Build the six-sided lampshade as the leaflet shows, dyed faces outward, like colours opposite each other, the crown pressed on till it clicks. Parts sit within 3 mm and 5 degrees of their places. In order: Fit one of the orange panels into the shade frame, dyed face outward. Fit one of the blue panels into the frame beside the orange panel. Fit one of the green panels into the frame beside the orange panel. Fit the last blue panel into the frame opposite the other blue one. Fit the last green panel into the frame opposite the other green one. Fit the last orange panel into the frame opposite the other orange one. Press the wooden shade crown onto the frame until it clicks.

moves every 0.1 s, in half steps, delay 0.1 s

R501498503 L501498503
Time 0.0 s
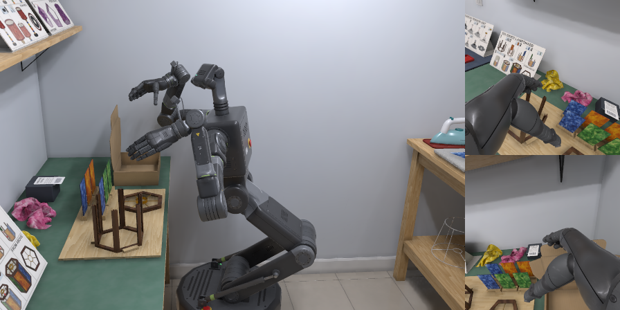C520 R406623769473563428404479518096t515488623i521606624m504606625r487607622l472604602e424662841 L425639653436565541559507580096t515512623i521394624m504394625r487393622l472396602e490679623

B499503502
B498511506
B495523512
B493535519
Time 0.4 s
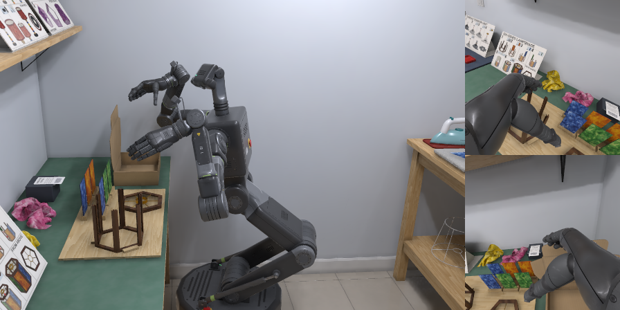C520 R406623767474563427404480517096t515488623i521606624m504606625r487607622l472604602e424662839 L426639651436565540558507581096t515512623i521394624m504394625r487393622l472396602e491680621

B490545524
R503498490 B488552528
B487558531
B486561533
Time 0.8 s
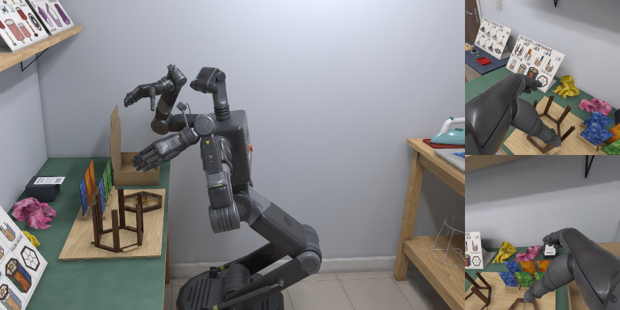C520 R407623739479563426403480510096t515488623i521606624m504606625r487607622l472604602e420662816 L436639625433565536553507585096t515512623i521394624m504394625r487393622l472396602e501680603

B486560532
B487557530
B488552528
B490545525
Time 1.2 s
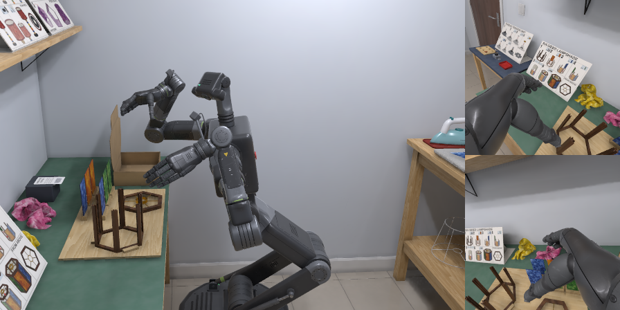C520 R412623705486564424402479501096t515488623i521606624m504606625r487607622l472604602e418662784 L450639594430565530545507589096t515512623i521394624m504394625r487393622l472396602e517679578

B492535520
B495524513
B498513507
hold
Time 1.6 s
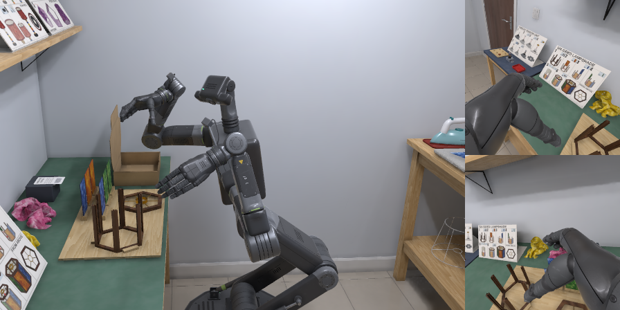C520 R416623687489564424402479497096t515488623i521606624m504606625r487607622l472604602e418662763 L460639578429565527540507591096t515512623i521394624m504394625r487393622l472396602e529679563

hold
hold
hold
hold
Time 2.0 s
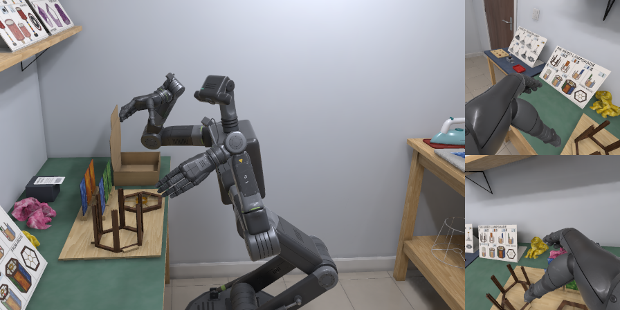C520 R415623688490563423402480496096t515488623i521606624m504606625r487607622l472604602e417662762 L460639579429565526540507591096t515512623i521394624m504394625r487393622l472396602e529679563

hold
hold
hold
R501496503 L501496503
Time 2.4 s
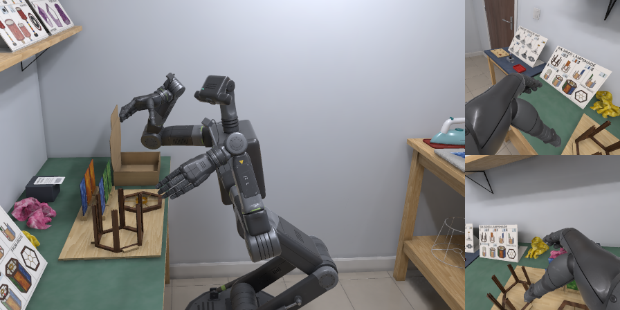C520 R415623687490563423402479496096t515488623i521606624m504606625r487607622l472604602e417662761 L460639578429565526540507591096t515512623i521394624m504394625r487393622l472396602e529679563

R502488501e503490499 L502488501e494496499
R504476500e508478502 L503476502e489486498
R505464503499500502500e515466506 L503464502499500502500e489472498
R504454505e516458508 L505454503e492462498
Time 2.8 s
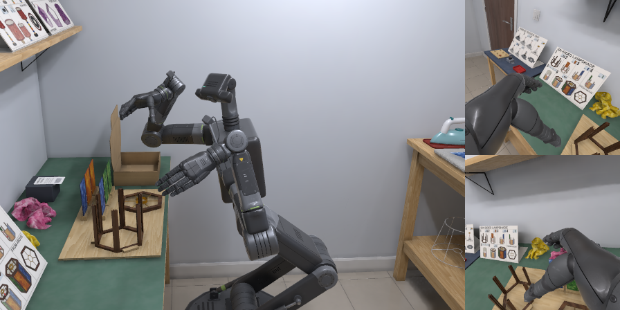C520 R416619687489563423402479496096t515488623i521606624m504606625r487607622l472604602e418660761 L460636578429565526540507591096t515512623i521394624m504394625r487393622l472396602e528678562

R502444504e516450505 L502444504e491450495
R501442503e517446503 L501440503e491444495
R499450502e517454503 L499450502e498452499
R499450502e516454505 L499450502e500454500
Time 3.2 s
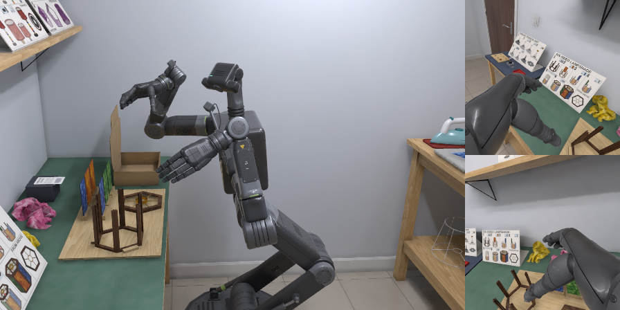C520 R417609687489563423402479496096t515488623i521606624m504606625r487607622l472604602e421650763 L461626578428565526540507591096t515512623i521394624m504394625r487393622l472396602e526668561

R499452502e516456505 L499452502e502454501
R498454503e514456504 L501452503e502454501
R498458503e514460504 L499456502e502458501
R498456503e512458503 L498454503e500458500
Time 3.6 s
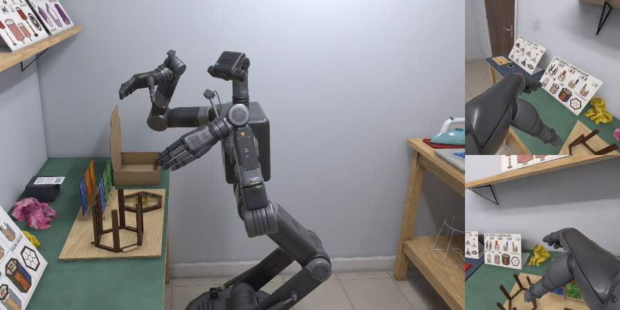C520 R416600687489563423402479496096t515488623i521606624m504606625r487607622l472604602e424641764 L461617578428565526540507591096t515512623i521394624m504394625r487393622l472396602e526659561

R499458502e512460503 L498456503e499460502
R498454503e511456502 L498452503e499456502
R498456503e511456502 L499454502e499456502
R498456503e509458501 L497454501e497458501
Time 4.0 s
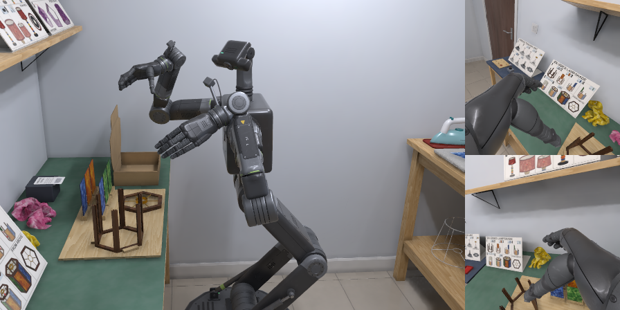C520 R416590687489563423402479496096t515488623i521606624m504606625r487607622l472604602e427633764 L460607578428565526540507591096t515512623i521394624m504394625r487393622l472396602e526650561

R497458501e507458500 L497456501e495460501
R497456501e507458500 L496456502e495458501
R496460502e506460501 L498458503501500498500e495462501
R498462503501500498500e506462501 L498458503e492462502
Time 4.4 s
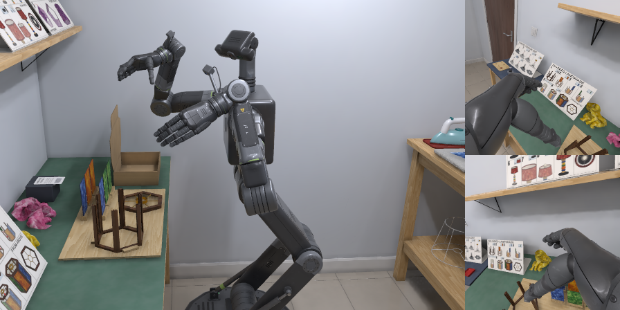C520 R416582687489563423402479496096t515488623i521606624m504606625r487607622l472604602e428625765 L460599578429565526540507591096t515512623i521394624m504394625r487393622l472396602e525641561

R498464503e506462501 L498460503e490468506
R498470503e506470501 L498470503e489478507
R498482503 L499482502e487490506
L499492502e489498503
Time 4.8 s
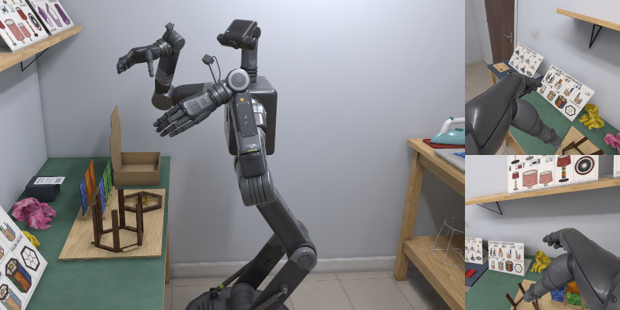C520 R416576687490564424402480496096t515488623i521606624m504606625r487607622l472604602e430617765 L460592578429565527540507591096t515512623i521394624m504394625r487393622l472396602e524634562

R499498502
hold
hold
hold
hold
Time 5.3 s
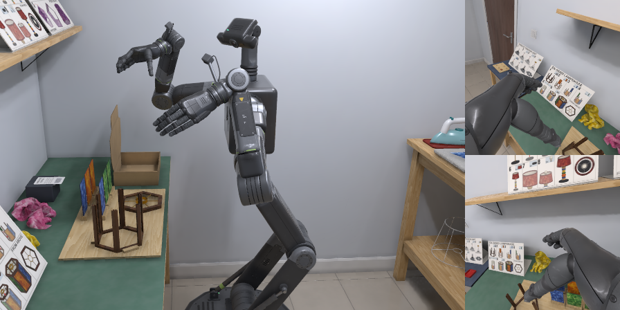C520 R415576687490564424402480496096t515488623i521606624m504606625r487607622l472604602e430617765 L460592578429565527540507591096t515512623i521394624m504394625r487393622l472396602e522634563

Rr500499500
Ri501500500m501500500r500482501l500495503
Ri502500500r501452490l503467506
Rm502500500r502437461l507440489
Ri502500500r502455449l507442460
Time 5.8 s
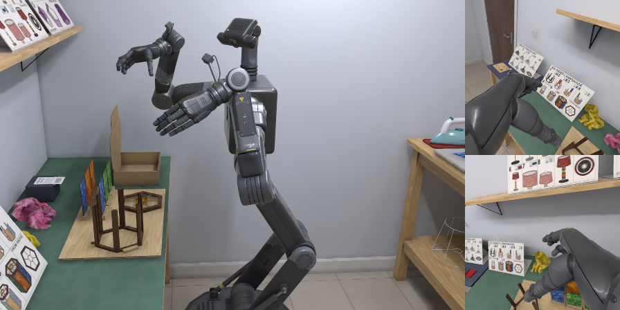C520 R415575687490564424402480496096t515488623i522605624m505606625r488572618l474584609e430617765 L460592578429565526540507591096t515512623i521394624m504394625r487393622l472396602e522634563

Rr501481459l502469454
Rr501497483l501494469
Rr501500496l501501491
Rr500501495l501501496
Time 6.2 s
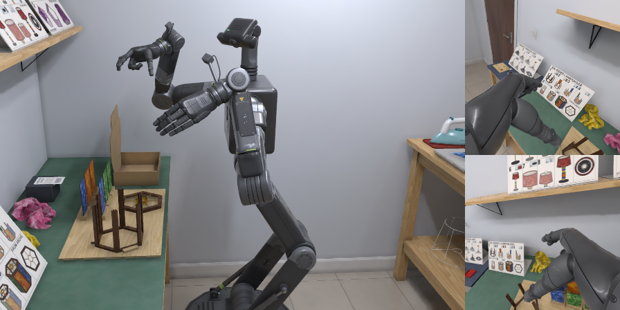C520 R416575687490564424402480496096t515488623i524605624m506606625r490539570l478539562e430617765 L460592578429565526540507591096t515512623i521394624m504394625r487393622l472396602e522634563

Lr500501500
Rl500500498 Li501500500m501500500r500518501l500505503
Rr500500499 Li502500500r501547490l503533506
Lm502500500r502563461l507560489
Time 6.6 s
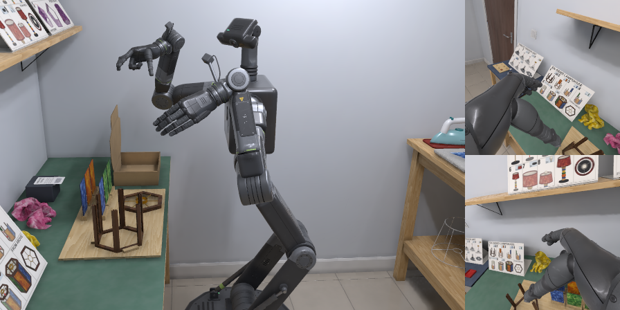C520 R416575687490564424402480496096t515488623i524605624m506606625r490540566l479539560e430617765 L460592578429565526540507591096t515512623i521394624m504394625r487397622l472396603e522634563

Li502500500r502545449l507558460
Lr501519457l502531454
Ll501507471
Lr501500494l501498489
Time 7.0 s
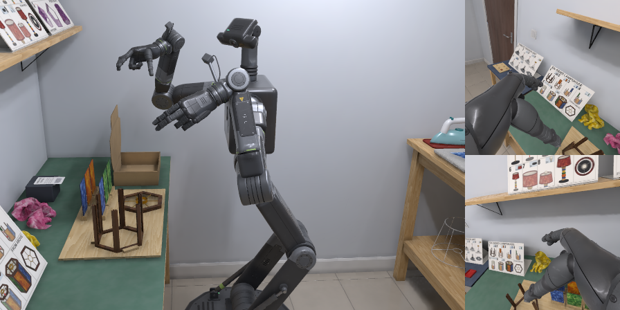C520 R416575687490564424402480496096t515488623i524605624m506606625r490540566l479539560e430617765 L460592578429565526540507591096t515512623i524395624m506394625r489460570l478462567e522634563

R498500503t500502501i500495501m500498500 L498498503t500498501i500505501m500502500r501500497l501499495
R488516504503500499500t500507501i500489501m500492500 L493504508495506501500t500493501i500511501m500508500e507510504
R473538507505500499500t500511501i500486501m500488500 L484512511491514504500t500489501i500514501m500512500r500500499e517522510
R455562513508500498500t500512501i500488500m500488500 L475522515485524505500t500488501i500512500m500512500e526538518
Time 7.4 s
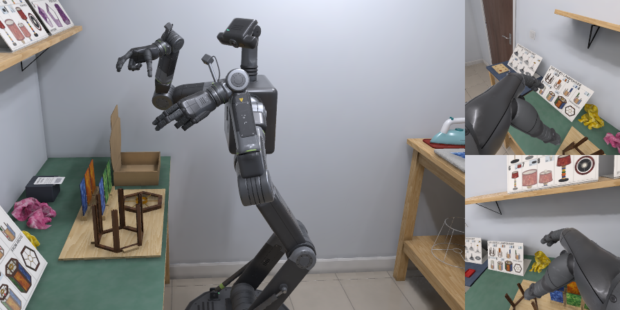C520 R414578687490565424402480496092t515492624i524597626m506601625r490540566l479539560e430617766 L459593578429565527542509590092t515508624i524403626m506399625r490460566l479461560e523635563

R442578514511502497500t500512500i500489500m500488500 L468528518483528506500t500488500i500511500m500512500e528544524
R434588517512502496500t500512500i500489500m500488500 L464532521480532507500t500488500i500511500m500512500e521548527
R432592516514500497500t500512500i500489500m500488500 L462532521480532507500t500488500i500511500m500512500e511550528
R434592517514500497500t500512500i500489500m500488500 L463532520480534507500t500488500i500511500m500512500
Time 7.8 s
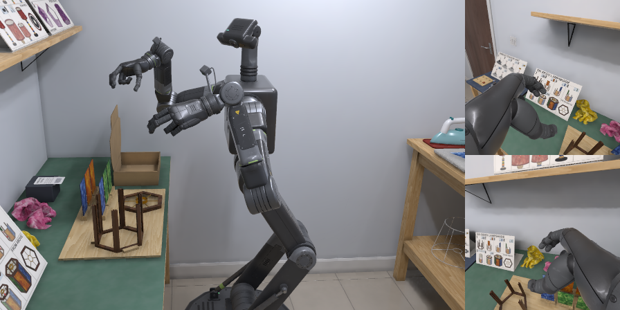C520 R404591689491570429402482495066t515505624i524584626m506588625r490540566l479539560e434628771 L454598581432566532557519580065t515495624i524416626m506412625r490460566l479461559e527642567

R435592515514502497500t500511500i500488500m500488500 L462532521479534508500t500489500i500512500m500512500
R435592515512502496500t500510500i500487500m500488500 L463534522479532508500t500490500i500513500m500512500
R435590515512502496500t500510500i500494500m500488500 L463534522480532507500t500490500i500506500m500512500
R435590515514502497500t500510500i500494500m500495500 L464532521480532507500t500490500i500506500m500505500
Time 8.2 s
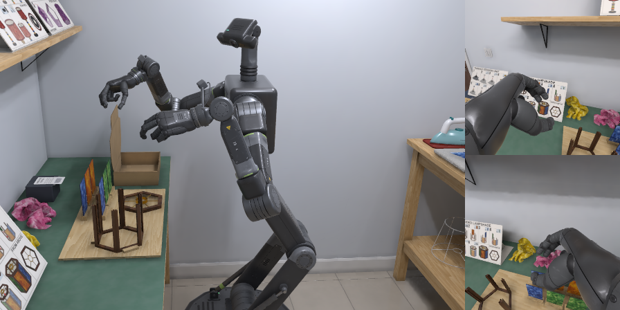C520 R390613693493577436401486494034t515520625i524567626m506571625r490540566l479539560e438636775 L445606586438568538573534559034t515480625i524433626m506429625r490460566l479461559e528651572

R435590515513502498500t500509500m500495500 L464532521480532507500t500491500m500505500
R435592515513500498500t500504500m500497500 L463532522480534507500t500496500m500503500
R435592515514500497500t500502499i500497499m500497499 L462532521478534506500t500498499i500503499m500503499
R435590515514502497500t501510497i499494498m500494498r500500498l500501498 L462532521477534507500t501490497i499506498m500506498r500500498l500500499
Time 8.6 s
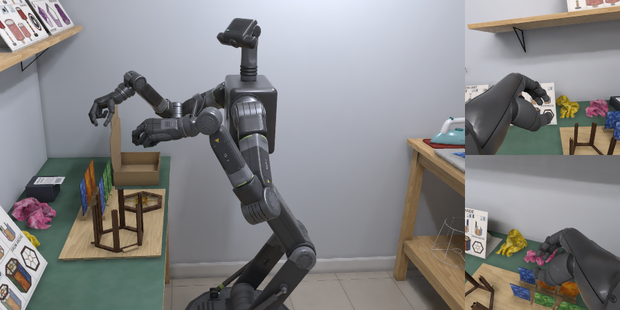C520 R377631695495583444401489493020t515529625i524564626m506564625r490540566l479539560e441642776 L438613590444572542583544535020t515471625i524436626m506436625r490460566l479461559e528655575

R435590515514502497500t500501500i499500500m500499500r501500500l501500500 L463532522479532508500t500499500i500500499m500501500r499500500l500500501
R440592515513502498500i500502501r500500501 L465532523480532507500i500498501
R445596514513502498500r500500501l500500501 L465532523480532507500r500500501l500500501
R460596509511502497500 L463532522480534507500
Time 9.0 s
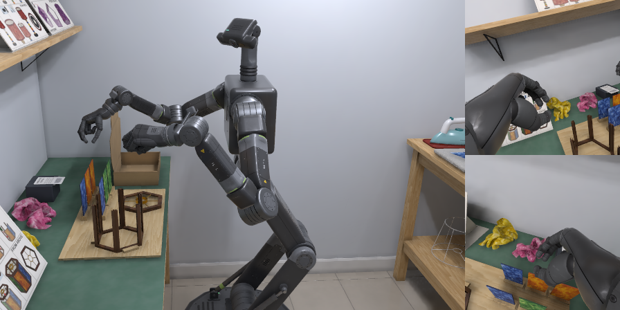C520 R364650698497588452401492492016t515532624i523563626m506562625r490540566l479539560e442644773 L431620594451576543586551508016t515468624i524437625m506438625r490460566l478461560e526656576

R474590505511502497500 L464530521479532508500
R489574503 L466530522479532508500
R498556503 L465532523479534508500
R501530503 L465532523478534506500
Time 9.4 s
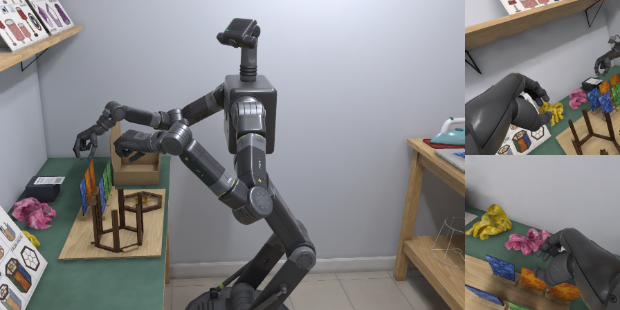C520 R359667699498591458400494493018t515531624i524563626m506563625r490540566l478539560e443648770 L424627598457579543582554481018t515469624i524437626m506437625r490460566l478461560e521655574

L465532523478532506500
L465532523480532507500
L465532523480532507500
L466528522480532507500
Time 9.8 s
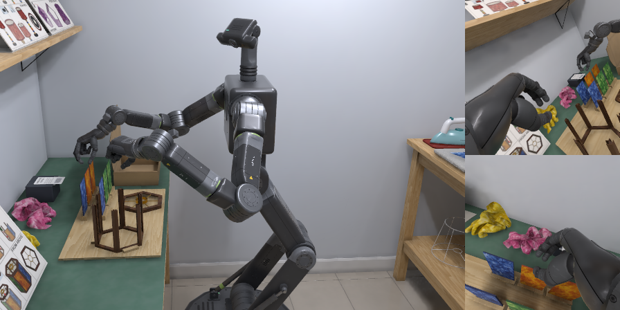C520 R359670699498590457400494493018t515531624i524563626m506563625r490540566l478539560e444649770 L417634602463584540572553456018t515469624i524437626m506437625r490460566l478461560e514652572

L469526521481530508500
L475520518485524505500
L485514514488516504500
L493506508493508503500
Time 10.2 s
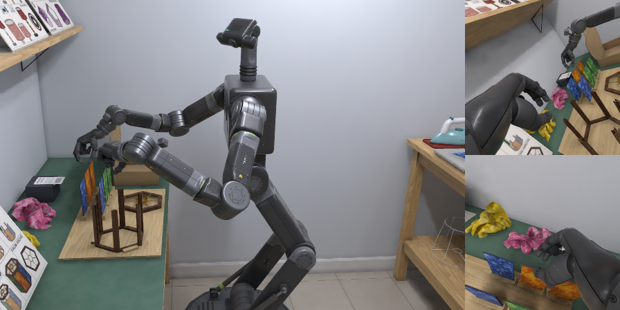C520 R359670699498590457400494493018t515531624i524563626m506563625r490540566l478539560e444649770 L410640605468587537560549437018t515469624i524437626m506437625r490460566l478461560e505650572

hold
hold
hold
hold
hold
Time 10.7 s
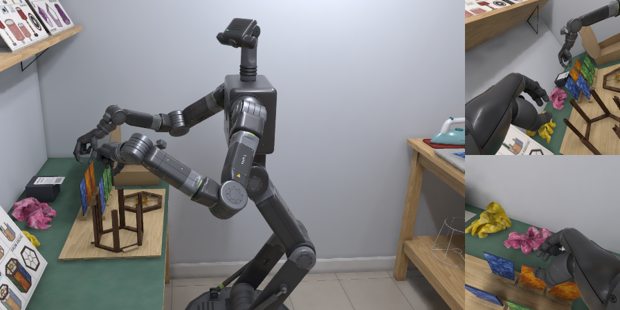C520 R359670699498590457400494493018t515531624i524563626m506563625r490540566l478539560e444649770 L410641606467587536558549435018t515469624i524437626m506437625r490460566l478461560e503650573

hold
R502496504 L504496505
R504494505 L504494505
hold
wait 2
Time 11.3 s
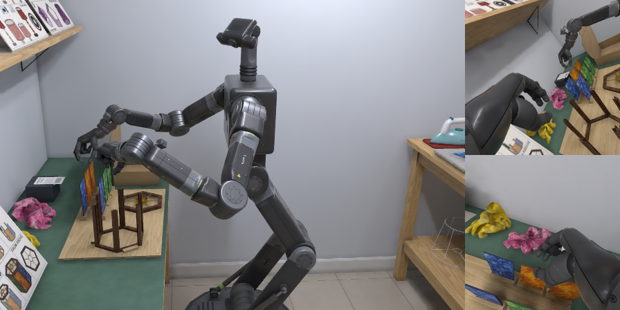C520 R359670699498590457400494493018t515531624i524563626m506563625r490540566l478539560e444649770 L410640606467587536558549435018t515469624i524437626m506437625r490460566l478461560e503650572

R502518501e502500504
R503536502500498500500e505508503
R503546502
R503542502
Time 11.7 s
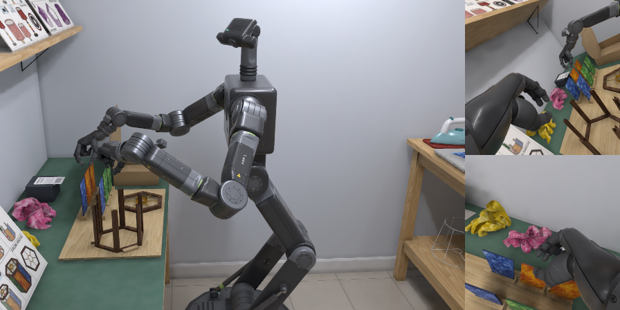C520 R359673699498591458400494493018t515531624i524563626m506563625r490540566l478539560e445650771 L410640606467587536558549435018t515469624i524437626m506437625r490460566l478461560e503650572

R502536501
R503532502t500504500i500496500m500497500
R503526502t500506500i500494500m500495500
R503518502i500493500
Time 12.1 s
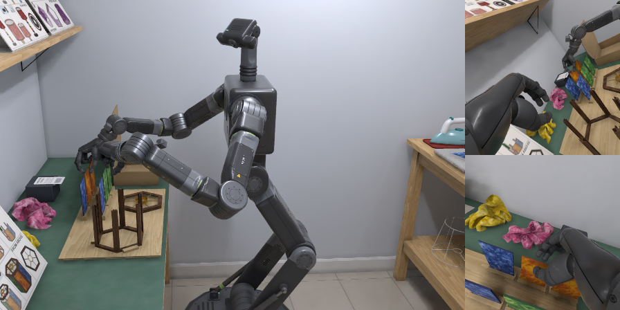C520 R359681699498590457400494492017t515531624i524563626m506562625r490540566l478539560e447653770 L410640606467587536558549435018t515469624i524437626m506437625r490460566l478461560e503650572

R501508503t500505500i500493499m500495500
Rt500505500i500493499m500495500
Ri500494500m500495500
Rt500501500i500499500m500495500
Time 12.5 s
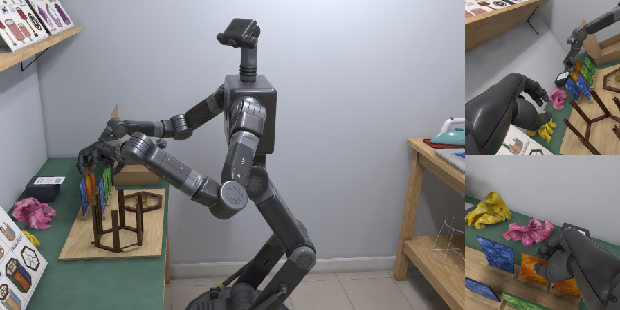C520 R360684699498590457400494492003t515538625i524554625m506556625r490540566l478539560e447654770 L410640606467587536558549435018t515469624i524437626m506437625r490460566l478461560e503650572

Rt500504499i499498499m500499499
Rt500510496i498495497m500498498r500500498l501500498
Rt501516494i499496497m500496497r500500497
Rt502517493i499496497r500500497l501500497
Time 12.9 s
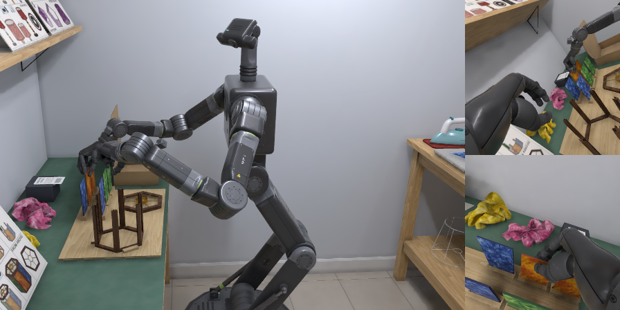C520 R360684699498590457400494492000t515537625i523551626m506553625r490540566l479539559e447654770 L410640606467587536558549435018t515469624i524437626m506437625r490460566l478461560e503650572

Rt502517494i498493496m500494497r500500497
R502488501t501515495r500500497l501500497
R502474501i498491497m499493497r500500497
R501446503
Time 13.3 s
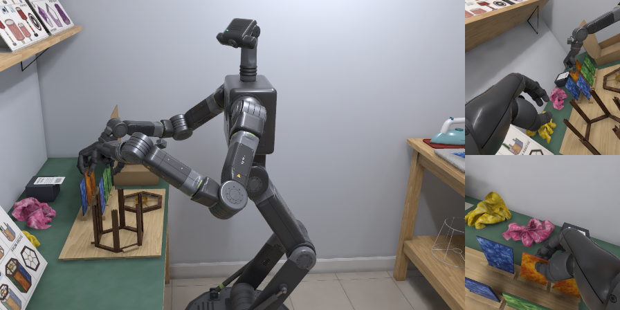C520 R360684699498591458400494492000t515540624i523553625m507553625r490540562l479539556e447654770 L410640606467587536558549435018t515469624i524437626m506437625r490460566l478461560e503650572

R501418503t502514495r500500497l500500498
R501394503
R502382501
R503380502t502515495r500501498l500501498
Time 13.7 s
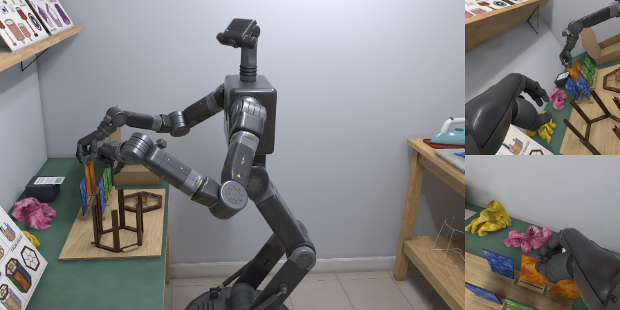C520 R359672699498590458400494492000t515540624i524552626m506553625r490540559l479539554e444649770 L410640606467587536558549435018t515469624i524437626m506437625r490460566l478461560e503650572

R503376502e468442499
R513386489e471446494
R532404470r499501499l500501499e478460487
R558436446e486484477
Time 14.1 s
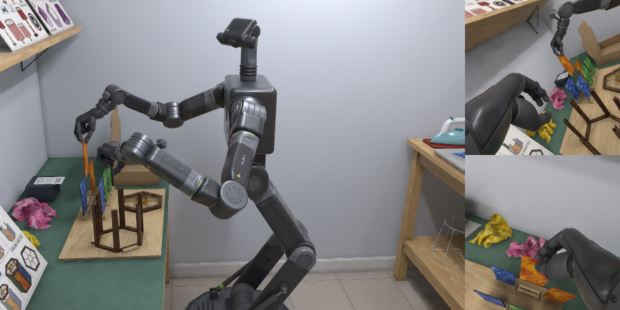C520 R360649699498590457400494492000t515540624i524552626m506553625r491541557l479540552e438639770 L410640606467587536558549435018t515469624i524437626m506437625r490460566l478461560e503650572

R575468429e494502471
R584492418500500500500r500502499l500501500e500516465
R585502416e501518459
R584504418
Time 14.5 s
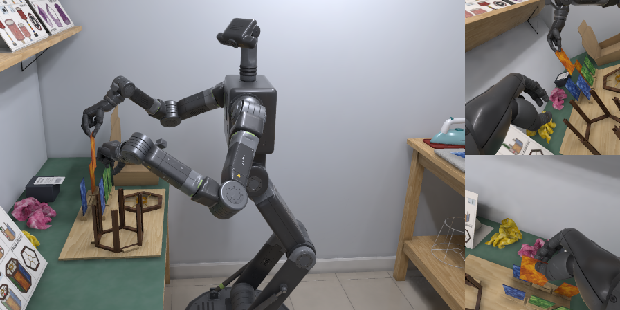C520 R371638688498590457400494492000t515540624i524553626m506553625r490541556l478541551e436638765 L410640606467587536558549435018t515469624i524437626m506437625r490460566l478461560e503650572

R585504416500500500500
R584502418
R587500417
R586500419e500502437
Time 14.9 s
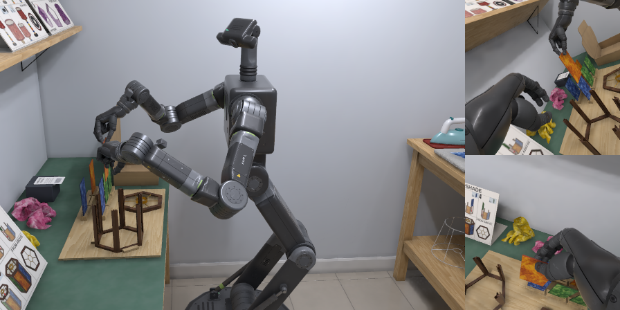C520 R390639669497591458400494493000t515540624i524553626m506553625r490543556l478542551e436641754 L410640606467587536558548435018t515469624i524437626m506437625r490460566l478461560e503650572

R584502418e493484445
R584502418e495480439
R587500417e495474434
R583500419e490458438
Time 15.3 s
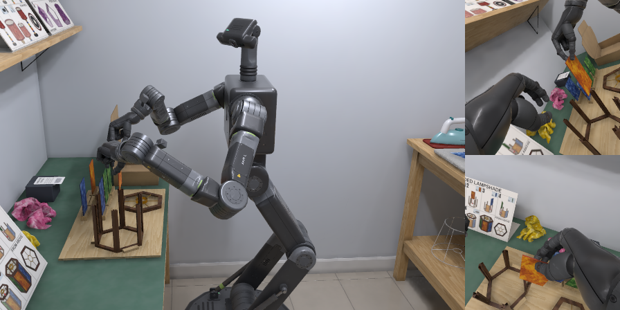C520 R406640652497591458400493493000t515540624i524553626m506553625r490543556l478542551e436639742 L410640606467587536558549435018t515469624i524437626m506437625r490460566l478461560e503649572

R578500423499500502500e483436446
R566500437e486436454
R551500454e491444460
R533498473e495460474
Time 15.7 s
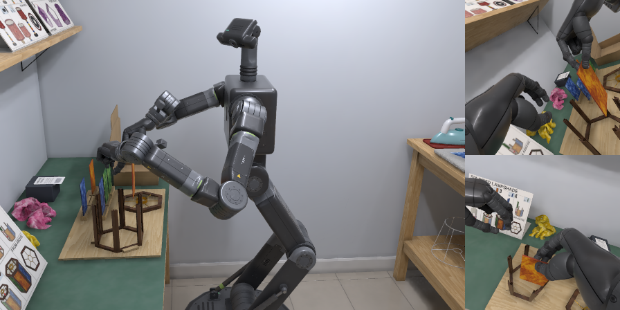C520 R421641636496590457401492493000t515540624i524552626m506553625r490543556l478542551e434629731 L410640606467587536558549435018t515469624i524437626m506437625r490460566l478461560e503650572

R515498490
R504498500
hold
hold
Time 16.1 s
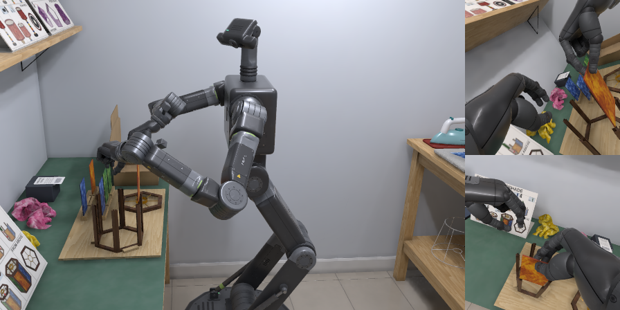C520 R425641632496590457401493493000t515540624i524553626m506553625r490543556l478542551e433624728 L410640606467587536558549435018t515469624i524437626m506437625r490460566l478461560e503650572

R502500501504502498500
R502502501507504497500e499478486
R502506501
R501510503e496482500
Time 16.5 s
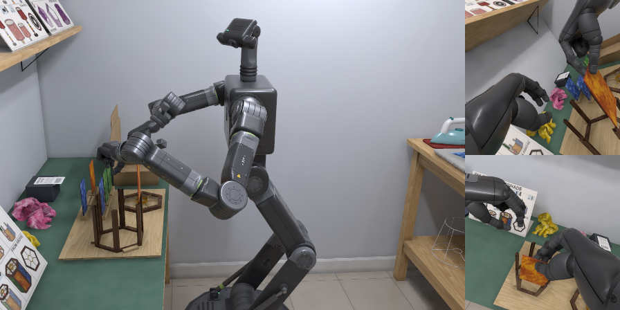C520 R425641632497591459400494494000t515540624i524552626m506553625r490543556l478542551e433623727 L410640606467587536558549435018t515469624i524437626m506437625r490460566l478461560e503650572

R501518505e496486502
R501516505t503514495e497488501
R502510504500500500500e499496502
R502504501e501498494
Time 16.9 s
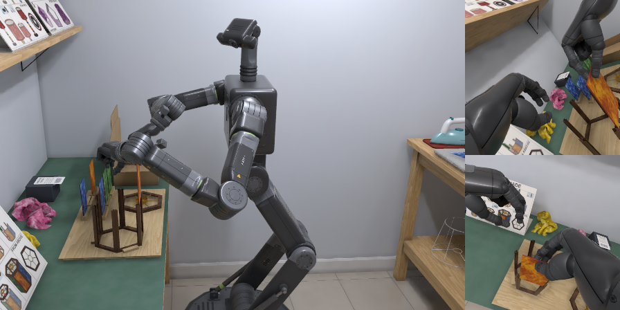C520 R425644632497592460400494495000t515540624i524552626m506553625r490543556l478542551e432620728 L410640606467587536558549435018t515469624i524437626m506437625r490460566l478461560e503650572

hold
hold
hold
R502518504e499494502
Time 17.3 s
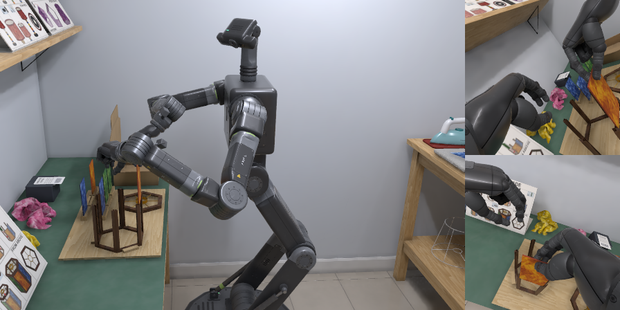C520 R425645632497592460400495495000t515540625i524553626m506553625r490543556l478542551e432620728 L410640606467587536558549435018t515469624i524437626m506437625r490460566l478461560e503650572

R502542504e497490505
R501572503e498500508
R501592503e504526505
R501604503
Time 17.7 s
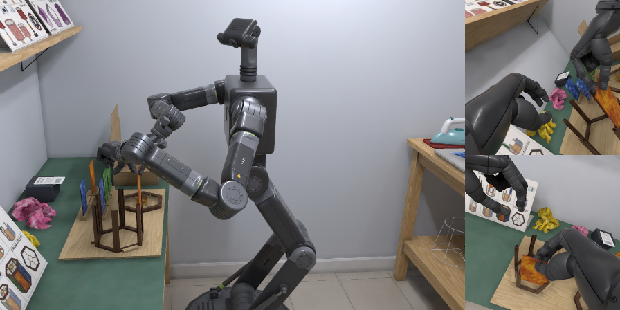C520 R425656632497592460400494495000t515540625i524553626m506553625r490543556l478542551e431619729 L410640606467587536558549435018t515469624i524437626m506437625r490460566l478461560e503650572

R503602502e521578503
R503590502499500502500e524576503
R503572502t502511496i498493497m500494497e524566503
R501544503t501504499i499498499m500498499e516538500
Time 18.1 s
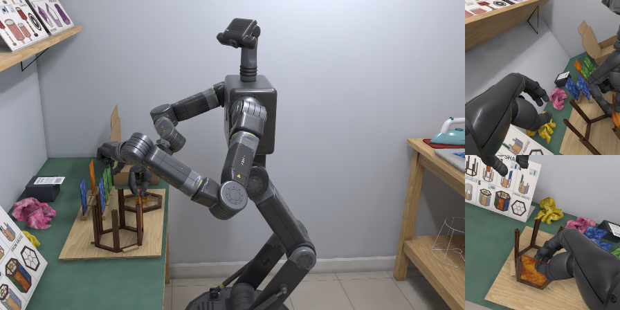C520 R425675632497592460400494495000t515540625i524553626m506553625r490543556l478542551e435632731 L410640606467587536558549435018t515469624i524437626m506437625r490460566l478461560e503650572

R501524503t500499500i500501500m500501500e510524499
R501510503t500499500i500501500m500502500e507516500
Rt500498500i500502500m500502500e508516498
R501500503t500498500i500502500m500503500
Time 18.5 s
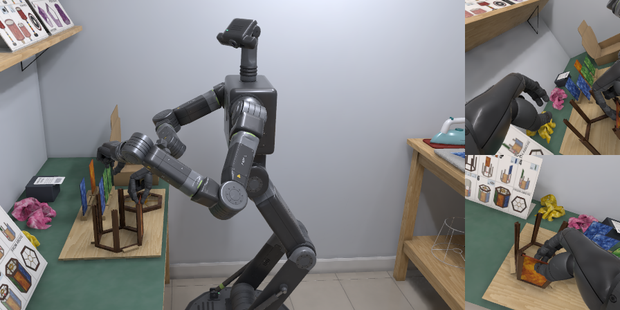C520 R425680632497592460400494494002t515538625i524554626m506555625r490543556l478542551e437638731 L410640606467587536558549435018t515469624i524437626m506437625r490460566l478461560e503650572

Rt500495500i500507500m500505500r500499501l500499501
Rt500493500i500509500m500507500r500499502l500500503
Ri500507500r500498506l500499504
Rr500499504l501498506
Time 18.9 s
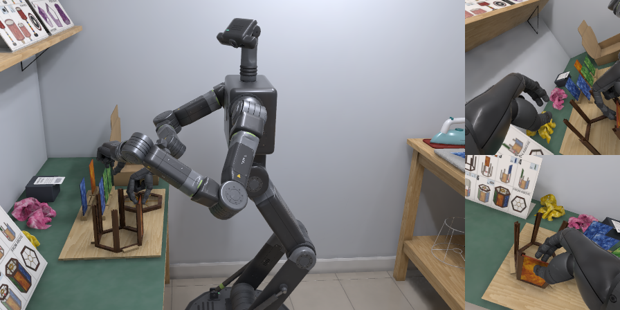C520 R425681632497592460400494495014t515532625i524561626m506561625r490542557l478542553e438639731 L410640606467587536558549435018t515469624i524437626m506437625r490460566l478461560e503650572

Rt500499500
R503488502r500498503l500499502
R501464503r500498503l500500502
R495438509r500499503
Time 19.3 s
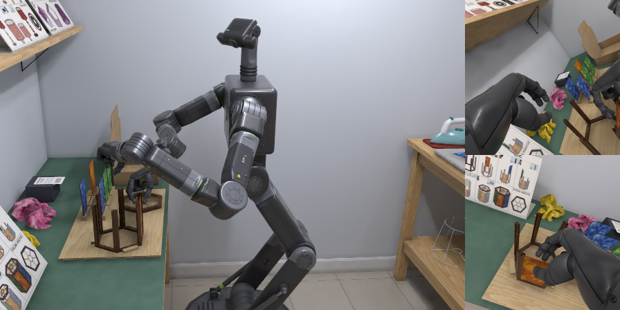C520 R425680632496592460400494495018t515530625i524563626m506563625r490541562l478540558e438639731 L410640606467587536558549435018t515469624i524437626m506437625r490460566l478461560e503650572

R479420523r500500502
R460424544498500499500e474458540
R435452566r500501501l501499501
R417480583498498499500r500501501
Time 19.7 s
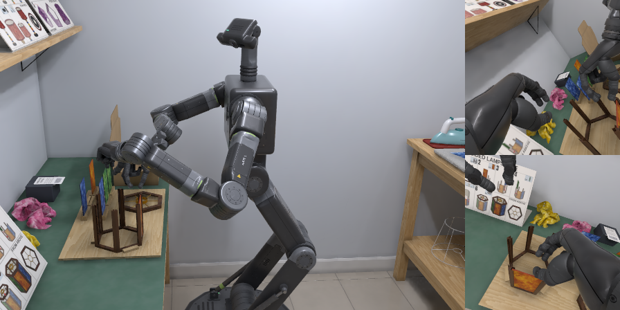C520 R420666637497591459400494495018t515530625i524563626m506563625r490539565l478540559e434633735 L410640606467587536558549435018t515469624i524437626m506437625r490460566l478461560e503650572

R413496588
R414496589e495486590
R414496589498500499500e500482586
R414496589e503482581
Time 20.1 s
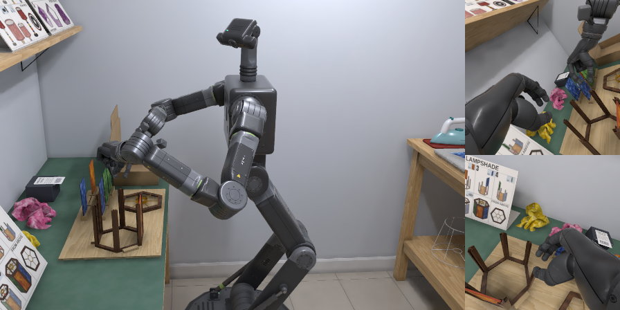C520 R402665654498591459400495494018t515530625i524563626m506563625r490540566l479539560e432630753 L410640606467587536558549435018t515469624i524437626m506437625r490460566l478461560e503650572

R413496588e507484574
R415502584497498501500
R424514576
R442530561
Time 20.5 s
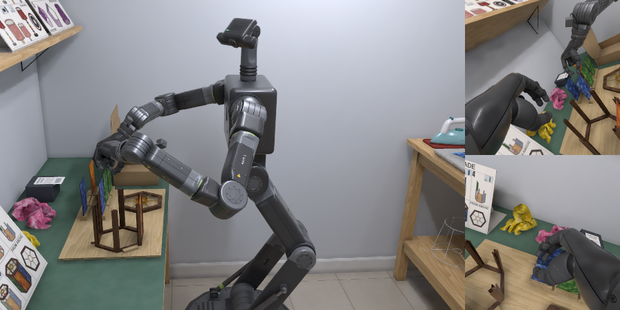C520 R387664669498591458400495493018t515530625i524563626m506563625r490540566l479539560e433627768 L410640606467587536558549435018t515469624i524437626m506437625r490460566l478461560e503650572

R470538535
R493536512
R503524502
hold
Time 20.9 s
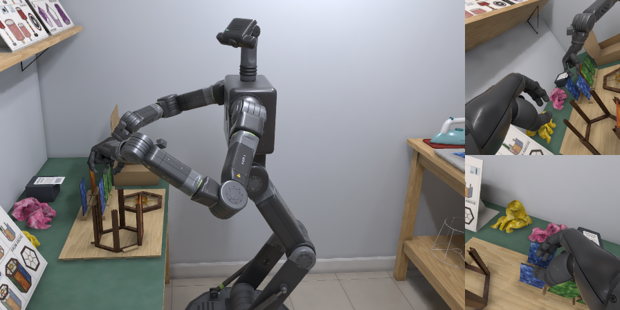C520 R379672677499591458400495493018t515530625i524563626m506563625r490540566l479539560e435630773 L410640606467587536558549435018t515469624i524437626m506437625r490460566l478461560e503650572

hold
hold
R502518501
R502538501
R503548499e504518493
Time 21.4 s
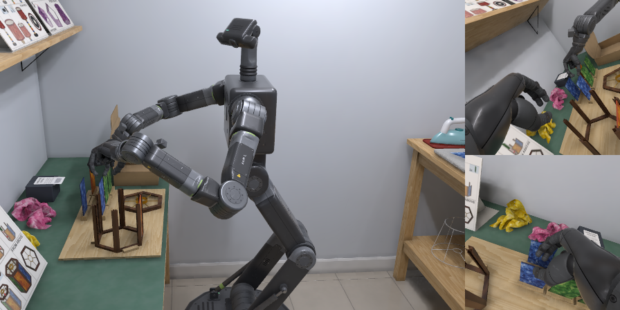C520 R380675677498591458400495493018t515530625i524563626m506563625r490540566l479539560e436631773 L410640606467587536558549435018t515469624i524437626m506437625r490460566l478461560e503650572

R501540503500500500500t500504499i500496499m500498500
R502530501t500506499i500494499m500495500
R502522504t500506500i500494500
R503510502i500496500m500495500
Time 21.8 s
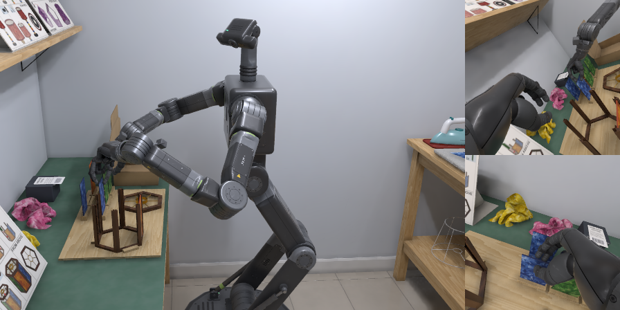C520 R379682677499591458400495493013t515533624i524560625m506561625r490540566l479539560e437635772 L410640606467587536558549435018t515469624i524437626m506437625r490460566l478461560e503650572

Rt500503500i500496500m500495500
R502498501t500505500i500495500m500495500
Rt500505500i500495500m500495500
Rt500503500i500495500m500496500
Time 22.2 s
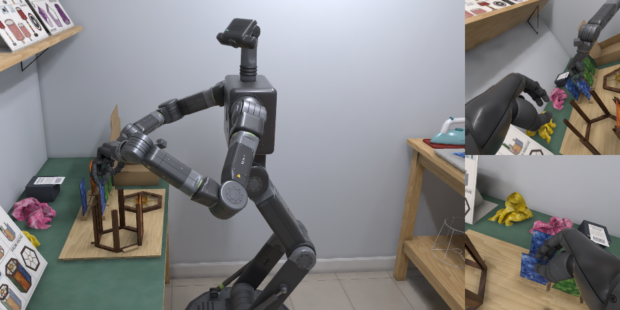C520 R380684677499591458400495493001t515538625i524554626m506554625r490540566l479539560e437636772 L410640606467587536558549435018t515469624i524437626m506437625r490460566l478461560e503650572

Rt500505498i499498499m500498499l500500499
Rt501511496i498497498m499496497r500500497l500500498
Rt501515494i498495497m499494496l501500497
Rr500500497
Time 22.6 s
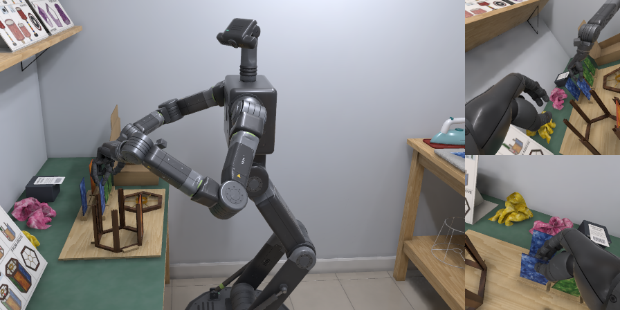C520 R380684677499591458400495493000t515539625i524553626m506553625r490540565l479539559e437636772 L410640606467587536558549435018t515469624i524437626m506437625r490460566l478461560e503650572

R501490503t502514495i499493498m500493497r500500497l501501497
R501476503r500500497
R501450503500496500500i498493497r500500497l500500498
R501426503500486500500t501514495r500500497l500500498
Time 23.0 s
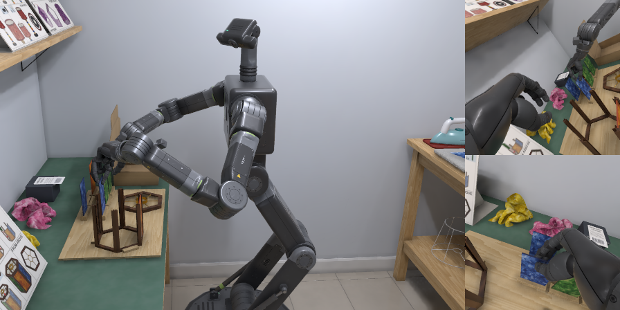C520 R380681676499591458400495493000t515540624i524553626m507553625r490540561l479540555e437635772 L410640606467587536558549435018t515469624i524437626m506437625r490460566l478461560e503650572

R499408502500476500500
R499398502499466502500r500501498l500501498e486432520
R499394502499462502500
R500394504499462502500
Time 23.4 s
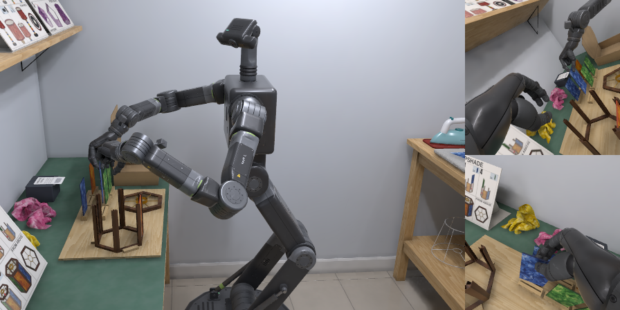C520 R379663676506591458403494475000t515540624i523553625m507553625r491540558l479540553e434625775 L410640606467587536558549435018t515469624i524437626m506437625r490460566l478461560e503650572

R503396499498462499500r499501499l500501498
R509396493500462500500
R527414479500460500500
R551442458499460502500m499493496r500501499l500501499
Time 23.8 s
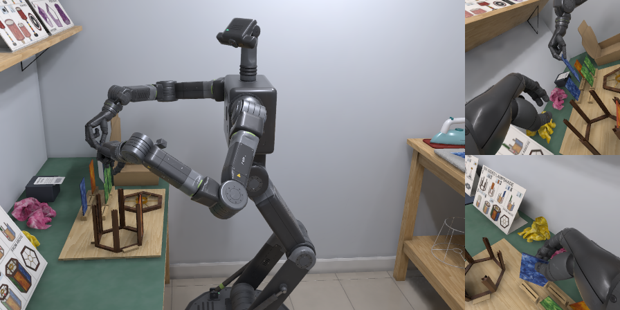C520 R380643676516591461413494451000t515540624i523553625m507553625r490541557l478541551e432614776 L410640606467587536558549435018t515469624i524437626m506437625r490460566l478461560e503650573

R569476443497462501500
R577494437497462501500e489502463
R580504436500462500500
R580504436500462500500
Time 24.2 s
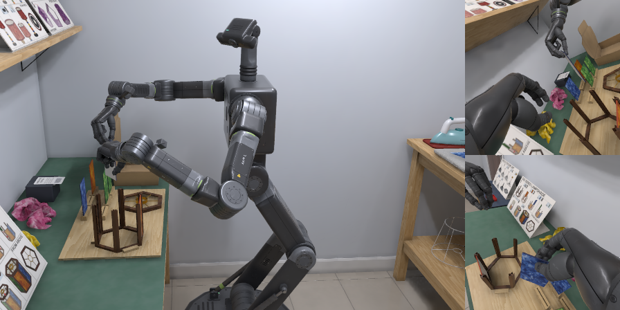C520 R394639664525590466429493430000t515540624i523553625m507553625r490542556l478542551e430612770 L410640606467587536558549435018t515469624i524437626m506437625r490460566l478461560e503650572

R577506437500462500500
R573506441497464501500
R562504451497470501500
R548500463498478499500
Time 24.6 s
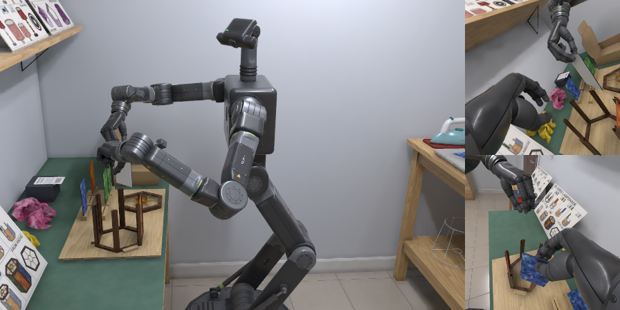C520 R409641652533590473449493414000t515540624i523553625m507553625r490542556l478542550e429614761 L410640606467587536558549435018t515469624i524437626m506437625r490460566l478461560e503650572

R529500478500486500500
R515500490
hold
hold
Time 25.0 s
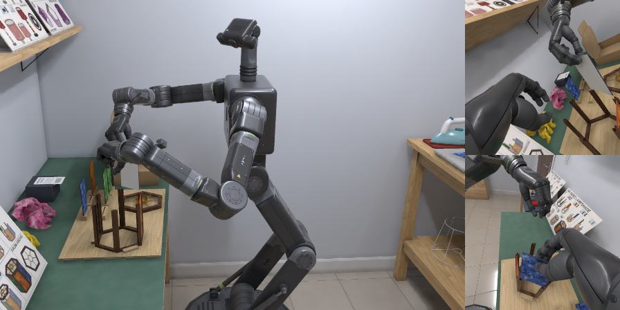C520 R414641648535591476457493410000t515540624i523553625m507553625r490542556l478542550e428616755 L410640606467587536558549435018t515469624i524437626m506437625r490460566l478461560e503650572

R502502504498498499500
R502508504498496499500
R502514504i499494498r500501499
R503518502500498500500
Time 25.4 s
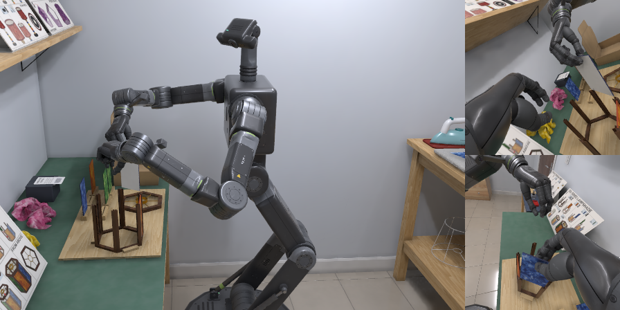C520 R414642648536590476458492410000t515540624i523553625m507553625r490542556l478542550e428617756 L410640606467587536558549435018t515469624i524437626m506437625r490460566l478461560e503650572

R503520502
R501518503
R501510503
hold
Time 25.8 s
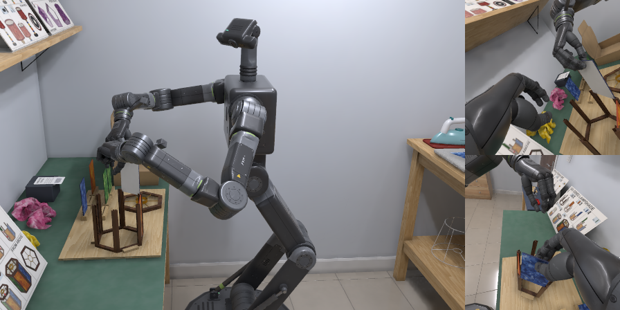C520 R414646648536590476459492409000t515540624i524553625m507553625r490543555l478542550e429619755 L410640606467587536558549435018t515469624i524437626m506437625r490460566l478461560e503650572

hold
hold
R502518501e502504501
R501542503
R502574504
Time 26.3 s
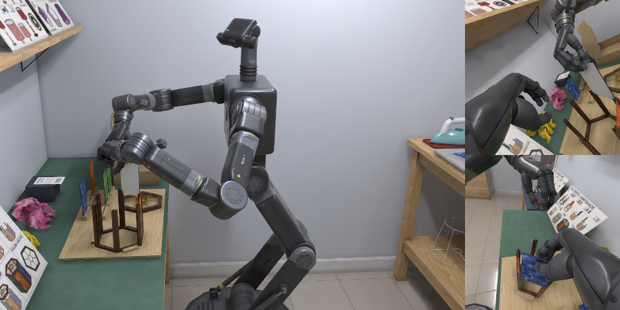C520 R414649648536590476459492409000t515540624i524553625m507553625r490543555l478542550e429620756 L410640606467587536558549435018t515469624i524437626m506437625r490460566l478461560e503650572

R501596503
R501606503
R502604501e516550493
R503590502
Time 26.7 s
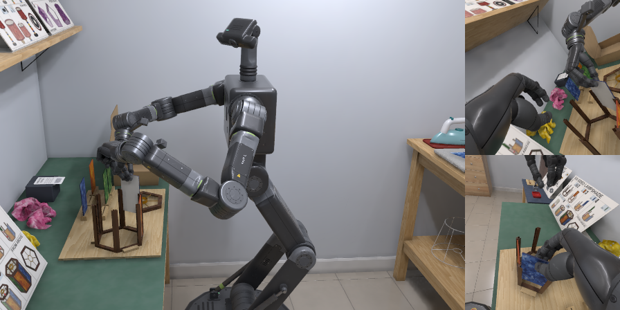C520 R414668648536590476459492409000t515540624i524553625m507553625r490543555l478542550e431629756 L410640606467587536558549435018t515469624i524437626m506437625r490460566l478461560e503650572

R503570502t501511496i499496498m499495497
R501544503t500504499i500498499m500498499
R501526503t500499500i500501500m500501500
R501510503t500498500i500501500m500501500
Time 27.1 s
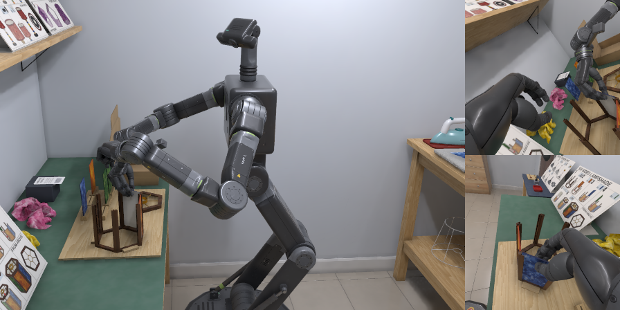C520 R414680648536590476459492409000t515540624i524554625m507553625r490543555l478542550e434636754 L410640606467587536558549435018t515469624i524437626m506437625r490460566l478461560e503650572

Rt500498500i500502500m500502500
Rt500498500i500502500m500502500
Rt500495500i500506500m500506500r500499501l500499501
R501498503t500494500i500507500m500508500r500499502l501497503
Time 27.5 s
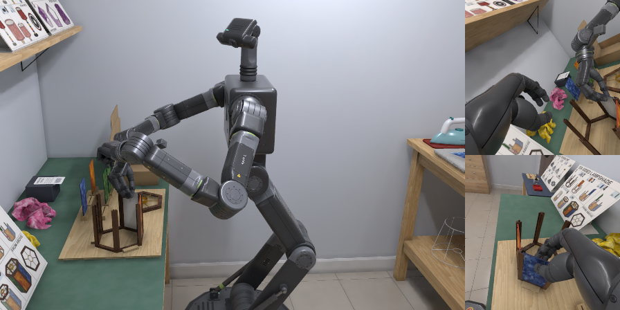C520 R414682648536590476459492409005t515537624i524556625m507556625r490543555l478542550e435637754 L410640606467587536558549435018t515469624i524437626m506437625r490460566l478461560e503650572

Ri500506500r500499505l500499504
Rt500497500r500499504l501498505
Rr500499506l500499506
Rr500499505
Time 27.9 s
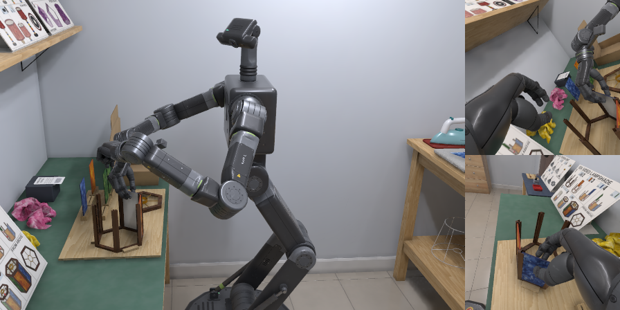C520 R414682648536590476459492409017t515531624i524563625m507563625r490542560l478540554e435637754 L410640606467587536558549435018t515469624i524437626m506437625r490460566l478461560e503650572

R502490501r500499505l500501503
R503468502r500500502l501500501
R502440504r500500502l501500501
R501412510499502502500
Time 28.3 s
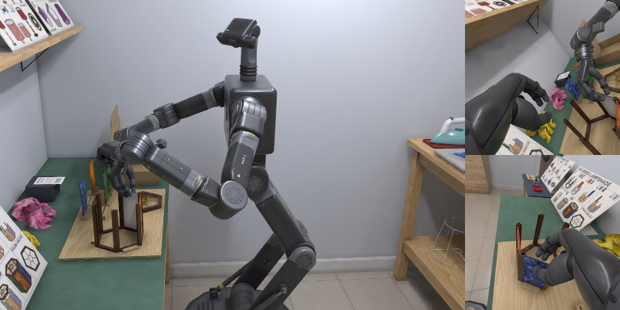C520 R414678648536590476459492409018t515531624i524563625m507563625r490540565l479539559e434636755 L410640606467587536558549435018t515469624i524437626m506437625r490460566l478461560e503650572

R502398524498506503500e483446532 L499498509501498498500
R506402552499514506500 L493502531500492496500
R508420580497520510500 L483506560500486493500
R510436599497524512500 L473510589500478488500
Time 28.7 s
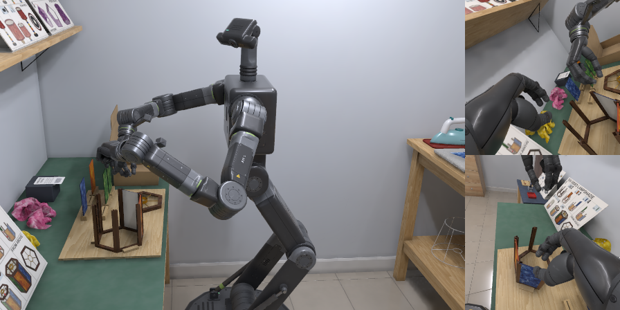C520 R414660654531591473453490412018t515531624i524563625m507563625r490540566l479539560e431627762 L409641609468588535561547437018t515470624i524437626m506437625r490460566l478461560e503650573

R509446606497524512500 L466514603502474485500
R508450607497522512500 L462518610503472483500
R509450606497522512500 L462518610504470481500
R511450607499522513500e550468600 L462518610506470483500
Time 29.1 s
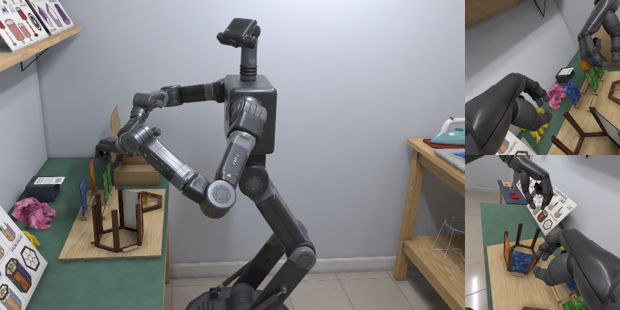C520 R415650674518593467441483421018t515531624i524563625m507563625r490540566l479539560e437621783 L402645629472591531576540449018t515470624i524437626m506437625r490460566l478461560e495651576

R511450607499522513500e557466595 L464518611505470484500
R509452606499522513500e565470590 L465518609506472485500
R509448606499522513500e573470588 L464516611508472484500
R510452604502522513500 L463518608509474482500
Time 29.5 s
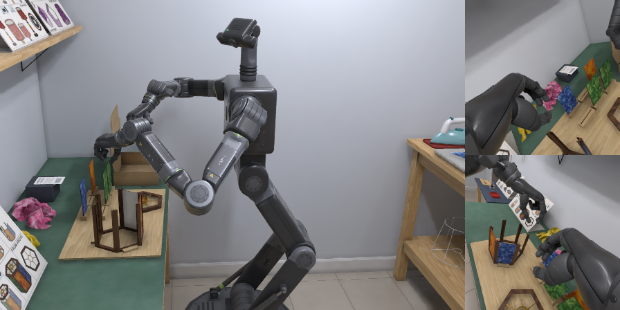C520 R416640695503593464431476432018t515531624i524563625m507563625r490540566l479539560e448615803 L395649650477593530589532467018t515470624i524437626m506437625r490460566l478461560e481656588

R510450604502522513500 L463518608509474482500
R510452604502522513500 L464520607508474484500
R511450602503522514500 L464520607509474485500
R511450602503522514500 L464518607511474486500e448492590
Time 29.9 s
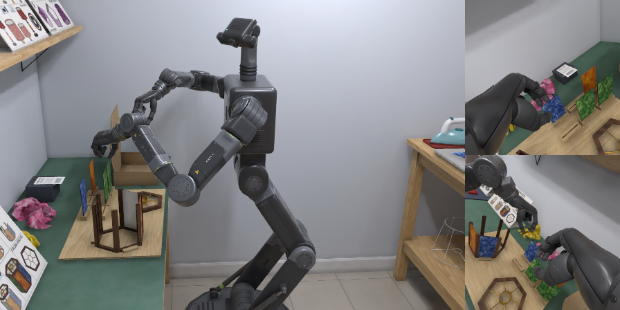C520 R417631716489593465423470443018t515531624i524563625m507563625r490540566l479539560e465609818 L387653672484594532597522485018t515470624i524437626m506437625r490460566l478461560e467659607

R510450599503522514500 L465520605512476484500e447472566
R510452599503520514500 L465526601512476484500e447458550
R509450601503522514500 L466538592514476485500e461468554
R509450598504520512500 L475554565513478489500e488498551
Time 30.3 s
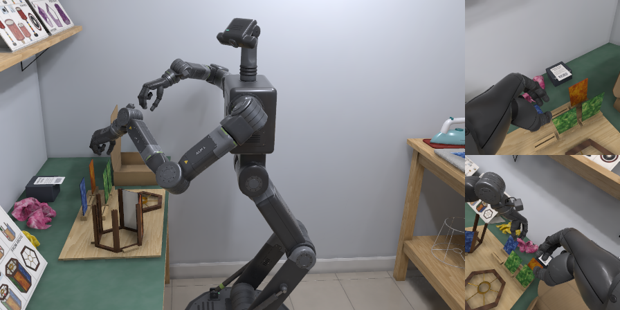C520 R418621737475592470419463454018t515531624i524563625m507563625r490540566l479539560e486604828 L380658694489592536599511503018t515470624i524437626m506437625r490460566l478461560e457654622

R509450598504522512500 L485570540512482491500e508520542
R509450598506520513500 L495566516
R508452596506520513500 L501546503
R508454591506520513500 L502524497500500500500
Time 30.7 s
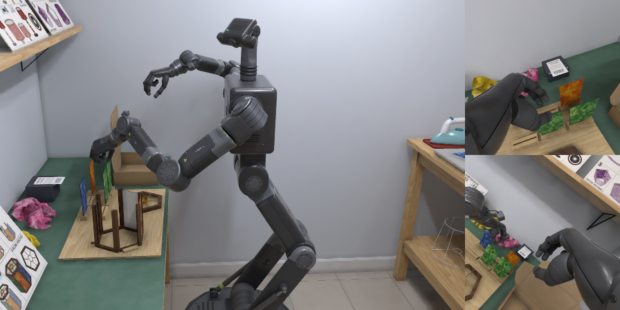C520 R419611758463590477417457465018t515531624i524563625m507563625r490540566l479539560e507601832 L377670702490591541599505514018t515470624i524437626m506437625r490460566l478461560e456656630

R506460583506518510500e570500495
R504468563505514508500e549504497
R502476543501508505500e526506495
R500488519501504503500
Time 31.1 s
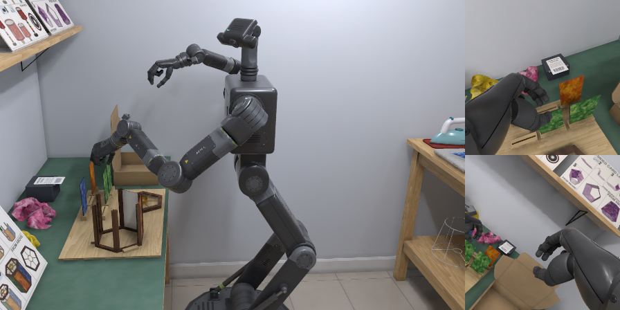C520 R420604774455588485416452473018t515531624i524563625m507563625r490540566l479539560e521600831 L377672702490591541599505514018t515470624i524437626m506437625r490460566l478461560e457657630

hold
hold
hold
R501498498
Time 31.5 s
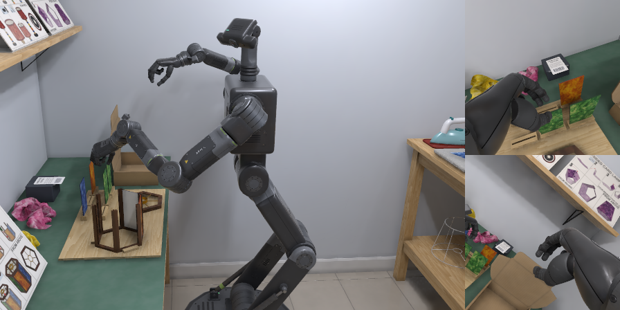C520 R420603775454587485417451474018t515531624i524563625m507563625r490540566l479539560e522601831 L377672702490591541599505514018t515470624i524437626m506437625r490460566l478461560e457657630

hold
hold
L499500495
hold
hold
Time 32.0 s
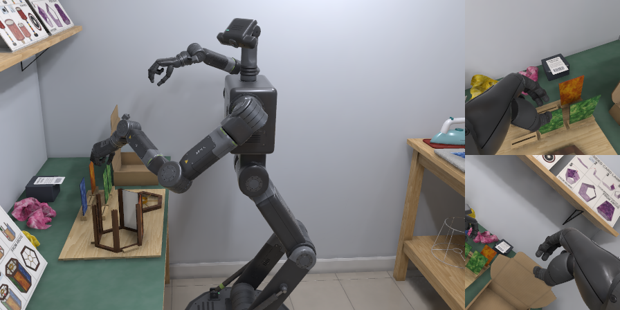C520 R420603775454587485417451474018t515531624i524563625m507563625r490540566l479539560e523601831 L377672702490591541599505514018t515470624i524437626m506437625r490460566l478461560e457657630

hold
L502520497
L502540497502500501500
L502550497
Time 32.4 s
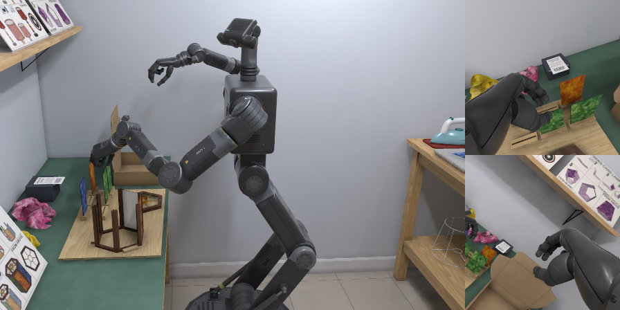C520 R420603775454587485417451474018t515531624i524563625m507563625r490540566l479539560e523601831 L377675701490591541599505514018t515470624i524437626m506437625r490460566l478461560e458658630

L501540498t500496500i500504500m500503500
L501530498t500494500i500507500m500505500
L499522497
Lt500495500i500507499m500505500
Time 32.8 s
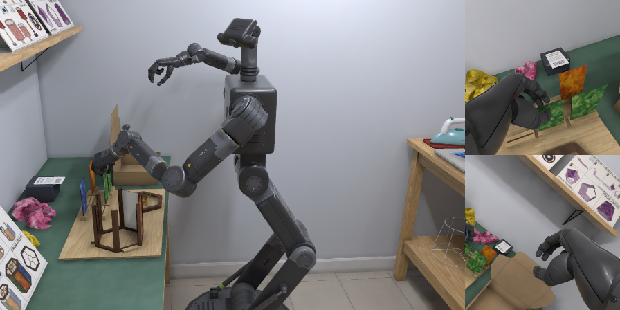C520 R420603775454587485417451474018t515531624i524563625m507563625r490540566l479539560e523601831 L377683701490590541599505514010t515466624i524441626m506441625r490460566l478461560e461661630

L501504498t500495500i500507499m500505500
Lm500505500
Lt500499500i500501500m500505500
Lt500496498i499502499m500501499l501500499
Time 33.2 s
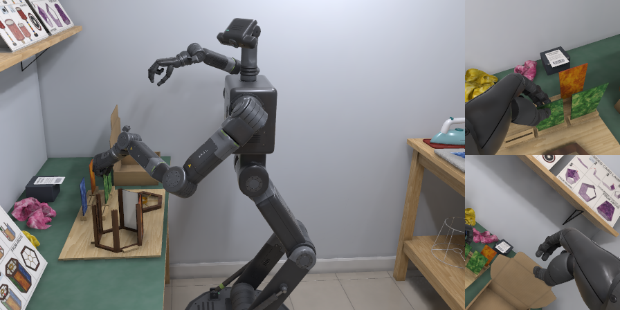C520 R420603775454587485417451474018t515531624i524563625m507563625r490540566l479539560e523601831 L377684701489590542599505514001t515462625i524447626m506446626r490460566l478461560e461661630

Lt501490496i498504498m500502498r500500498l501500498
Lt501484494i498507497m500504496r500500497l501500497
Lt501486495m500505497
Lr500500497l501500497
L501488498r500500497
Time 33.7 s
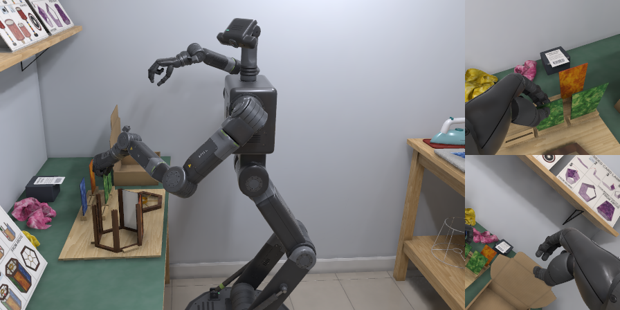C520 R420604775454587485417451474018t515531624i524563625m507563625r490540566l479539560e523601831 L377684701490590542599505514000t515460624i524447625m506446624r490460564l479461557e461662630

L501474498l500500498
L498448499500502500500r500500497l500500498
L498420499500508500500e471466494
L498394499500514500500r500499497l500499498e462452489
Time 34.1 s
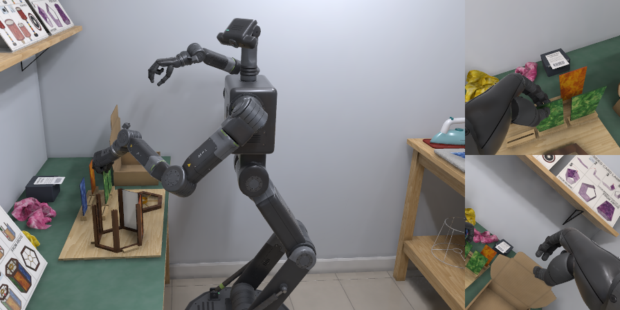C520 R420603775454587485417451474018t515531624i524563625m507563625r490540566l479539560e523601831 L377680701490590542599505514000t515460624i524447625m507446624r490460561l479461555e460660630

L499382497500522500500
L499380497500526500500
L500376496500528500500r499499498l500499498
L507388481500528500500e466438479
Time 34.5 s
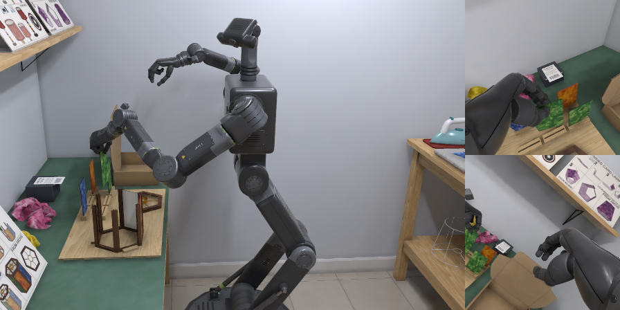C520 R420603775454587485417451474018t515531624i524563625m507563625r490540566l479539560e523601831 L377658701495590543600505500000t515460624i524447625m507446624r490459558l479460553e452650628

L521404454500530500500e478440443
L533438422500528500500r500498499l500499499e499460416
L543472400502528501500
L550496390502528501500
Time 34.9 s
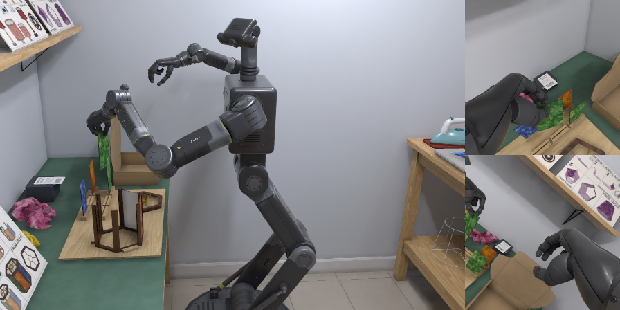C520 R420604776454587485417451474018t515531624i524563625m507563625r490540566l479539560e523601831 L380639694503591542598506481000t515460624i524447625m507446625r490458556l478459551e448639618

L552504389500530500500
L551504391500530500500
L550506390501530498500
L551508388501528498500
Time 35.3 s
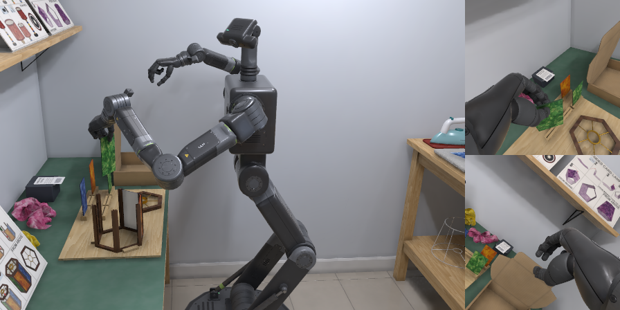C520 R420603775454587485417451474018t515531624i524563625m507563625r490540566l479539560e523601831 L390638672510590541592507462000t515460624i524447625m507446625r490457556l478458551e457641600

L552506386501528498500
L551506388500528500500
L551506388500530500500
L551506388498530499500
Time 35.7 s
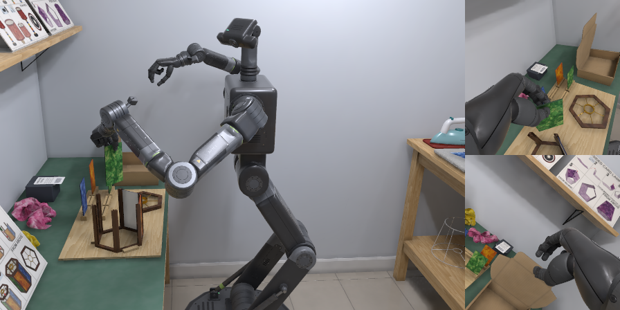C520 R420603775454587485417451474018t515531624i524563625m507563625r490540566l479539560e523601831 L401639651518590539583507445000t515460624i524447625m507446625r490457556l478458551e468642587

L551506388499528497500
L549506392501528498500
L545506397501526498500
L539506411501522498500
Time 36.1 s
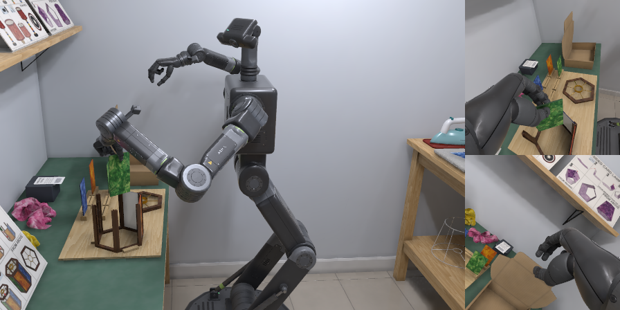C520 R420603775454587485417451474018t515531624i524563625m507563625r490540566l479539560e523601831 L411640629525590535571508430000t515460624i524447625m507446625r490457556l478458551e478640577

L530504434498516499500
L519504460498512499500
hold
L500500496
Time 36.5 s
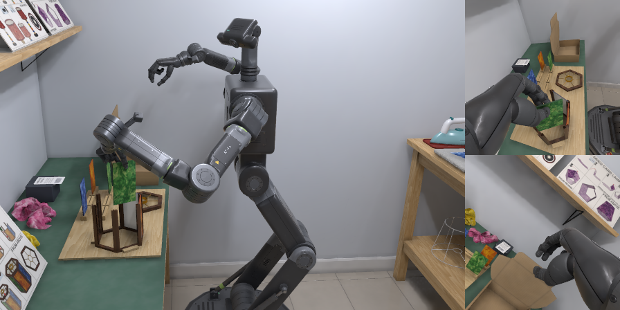C520 R420603775454587485417451474018t515531624i524563625m507563625r490540566l479539560e523601831 L418641615529590532562508422000t515460624i524447625m507446625r490457556l478458551e483637573

hold
hold
hold
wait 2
L500500500
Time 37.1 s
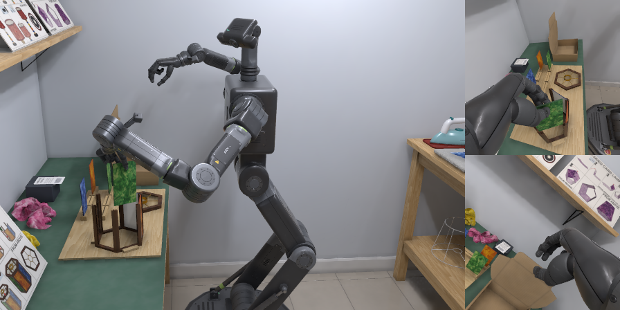C520 R420603775454587485417451474018t515531624i524563625m507563625r490540566l479539560e523601831 L418641615530590531561507421000t515460624i524447625m507446625r490457556l478458551e482637573

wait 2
L498504499501496498500
L497508501500494496500t502487496m499505498
L497510501500494496500
L497508501499494497500
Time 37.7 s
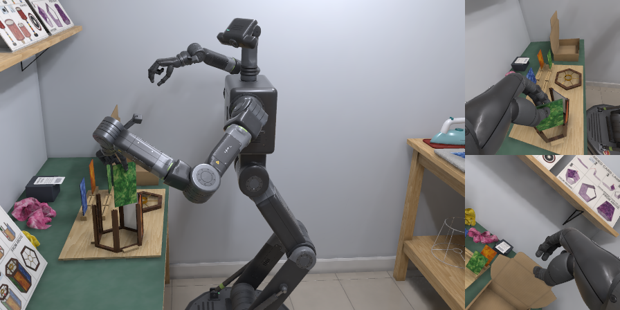C520 R420603775454587485417451474018t515531624i524563625m507563625r490540566l479539560e523601831 L417642615530590532563506423000t515460624i524447625m506446625r490457556l478458551e483638573

hold
hold
hold
L503502499500498500500
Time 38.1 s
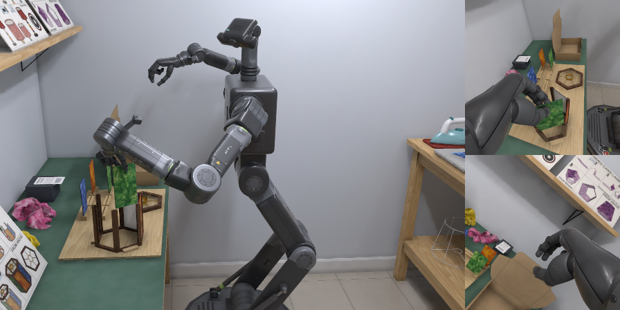C520 R420603775454587485417451474018t515531624i524563625m507563625r490540566l479539560e523601831 L417643615530590533565506424000t515460624i524447625m506446625r490457556l478458551e484638573

L503504499497498501500
L501508498497498501500
L498510499
L500516500
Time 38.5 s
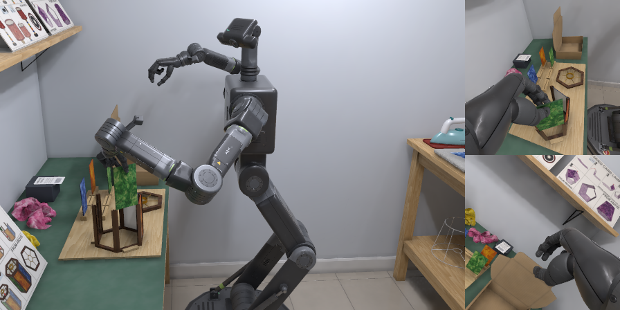C520 R420603775454587485417451474018t515531624i524563625m507563625r490540566l479539560e523601831 L418644615530590532566505425000t515460624i524447625m506446625r490457556l478458551e484638573

L500518500
L500512500
hold
hold
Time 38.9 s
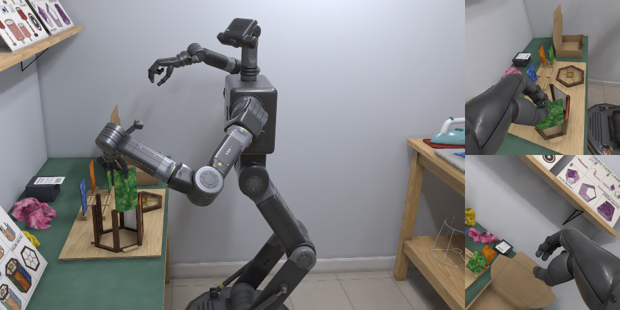C520 R420603775454587485417451474018t515531624i524563625m507563625r490540566l479539560e523601831 L418647615530590532566505425000t515460624i524447625m506446625r490457556l478458551e486640573

L500520500
L498544499
L498576499
L498594499499500502500
L500608500
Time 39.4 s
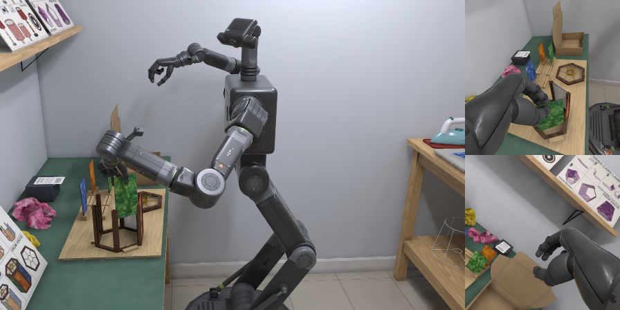C520 R420603775454587485417451474018t515531624i524563625m507563625r490540566l479539560e523601831 L418653615530590532566505425000t515460624i524447625m506446625r490457556l478458551e488642573

L498604499
L498592499
L497572501t502491497i499505498m500504498
L499548502t501497499i500502499m500501499
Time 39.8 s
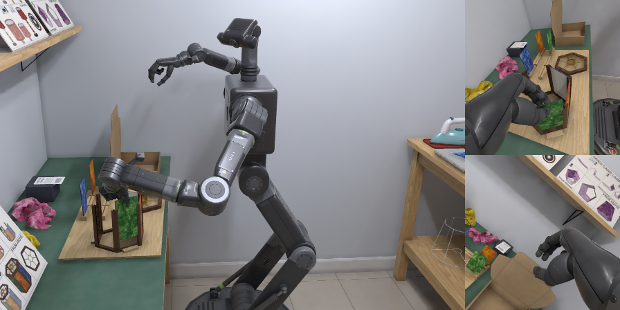C520 R420603775454587485417451474018t515531624i524563625m507563625r490540566l479539560e523601831 L417675615529590532566505425000t515460624i524447625m506446625r490457556l478458551e492649576

L500526500t500501500i500499500m500499500
L500510500t500501500i500498500m500499500
L500504500t500502500i500498500m500498500
Lt500502500i500497500m500497500
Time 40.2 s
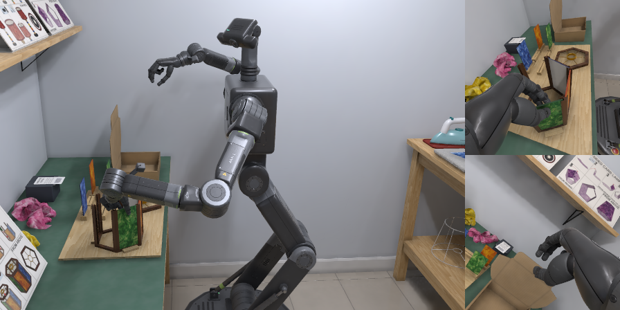C520 R420603775454587485417451474018t515531624i524563625m507563625r490540566l479539560e523601831 L417682615529590532566505425002t515462624i524446625m506445625r490457556l478458551e493652577

Lt500506500i500494500m500494500r500501502l500501501
Lt500507500i500493500m500494500
Li500494500r500502506l501502505
Ll501501504
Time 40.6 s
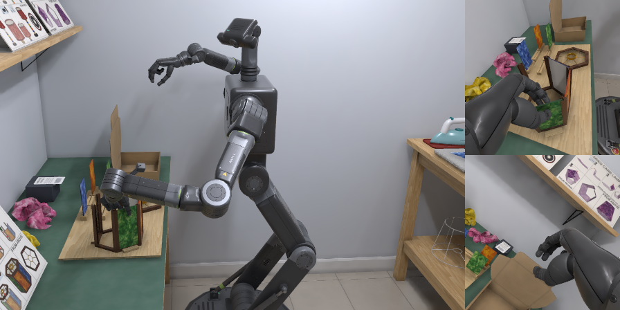C520 R420603775454587485417451474018t515531624i524563625m507563625r490540566l479539560e523601831 L417682615529590531566505425012t515467624i524440625m506439625r490458557l478459551e493652577

L498486499m500499500r500501505l501501506
L500464500r500502507
L499440502500496504500r500501505l500501504
L497428505503488511500l500500502
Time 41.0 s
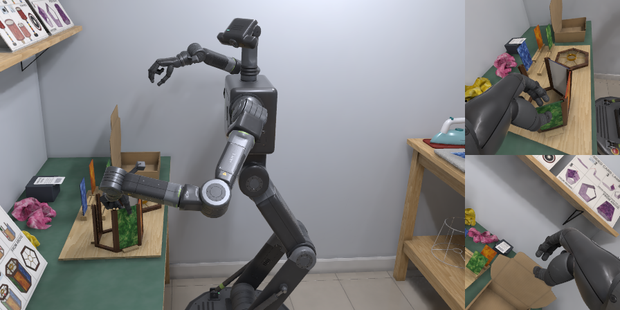C520 R420603775454587485417451474018t515531624i524563625m507563625r490540566l479539560e523601831 L417680615529590531566505425018t515470624i524437625m506437625r490460564l479460557e493651577

L489436514503482518500r500499500l500500501
L479456527503476523500
L470476535502474527500
L464490541501474529500
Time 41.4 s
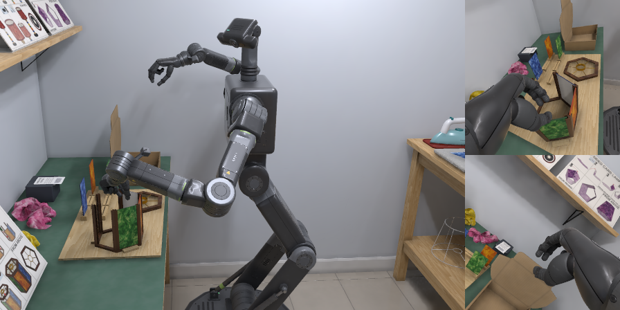C520 R420603775454587485417451474018t515531624i524563625m507563625r490540566l479539560e523601831 L415668618515593535573513433018t515470624i524437625m506437625r490460566l478461559e496649574

L462496545499474529500
L460498548497474528500
L459498550494472529500
L457498553492472528500
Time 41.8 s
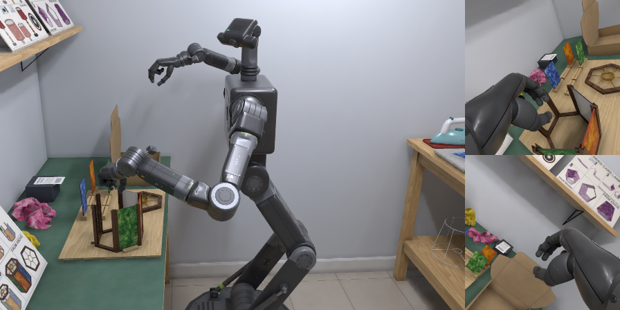C520 R420603775454587485417451474018t515531624i524563625m507563625r490540566l479539560e523601831 L406666627490593535580528447018t515470624i524437625m506437625r490460566l478461559e499654577

L453496558488474528500
L450496561485474526500
L446496563480472521500
L445498565477472514500
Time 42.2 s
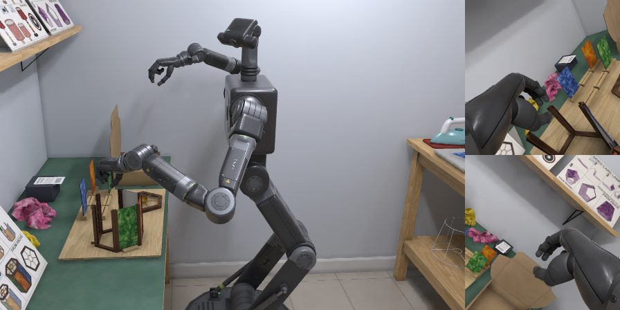C520 R420603775454587485417451474018t515531624i524563625m507563625r490540566l479539560e523601831 L397666638468592524582539459018t515470624i524437625m506437625r490460566l478461559e496661585

L442498566475472511500
L442498566472472504500
L444498562472472497500
L445496560472472492500
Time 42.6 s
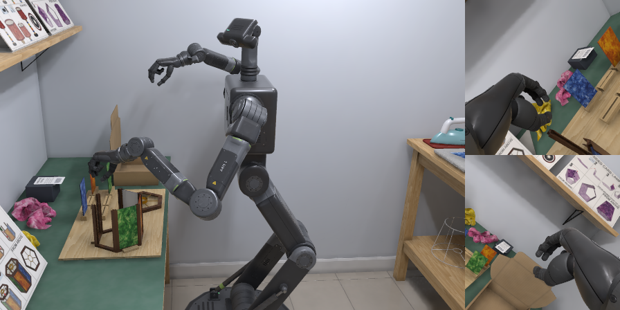C520 R420603775454587485417451474018t515531624i524563625m507563625r490540566l479539560e523601831 L385665650458591502586540468018t515470624i524437625m506437625r490460566l478461559e483668602

L447496557474472489500e413474590
L449496554473472486500e411452570
L451498550474472485500e410434560
L451496547477472484500e415428568
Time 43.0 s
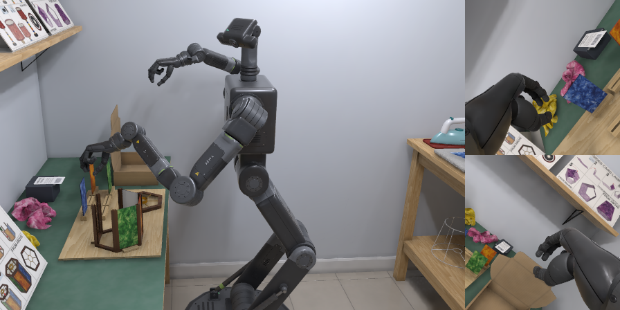C520 R420604776454587485417451474018t515531624i524563625m507563625r490540566l479539560e523601831 L375665661467592478593529479018t515470624i524437625m506437625r490460566l478461559e466663620

L454498545481472482500
L456500546482472480500
L461508542482474480500e447424592
L468520534484476481500e457422579
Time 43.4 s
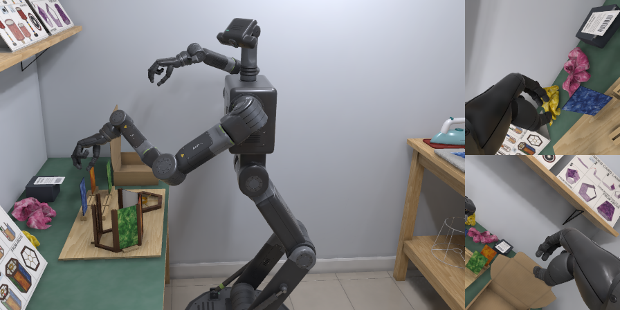C520 R420604775454587485417451474018t515531624i524563625m507563625r490540566l479539560e523601831 L366665670485590459599514495018t515470624i524437625m506437625r490460566l478461559e451650636

L477530519489482487500e472440555
L491538507496490495500e489472526
L499534497e496492502
hold
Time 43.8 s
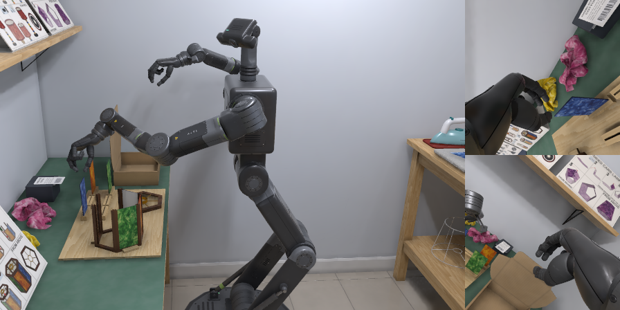C520 R420604776454587485417451474018t515531624i524563625m507563625r490540566l479539560e522601831 L362670675499587450600505507018t515470624i524437625m506437625r490460566l478461559e445638647

hold
L502498501
hold
hold
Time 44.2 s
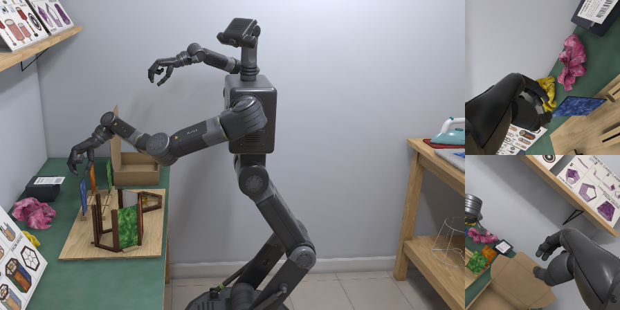C520 R420603775454587485417451474018t515531624i524563625m507563625r490540566l479539560e523601831 L362673675499587451600505507018t515470624i524437625m506437625r490460566l478461559e445638646

hold
L502498497
L503498495
hold
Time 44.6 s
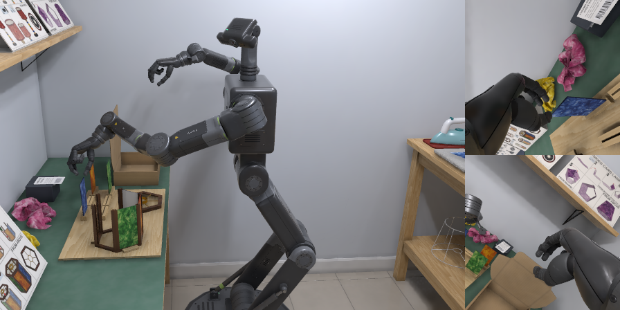C520 R420604775454587485417451474018t515531624i524563625m507563625r490540566l479539560e523601831 L362673675499587451600505507018t515470624i524437625m506437625r490460566l478461559e445638646

hold
hold
L502518501e499500502
L503538502499502497500e500500500
L503546499e499498497
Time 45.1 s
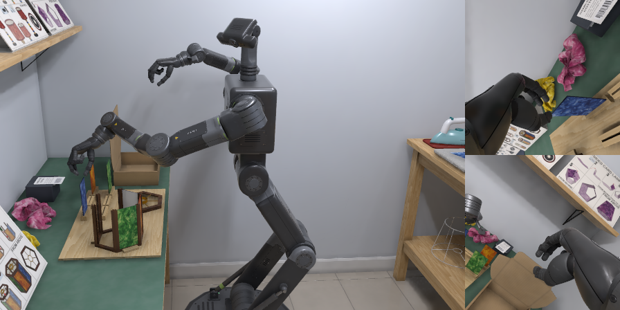C520 R420604775454587485417451474018t515531624i524563625m507563625r490540566l479539560e523601831 L362674675499587451600506507018t515470624i524437625m506437625r490460566l478461559e445638646

L502540497t500497500i500502500m500502500e499496497
L502530497t500495500i500504500m500505500e498496499
L502522497t500495500i500504500e500498500
R502498497 L501510498t500495500i500505500m500505500e499498502
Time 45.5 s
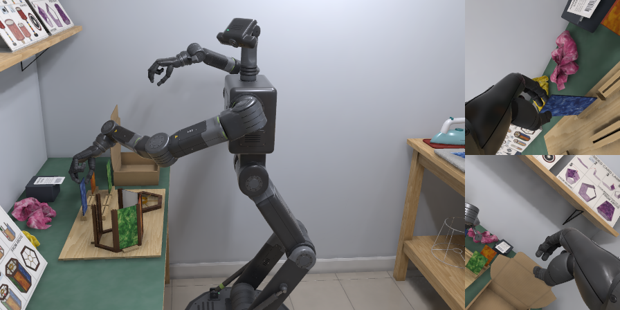C520 R420603775454587485417451474018t515531624i524563625m507563625r490540566l479539560e523601831 L362682675499587450600504506014t515467624i524439625m506439625r490460566l478461559e445638645

Lt500495500i500505500m500505500
Lt500496500i500505500m500505500
Lt500495500i500505500m500505500
Li500505500m500505500
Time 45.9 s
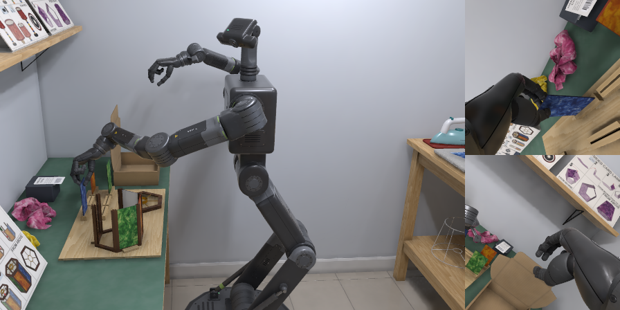C520 R420603775454587485417451474018t515531624i524563625m507563625r490540566l479539560e523601831 L362684675499587450600504506002t515462625i524444625m506445625r490460566l478461559e445638645

Lt500496498i499501499m500501499r500500499
Lt501490496i498503498m500503497r500500497l501500498
Lt501485494i498505497m499505496
Lr500500497l501500497
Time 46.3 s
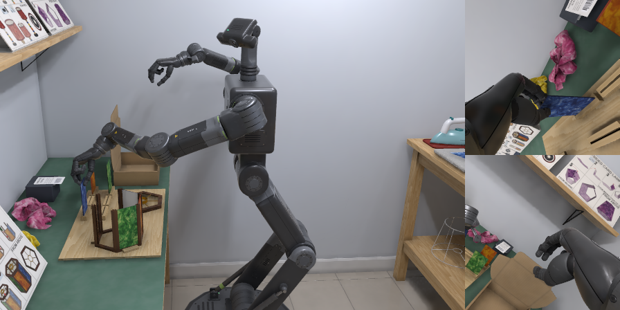C520 R420603775454587485417451474018t515531624i524563625m507563625r490540566l479539560e523601831 L362684675499587450600504506000t515461624i524446625m506446625r490460565l479461559e445638645

L501490498m499507497r500500497
L501474498r500500497l500500498e490480494
L501452498500504500500r500500497l500500498e483464478
L501432498500514500500e480454460
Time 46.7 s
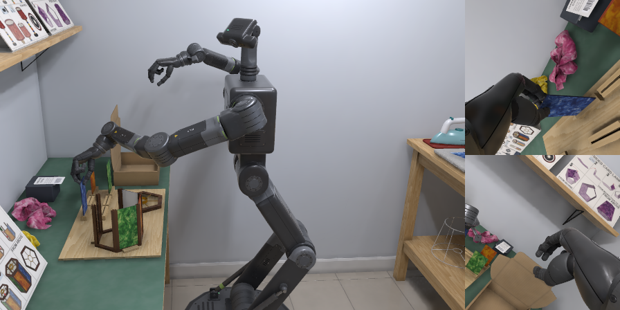C520 R420604775454587485417451474018t515531624i524563625m507563625r490540566l479539560e523601831 L362682675499587450600504506000t515460624i524446625m506447625r490460562l479460556e444637645

L504422498500524500500m500506497r500500497l500499498e484460449
L505420496500534500500
L507424497500538500500r500499498l500499498
L504426498502540501500
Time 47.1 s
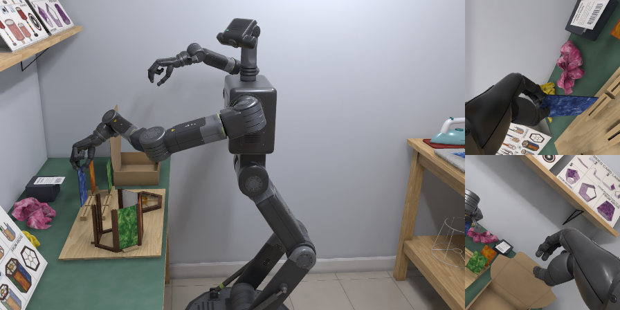C520 R420603775454587485417451474018t515531624i524563625m507563625r490540566l479539560e522601831 L362668675492587451600505491000t515460624i524446625m506447625r490460559l479460553e441629635

L504426498502540501500
L505426496500540500500r499499499l500499498
L505426496500542500500
L506428494500540500500
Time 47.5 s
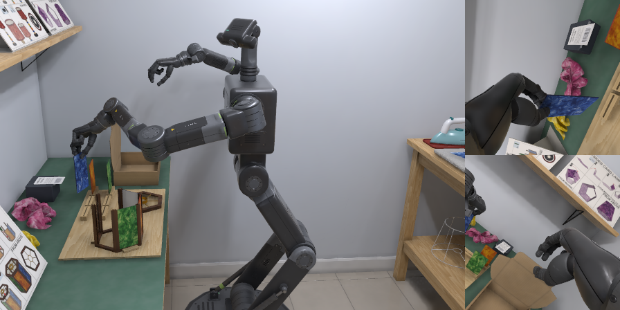C520 R420603775454587485417451474018t515531624i524563625m507563625r490540566l479539560e522601831 L362654675478587455593505464000t515460624i524446625m506447625r490459558l478459552e441625624

L510432483503540499500r500499499
L520440467503540499500
L529458452500540500500
L536476440500542500500
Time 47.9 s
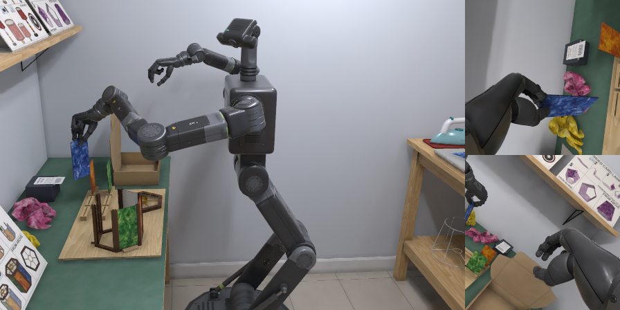C520 R420604775454587485417451474018t515531624i524563625m507563625r490540566l479539560e522601831 L364641672467587464580505440000t515460624i524446625m506447625r490458556l478458551e443620613

L539494435500540500500
L538500432503540499500
L539504435501540498500
L538502432501540498500
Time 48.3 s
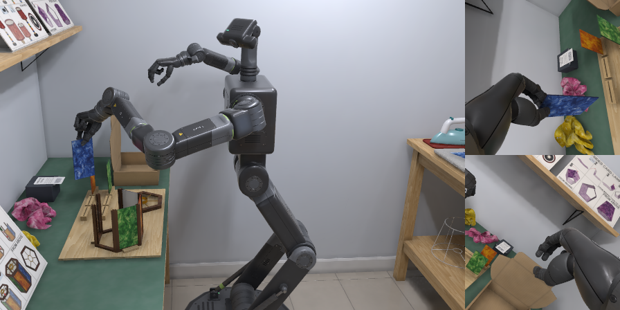C520 R420603775454587485417451474018t515531624i524563625m507563625r490540566l479539560e523601831 L371638661457587474560506420000t515460624i524446625m506447625r490458556l478458551e451622596

L540504433500540500500
L538504432500542500500
L538506432501542498500
L537504431501540498500
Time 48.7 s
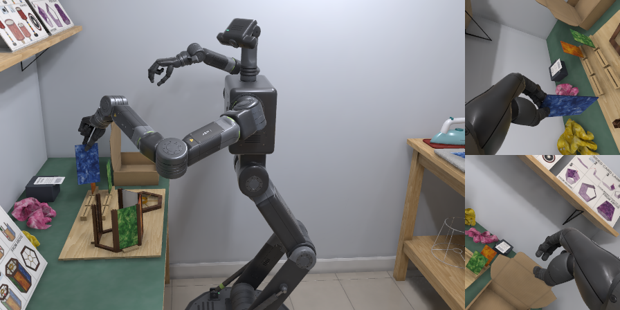C520 R420603775454587485417451474018t515531624i524563625m507563625r490540566l479539560e523601831 L377638650452586485538506408000t515460624i524446625m506447625r490458556l478458551e462623583

L537504431501540498500
L536504433501540498500
L536504433501542498500
L536504433501542498500
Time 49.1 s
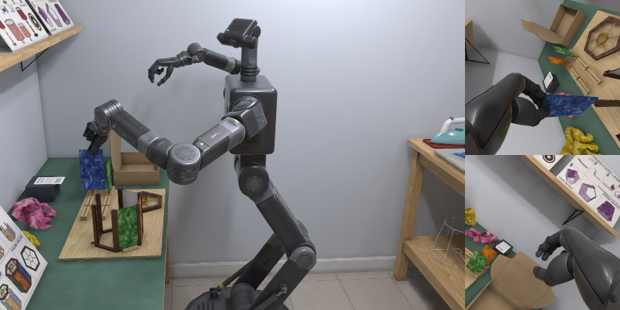C520 R420603775454587485417451474018t515531624i524563625m507563625r490540566l479539560e523601831 L386639636450587502508506401000t515460624i524446625m506447625r490458556l478458551e471623575

L536504433501540498500
L536506433499540497500
L535506434498540499500
L530504441498538499500
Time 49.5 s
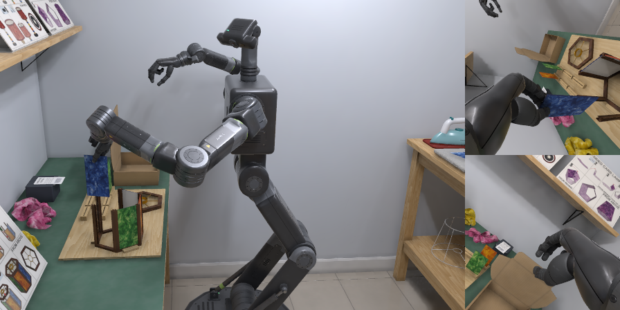C520 R420603775454587485417451474018t515531624i524563625m507563625r490540566l479539560e523601831 L393640624453587516480507402000t515460624i524446625m506447625r490458556l478458551e476624572

L526504448499532497500
L521502461499524497500
L513500475499516497500
L506500490
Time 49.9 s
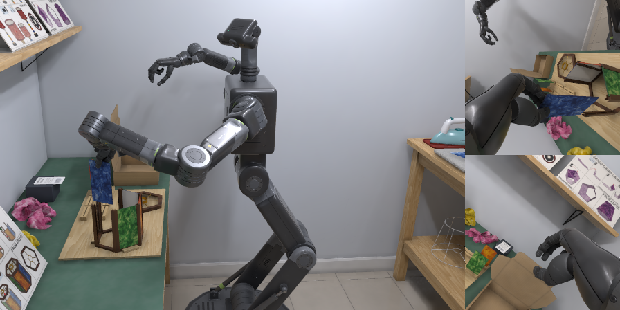C520 R420603775454587485417451474018t515531624i524563625m507563625r490540566l479539560e523601831 L399640614457586527458507409000t515460624i524446625m506447625r490458556l478458551e477623571

hold
hold
hold
hold
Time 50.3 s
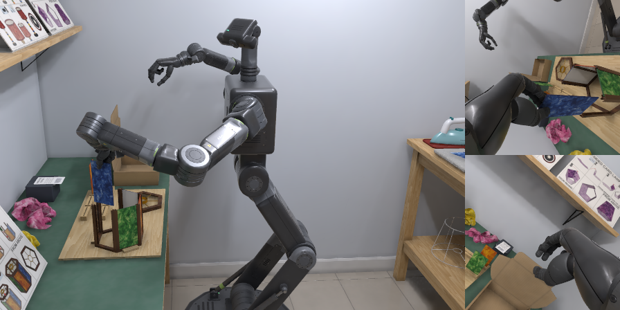C520 R420603775454587485417451474018t515531624i524563625m507563625r490540566l479539560e523601831 L400641613459587528455507411000t515460624i524446625m506447625r490458556l478458551e476623571

hold
L498500499
L497500501
hold
L500500500
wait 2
L500502500497502501500
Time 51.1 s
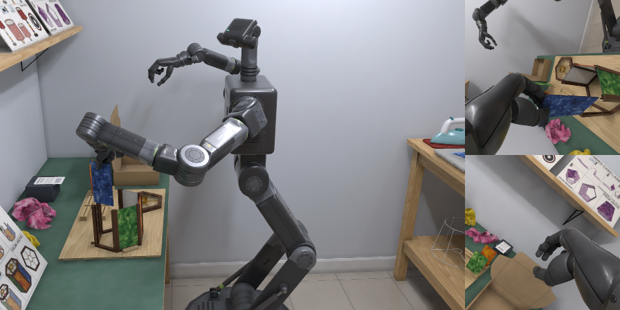C520 R420603775454587485417451474018t515531624i524563625m507563625r490540566l479539560e523601831 L399641613459587528456507411000t515460624i524446625m506447625r490458556l478458551e476623571

L500508500496504502500
L500514500
L500518500e504500498
L499520497
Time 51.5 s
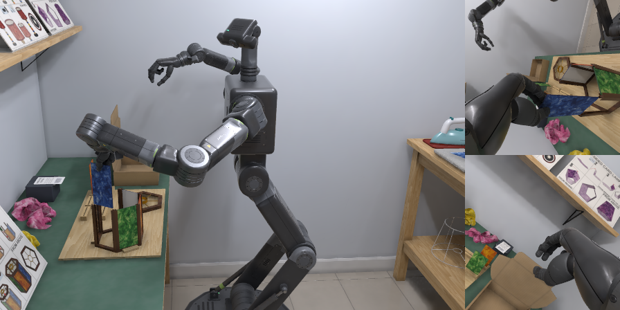C520 R420603775454587485417451474018t515531624i524563625m507563625r490540566l479539560e523601831 L399643613459587527454505411000t515460624i524446625m506447625r490458556l478458551e476623572

L499520497
hold
L500504500
hold
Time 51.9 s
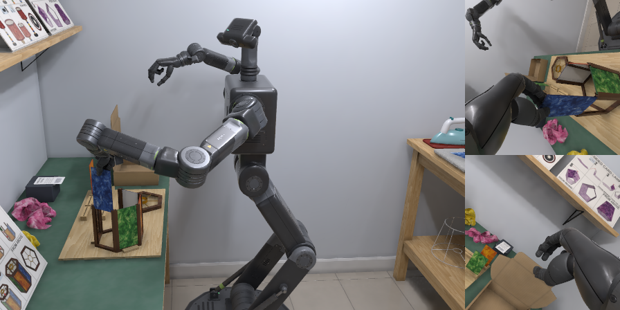C520 R420603775454587485417451474018t515531624i524563625m507563625r490540566l479539560e523601831 L399646613459587527454505411000t515460624i524446625m506447625r490458556l478458551e477624571

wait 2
L500520500
L500544500
L500576500
L501594498
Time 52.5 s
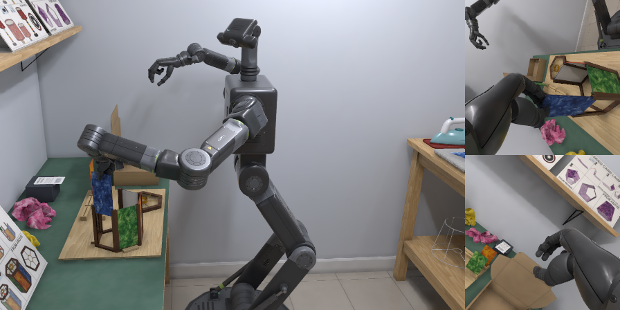C520 R420603775454587485417451474018t515531624i524563625m507563625r490540566l479539560e523601831 L399652613459587527454505411000t515460624i524446625m506447625r490458556l478458551e478626571

L501606498
L501604498e509534508
L500590500e505526508
L500570500t501490497i499504499m499505498r500499500
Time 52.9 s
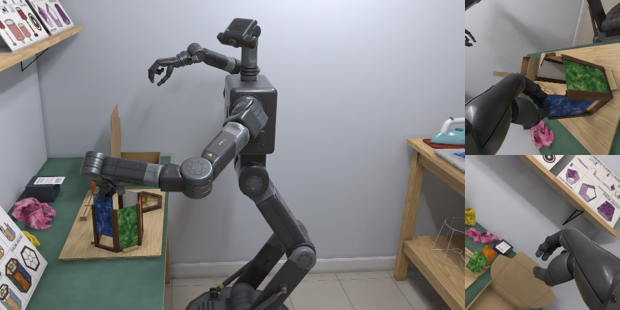C520 R420603775454587485417451474018t515531624i524563625m507563625r490540566l479539560e523601831 L399673613459587527454506411000t515460624i524446625m506447625r490458556l478458551e480633573

L500546500t500497499i500501499m500502499
L501526498t500501500i500499500m500499500r500501500
L498512499t500501500i500499500m500499500r500501500
Lt500502500i500498500m500498500
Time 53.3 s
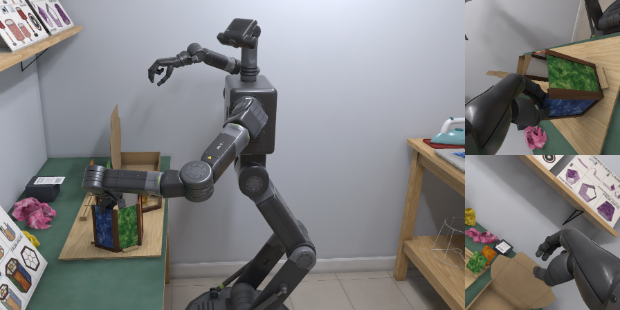C520 R420603775454587485417451474018t515531624i524563625m507563625r490540566l479539560e523601831 L399681612459587527454506411001t515461624i524445625m506446625r490458556l478458551e480636574

L500500500t500502500i500497500m500497500
Lt500506500i500494500m500493500r500500501l500501501
Lt500506500i500494500m500493500r500502503l501503503
Lt500505500i500495500r500501506l500501504
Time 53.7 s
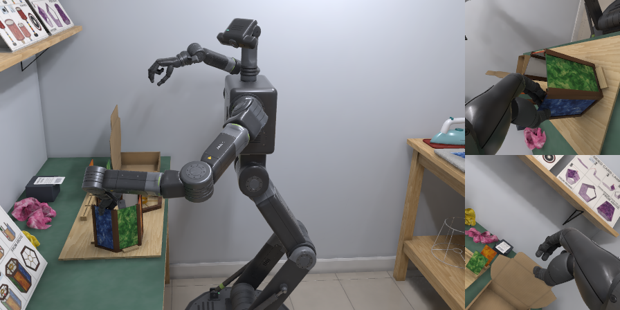C520 R420603775454587485417451474018t515531624i524563625m507563625r490540566l479539560e523601831 L399682613459587527454505411010t515465624i524441625m506441625r490458557l478459551e480637574

Lt500503500l500501503
Lm500499500r500500503l500500506
L500494500r500500502
L500478500r500500502
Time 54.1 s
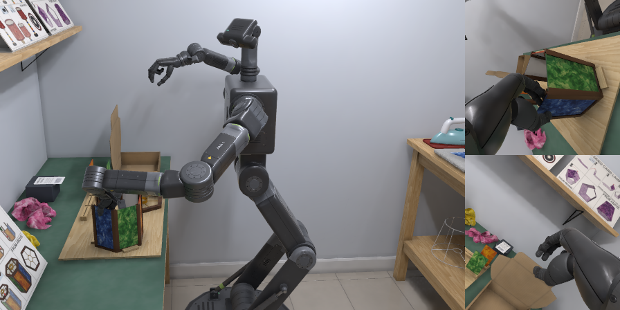C520 R420603775454587485417451474018t515531624i524563625m507563625r490540566l479539560e523601831 L399682613459587527454505411017t515469624i524437625m506437625r490460562l478461557e480637574

L500456500r500500502
L498436499r500500502
L499426497r500500502
L501436498
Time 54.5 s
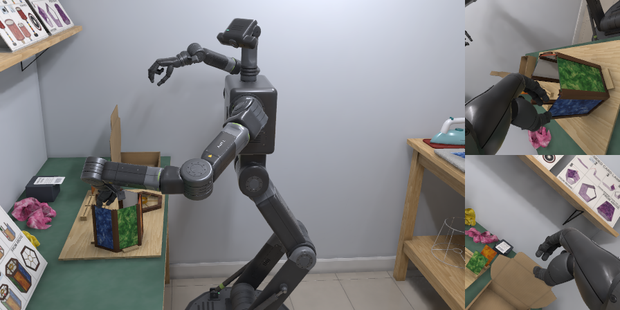C520 R420603775454587485417451474018t515531624i524563625m507563625r490540566l479539560e523601831 L399673613458587527454505411017t515469624i524437625m506437625r490460565l478461559e480634573

L500456500
L499476502
hold
L500498500
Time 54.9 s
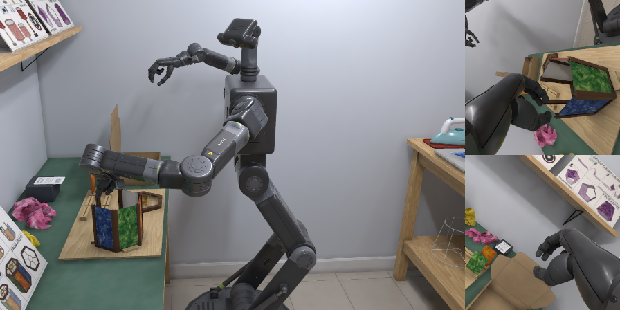C520 R420603775454587485417451474018t515531624i524563625m507563625r490540566l479539560e523601831 L399665612459587527454505411017t515469624i524437625m506437625r490460566l478461559e479631572

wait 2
B500501504
B501505513
B502511525
B503517538
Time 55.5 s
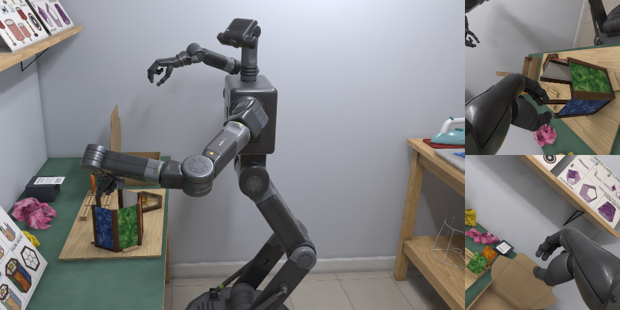C520 R419603774454587484417451473018t515531624i524563625m507563625r490540566l479539560e521601830 L400665611458587526455505411017t515469624i524437625m506437625r490460566l478461559e481631571

B503522550
B503526561
B504530569
B504533575
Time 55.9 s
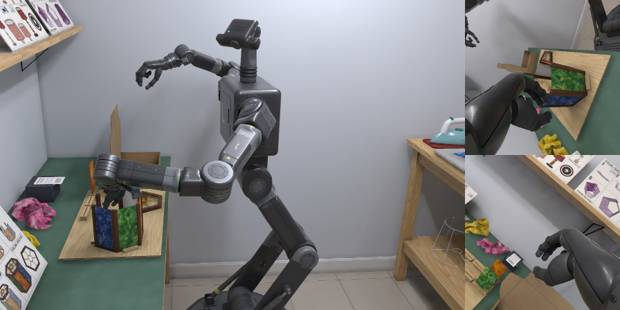C520 R409603751456587478421451462018t515531624i524563625m507563625r490540566l479539560e502601821 L412665587455587520467505406017t515469624i524437625m506437625r490460566l478461559e498631559

B504535580
B504534581
B504535582
B504534579
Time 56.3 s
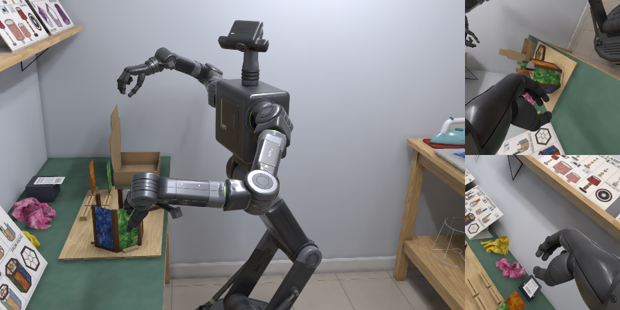C520 R399603712462587469432452446018t515531624i524563625m507563625r490540566l479539560e475601801 L438665553452587510489505401017t515469624i524437625m506437625r490460566l478461559e528631544

B504532574
B503529567
B503525557
B503520546
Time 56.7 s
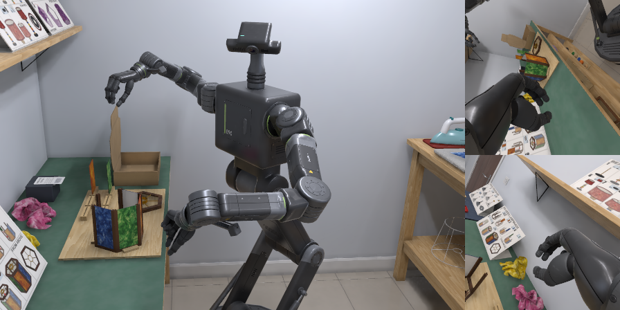C520 R398603673470588462445452432018t515531624i524563625m507563625r490540566l479539560e454601776 L470665526451587500510506401017t515469624i524437625m506437625r490460566l478461559e560631537

B502514535
B501509522
B501504509
hold
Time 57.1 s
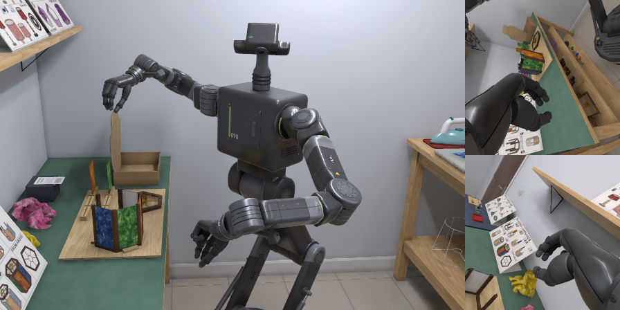C520 R401603654474588459452452427018t515531624i524563625m507563625r490540566l479539560e445601763 L489665515451587495521506402017t515469624i524437625m506437625r490460566l478461559e576631536

hold
hold
hold
hold
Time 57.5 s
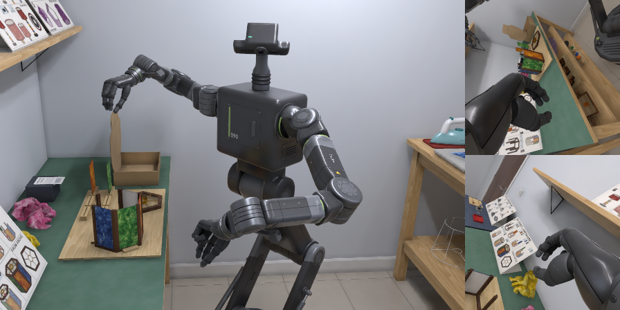C520 R401603654474587459452451427018t515531624i524563625m507563625r490540566l479539560e445601762 L488665516451587494521505402017t515469624i524437625m506437625r490460566l478461559e576631535

R494512517503506502500 L502494501503492499500
R485528540508512502500 L502488504507484497500
R477548566513520505500 L504480509510474494500
R475558576517526506500 L507474511511468493500
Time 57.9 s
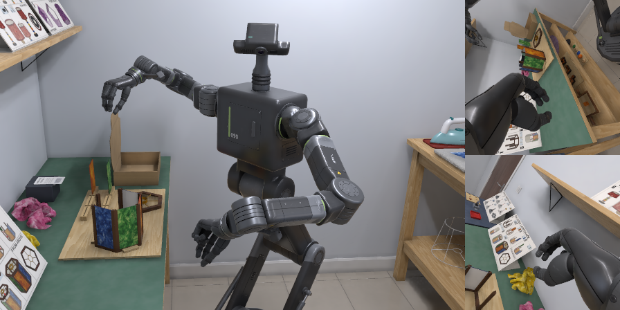C520 R400606657472588462450453427018t515531624i524563625m507563625r490540566l479539560e448601764 L489664516452588494526507404017t515469624i524437625m506437625r490460566l478461559e577631535

R472564581521528508500 L507472511513464494500
R472564581522530506500e556494519 L508474510515464495500
R470564582521530503500e549496515 L507474509516464496500
R468566581522530502500e539496512 L505474508516464496500
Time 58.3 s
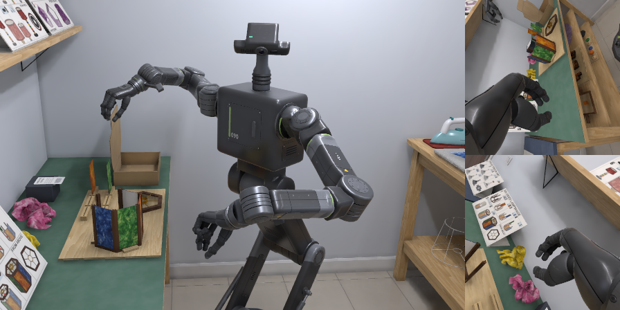C520 R394618674462590480439459432018t515531624i524563625m507563625r490540566l479539560e461599769 L490659518458590491548513413017t515469624i524437625m506437625r490460566l478461559e584629536

R466566580523530500500 L504476509515464498500
R466564580523532500500 L504476509514464499500
R466564580524532498500 L507476509514464499500
R467564578524532496500 L507476509516464500500
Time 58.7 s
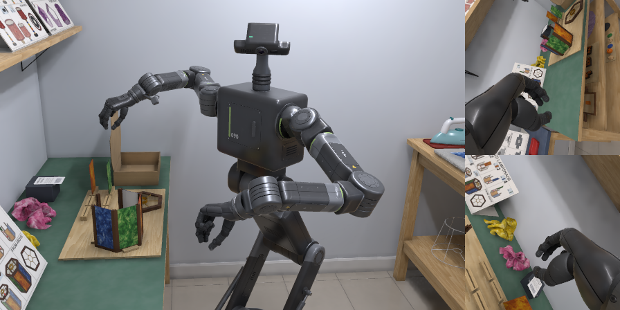C520 R387632691460592502426468441018t515531624i524563625m507563625r490540566l479539560e467598771 L491654520462592490568520430017t515469624i524437625m506437625r490460566l478461559e591627538

R468564577524532496500e488500497 L507474509515464502500
R466564575522532494500e480504495 L505476508516464505500
R468562574523532493500 L505476508516464505500
R467562571521532492500 L505478508514464504500
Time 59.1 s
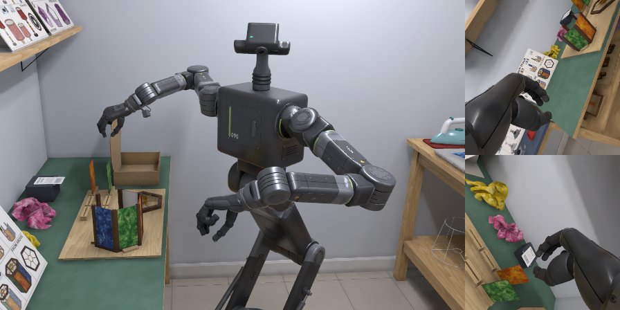C520 R381645708465591524413479455018t515531624i524563625m507563625r490540566l479539560e466597771 L493649522464593491583528451017t515469624i524437625m506437625r490460566l478461559e599622540

R469566568521534492500 L507478509513464505500
R470572561520534491500 L508478507512464507500
R477576542518530490500 L508476507514464508500
R486576524515524490500 L505478508514464508500
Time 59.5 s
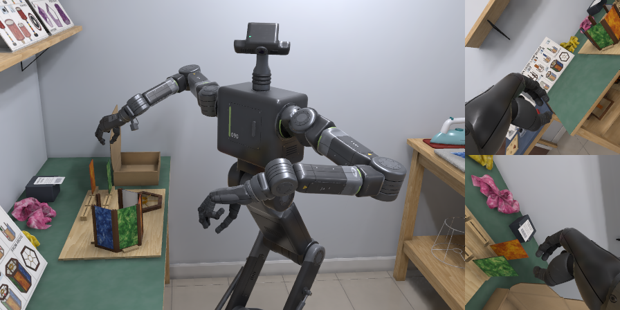C520 R376658723479588543404490473018t515531624i524563625m507563625r490540566l479539560e457597768 L494645524463592490591534476017t515469624i524437625m506437625r490460566l478461559e607617543

R493568508510516494500 L505478508513464510500
R497552501 L507478509513464510500
R499528497 L508476510510464511500
L508476510510462511500
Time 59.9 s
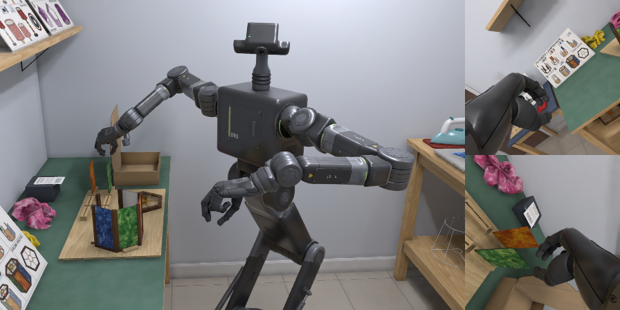C520 R374671727488585551401495485018t515531624i524563625m507563625r490540566l479539560e448598764 L495640525460591488591541502017t515469624i524437625m506437625r490460566l478461559e613611546

L507478509509466512500
L505482508507468511500
L504486505507474509500
L502488501505482508500
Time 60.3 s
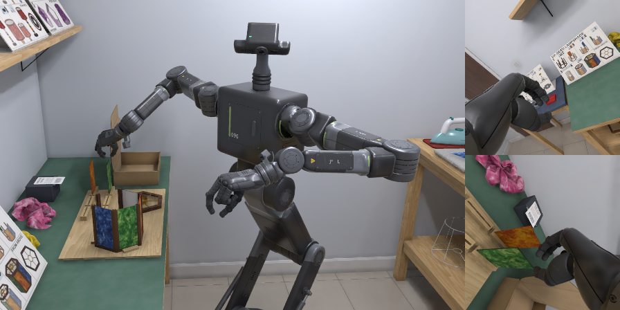C520 R374673727488585551401495484018t515531624i524563625m507563625r490540566l479539560e447598763 L497636527456588483585547526017t515469624i524437625m506437625r490460566l478461559e616607548

L500494500502490504500
L498498499
hold
hold
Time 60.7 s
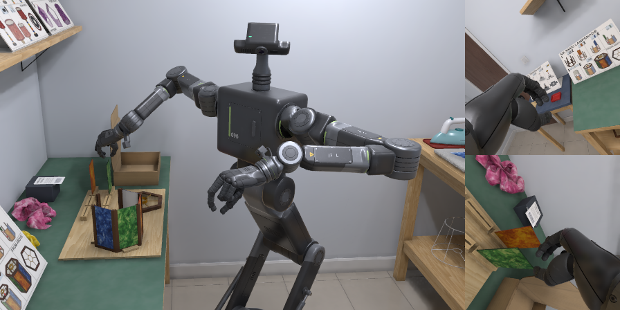C520 R374673727488585551401495484018t515531624i524563625m507563625r490540566l479539560e447598763 L497635528455587481580549534017t515469624i524437625m506437625r490460566l478461559e617606549

hold
hold
hold
R499500495
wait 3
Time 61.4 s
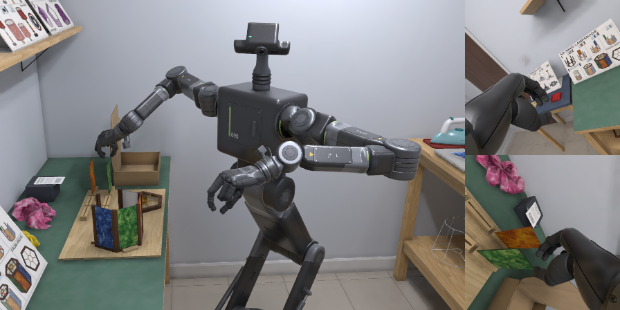C520 R374673726488585551401495484018t515531624i524563625m507563625r490540566l479539560e447598763 L497634528455587481581549534017t515469624i524437625m506437625r490460566l478461559e617606549

R499518495501500498500
R498538492
R499548495e476514486
R498540496t500503500i500497500m499497500e483514490
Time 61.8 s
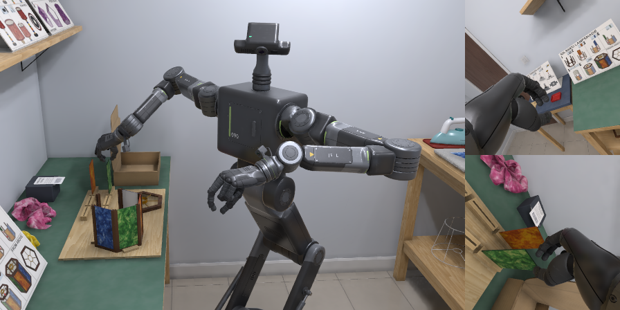C520 R374678726488585552401496484018t515531624i524563625m507563625r490540566l479539560e444599762 L497634528455587481581549534017t515469624i524437625m506437625r490460566l478461559e617606549

R498530499t500505500i500495500m499495500 L499500497
R499520497i500495500m500495500
R501510498t500505500i500495500m500495500
Rt500504500i500495500m500495500
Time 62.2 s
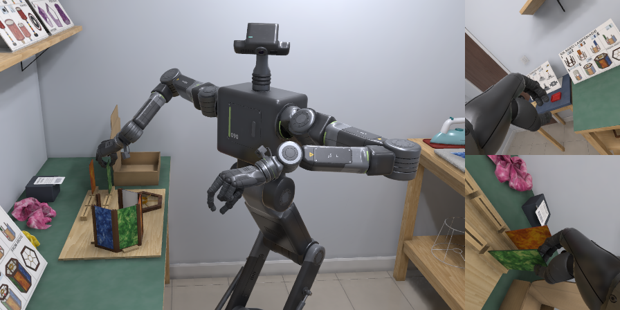C520 R374684725488585552401496484008t515535624i524558625m506559625r490540566l479539560e442601760 L497634528455587481581549534017t515469624i524437625m506437625r490460566l478461559e617606549

Rt500504500i500495500m500495500
Rt500504500i500494500m500495500
Rt500502500i500497500m500498500
Rt500506498i499497499m500498499r500500499l500500499
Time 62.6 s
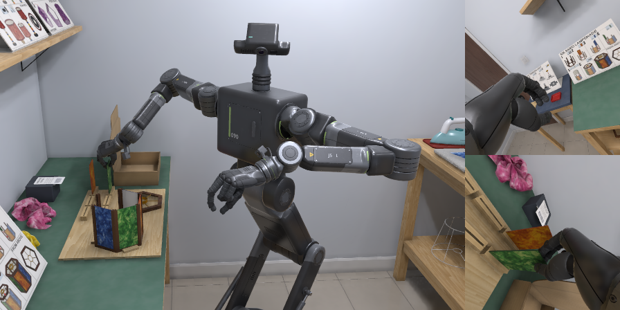C520 R374684725488585552401496484000t515538625i524553626m506554626r490540566l479539560e441601760 L497634528455587481581549534017t515469624i524437625m506437625r490460566l478461559e617606549

Rt501512495i498496497m500497497r500500497l500500498
R498500499t502515494i498494497m499495497l501500497
Rm499494497r500500497
R499490497i498492497m499493497r500500497l501500497
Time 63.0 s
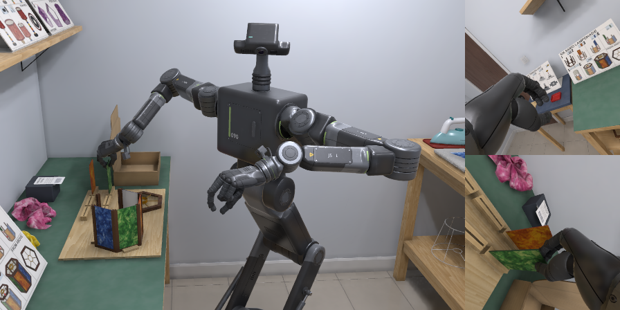C520 R374684726488585552401496484000t515540624i524554625m506554625r490540564l479539557e441601760 L497635528455587481581549534017t515469624i524437625m506437625r490460566l478461559e617606549

R499476497
R499452497500496500500r500500497l500500498
R501430498500488500500t501513495r499500497l500500498
R503418499500478500500
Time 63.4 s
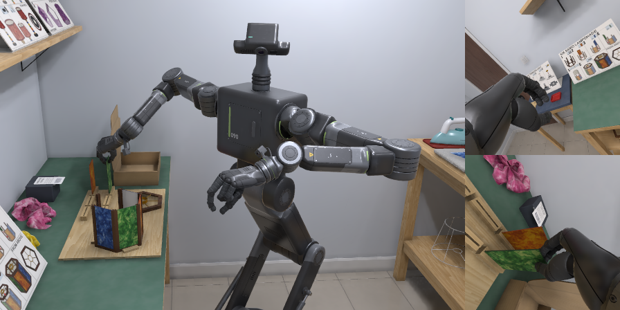C520 R374678725488585551402496483000t515540624i523553625m506553625r491540560l479539555e443600761 L497635528455587481581549534017t515469624i524437625m506437625r490460566l478461559e617606549

R503416499500468500500r500501497l500501498
R503418499500462500500e570480528
R503420499500460500500
R502422501500460500500r499501499l500501499
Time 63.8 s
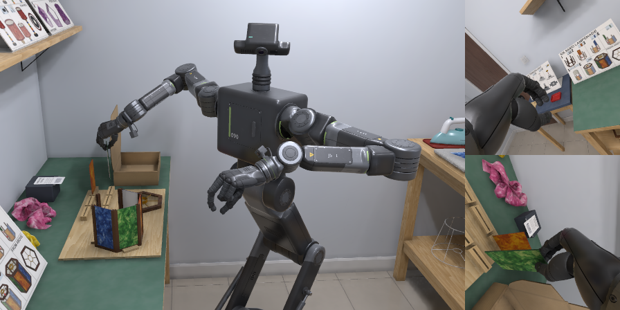C520 R374662725477585547408496462000t515540624i523553625m506553625r491541557l479540552e456596767 L497635528455587481581549534017t515469624i524437625m506437625r490460566l478461559e617606549

R502420501500458500500
R502420497499458502500
R505422487499458502500r500501499l500501499e546456502
R509436470500460500500
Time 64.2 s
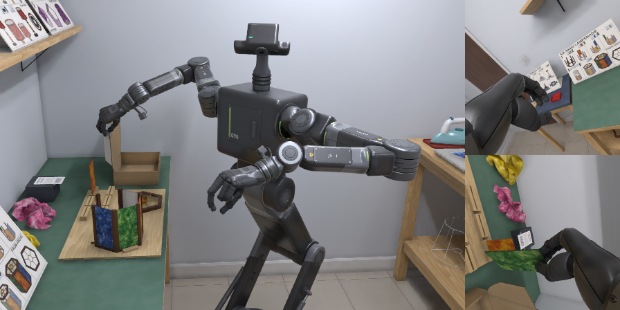C520 R375646725464585539422495437000t515540624i523553625m506553625r490542557l478541552e468588770 L497634528455587481581549534017t515469624i524437625m506437625r490460566l478461559e617606549

R514454450500458500500
R517478433500458500500
R518492427499458502500
R519500425498460499500
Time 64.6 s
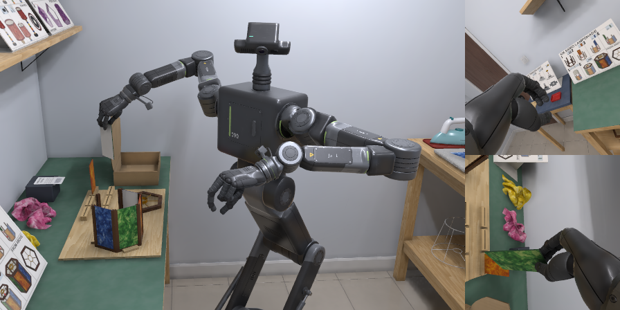C520 R377638714454585527443495418000t515540624i523553625m506553625r490542556l478542551e472582769 L497635528455587481581549534017t515469624i524437625m506437625r490460566l478461559e617606549

R521504426498460499500
R522504425498460499500e478514498
R522504425500458500500e474524501
R520502423500458500500
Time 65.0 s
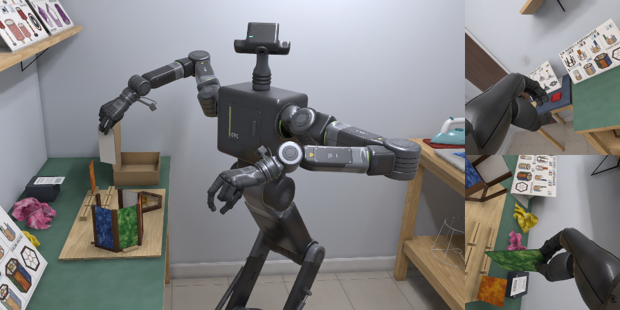C520 R382639700449585513468495406000t515540624i523553625m506553625r490542556l478542551e468582768 L497635528455587481581549534017t515469624i524437625m506437625r490460566l478461559e617606549

R517502424500458500500
R519504425498460499500
R519502425497458501500
R519502425498458499500
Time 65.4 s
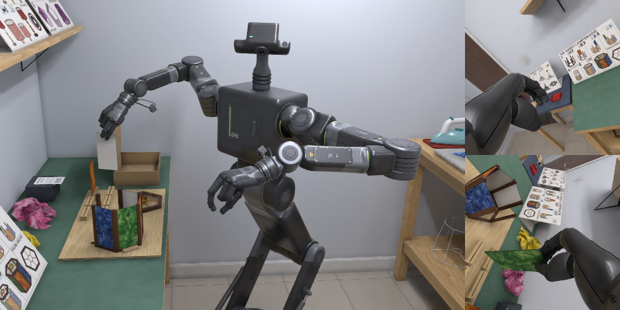C520 R386639684447585497495494400000t515540624i523553625m506553625r490542556l478542551e461587767 L497635528455587481581549534017t515469624i524437625m506437625r490460566l478461559e617606549

R517502424500460500500
R516504426500460500500
R518504427500460500500
R518502427498458499500
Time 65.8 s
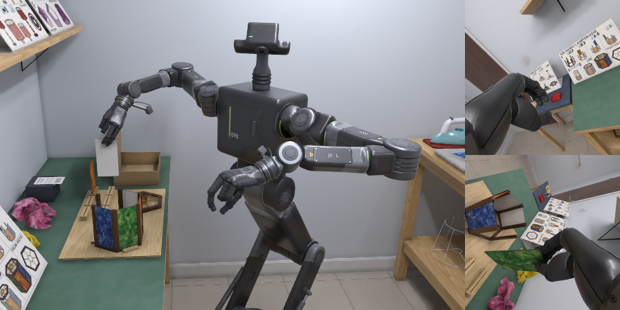C520 R389640669450585482524494403000t515540624i523553625m506553625r490542556l478542551e450593764 L497635528455587481581549534017t515469624i524437625m506437625r490460566l478461559e617606549

R517502424498460499500
R516502426498460499500
R515502432500464500500
R513502443500468500500
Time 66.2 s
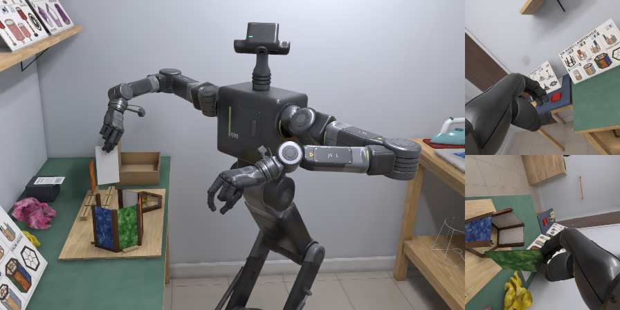C520 R393641656456585470547493412000t515540624i523553625m506553625r490542556l478542551e438598757 L497635528455587481581549534017t515469624i524437625m506437625r490460566l478461559e617606549

R511502455500476500500
R506500471498486499500
hold
R499498497500498500500
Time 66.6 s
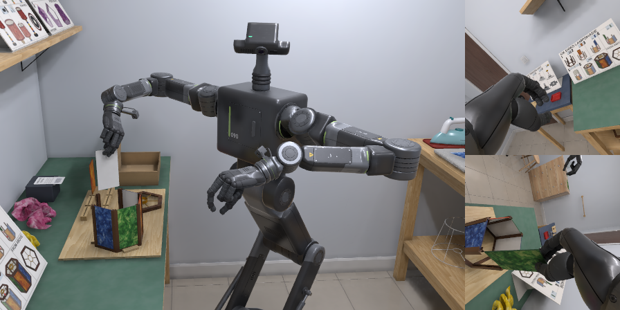C520 R396641646462585462562492422000t515540624i523553625m506553625r490542556l478542551e430602751 L497635528455587481581548534017t515469624i524437625m506437625r490460566l478461559e617606549

hold
hold
R500504500500498500500
R499510502500496500500
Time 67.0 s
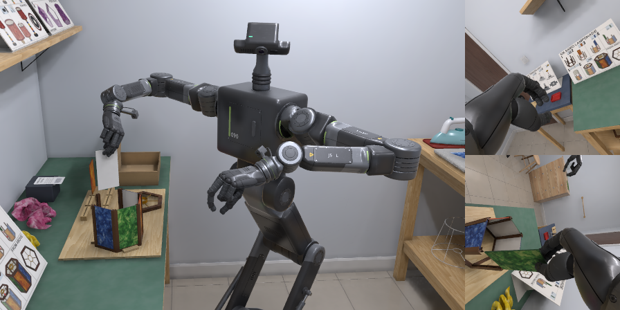C520 R395641646462585462562493422000t515540624i523553625m506553625r490542556l478542551e429602750 L497635528455587481581549534017t515469624i524437625m506437625r490460566l478461559e617606549

R499516502500496500500
R498518499
R498522499
R500522500
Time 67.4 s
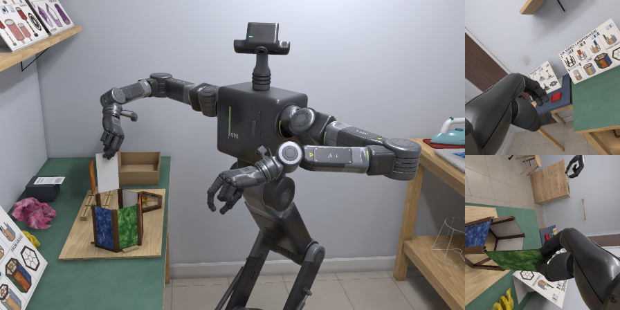C520 R395644646463584461564493423000t515540624i523553625m506553625r490542556l478542551e429602750 L497635528455587481581549534017t515469624i524437625m506437625r490460566l478461559e617606549

R500514500
hold
hold
R501518498
R499544497
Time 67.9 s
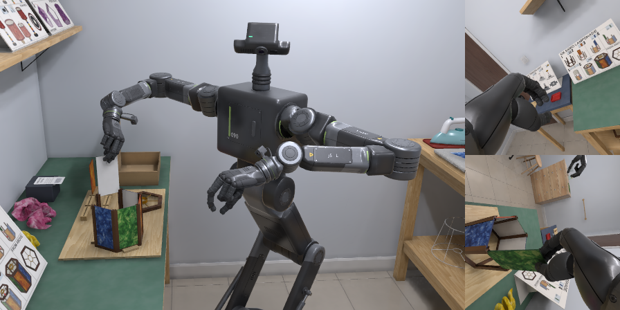C520 R395647646463584461564493423000t515540624i523553625m506553625r490542556l478542551e429602750 L497635528455587481581549534017t515469624i524437625m506437625r490460566l478461559e617606549

R499576497
R499596497502500501500
R501608498
R501606498
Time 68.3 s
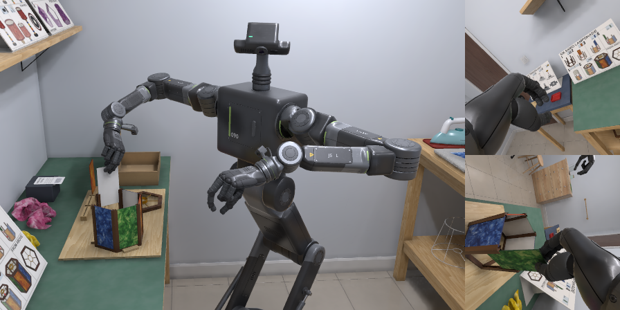C520 R395660646463585461564493423000t515540624i523553625m506553625r490542556l478542551e428603749 L497635528455587481581549534017t515469624i524437625m506437625r490460566l478461559e617606549

R500590500
R500572500t501510497i499494498m500495498r500501500
R500546500t500503499i500498499m500498499r500501500
R500528500t500499500i500501500m500501500r500499500
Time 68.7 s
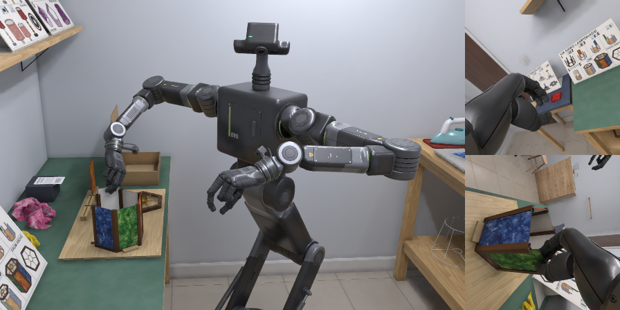C520 R395677646463585462564493423000t515540624i523553625m506553625r490542556l478542551e424607745 L497635528455587481581549534017t515469624i524437625m506437625r490460566l478461559e617606549

R501510498t500499500r500499500
Rt500498500i499502500m500502500
R500500500t500498500i500503500m500503500
Rt500494500i500507500m500506500r500500501l500499501
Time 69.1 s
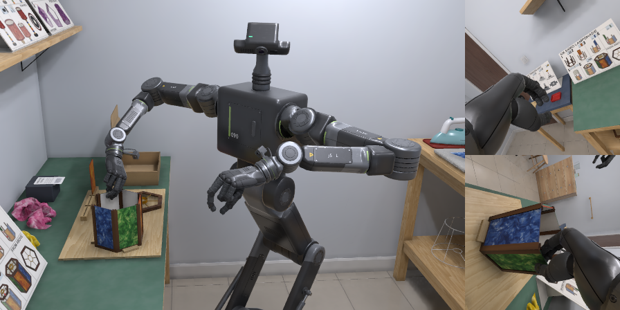C520 R396682646463585462564493423002t515538624i523555626m506555625r490542556l478542551e424608744 L497635528455587481581549534017t515469624i524437625m506437625r490460566l478461559e617606549

Rt500494500i500507500m500507500r500498503
Rr500499506l501498505
Ri500503500m500503500l501499504
Rr500500503l501498504
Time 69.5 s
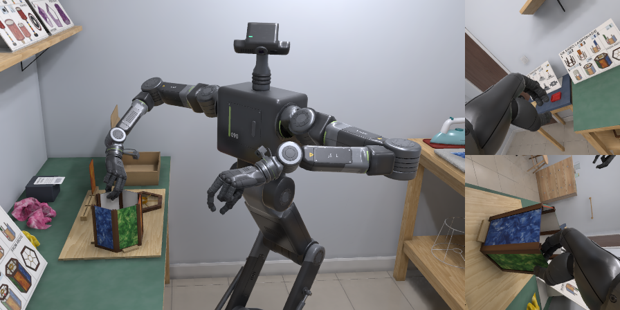C520 R396682646463585462564493423015t515532624i523562625m506562625r490540559l478540553e424608744 L497635528455587481581549534017t515469624i524437625m506437625r490460566l478461559e617606549

R498496499r500500502l500499504
R498474499t500499500r500500502l500500504
R500448500500502500500r500500502
R499428506500512500500r500500502
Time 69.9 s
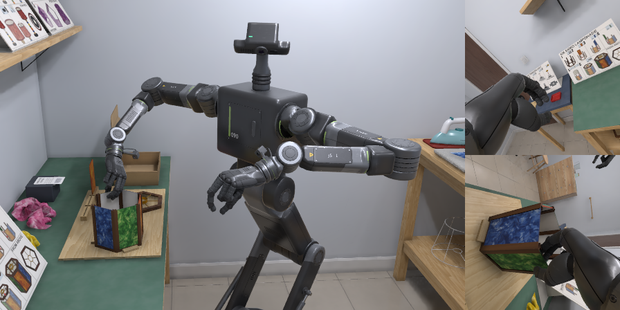C520 R395681646463585462564493423017t515531624i523563625m506563625r490540563l478539558e424608745 L497635528455587481581549534017t515469624i524437625m506437625r490460566l478461559e617606549

R494428515500522500500r500500502
R485446528500532500500
R480470542500538500500e537476536
R475488550500542500500e537478532
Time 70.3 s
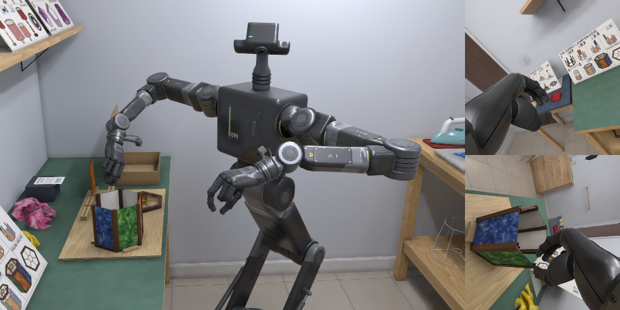C520 R394668649458585467553494416018t515531624i523563625m506563625r490540566l478539560e429602750 L497635528455587481581549534017t515469624i524437625m506437625r490460566l478461559e617606549

R474494552499544502500e536478529
R473498554502542501500
R474498552500542500500
R472498551500542500500
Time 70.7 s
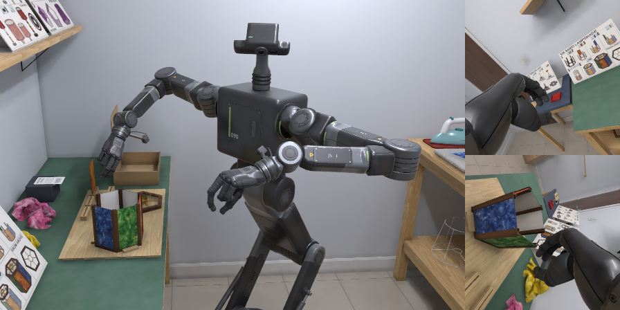C520 R389666659450584479530494405018t515530624i523563625m506563625r490540566l478539560e436598756 L497635528455587481581549534017t515469624i524437625m506437625r490460566l478461559e617606549

R473496549499542502500
R472496551502542501500
R471496553502544501500
R472498551500544500500
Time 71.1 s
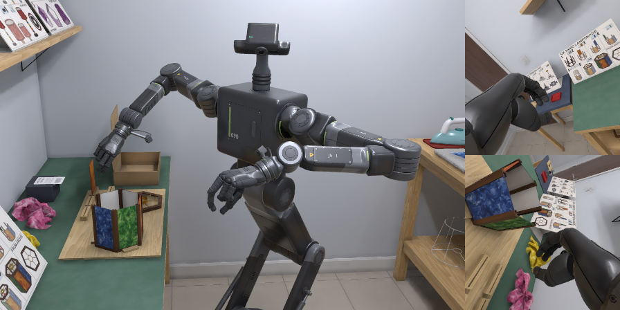C520 R383666671446584496499494400018t515530624i523563625m506563625r490540566l478539560e441595760 L497635528455587481581549534017t515469624i524437625m506437625r490460566l478461559e617606549

R472498551500542500500
R470498550502542501500
R469496551502542501500e516518512
R469496551502542501500
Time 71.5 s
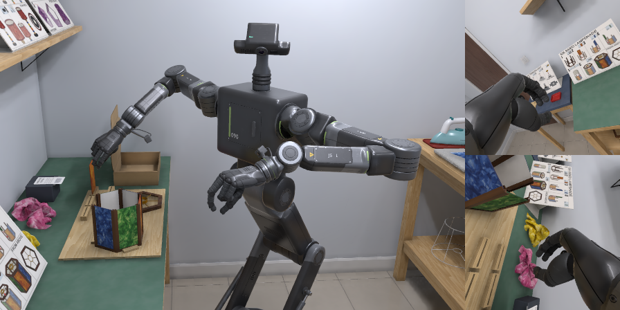C520 R378666682447584512470495405018t515530624i523563625m506563625r490540566l478539560e445597762 L497634528455587481581549534017t515469624i524437625m506437625r490460566l478461559e617606549

R469496551502542501500
R470498550502542501500
R470498550502542501500
R470498550502542501500
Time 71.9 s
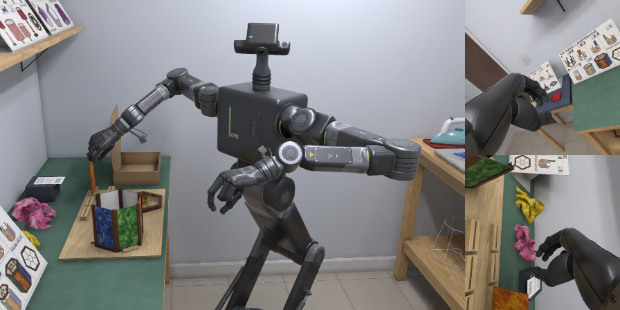C520 R372665693452584527444495417018t515530624i523563625m506563625r490540566l478539560e447600763 L497634528455587481581549534017t515469624i524437625m506437625r490460566l478461559e617606549

R469498551500542500500
R467496550500542500500
R467496550503544499500
R467496550503542499500
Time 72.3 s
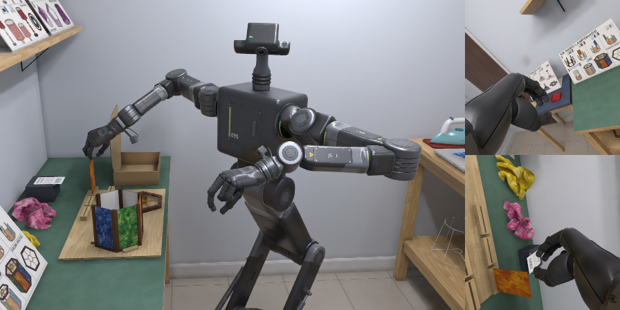C520 R366665705462584540423495437018t515530624i523563625m506563625r490540566l478539560e446601763 L497635528455587481581549534017t515469624i524437625m506437625r490460566l478461559e617606549

R469498551502542501500
R468498553502542501500
R469502551503542499500
R473512545503538499500
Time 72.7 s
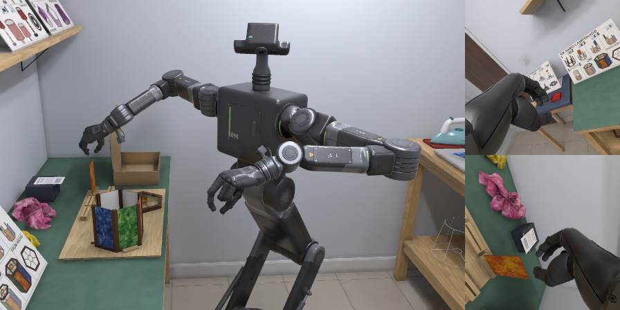C520 R362665714473583549409495459018t515530624i523563625m506563625r490540566l478539560e442602760 L497635528455587481581549534017t515469624i524437625m506437625r490460566l478461559e617606549

R477524535502534501500
R485536521500522500500
R493540508
R500528500
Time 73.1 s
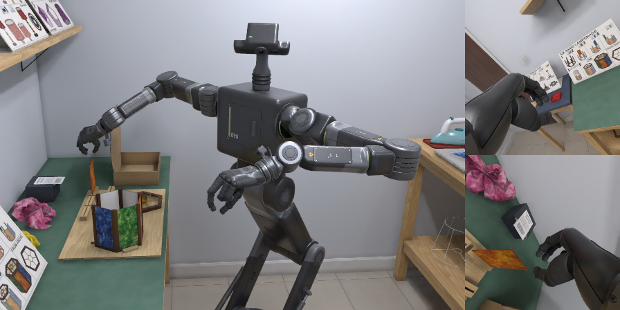C520 R357669724488583554401496484018t515530624i523563625m506563625r490540566l478539560e436603757 L497635528455587481581549534017t515469624i524437625m506437625r490460566l478461559e617606549

hold
hold
hold
hold
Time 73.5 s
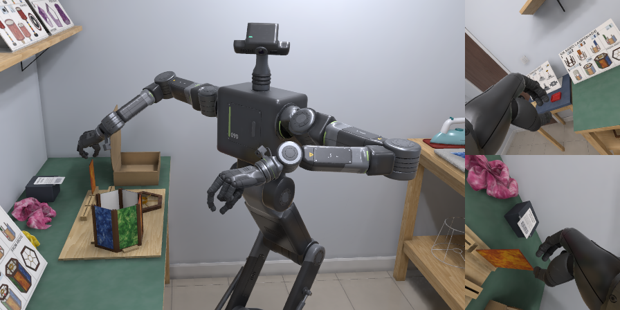C520 R357673724488583554401496485018t515530624i523563625m506563625r490540566l478539560e435603756 L497635528455587481581549534017t515469624i524437625m506437625r490460566l478461559e617606549

R499518497502500501500
R499538497
R501548498
R499542497t500502500i500497500m500498500
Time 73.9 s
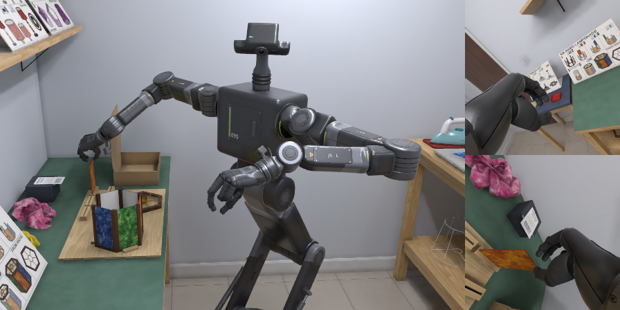C520 R357676724488583555401495485018t515530624i523563625m506563625r490540566l478539560e434603755 L497634528455587481581549534017t515469624i524437625m506437625r490460566l478461559e617606549

R501532498t500504500i500495500m500495500
R499522497t500504500i500495500
Rt500504500i500495500m500495500
R501502498t500504500i500495500m500495500
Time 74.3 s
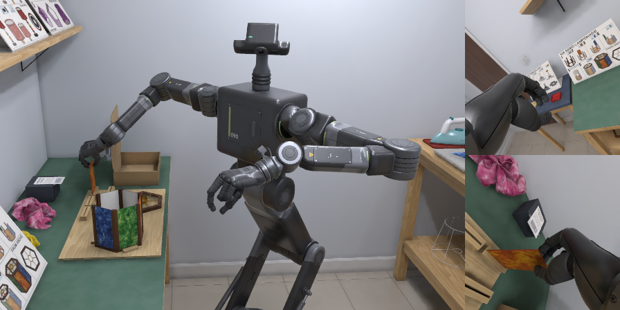C520 R357684724488583555401495485010t515534624i523559626m506558625r490540566l478539560e432604753 L497635528455587481581549534017t515469624i524437625m506437625r490460566l478461559e617606549

Rt500504500i500495500m500495500
Rt500504500i500494500m500495500
Rt500504500m500496500
Rt500502499i500498499m500499499
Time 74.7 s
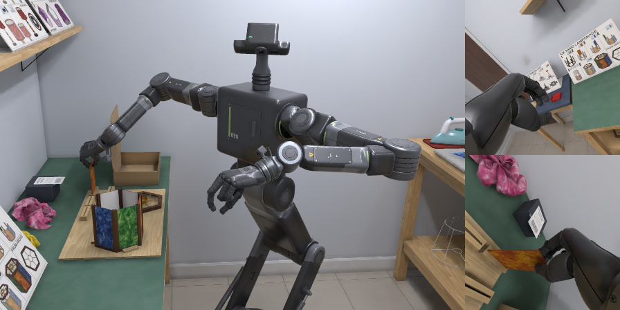C520 R357684724488583555401495485001t515537625i524553626m506553626r490540566l478539560e431604752 L497635528455587481581549534017t515469624i524437625m506437625r490460566l478461559e617606549

Rt501508497i499497498m500498498r500500498l500500498
Rt502514495i498495497m500495497r500500497l501500497
Rt502514495i498494497m500494497
R498490499i498493497r500500497l501501497
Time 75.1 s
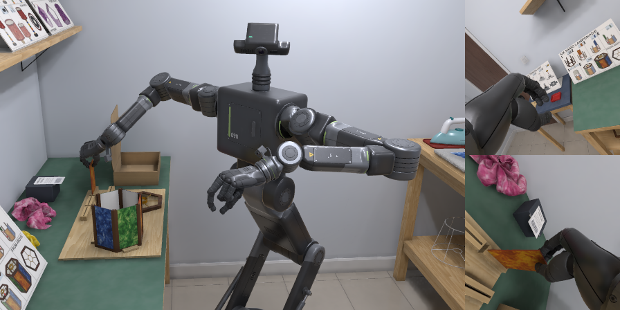C520 R357684724488583555401495485000t515539624i523553625m506553625r490540564l479539557e431604753 L497635528455587481581549534017t515469624i524437625m506437625r490460566l478461559e617606549

R499474497r500500497
R501452498500496500500m499493497l500500498e521498520
R501428498500488500500r500500497l500500498e535496530
R503420499500478500500e547494535
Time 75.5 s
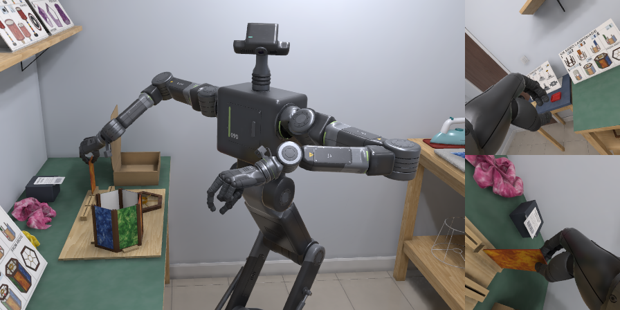C520 R357678724487583555402495483000t515539624i523553625m506553625r490540560l479540555e433604754 L497635528455587481581548534017t515469624i524437625m506437625r490460566l478461559e617606549

R503424499500468500500r500501497l500501498e553488536
R504434500500460500500e556490536
R504438500500458500500e558490535
R503436499499458502500r499501498l500501498
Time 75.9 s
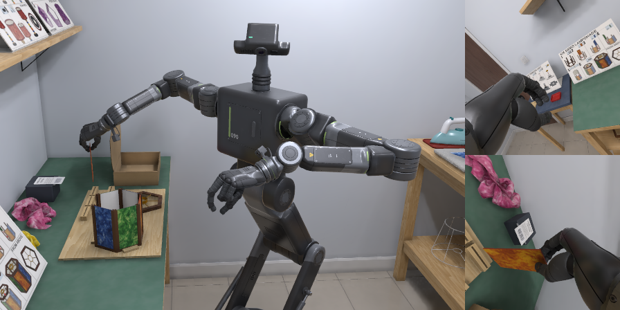C520 R357664724475583550408496461000t515539624i523553625m506552625r490541558l479541553e443602761 L497634528455587481581549534017t515469624i524437625m506437625r490460566l478461559e617606549

R502438501500458500500
R502440501500458500500
R502438501500458500500
R504438498500458500500e535478512
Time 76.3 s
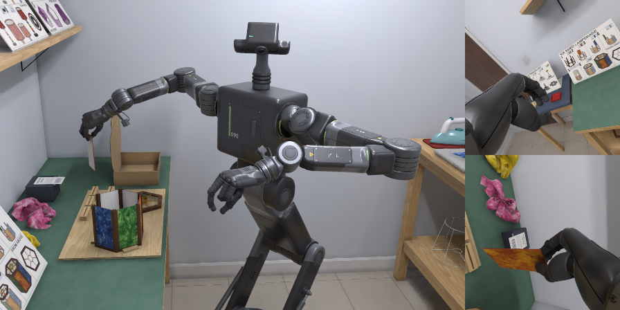C520 R357653724463583542421495439000t515539624i523553625m506552625r490542556l478542551e453599766 L497635528455587481581549534017t515469624i524437625m506437625r490460566l478461559e617606549

R503440490500458500500e524486507
R506446478500458500500
R512458465500458500500
R517474452500458500500
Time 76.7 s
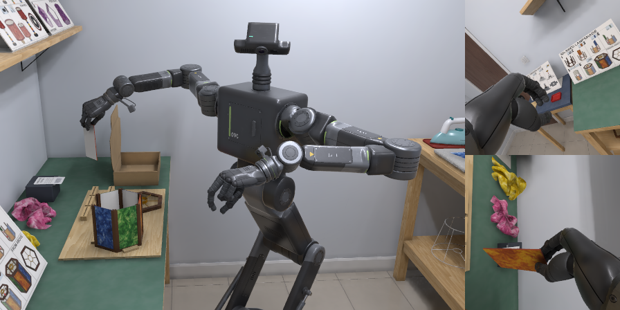C520 R358640721451582528444495417000t515539624i523553625m506552625r490542556l478542551e459596768 L497634528455587481581549534017t515469624i524437625m506437625r490460566l478461559e617606549

R518488446500458500500
R519496441500458500500
R518502443500458500500
R518502443500458500500
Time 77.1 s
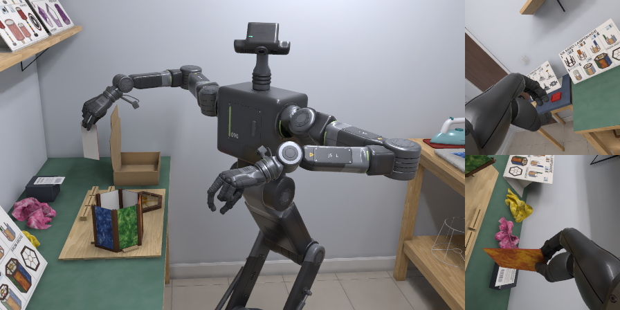C520 R362638710445582513470495405000t515539624i523553625m506552625r490542556l478542551e459597768 L497635528455587481581549534017t515469624i524437625m506437625r490460566l478461559e617606549

R519502444500458500500
R518502443500458500500
R518502443500458500500
R518502443499458497500t500512496i499494498r500501500
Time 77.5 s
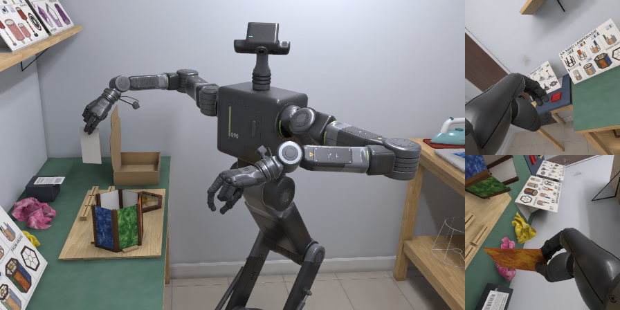C520 R365639699443582497498495400000t515539624i523553625m506552625r490542556l478542551e455600767 L497634528455587481581549534017t515469624i524437625m506437625r490460566l478461559e617606549

R518502443499458497500
R516500442500458500500
R515502444500458500500
R515500444500458500500
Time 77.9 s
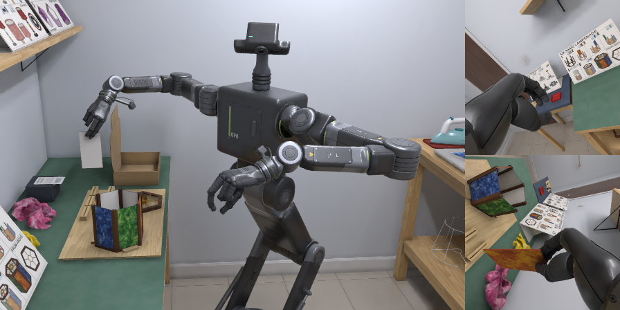C520 R369639689446582482523494403000t515539624i523553625m506552625r490543556l478542551e448603764 L497634528455587481581549534017t515469624i524437625m506437625r490460566l478461559e617606549

R516502442500458500500
R516502442500458500500
R516502442501460498500
R516500442501458498500
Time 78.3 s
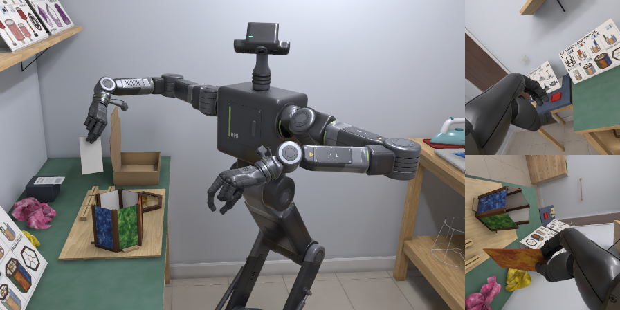C520 R373640676455582466553494416000t515539624i523553625m506552625r490543556l478542551e440604759 L497635528455587481581549534017t515469624i524437625m506437625r490460566l478461559e617606549

R516500442500458500500
R515500444498458499500
R515502444498460499500
R515502444500460500500
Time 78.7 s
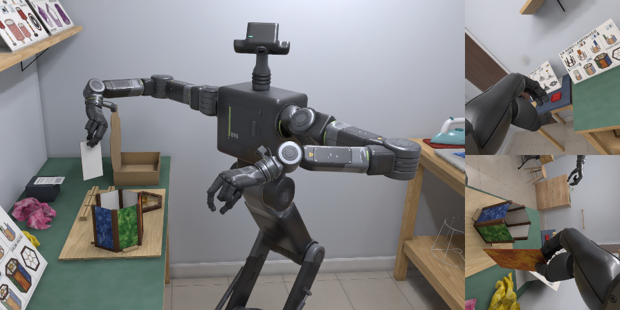C520 R376640664467582454575494434000t515539624i523553625m506552625r490543556l478542551e430604751 L497635528455587481581549534017t515469624i524437625m506437625r490460566l478461559e617606549

R516502442500458500500
R514500441500458500500
R514500441501460498500
R517500440502458501500
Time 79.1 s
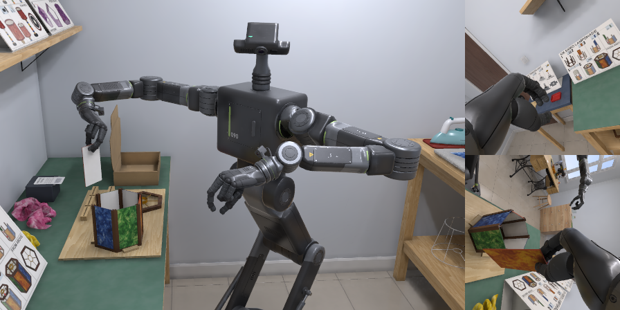C520 R380640653481582446591494458000t515539624i523553625m506552625r490543556l478542551e420603740 L497635528455587481581549534017t515469624i524437625m506437625r490460566l478461559e617606549

R516502442500458500500
R516502442500458500500e459496424
R514502441500460500500e464494420
R514498441500460500500e469494416
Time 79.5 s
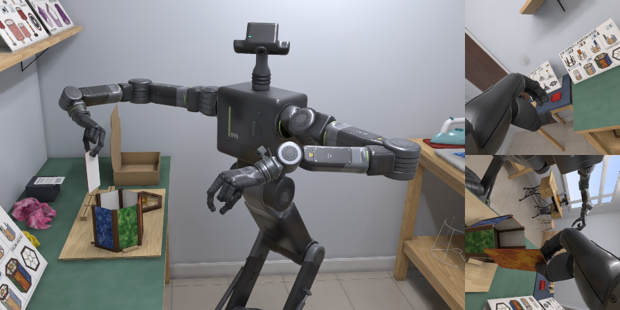C520 R383641641497582443599493486000t515539624i523553625m506552625r490543556l478542551e412603726 L497635528455587481581548534017t515469624i524437625m506437625r490460566l478461559e617606549

R516500446500462500500
R513500454500468500500
R512502465502476501500
R506498478502486501500
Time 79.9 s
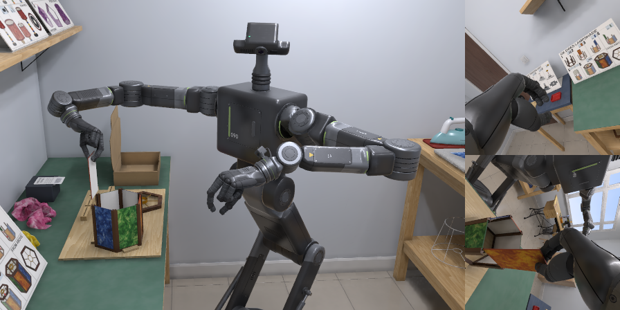C520 R387641631511582444599493510000t515539624i523553625m506552625r490543556l478542551e406603710 L497635527455587481581548534017t515469624i524437625m506437625r490460566l478461559e617606549

hold
hold
R501498503500500500500
hold
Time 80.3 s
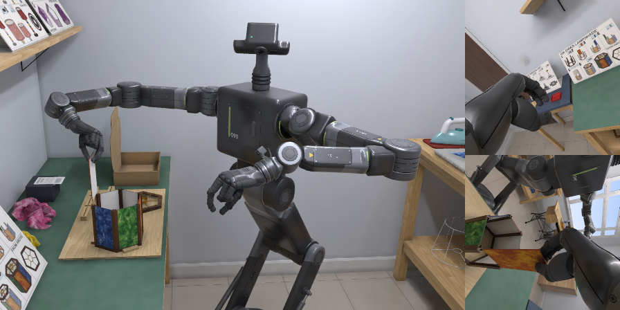C520 R387641629513583445599493514000t515539624i523553625m506552625r490543556l478542551e405603705 L497635527455587481581548534017t515469624i524437625m506437625r490460566l478461559e617606549

R502498501498498499500
R501502503496496500500
R500508504494494499500
R500514504
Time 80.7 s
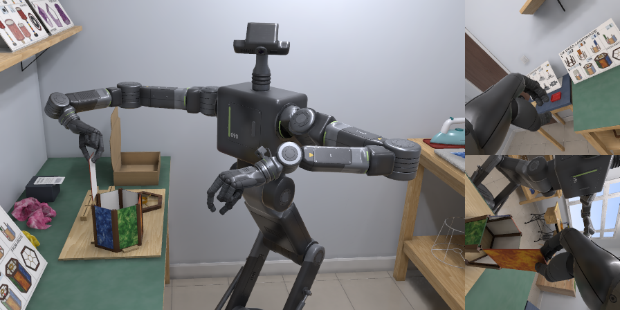C520 R387642629515582444598493516000t515539624i523553625m506552625r490543556l478542551e405603705 L497635527455587481581548534017t515469624i524437625m506437625r490460566l478461559e617606549

R499518502
R500520500
R500520500
R502512501
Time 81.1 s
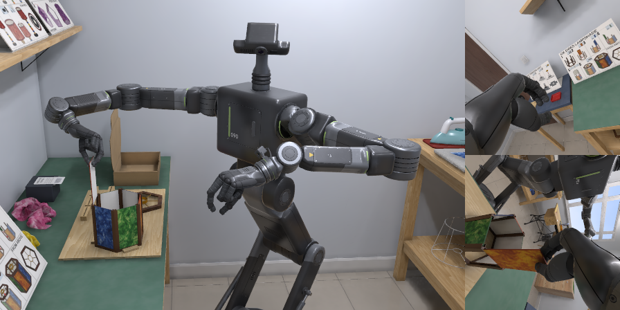C520 R387645629516581443598493518000t515539624i523553625m506552625r490543556l478542551e405605705 L497635528455587481581548534017t515469624i524437625m506437625r490460566l478461559e617606549

R502504501
hold
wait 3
R502498504
hold
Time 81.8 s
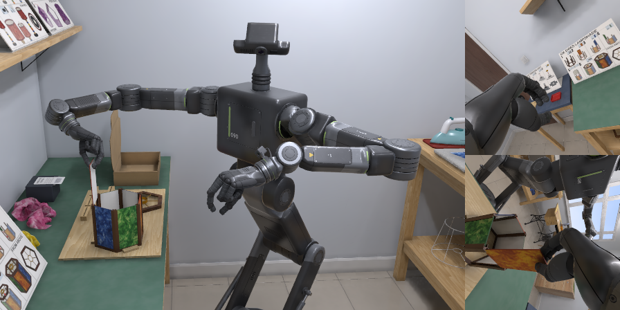C520 R387647629516581443598493518000t515539624i523553625m506552625r490543556l478542551e405606705 L497635527455587481581548534017t515469624i524437625m506437625r490460566l478461559e617606549

hold
hold
R500518500t501513495i499495498m500493496
R500542500e501510498
R500574500e498520492
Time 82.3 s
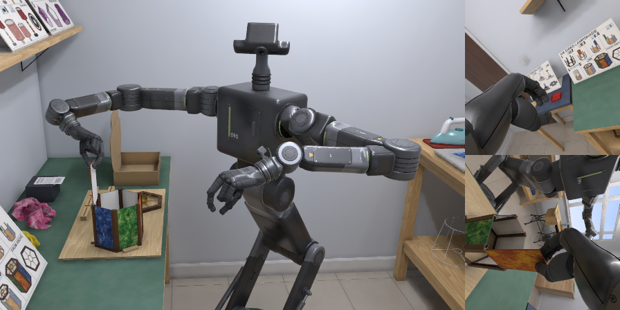C520 R387648629516581443598493518000t515539624i523553625m506552625r490543556l478542551e405606706 L497635527455587481581548534017t515469624i524437625m506437625r490460566l478461559e617606549

R500594500503500499500e499530486
R500608500e501540482
R500600500e502546480
R500590500e504548481
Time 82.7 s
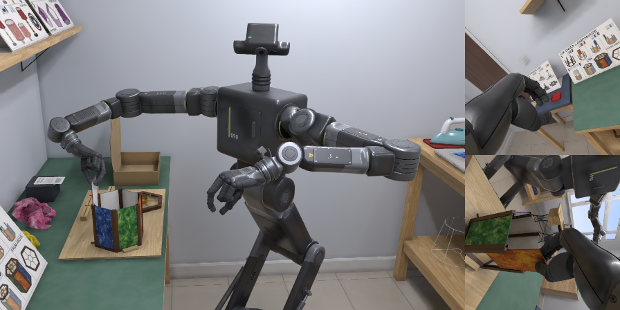C520 R387665629516581444598492518000t515539624i523553625m507552625r490543556l478542551e405611703 L497635527455587481581549534017t515469624i524437625m506437625r490460566l478461559e617606549

R502572501t501509497i499496499m499494497
R501548503499500502500t500503499i500499500m499498499
R501526503t500499500i500501500m500501500
R499510502t500499500
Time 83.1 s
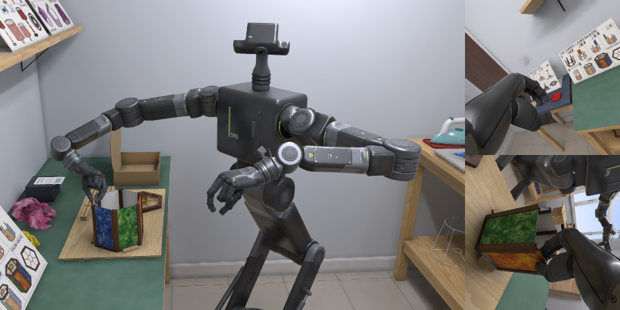C520 R387681629516581444598492518000t515539624i523553626m507553625r490543556l478542551e406619700 L497635527455587481581548534017t515469624i524437625m506437625r490460566l478461559e617606549

Rt500498500i500502500m501502500
Rt500498500i500502500m500502500
Rt500494500i500507500m500507500r500499501l500499501
Rt500494500i500508500m500508500r500497503
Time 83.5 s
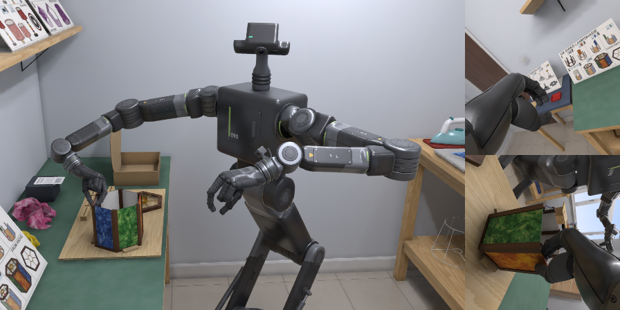C520 R387682629516581444598493518004t515537624i524555626m507555625r490543556l478542551e406620699 L497635527455587481581548534017t515469624i524437625m506437625r490460566l478461559e617606549

Rm499507500r500498506l501498505
Rl501499503
R502484501r500500503l500499503
R502460501r500500502l500499504
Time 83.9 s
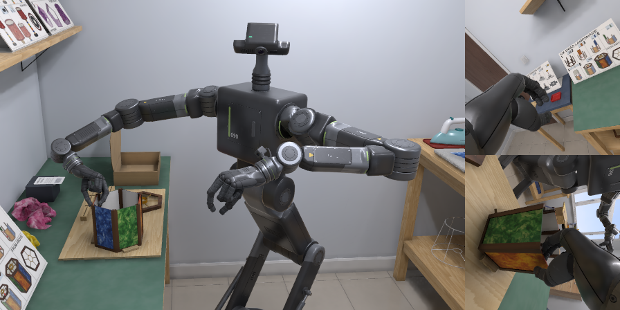C520 R387682629516581444598493518017t514531624i524563626m506563625r490540561l479540555e406620699 L497635527455587481581548534017t515469624i524437625m506437625r490460566l478461559e617606549

R504434512502502501500r500500502
R511418532506506501500r500500502l501500504
R523428563512512503500t500494501i500505500m500505500r500500502l501500502
R533460589517516503500t500488501i500511500m500511500r500500502e523464605
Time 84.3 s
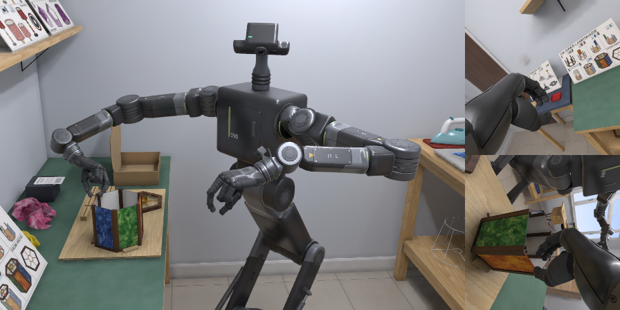C520 R388671631515582445598493516018t515531624i524563626m506564625r490540564l478539559e406616705 L497635527455587481581548534017t515469624i524437625m506437625r490460566l478461559e617606549

R539486610520520502500t500484500i500516500m500516500r500500502e534468614
R541498615522520502500t500482500i500518500m500518500
R540498612521520501500t500486500i500514500m500514500
R540498612521520501500m500508500
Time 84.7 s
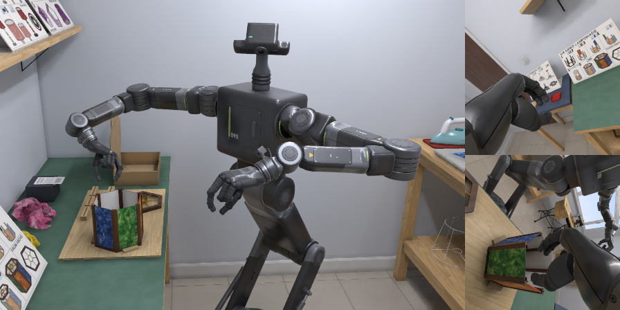C520 R394667651506589455600495503049t515515625i524579626m506579625r490540566l479539560e412609727 L497635528455587481581548534017t515469624i524437625m506437625r490460566l478461559e617606549

R540498612522520499500
R540498612523520500500
R538500611524520498500
R538506611523520497500
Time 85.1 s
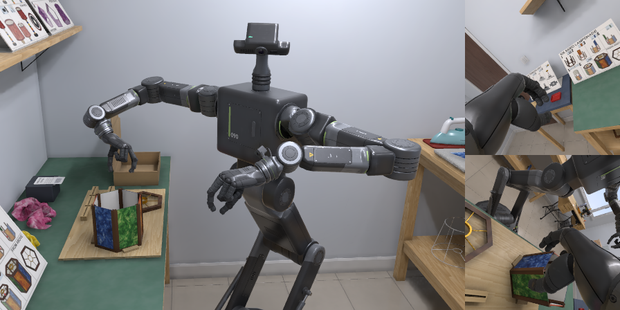C520 R401667671501594466599496490066t514507625i524587626m506587625r490540566l479539560e424605745 L497635528455587481581549534017t515469624i524437625m506437625r490460566l478461559e617606549

R538518604521518496500
R535534600523518497500e558484547
R528558582523518497500e537492527
R519584558521518496500e511500509
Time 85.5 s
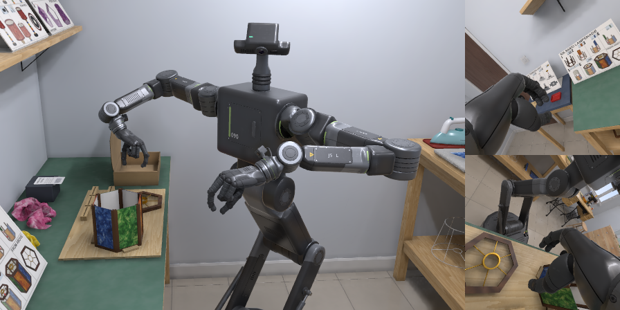C520 R410670696498598483597498474066t514506625i524587626m506587625r490540566l479539560e438601757 L497635528455587481581549534017t515469624i524437625m506437625r490460566l478461559e617606549

R509600531519518495500
R501604510519516495500
R500594500515512498500
R499568497
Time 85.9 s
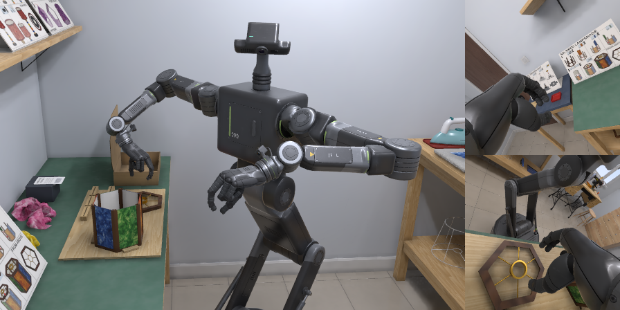C520 R413689706500600497593499462066t515506625i524587626m506587625r490540566l479539560e436602756 L497634528455587481581549534017t515469624i524437625m506437625r490460566l478461559e617606549

R499540497
R501518498500500500500
hold
hold
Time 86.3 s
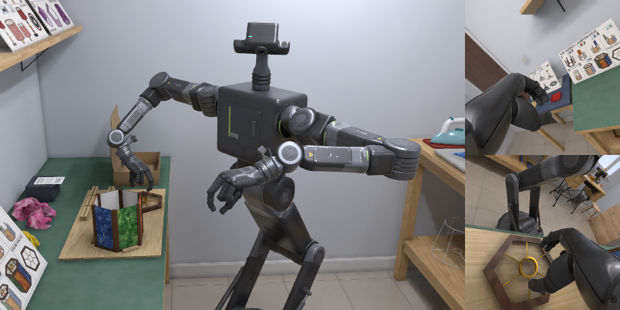C520 R412699705500600500592500460066t515506625i524587626m506587625r490540566l479539560e431604752 L497635528455587481581549534017t515469624i524437625m506437625r490460566l478461559e617606549

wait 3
R498498496
hold
R498500496
hold
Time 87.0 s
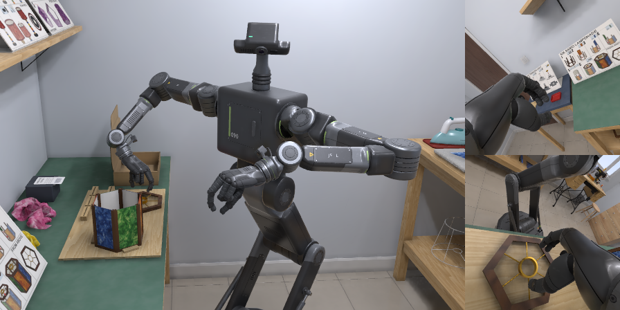C520 R412699705500600500592500460066t515506625i524587626m506587625r490540566l479539560e431604752 L497635528455587481581549534017t515469624i524437625m506437625r490460566l478461559e617606549

hold
R499498497
R499502497
R499522497
R501544498
R500550500
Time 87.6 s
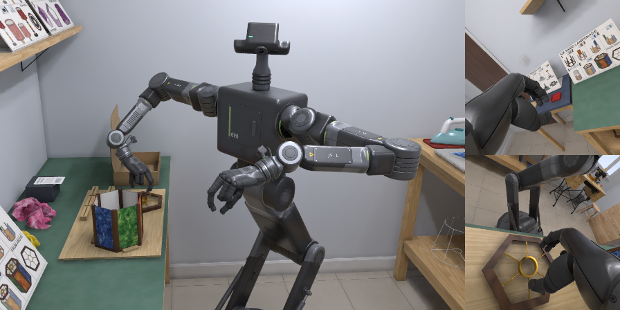C520 R412701705500600500592500460066t515506625i524587626m506587625r490540566l479539560e430604751 L497634528455587481581549534017t515469624i524437625m506437625r490460566l478461559e617606549

R498544499
R498534499
R499526497i500499500m500497500
R501516498t500506500i500494500m500492500
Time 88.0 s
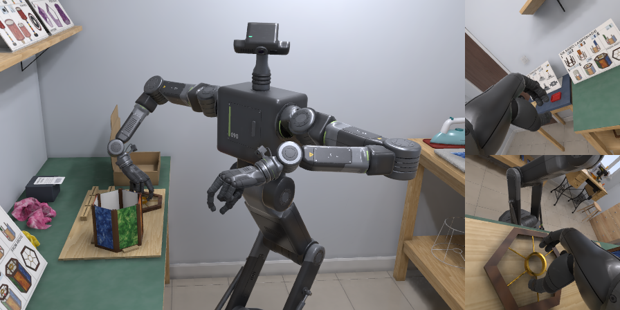C520 R412710705500600500592500460066t515506625i524587626m506587625r490540566l479539560e426607747 L497635528455587481581549534017t515469624i524437625m506437625r490460566l478461559e617606549

R501510498t500510500i500490500m500488500
Ri500490500m500488500
R498502499t500509500i500489500m500488500
Rt500501500i500492500m500499500
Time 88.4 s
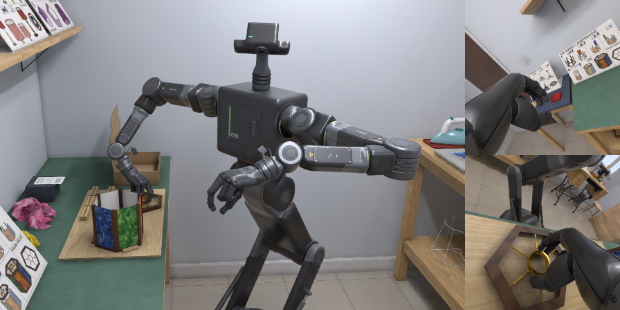C520 R412713705500600500592500460048t515514625i524578626m506577626r490540566l479539560e425608746 L497635528455587481581549534017t515469624i524437625m506437625r490460566l478461559e617606549

Rt501508498i500497499m500497498r500500499l500500499
Rt502519496i499494498m500493497r500500497l500500497
Rt502527494i499491497m500489496l501500497
Rt501524495i499489498m500488497r500500497
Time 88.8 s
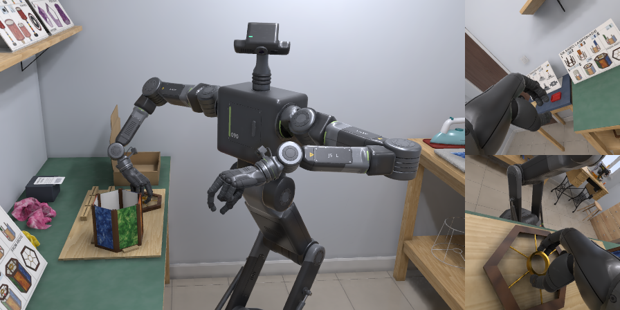C520 R412713705500600500592500460045t515516624i524575626m506575625r490540565l479539559e425608746 L497635528455587481581549534017t515469624i524437625m506437625r490460566l478461559e617606549

R501498498t501526494i499486497m500485496r500500497l501501497
hold
Rr500500497
R500496500m499486496r500501497l500500498
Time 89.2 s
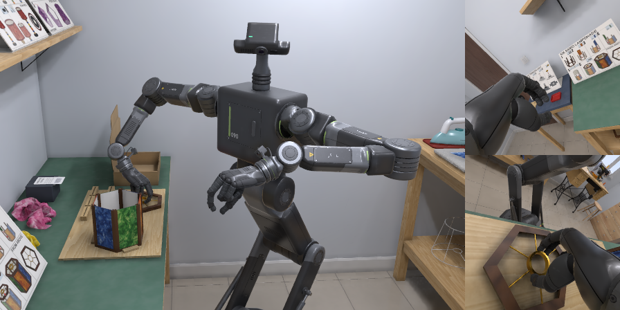C520 R412713705500600500592500460043t515516624i525574625m507574625r490540561l479540555e425608746 L497635528455587481581549534017t515469624i524437625m506437625r490460566l478461559e617606549

R498484499
R499466497t502527494r500501497l500500498
R499434497500506500500
R501408498500512500500
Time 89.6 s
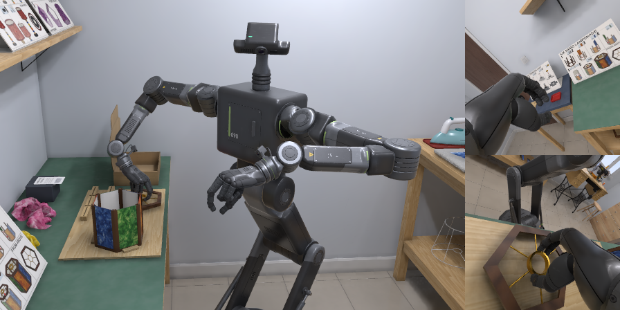C520 R412709705500600500591500460043t515516624i524574625m506574625r490541558l479540553e426607747 L497635528455587481581549534017t515469624i524437625m506437625r490460566l478461559e617606549

R500392500500522500500r499501499l500501499
R501386498500530500500e564474552
R500386496501534498500e566482549
R498388487500536500500r500502499l500501499e559486538
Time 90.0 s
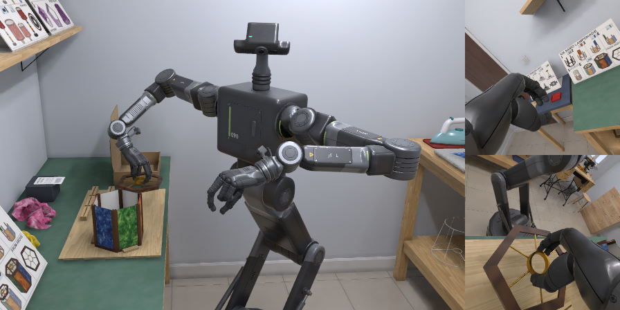C520 R412688705500600500584500445043t515516624i524574625m506574625r490542556l478541552e437601757 L497635528455587481581549534017t515469624i524437625m506437625r490460566l478461559e617606549

R496398467500536500500
R494412443501536498500
R491436413499536497500
R490466396498534499500
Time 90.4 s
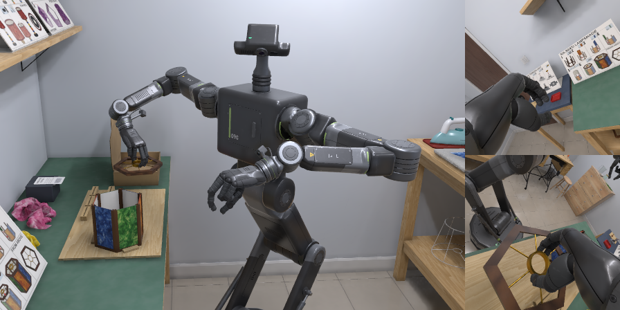C520 R412668697499600500568501426043t515516624i524574625m506574625r490543556l478542551e446599762 L497634528455587481581549534017t515469624i524437625m506437625r490460566l478461559e617607549

R491488387500534500500
R490496384500534500500
R491502387500536500500
R490502384497536501500
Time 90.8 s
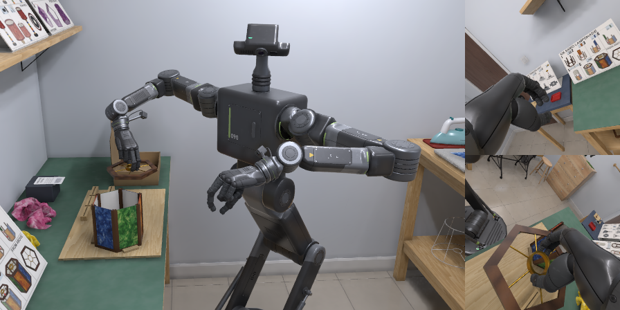C520 R410666676500600501549501413043t515516624i524574625m506574625r490543556l478542551e438601757 L497635528455587481581549534017t515469624i524437625m506437625r490460566l478461559e617607549

R490502384497536501500
R489502386500534500500
R490502384500534500500e439520438
R490502384499532502500e440516429
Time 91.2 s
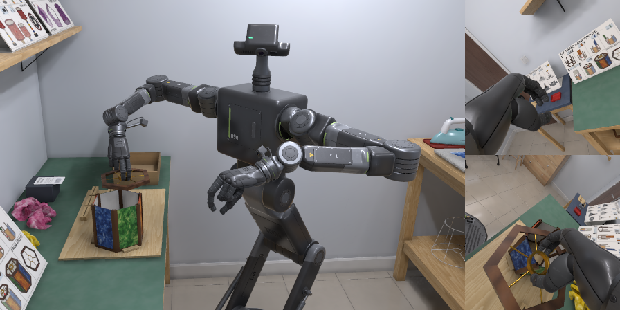C520 R408666653501600501526501404043t515516624i524574625m506574625r490543556l478542551e427605748 L497635528455587481581549534017t515469624i524437625m506437625r490460566l478461559e617607549

R490502392499524502500
R492506404499516502500
R493516433
R497524463
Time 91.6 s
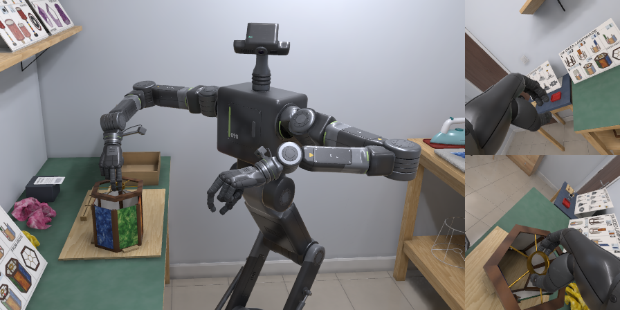C520 R406667633501600500511500401043t515516624i524574625m506574625r490543556l478542551e416608733 L497635527455587481581548534017t515469624i524437625m506437625r490460566l478461559e617606549

R498520487
R499508497
hold
hold
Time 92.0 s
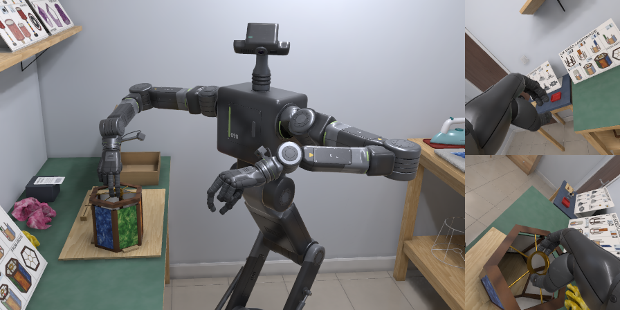C520 R406670630500600500511500401043t515516624i524574625m506574625r490543556l478542551e413610729 L497635528455587481581549534017t515469624i524437625m506437625r490460566l478461559e617606549

hold
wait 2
R501498503
hold
hold
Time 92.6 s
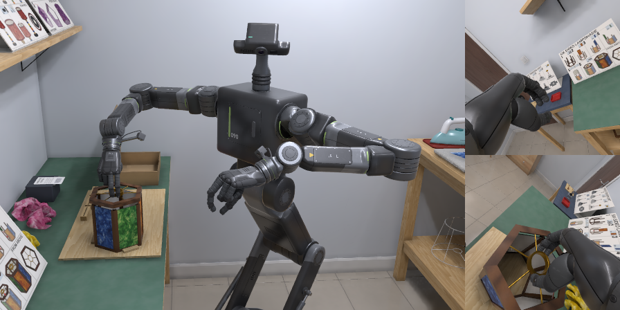C520 R406670630500600500511500401043t515516624i524574625m506574625r490543556l478542551e413610729 L497635528455587481581548534017t515469624i524437625m506437625r490460566l478461559e617606549

hold
R500500500
R502504501
R502508501
R503508499501502503500
R503508499
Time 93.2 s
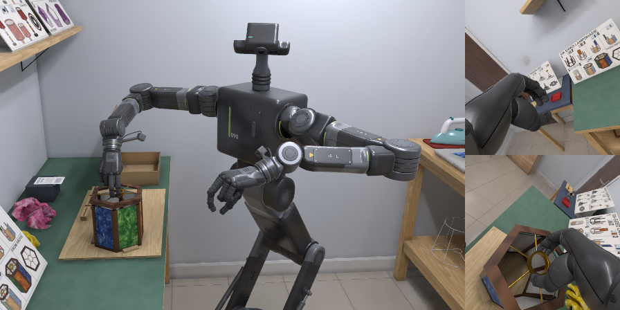C520 R406671630500600500511500401043t515516624i524574625m506574625r490543556l478542551e414610729 L497635528455587481581548534017t515469624i524437625m506437625r490460566l478461559e617606549

R502510501
R502510501
R500510500
R500510500
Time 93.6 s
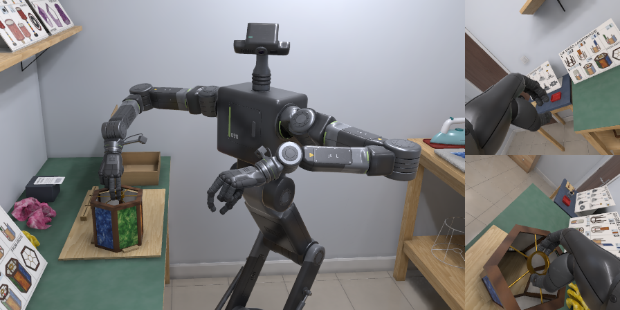C520 R406674630499600500510500401043t515516624i524574625m506574625r490543556l478542551e414611729 L497635528455587481581549534017t515469624i524437625m506437625r490460566l478461559e617606549

R499510502
R500510500t503527494i497487498
R500512500
R499514502
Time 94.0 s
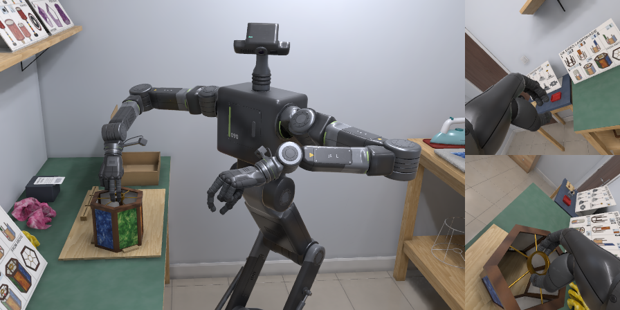C520 R406675630499600500510500401043t515516624i524574625m506574625r490543556l478542551e413611729 L497635528455587481581549534017t515469624i524437625m506437625r490460566l478461559e617606549

R499518502
R499520502
R499520502
hold
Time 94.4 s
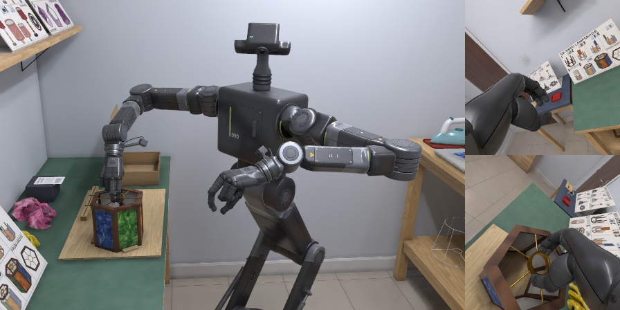C520 R407676630498600499510499401043t515516624i523574625m506574625r490543556l478542551e413611729 L498634528455587481580549534017t515469624i524437625m506437625r490460566l478461559e617606549

hold
R499512502t501514498i500494499m500493499
R499506502500500500500t500501500i500500501m500499500
R500504500t500499500i500501500m500501500
R499502502t500499500i500502500m500502500
R500500500t500499500i500502500m500502500
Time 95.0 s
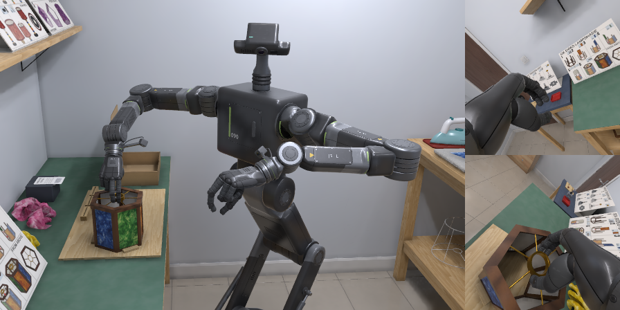C520 R407676630498600499510499401047t514513624i523575626m506575625r490543556l478542551e414611729 L497635528455587481581549534017t515469624i524437625m506437625r490460566l478461559e617606549

R501494503t500498500i500503500m500503500
R502474501t500493500i500510500m500510500r500498504l500499503
R501448503m500510500r500499503
R500424516494504499500t501497500m500507500r500498507l501498506
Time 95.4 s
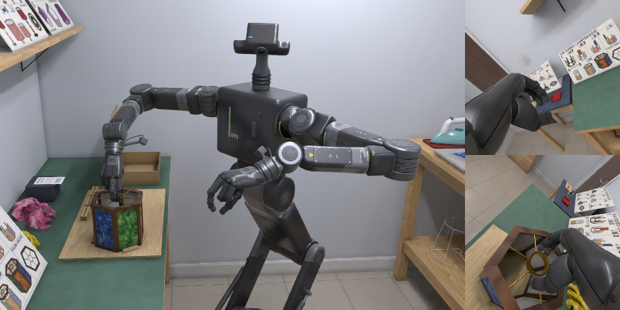C520 R407674630498600499510499401053t514511624i523579626m506579625r490543556l478541551e414611729 L497635528455587481581549534017t515469624i524437625m506437625r490460566l478461559e617606549

R499412537488510497500r500500504l500500504
R501420568480514498500r500500504l500500503
R503440593478518498500r500500502l500500502
R504454610475520499500r500500502
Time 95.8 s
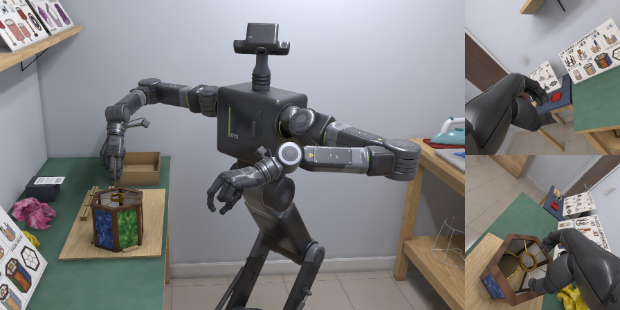C520 R407657639499599490503490401063t515508624i523586626m506586625r490542563l478540557e420606740 L497635527455587481581548534017t515469624i524437625m506437625r490460566l478461559e617606549

R504460610475518499500i501500500e618470603
R502462602476518497500r500500502l501500501e620484588
R502466590478516498500r500499501e613496568
R501472573482514499500r500499501
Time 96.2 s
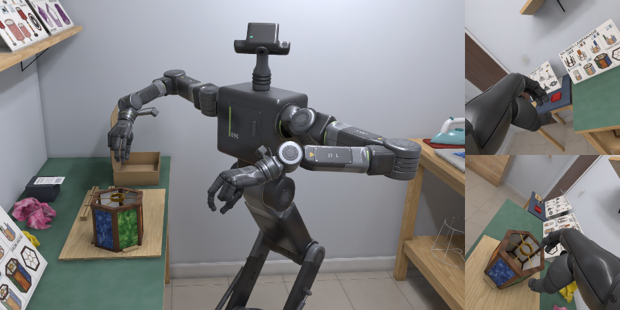C520 R408649659497596473490473404063t515508624i524586626m506586625r490541565l478540559e443601761 L497634528455587481581549534017t515469624i524437625m506437625r490460566l478461559e617606549

R501484549488508500500r500499501l500499501
R499490525
hold
hold
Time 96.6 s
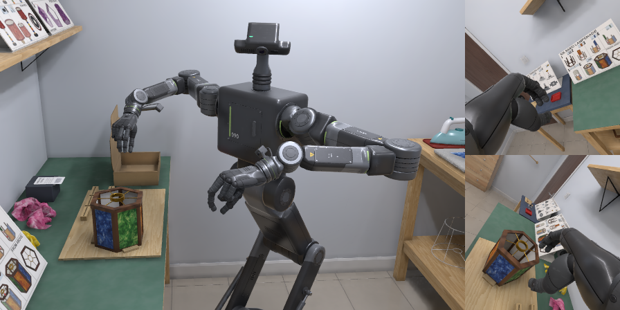C520 R408646669495594466486466407063t515508624i524586626m506586625r490540566l478539560e457601768 L497635528455587481581549534017t515469624i524437625m506437625r490460566l478461559e617606549

hold
hold
hold
hold
hold
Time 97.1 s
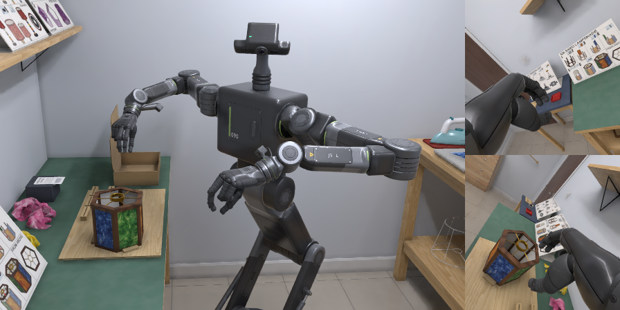C520 R408646669495594466486466407063t515508624i524586626m506586625r490540566l478539560e458601768 L497634528455587481581549534017t515469624i524437625m506437625r490460566l478461559e617606549

hold
hold
hold
hold
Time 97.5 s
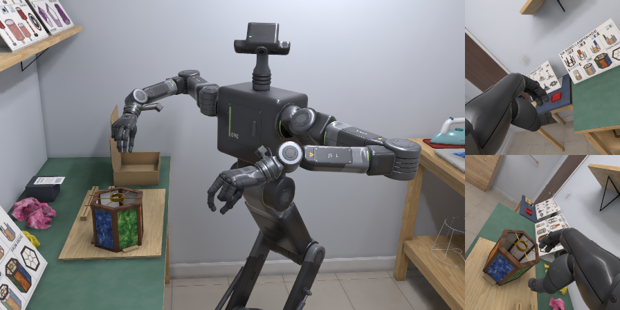C520 R408646668495594466486466407063t515508624i524586626m506586625r490540566l478539560e457601768 L497635528455587481581549534017t515469624i524437625m506437625r490460566l478461559e617606549

hold
hold
hold
hold
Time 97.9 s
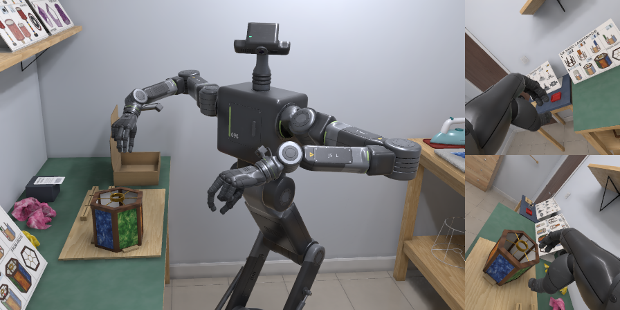C520 R408646669495594466486466407063t515508624i524586626m506586625r490540566l478539560e457601768 L497634528455587481581549534017t515469624i524437625m506437625r490460566l478461559e617606549

done
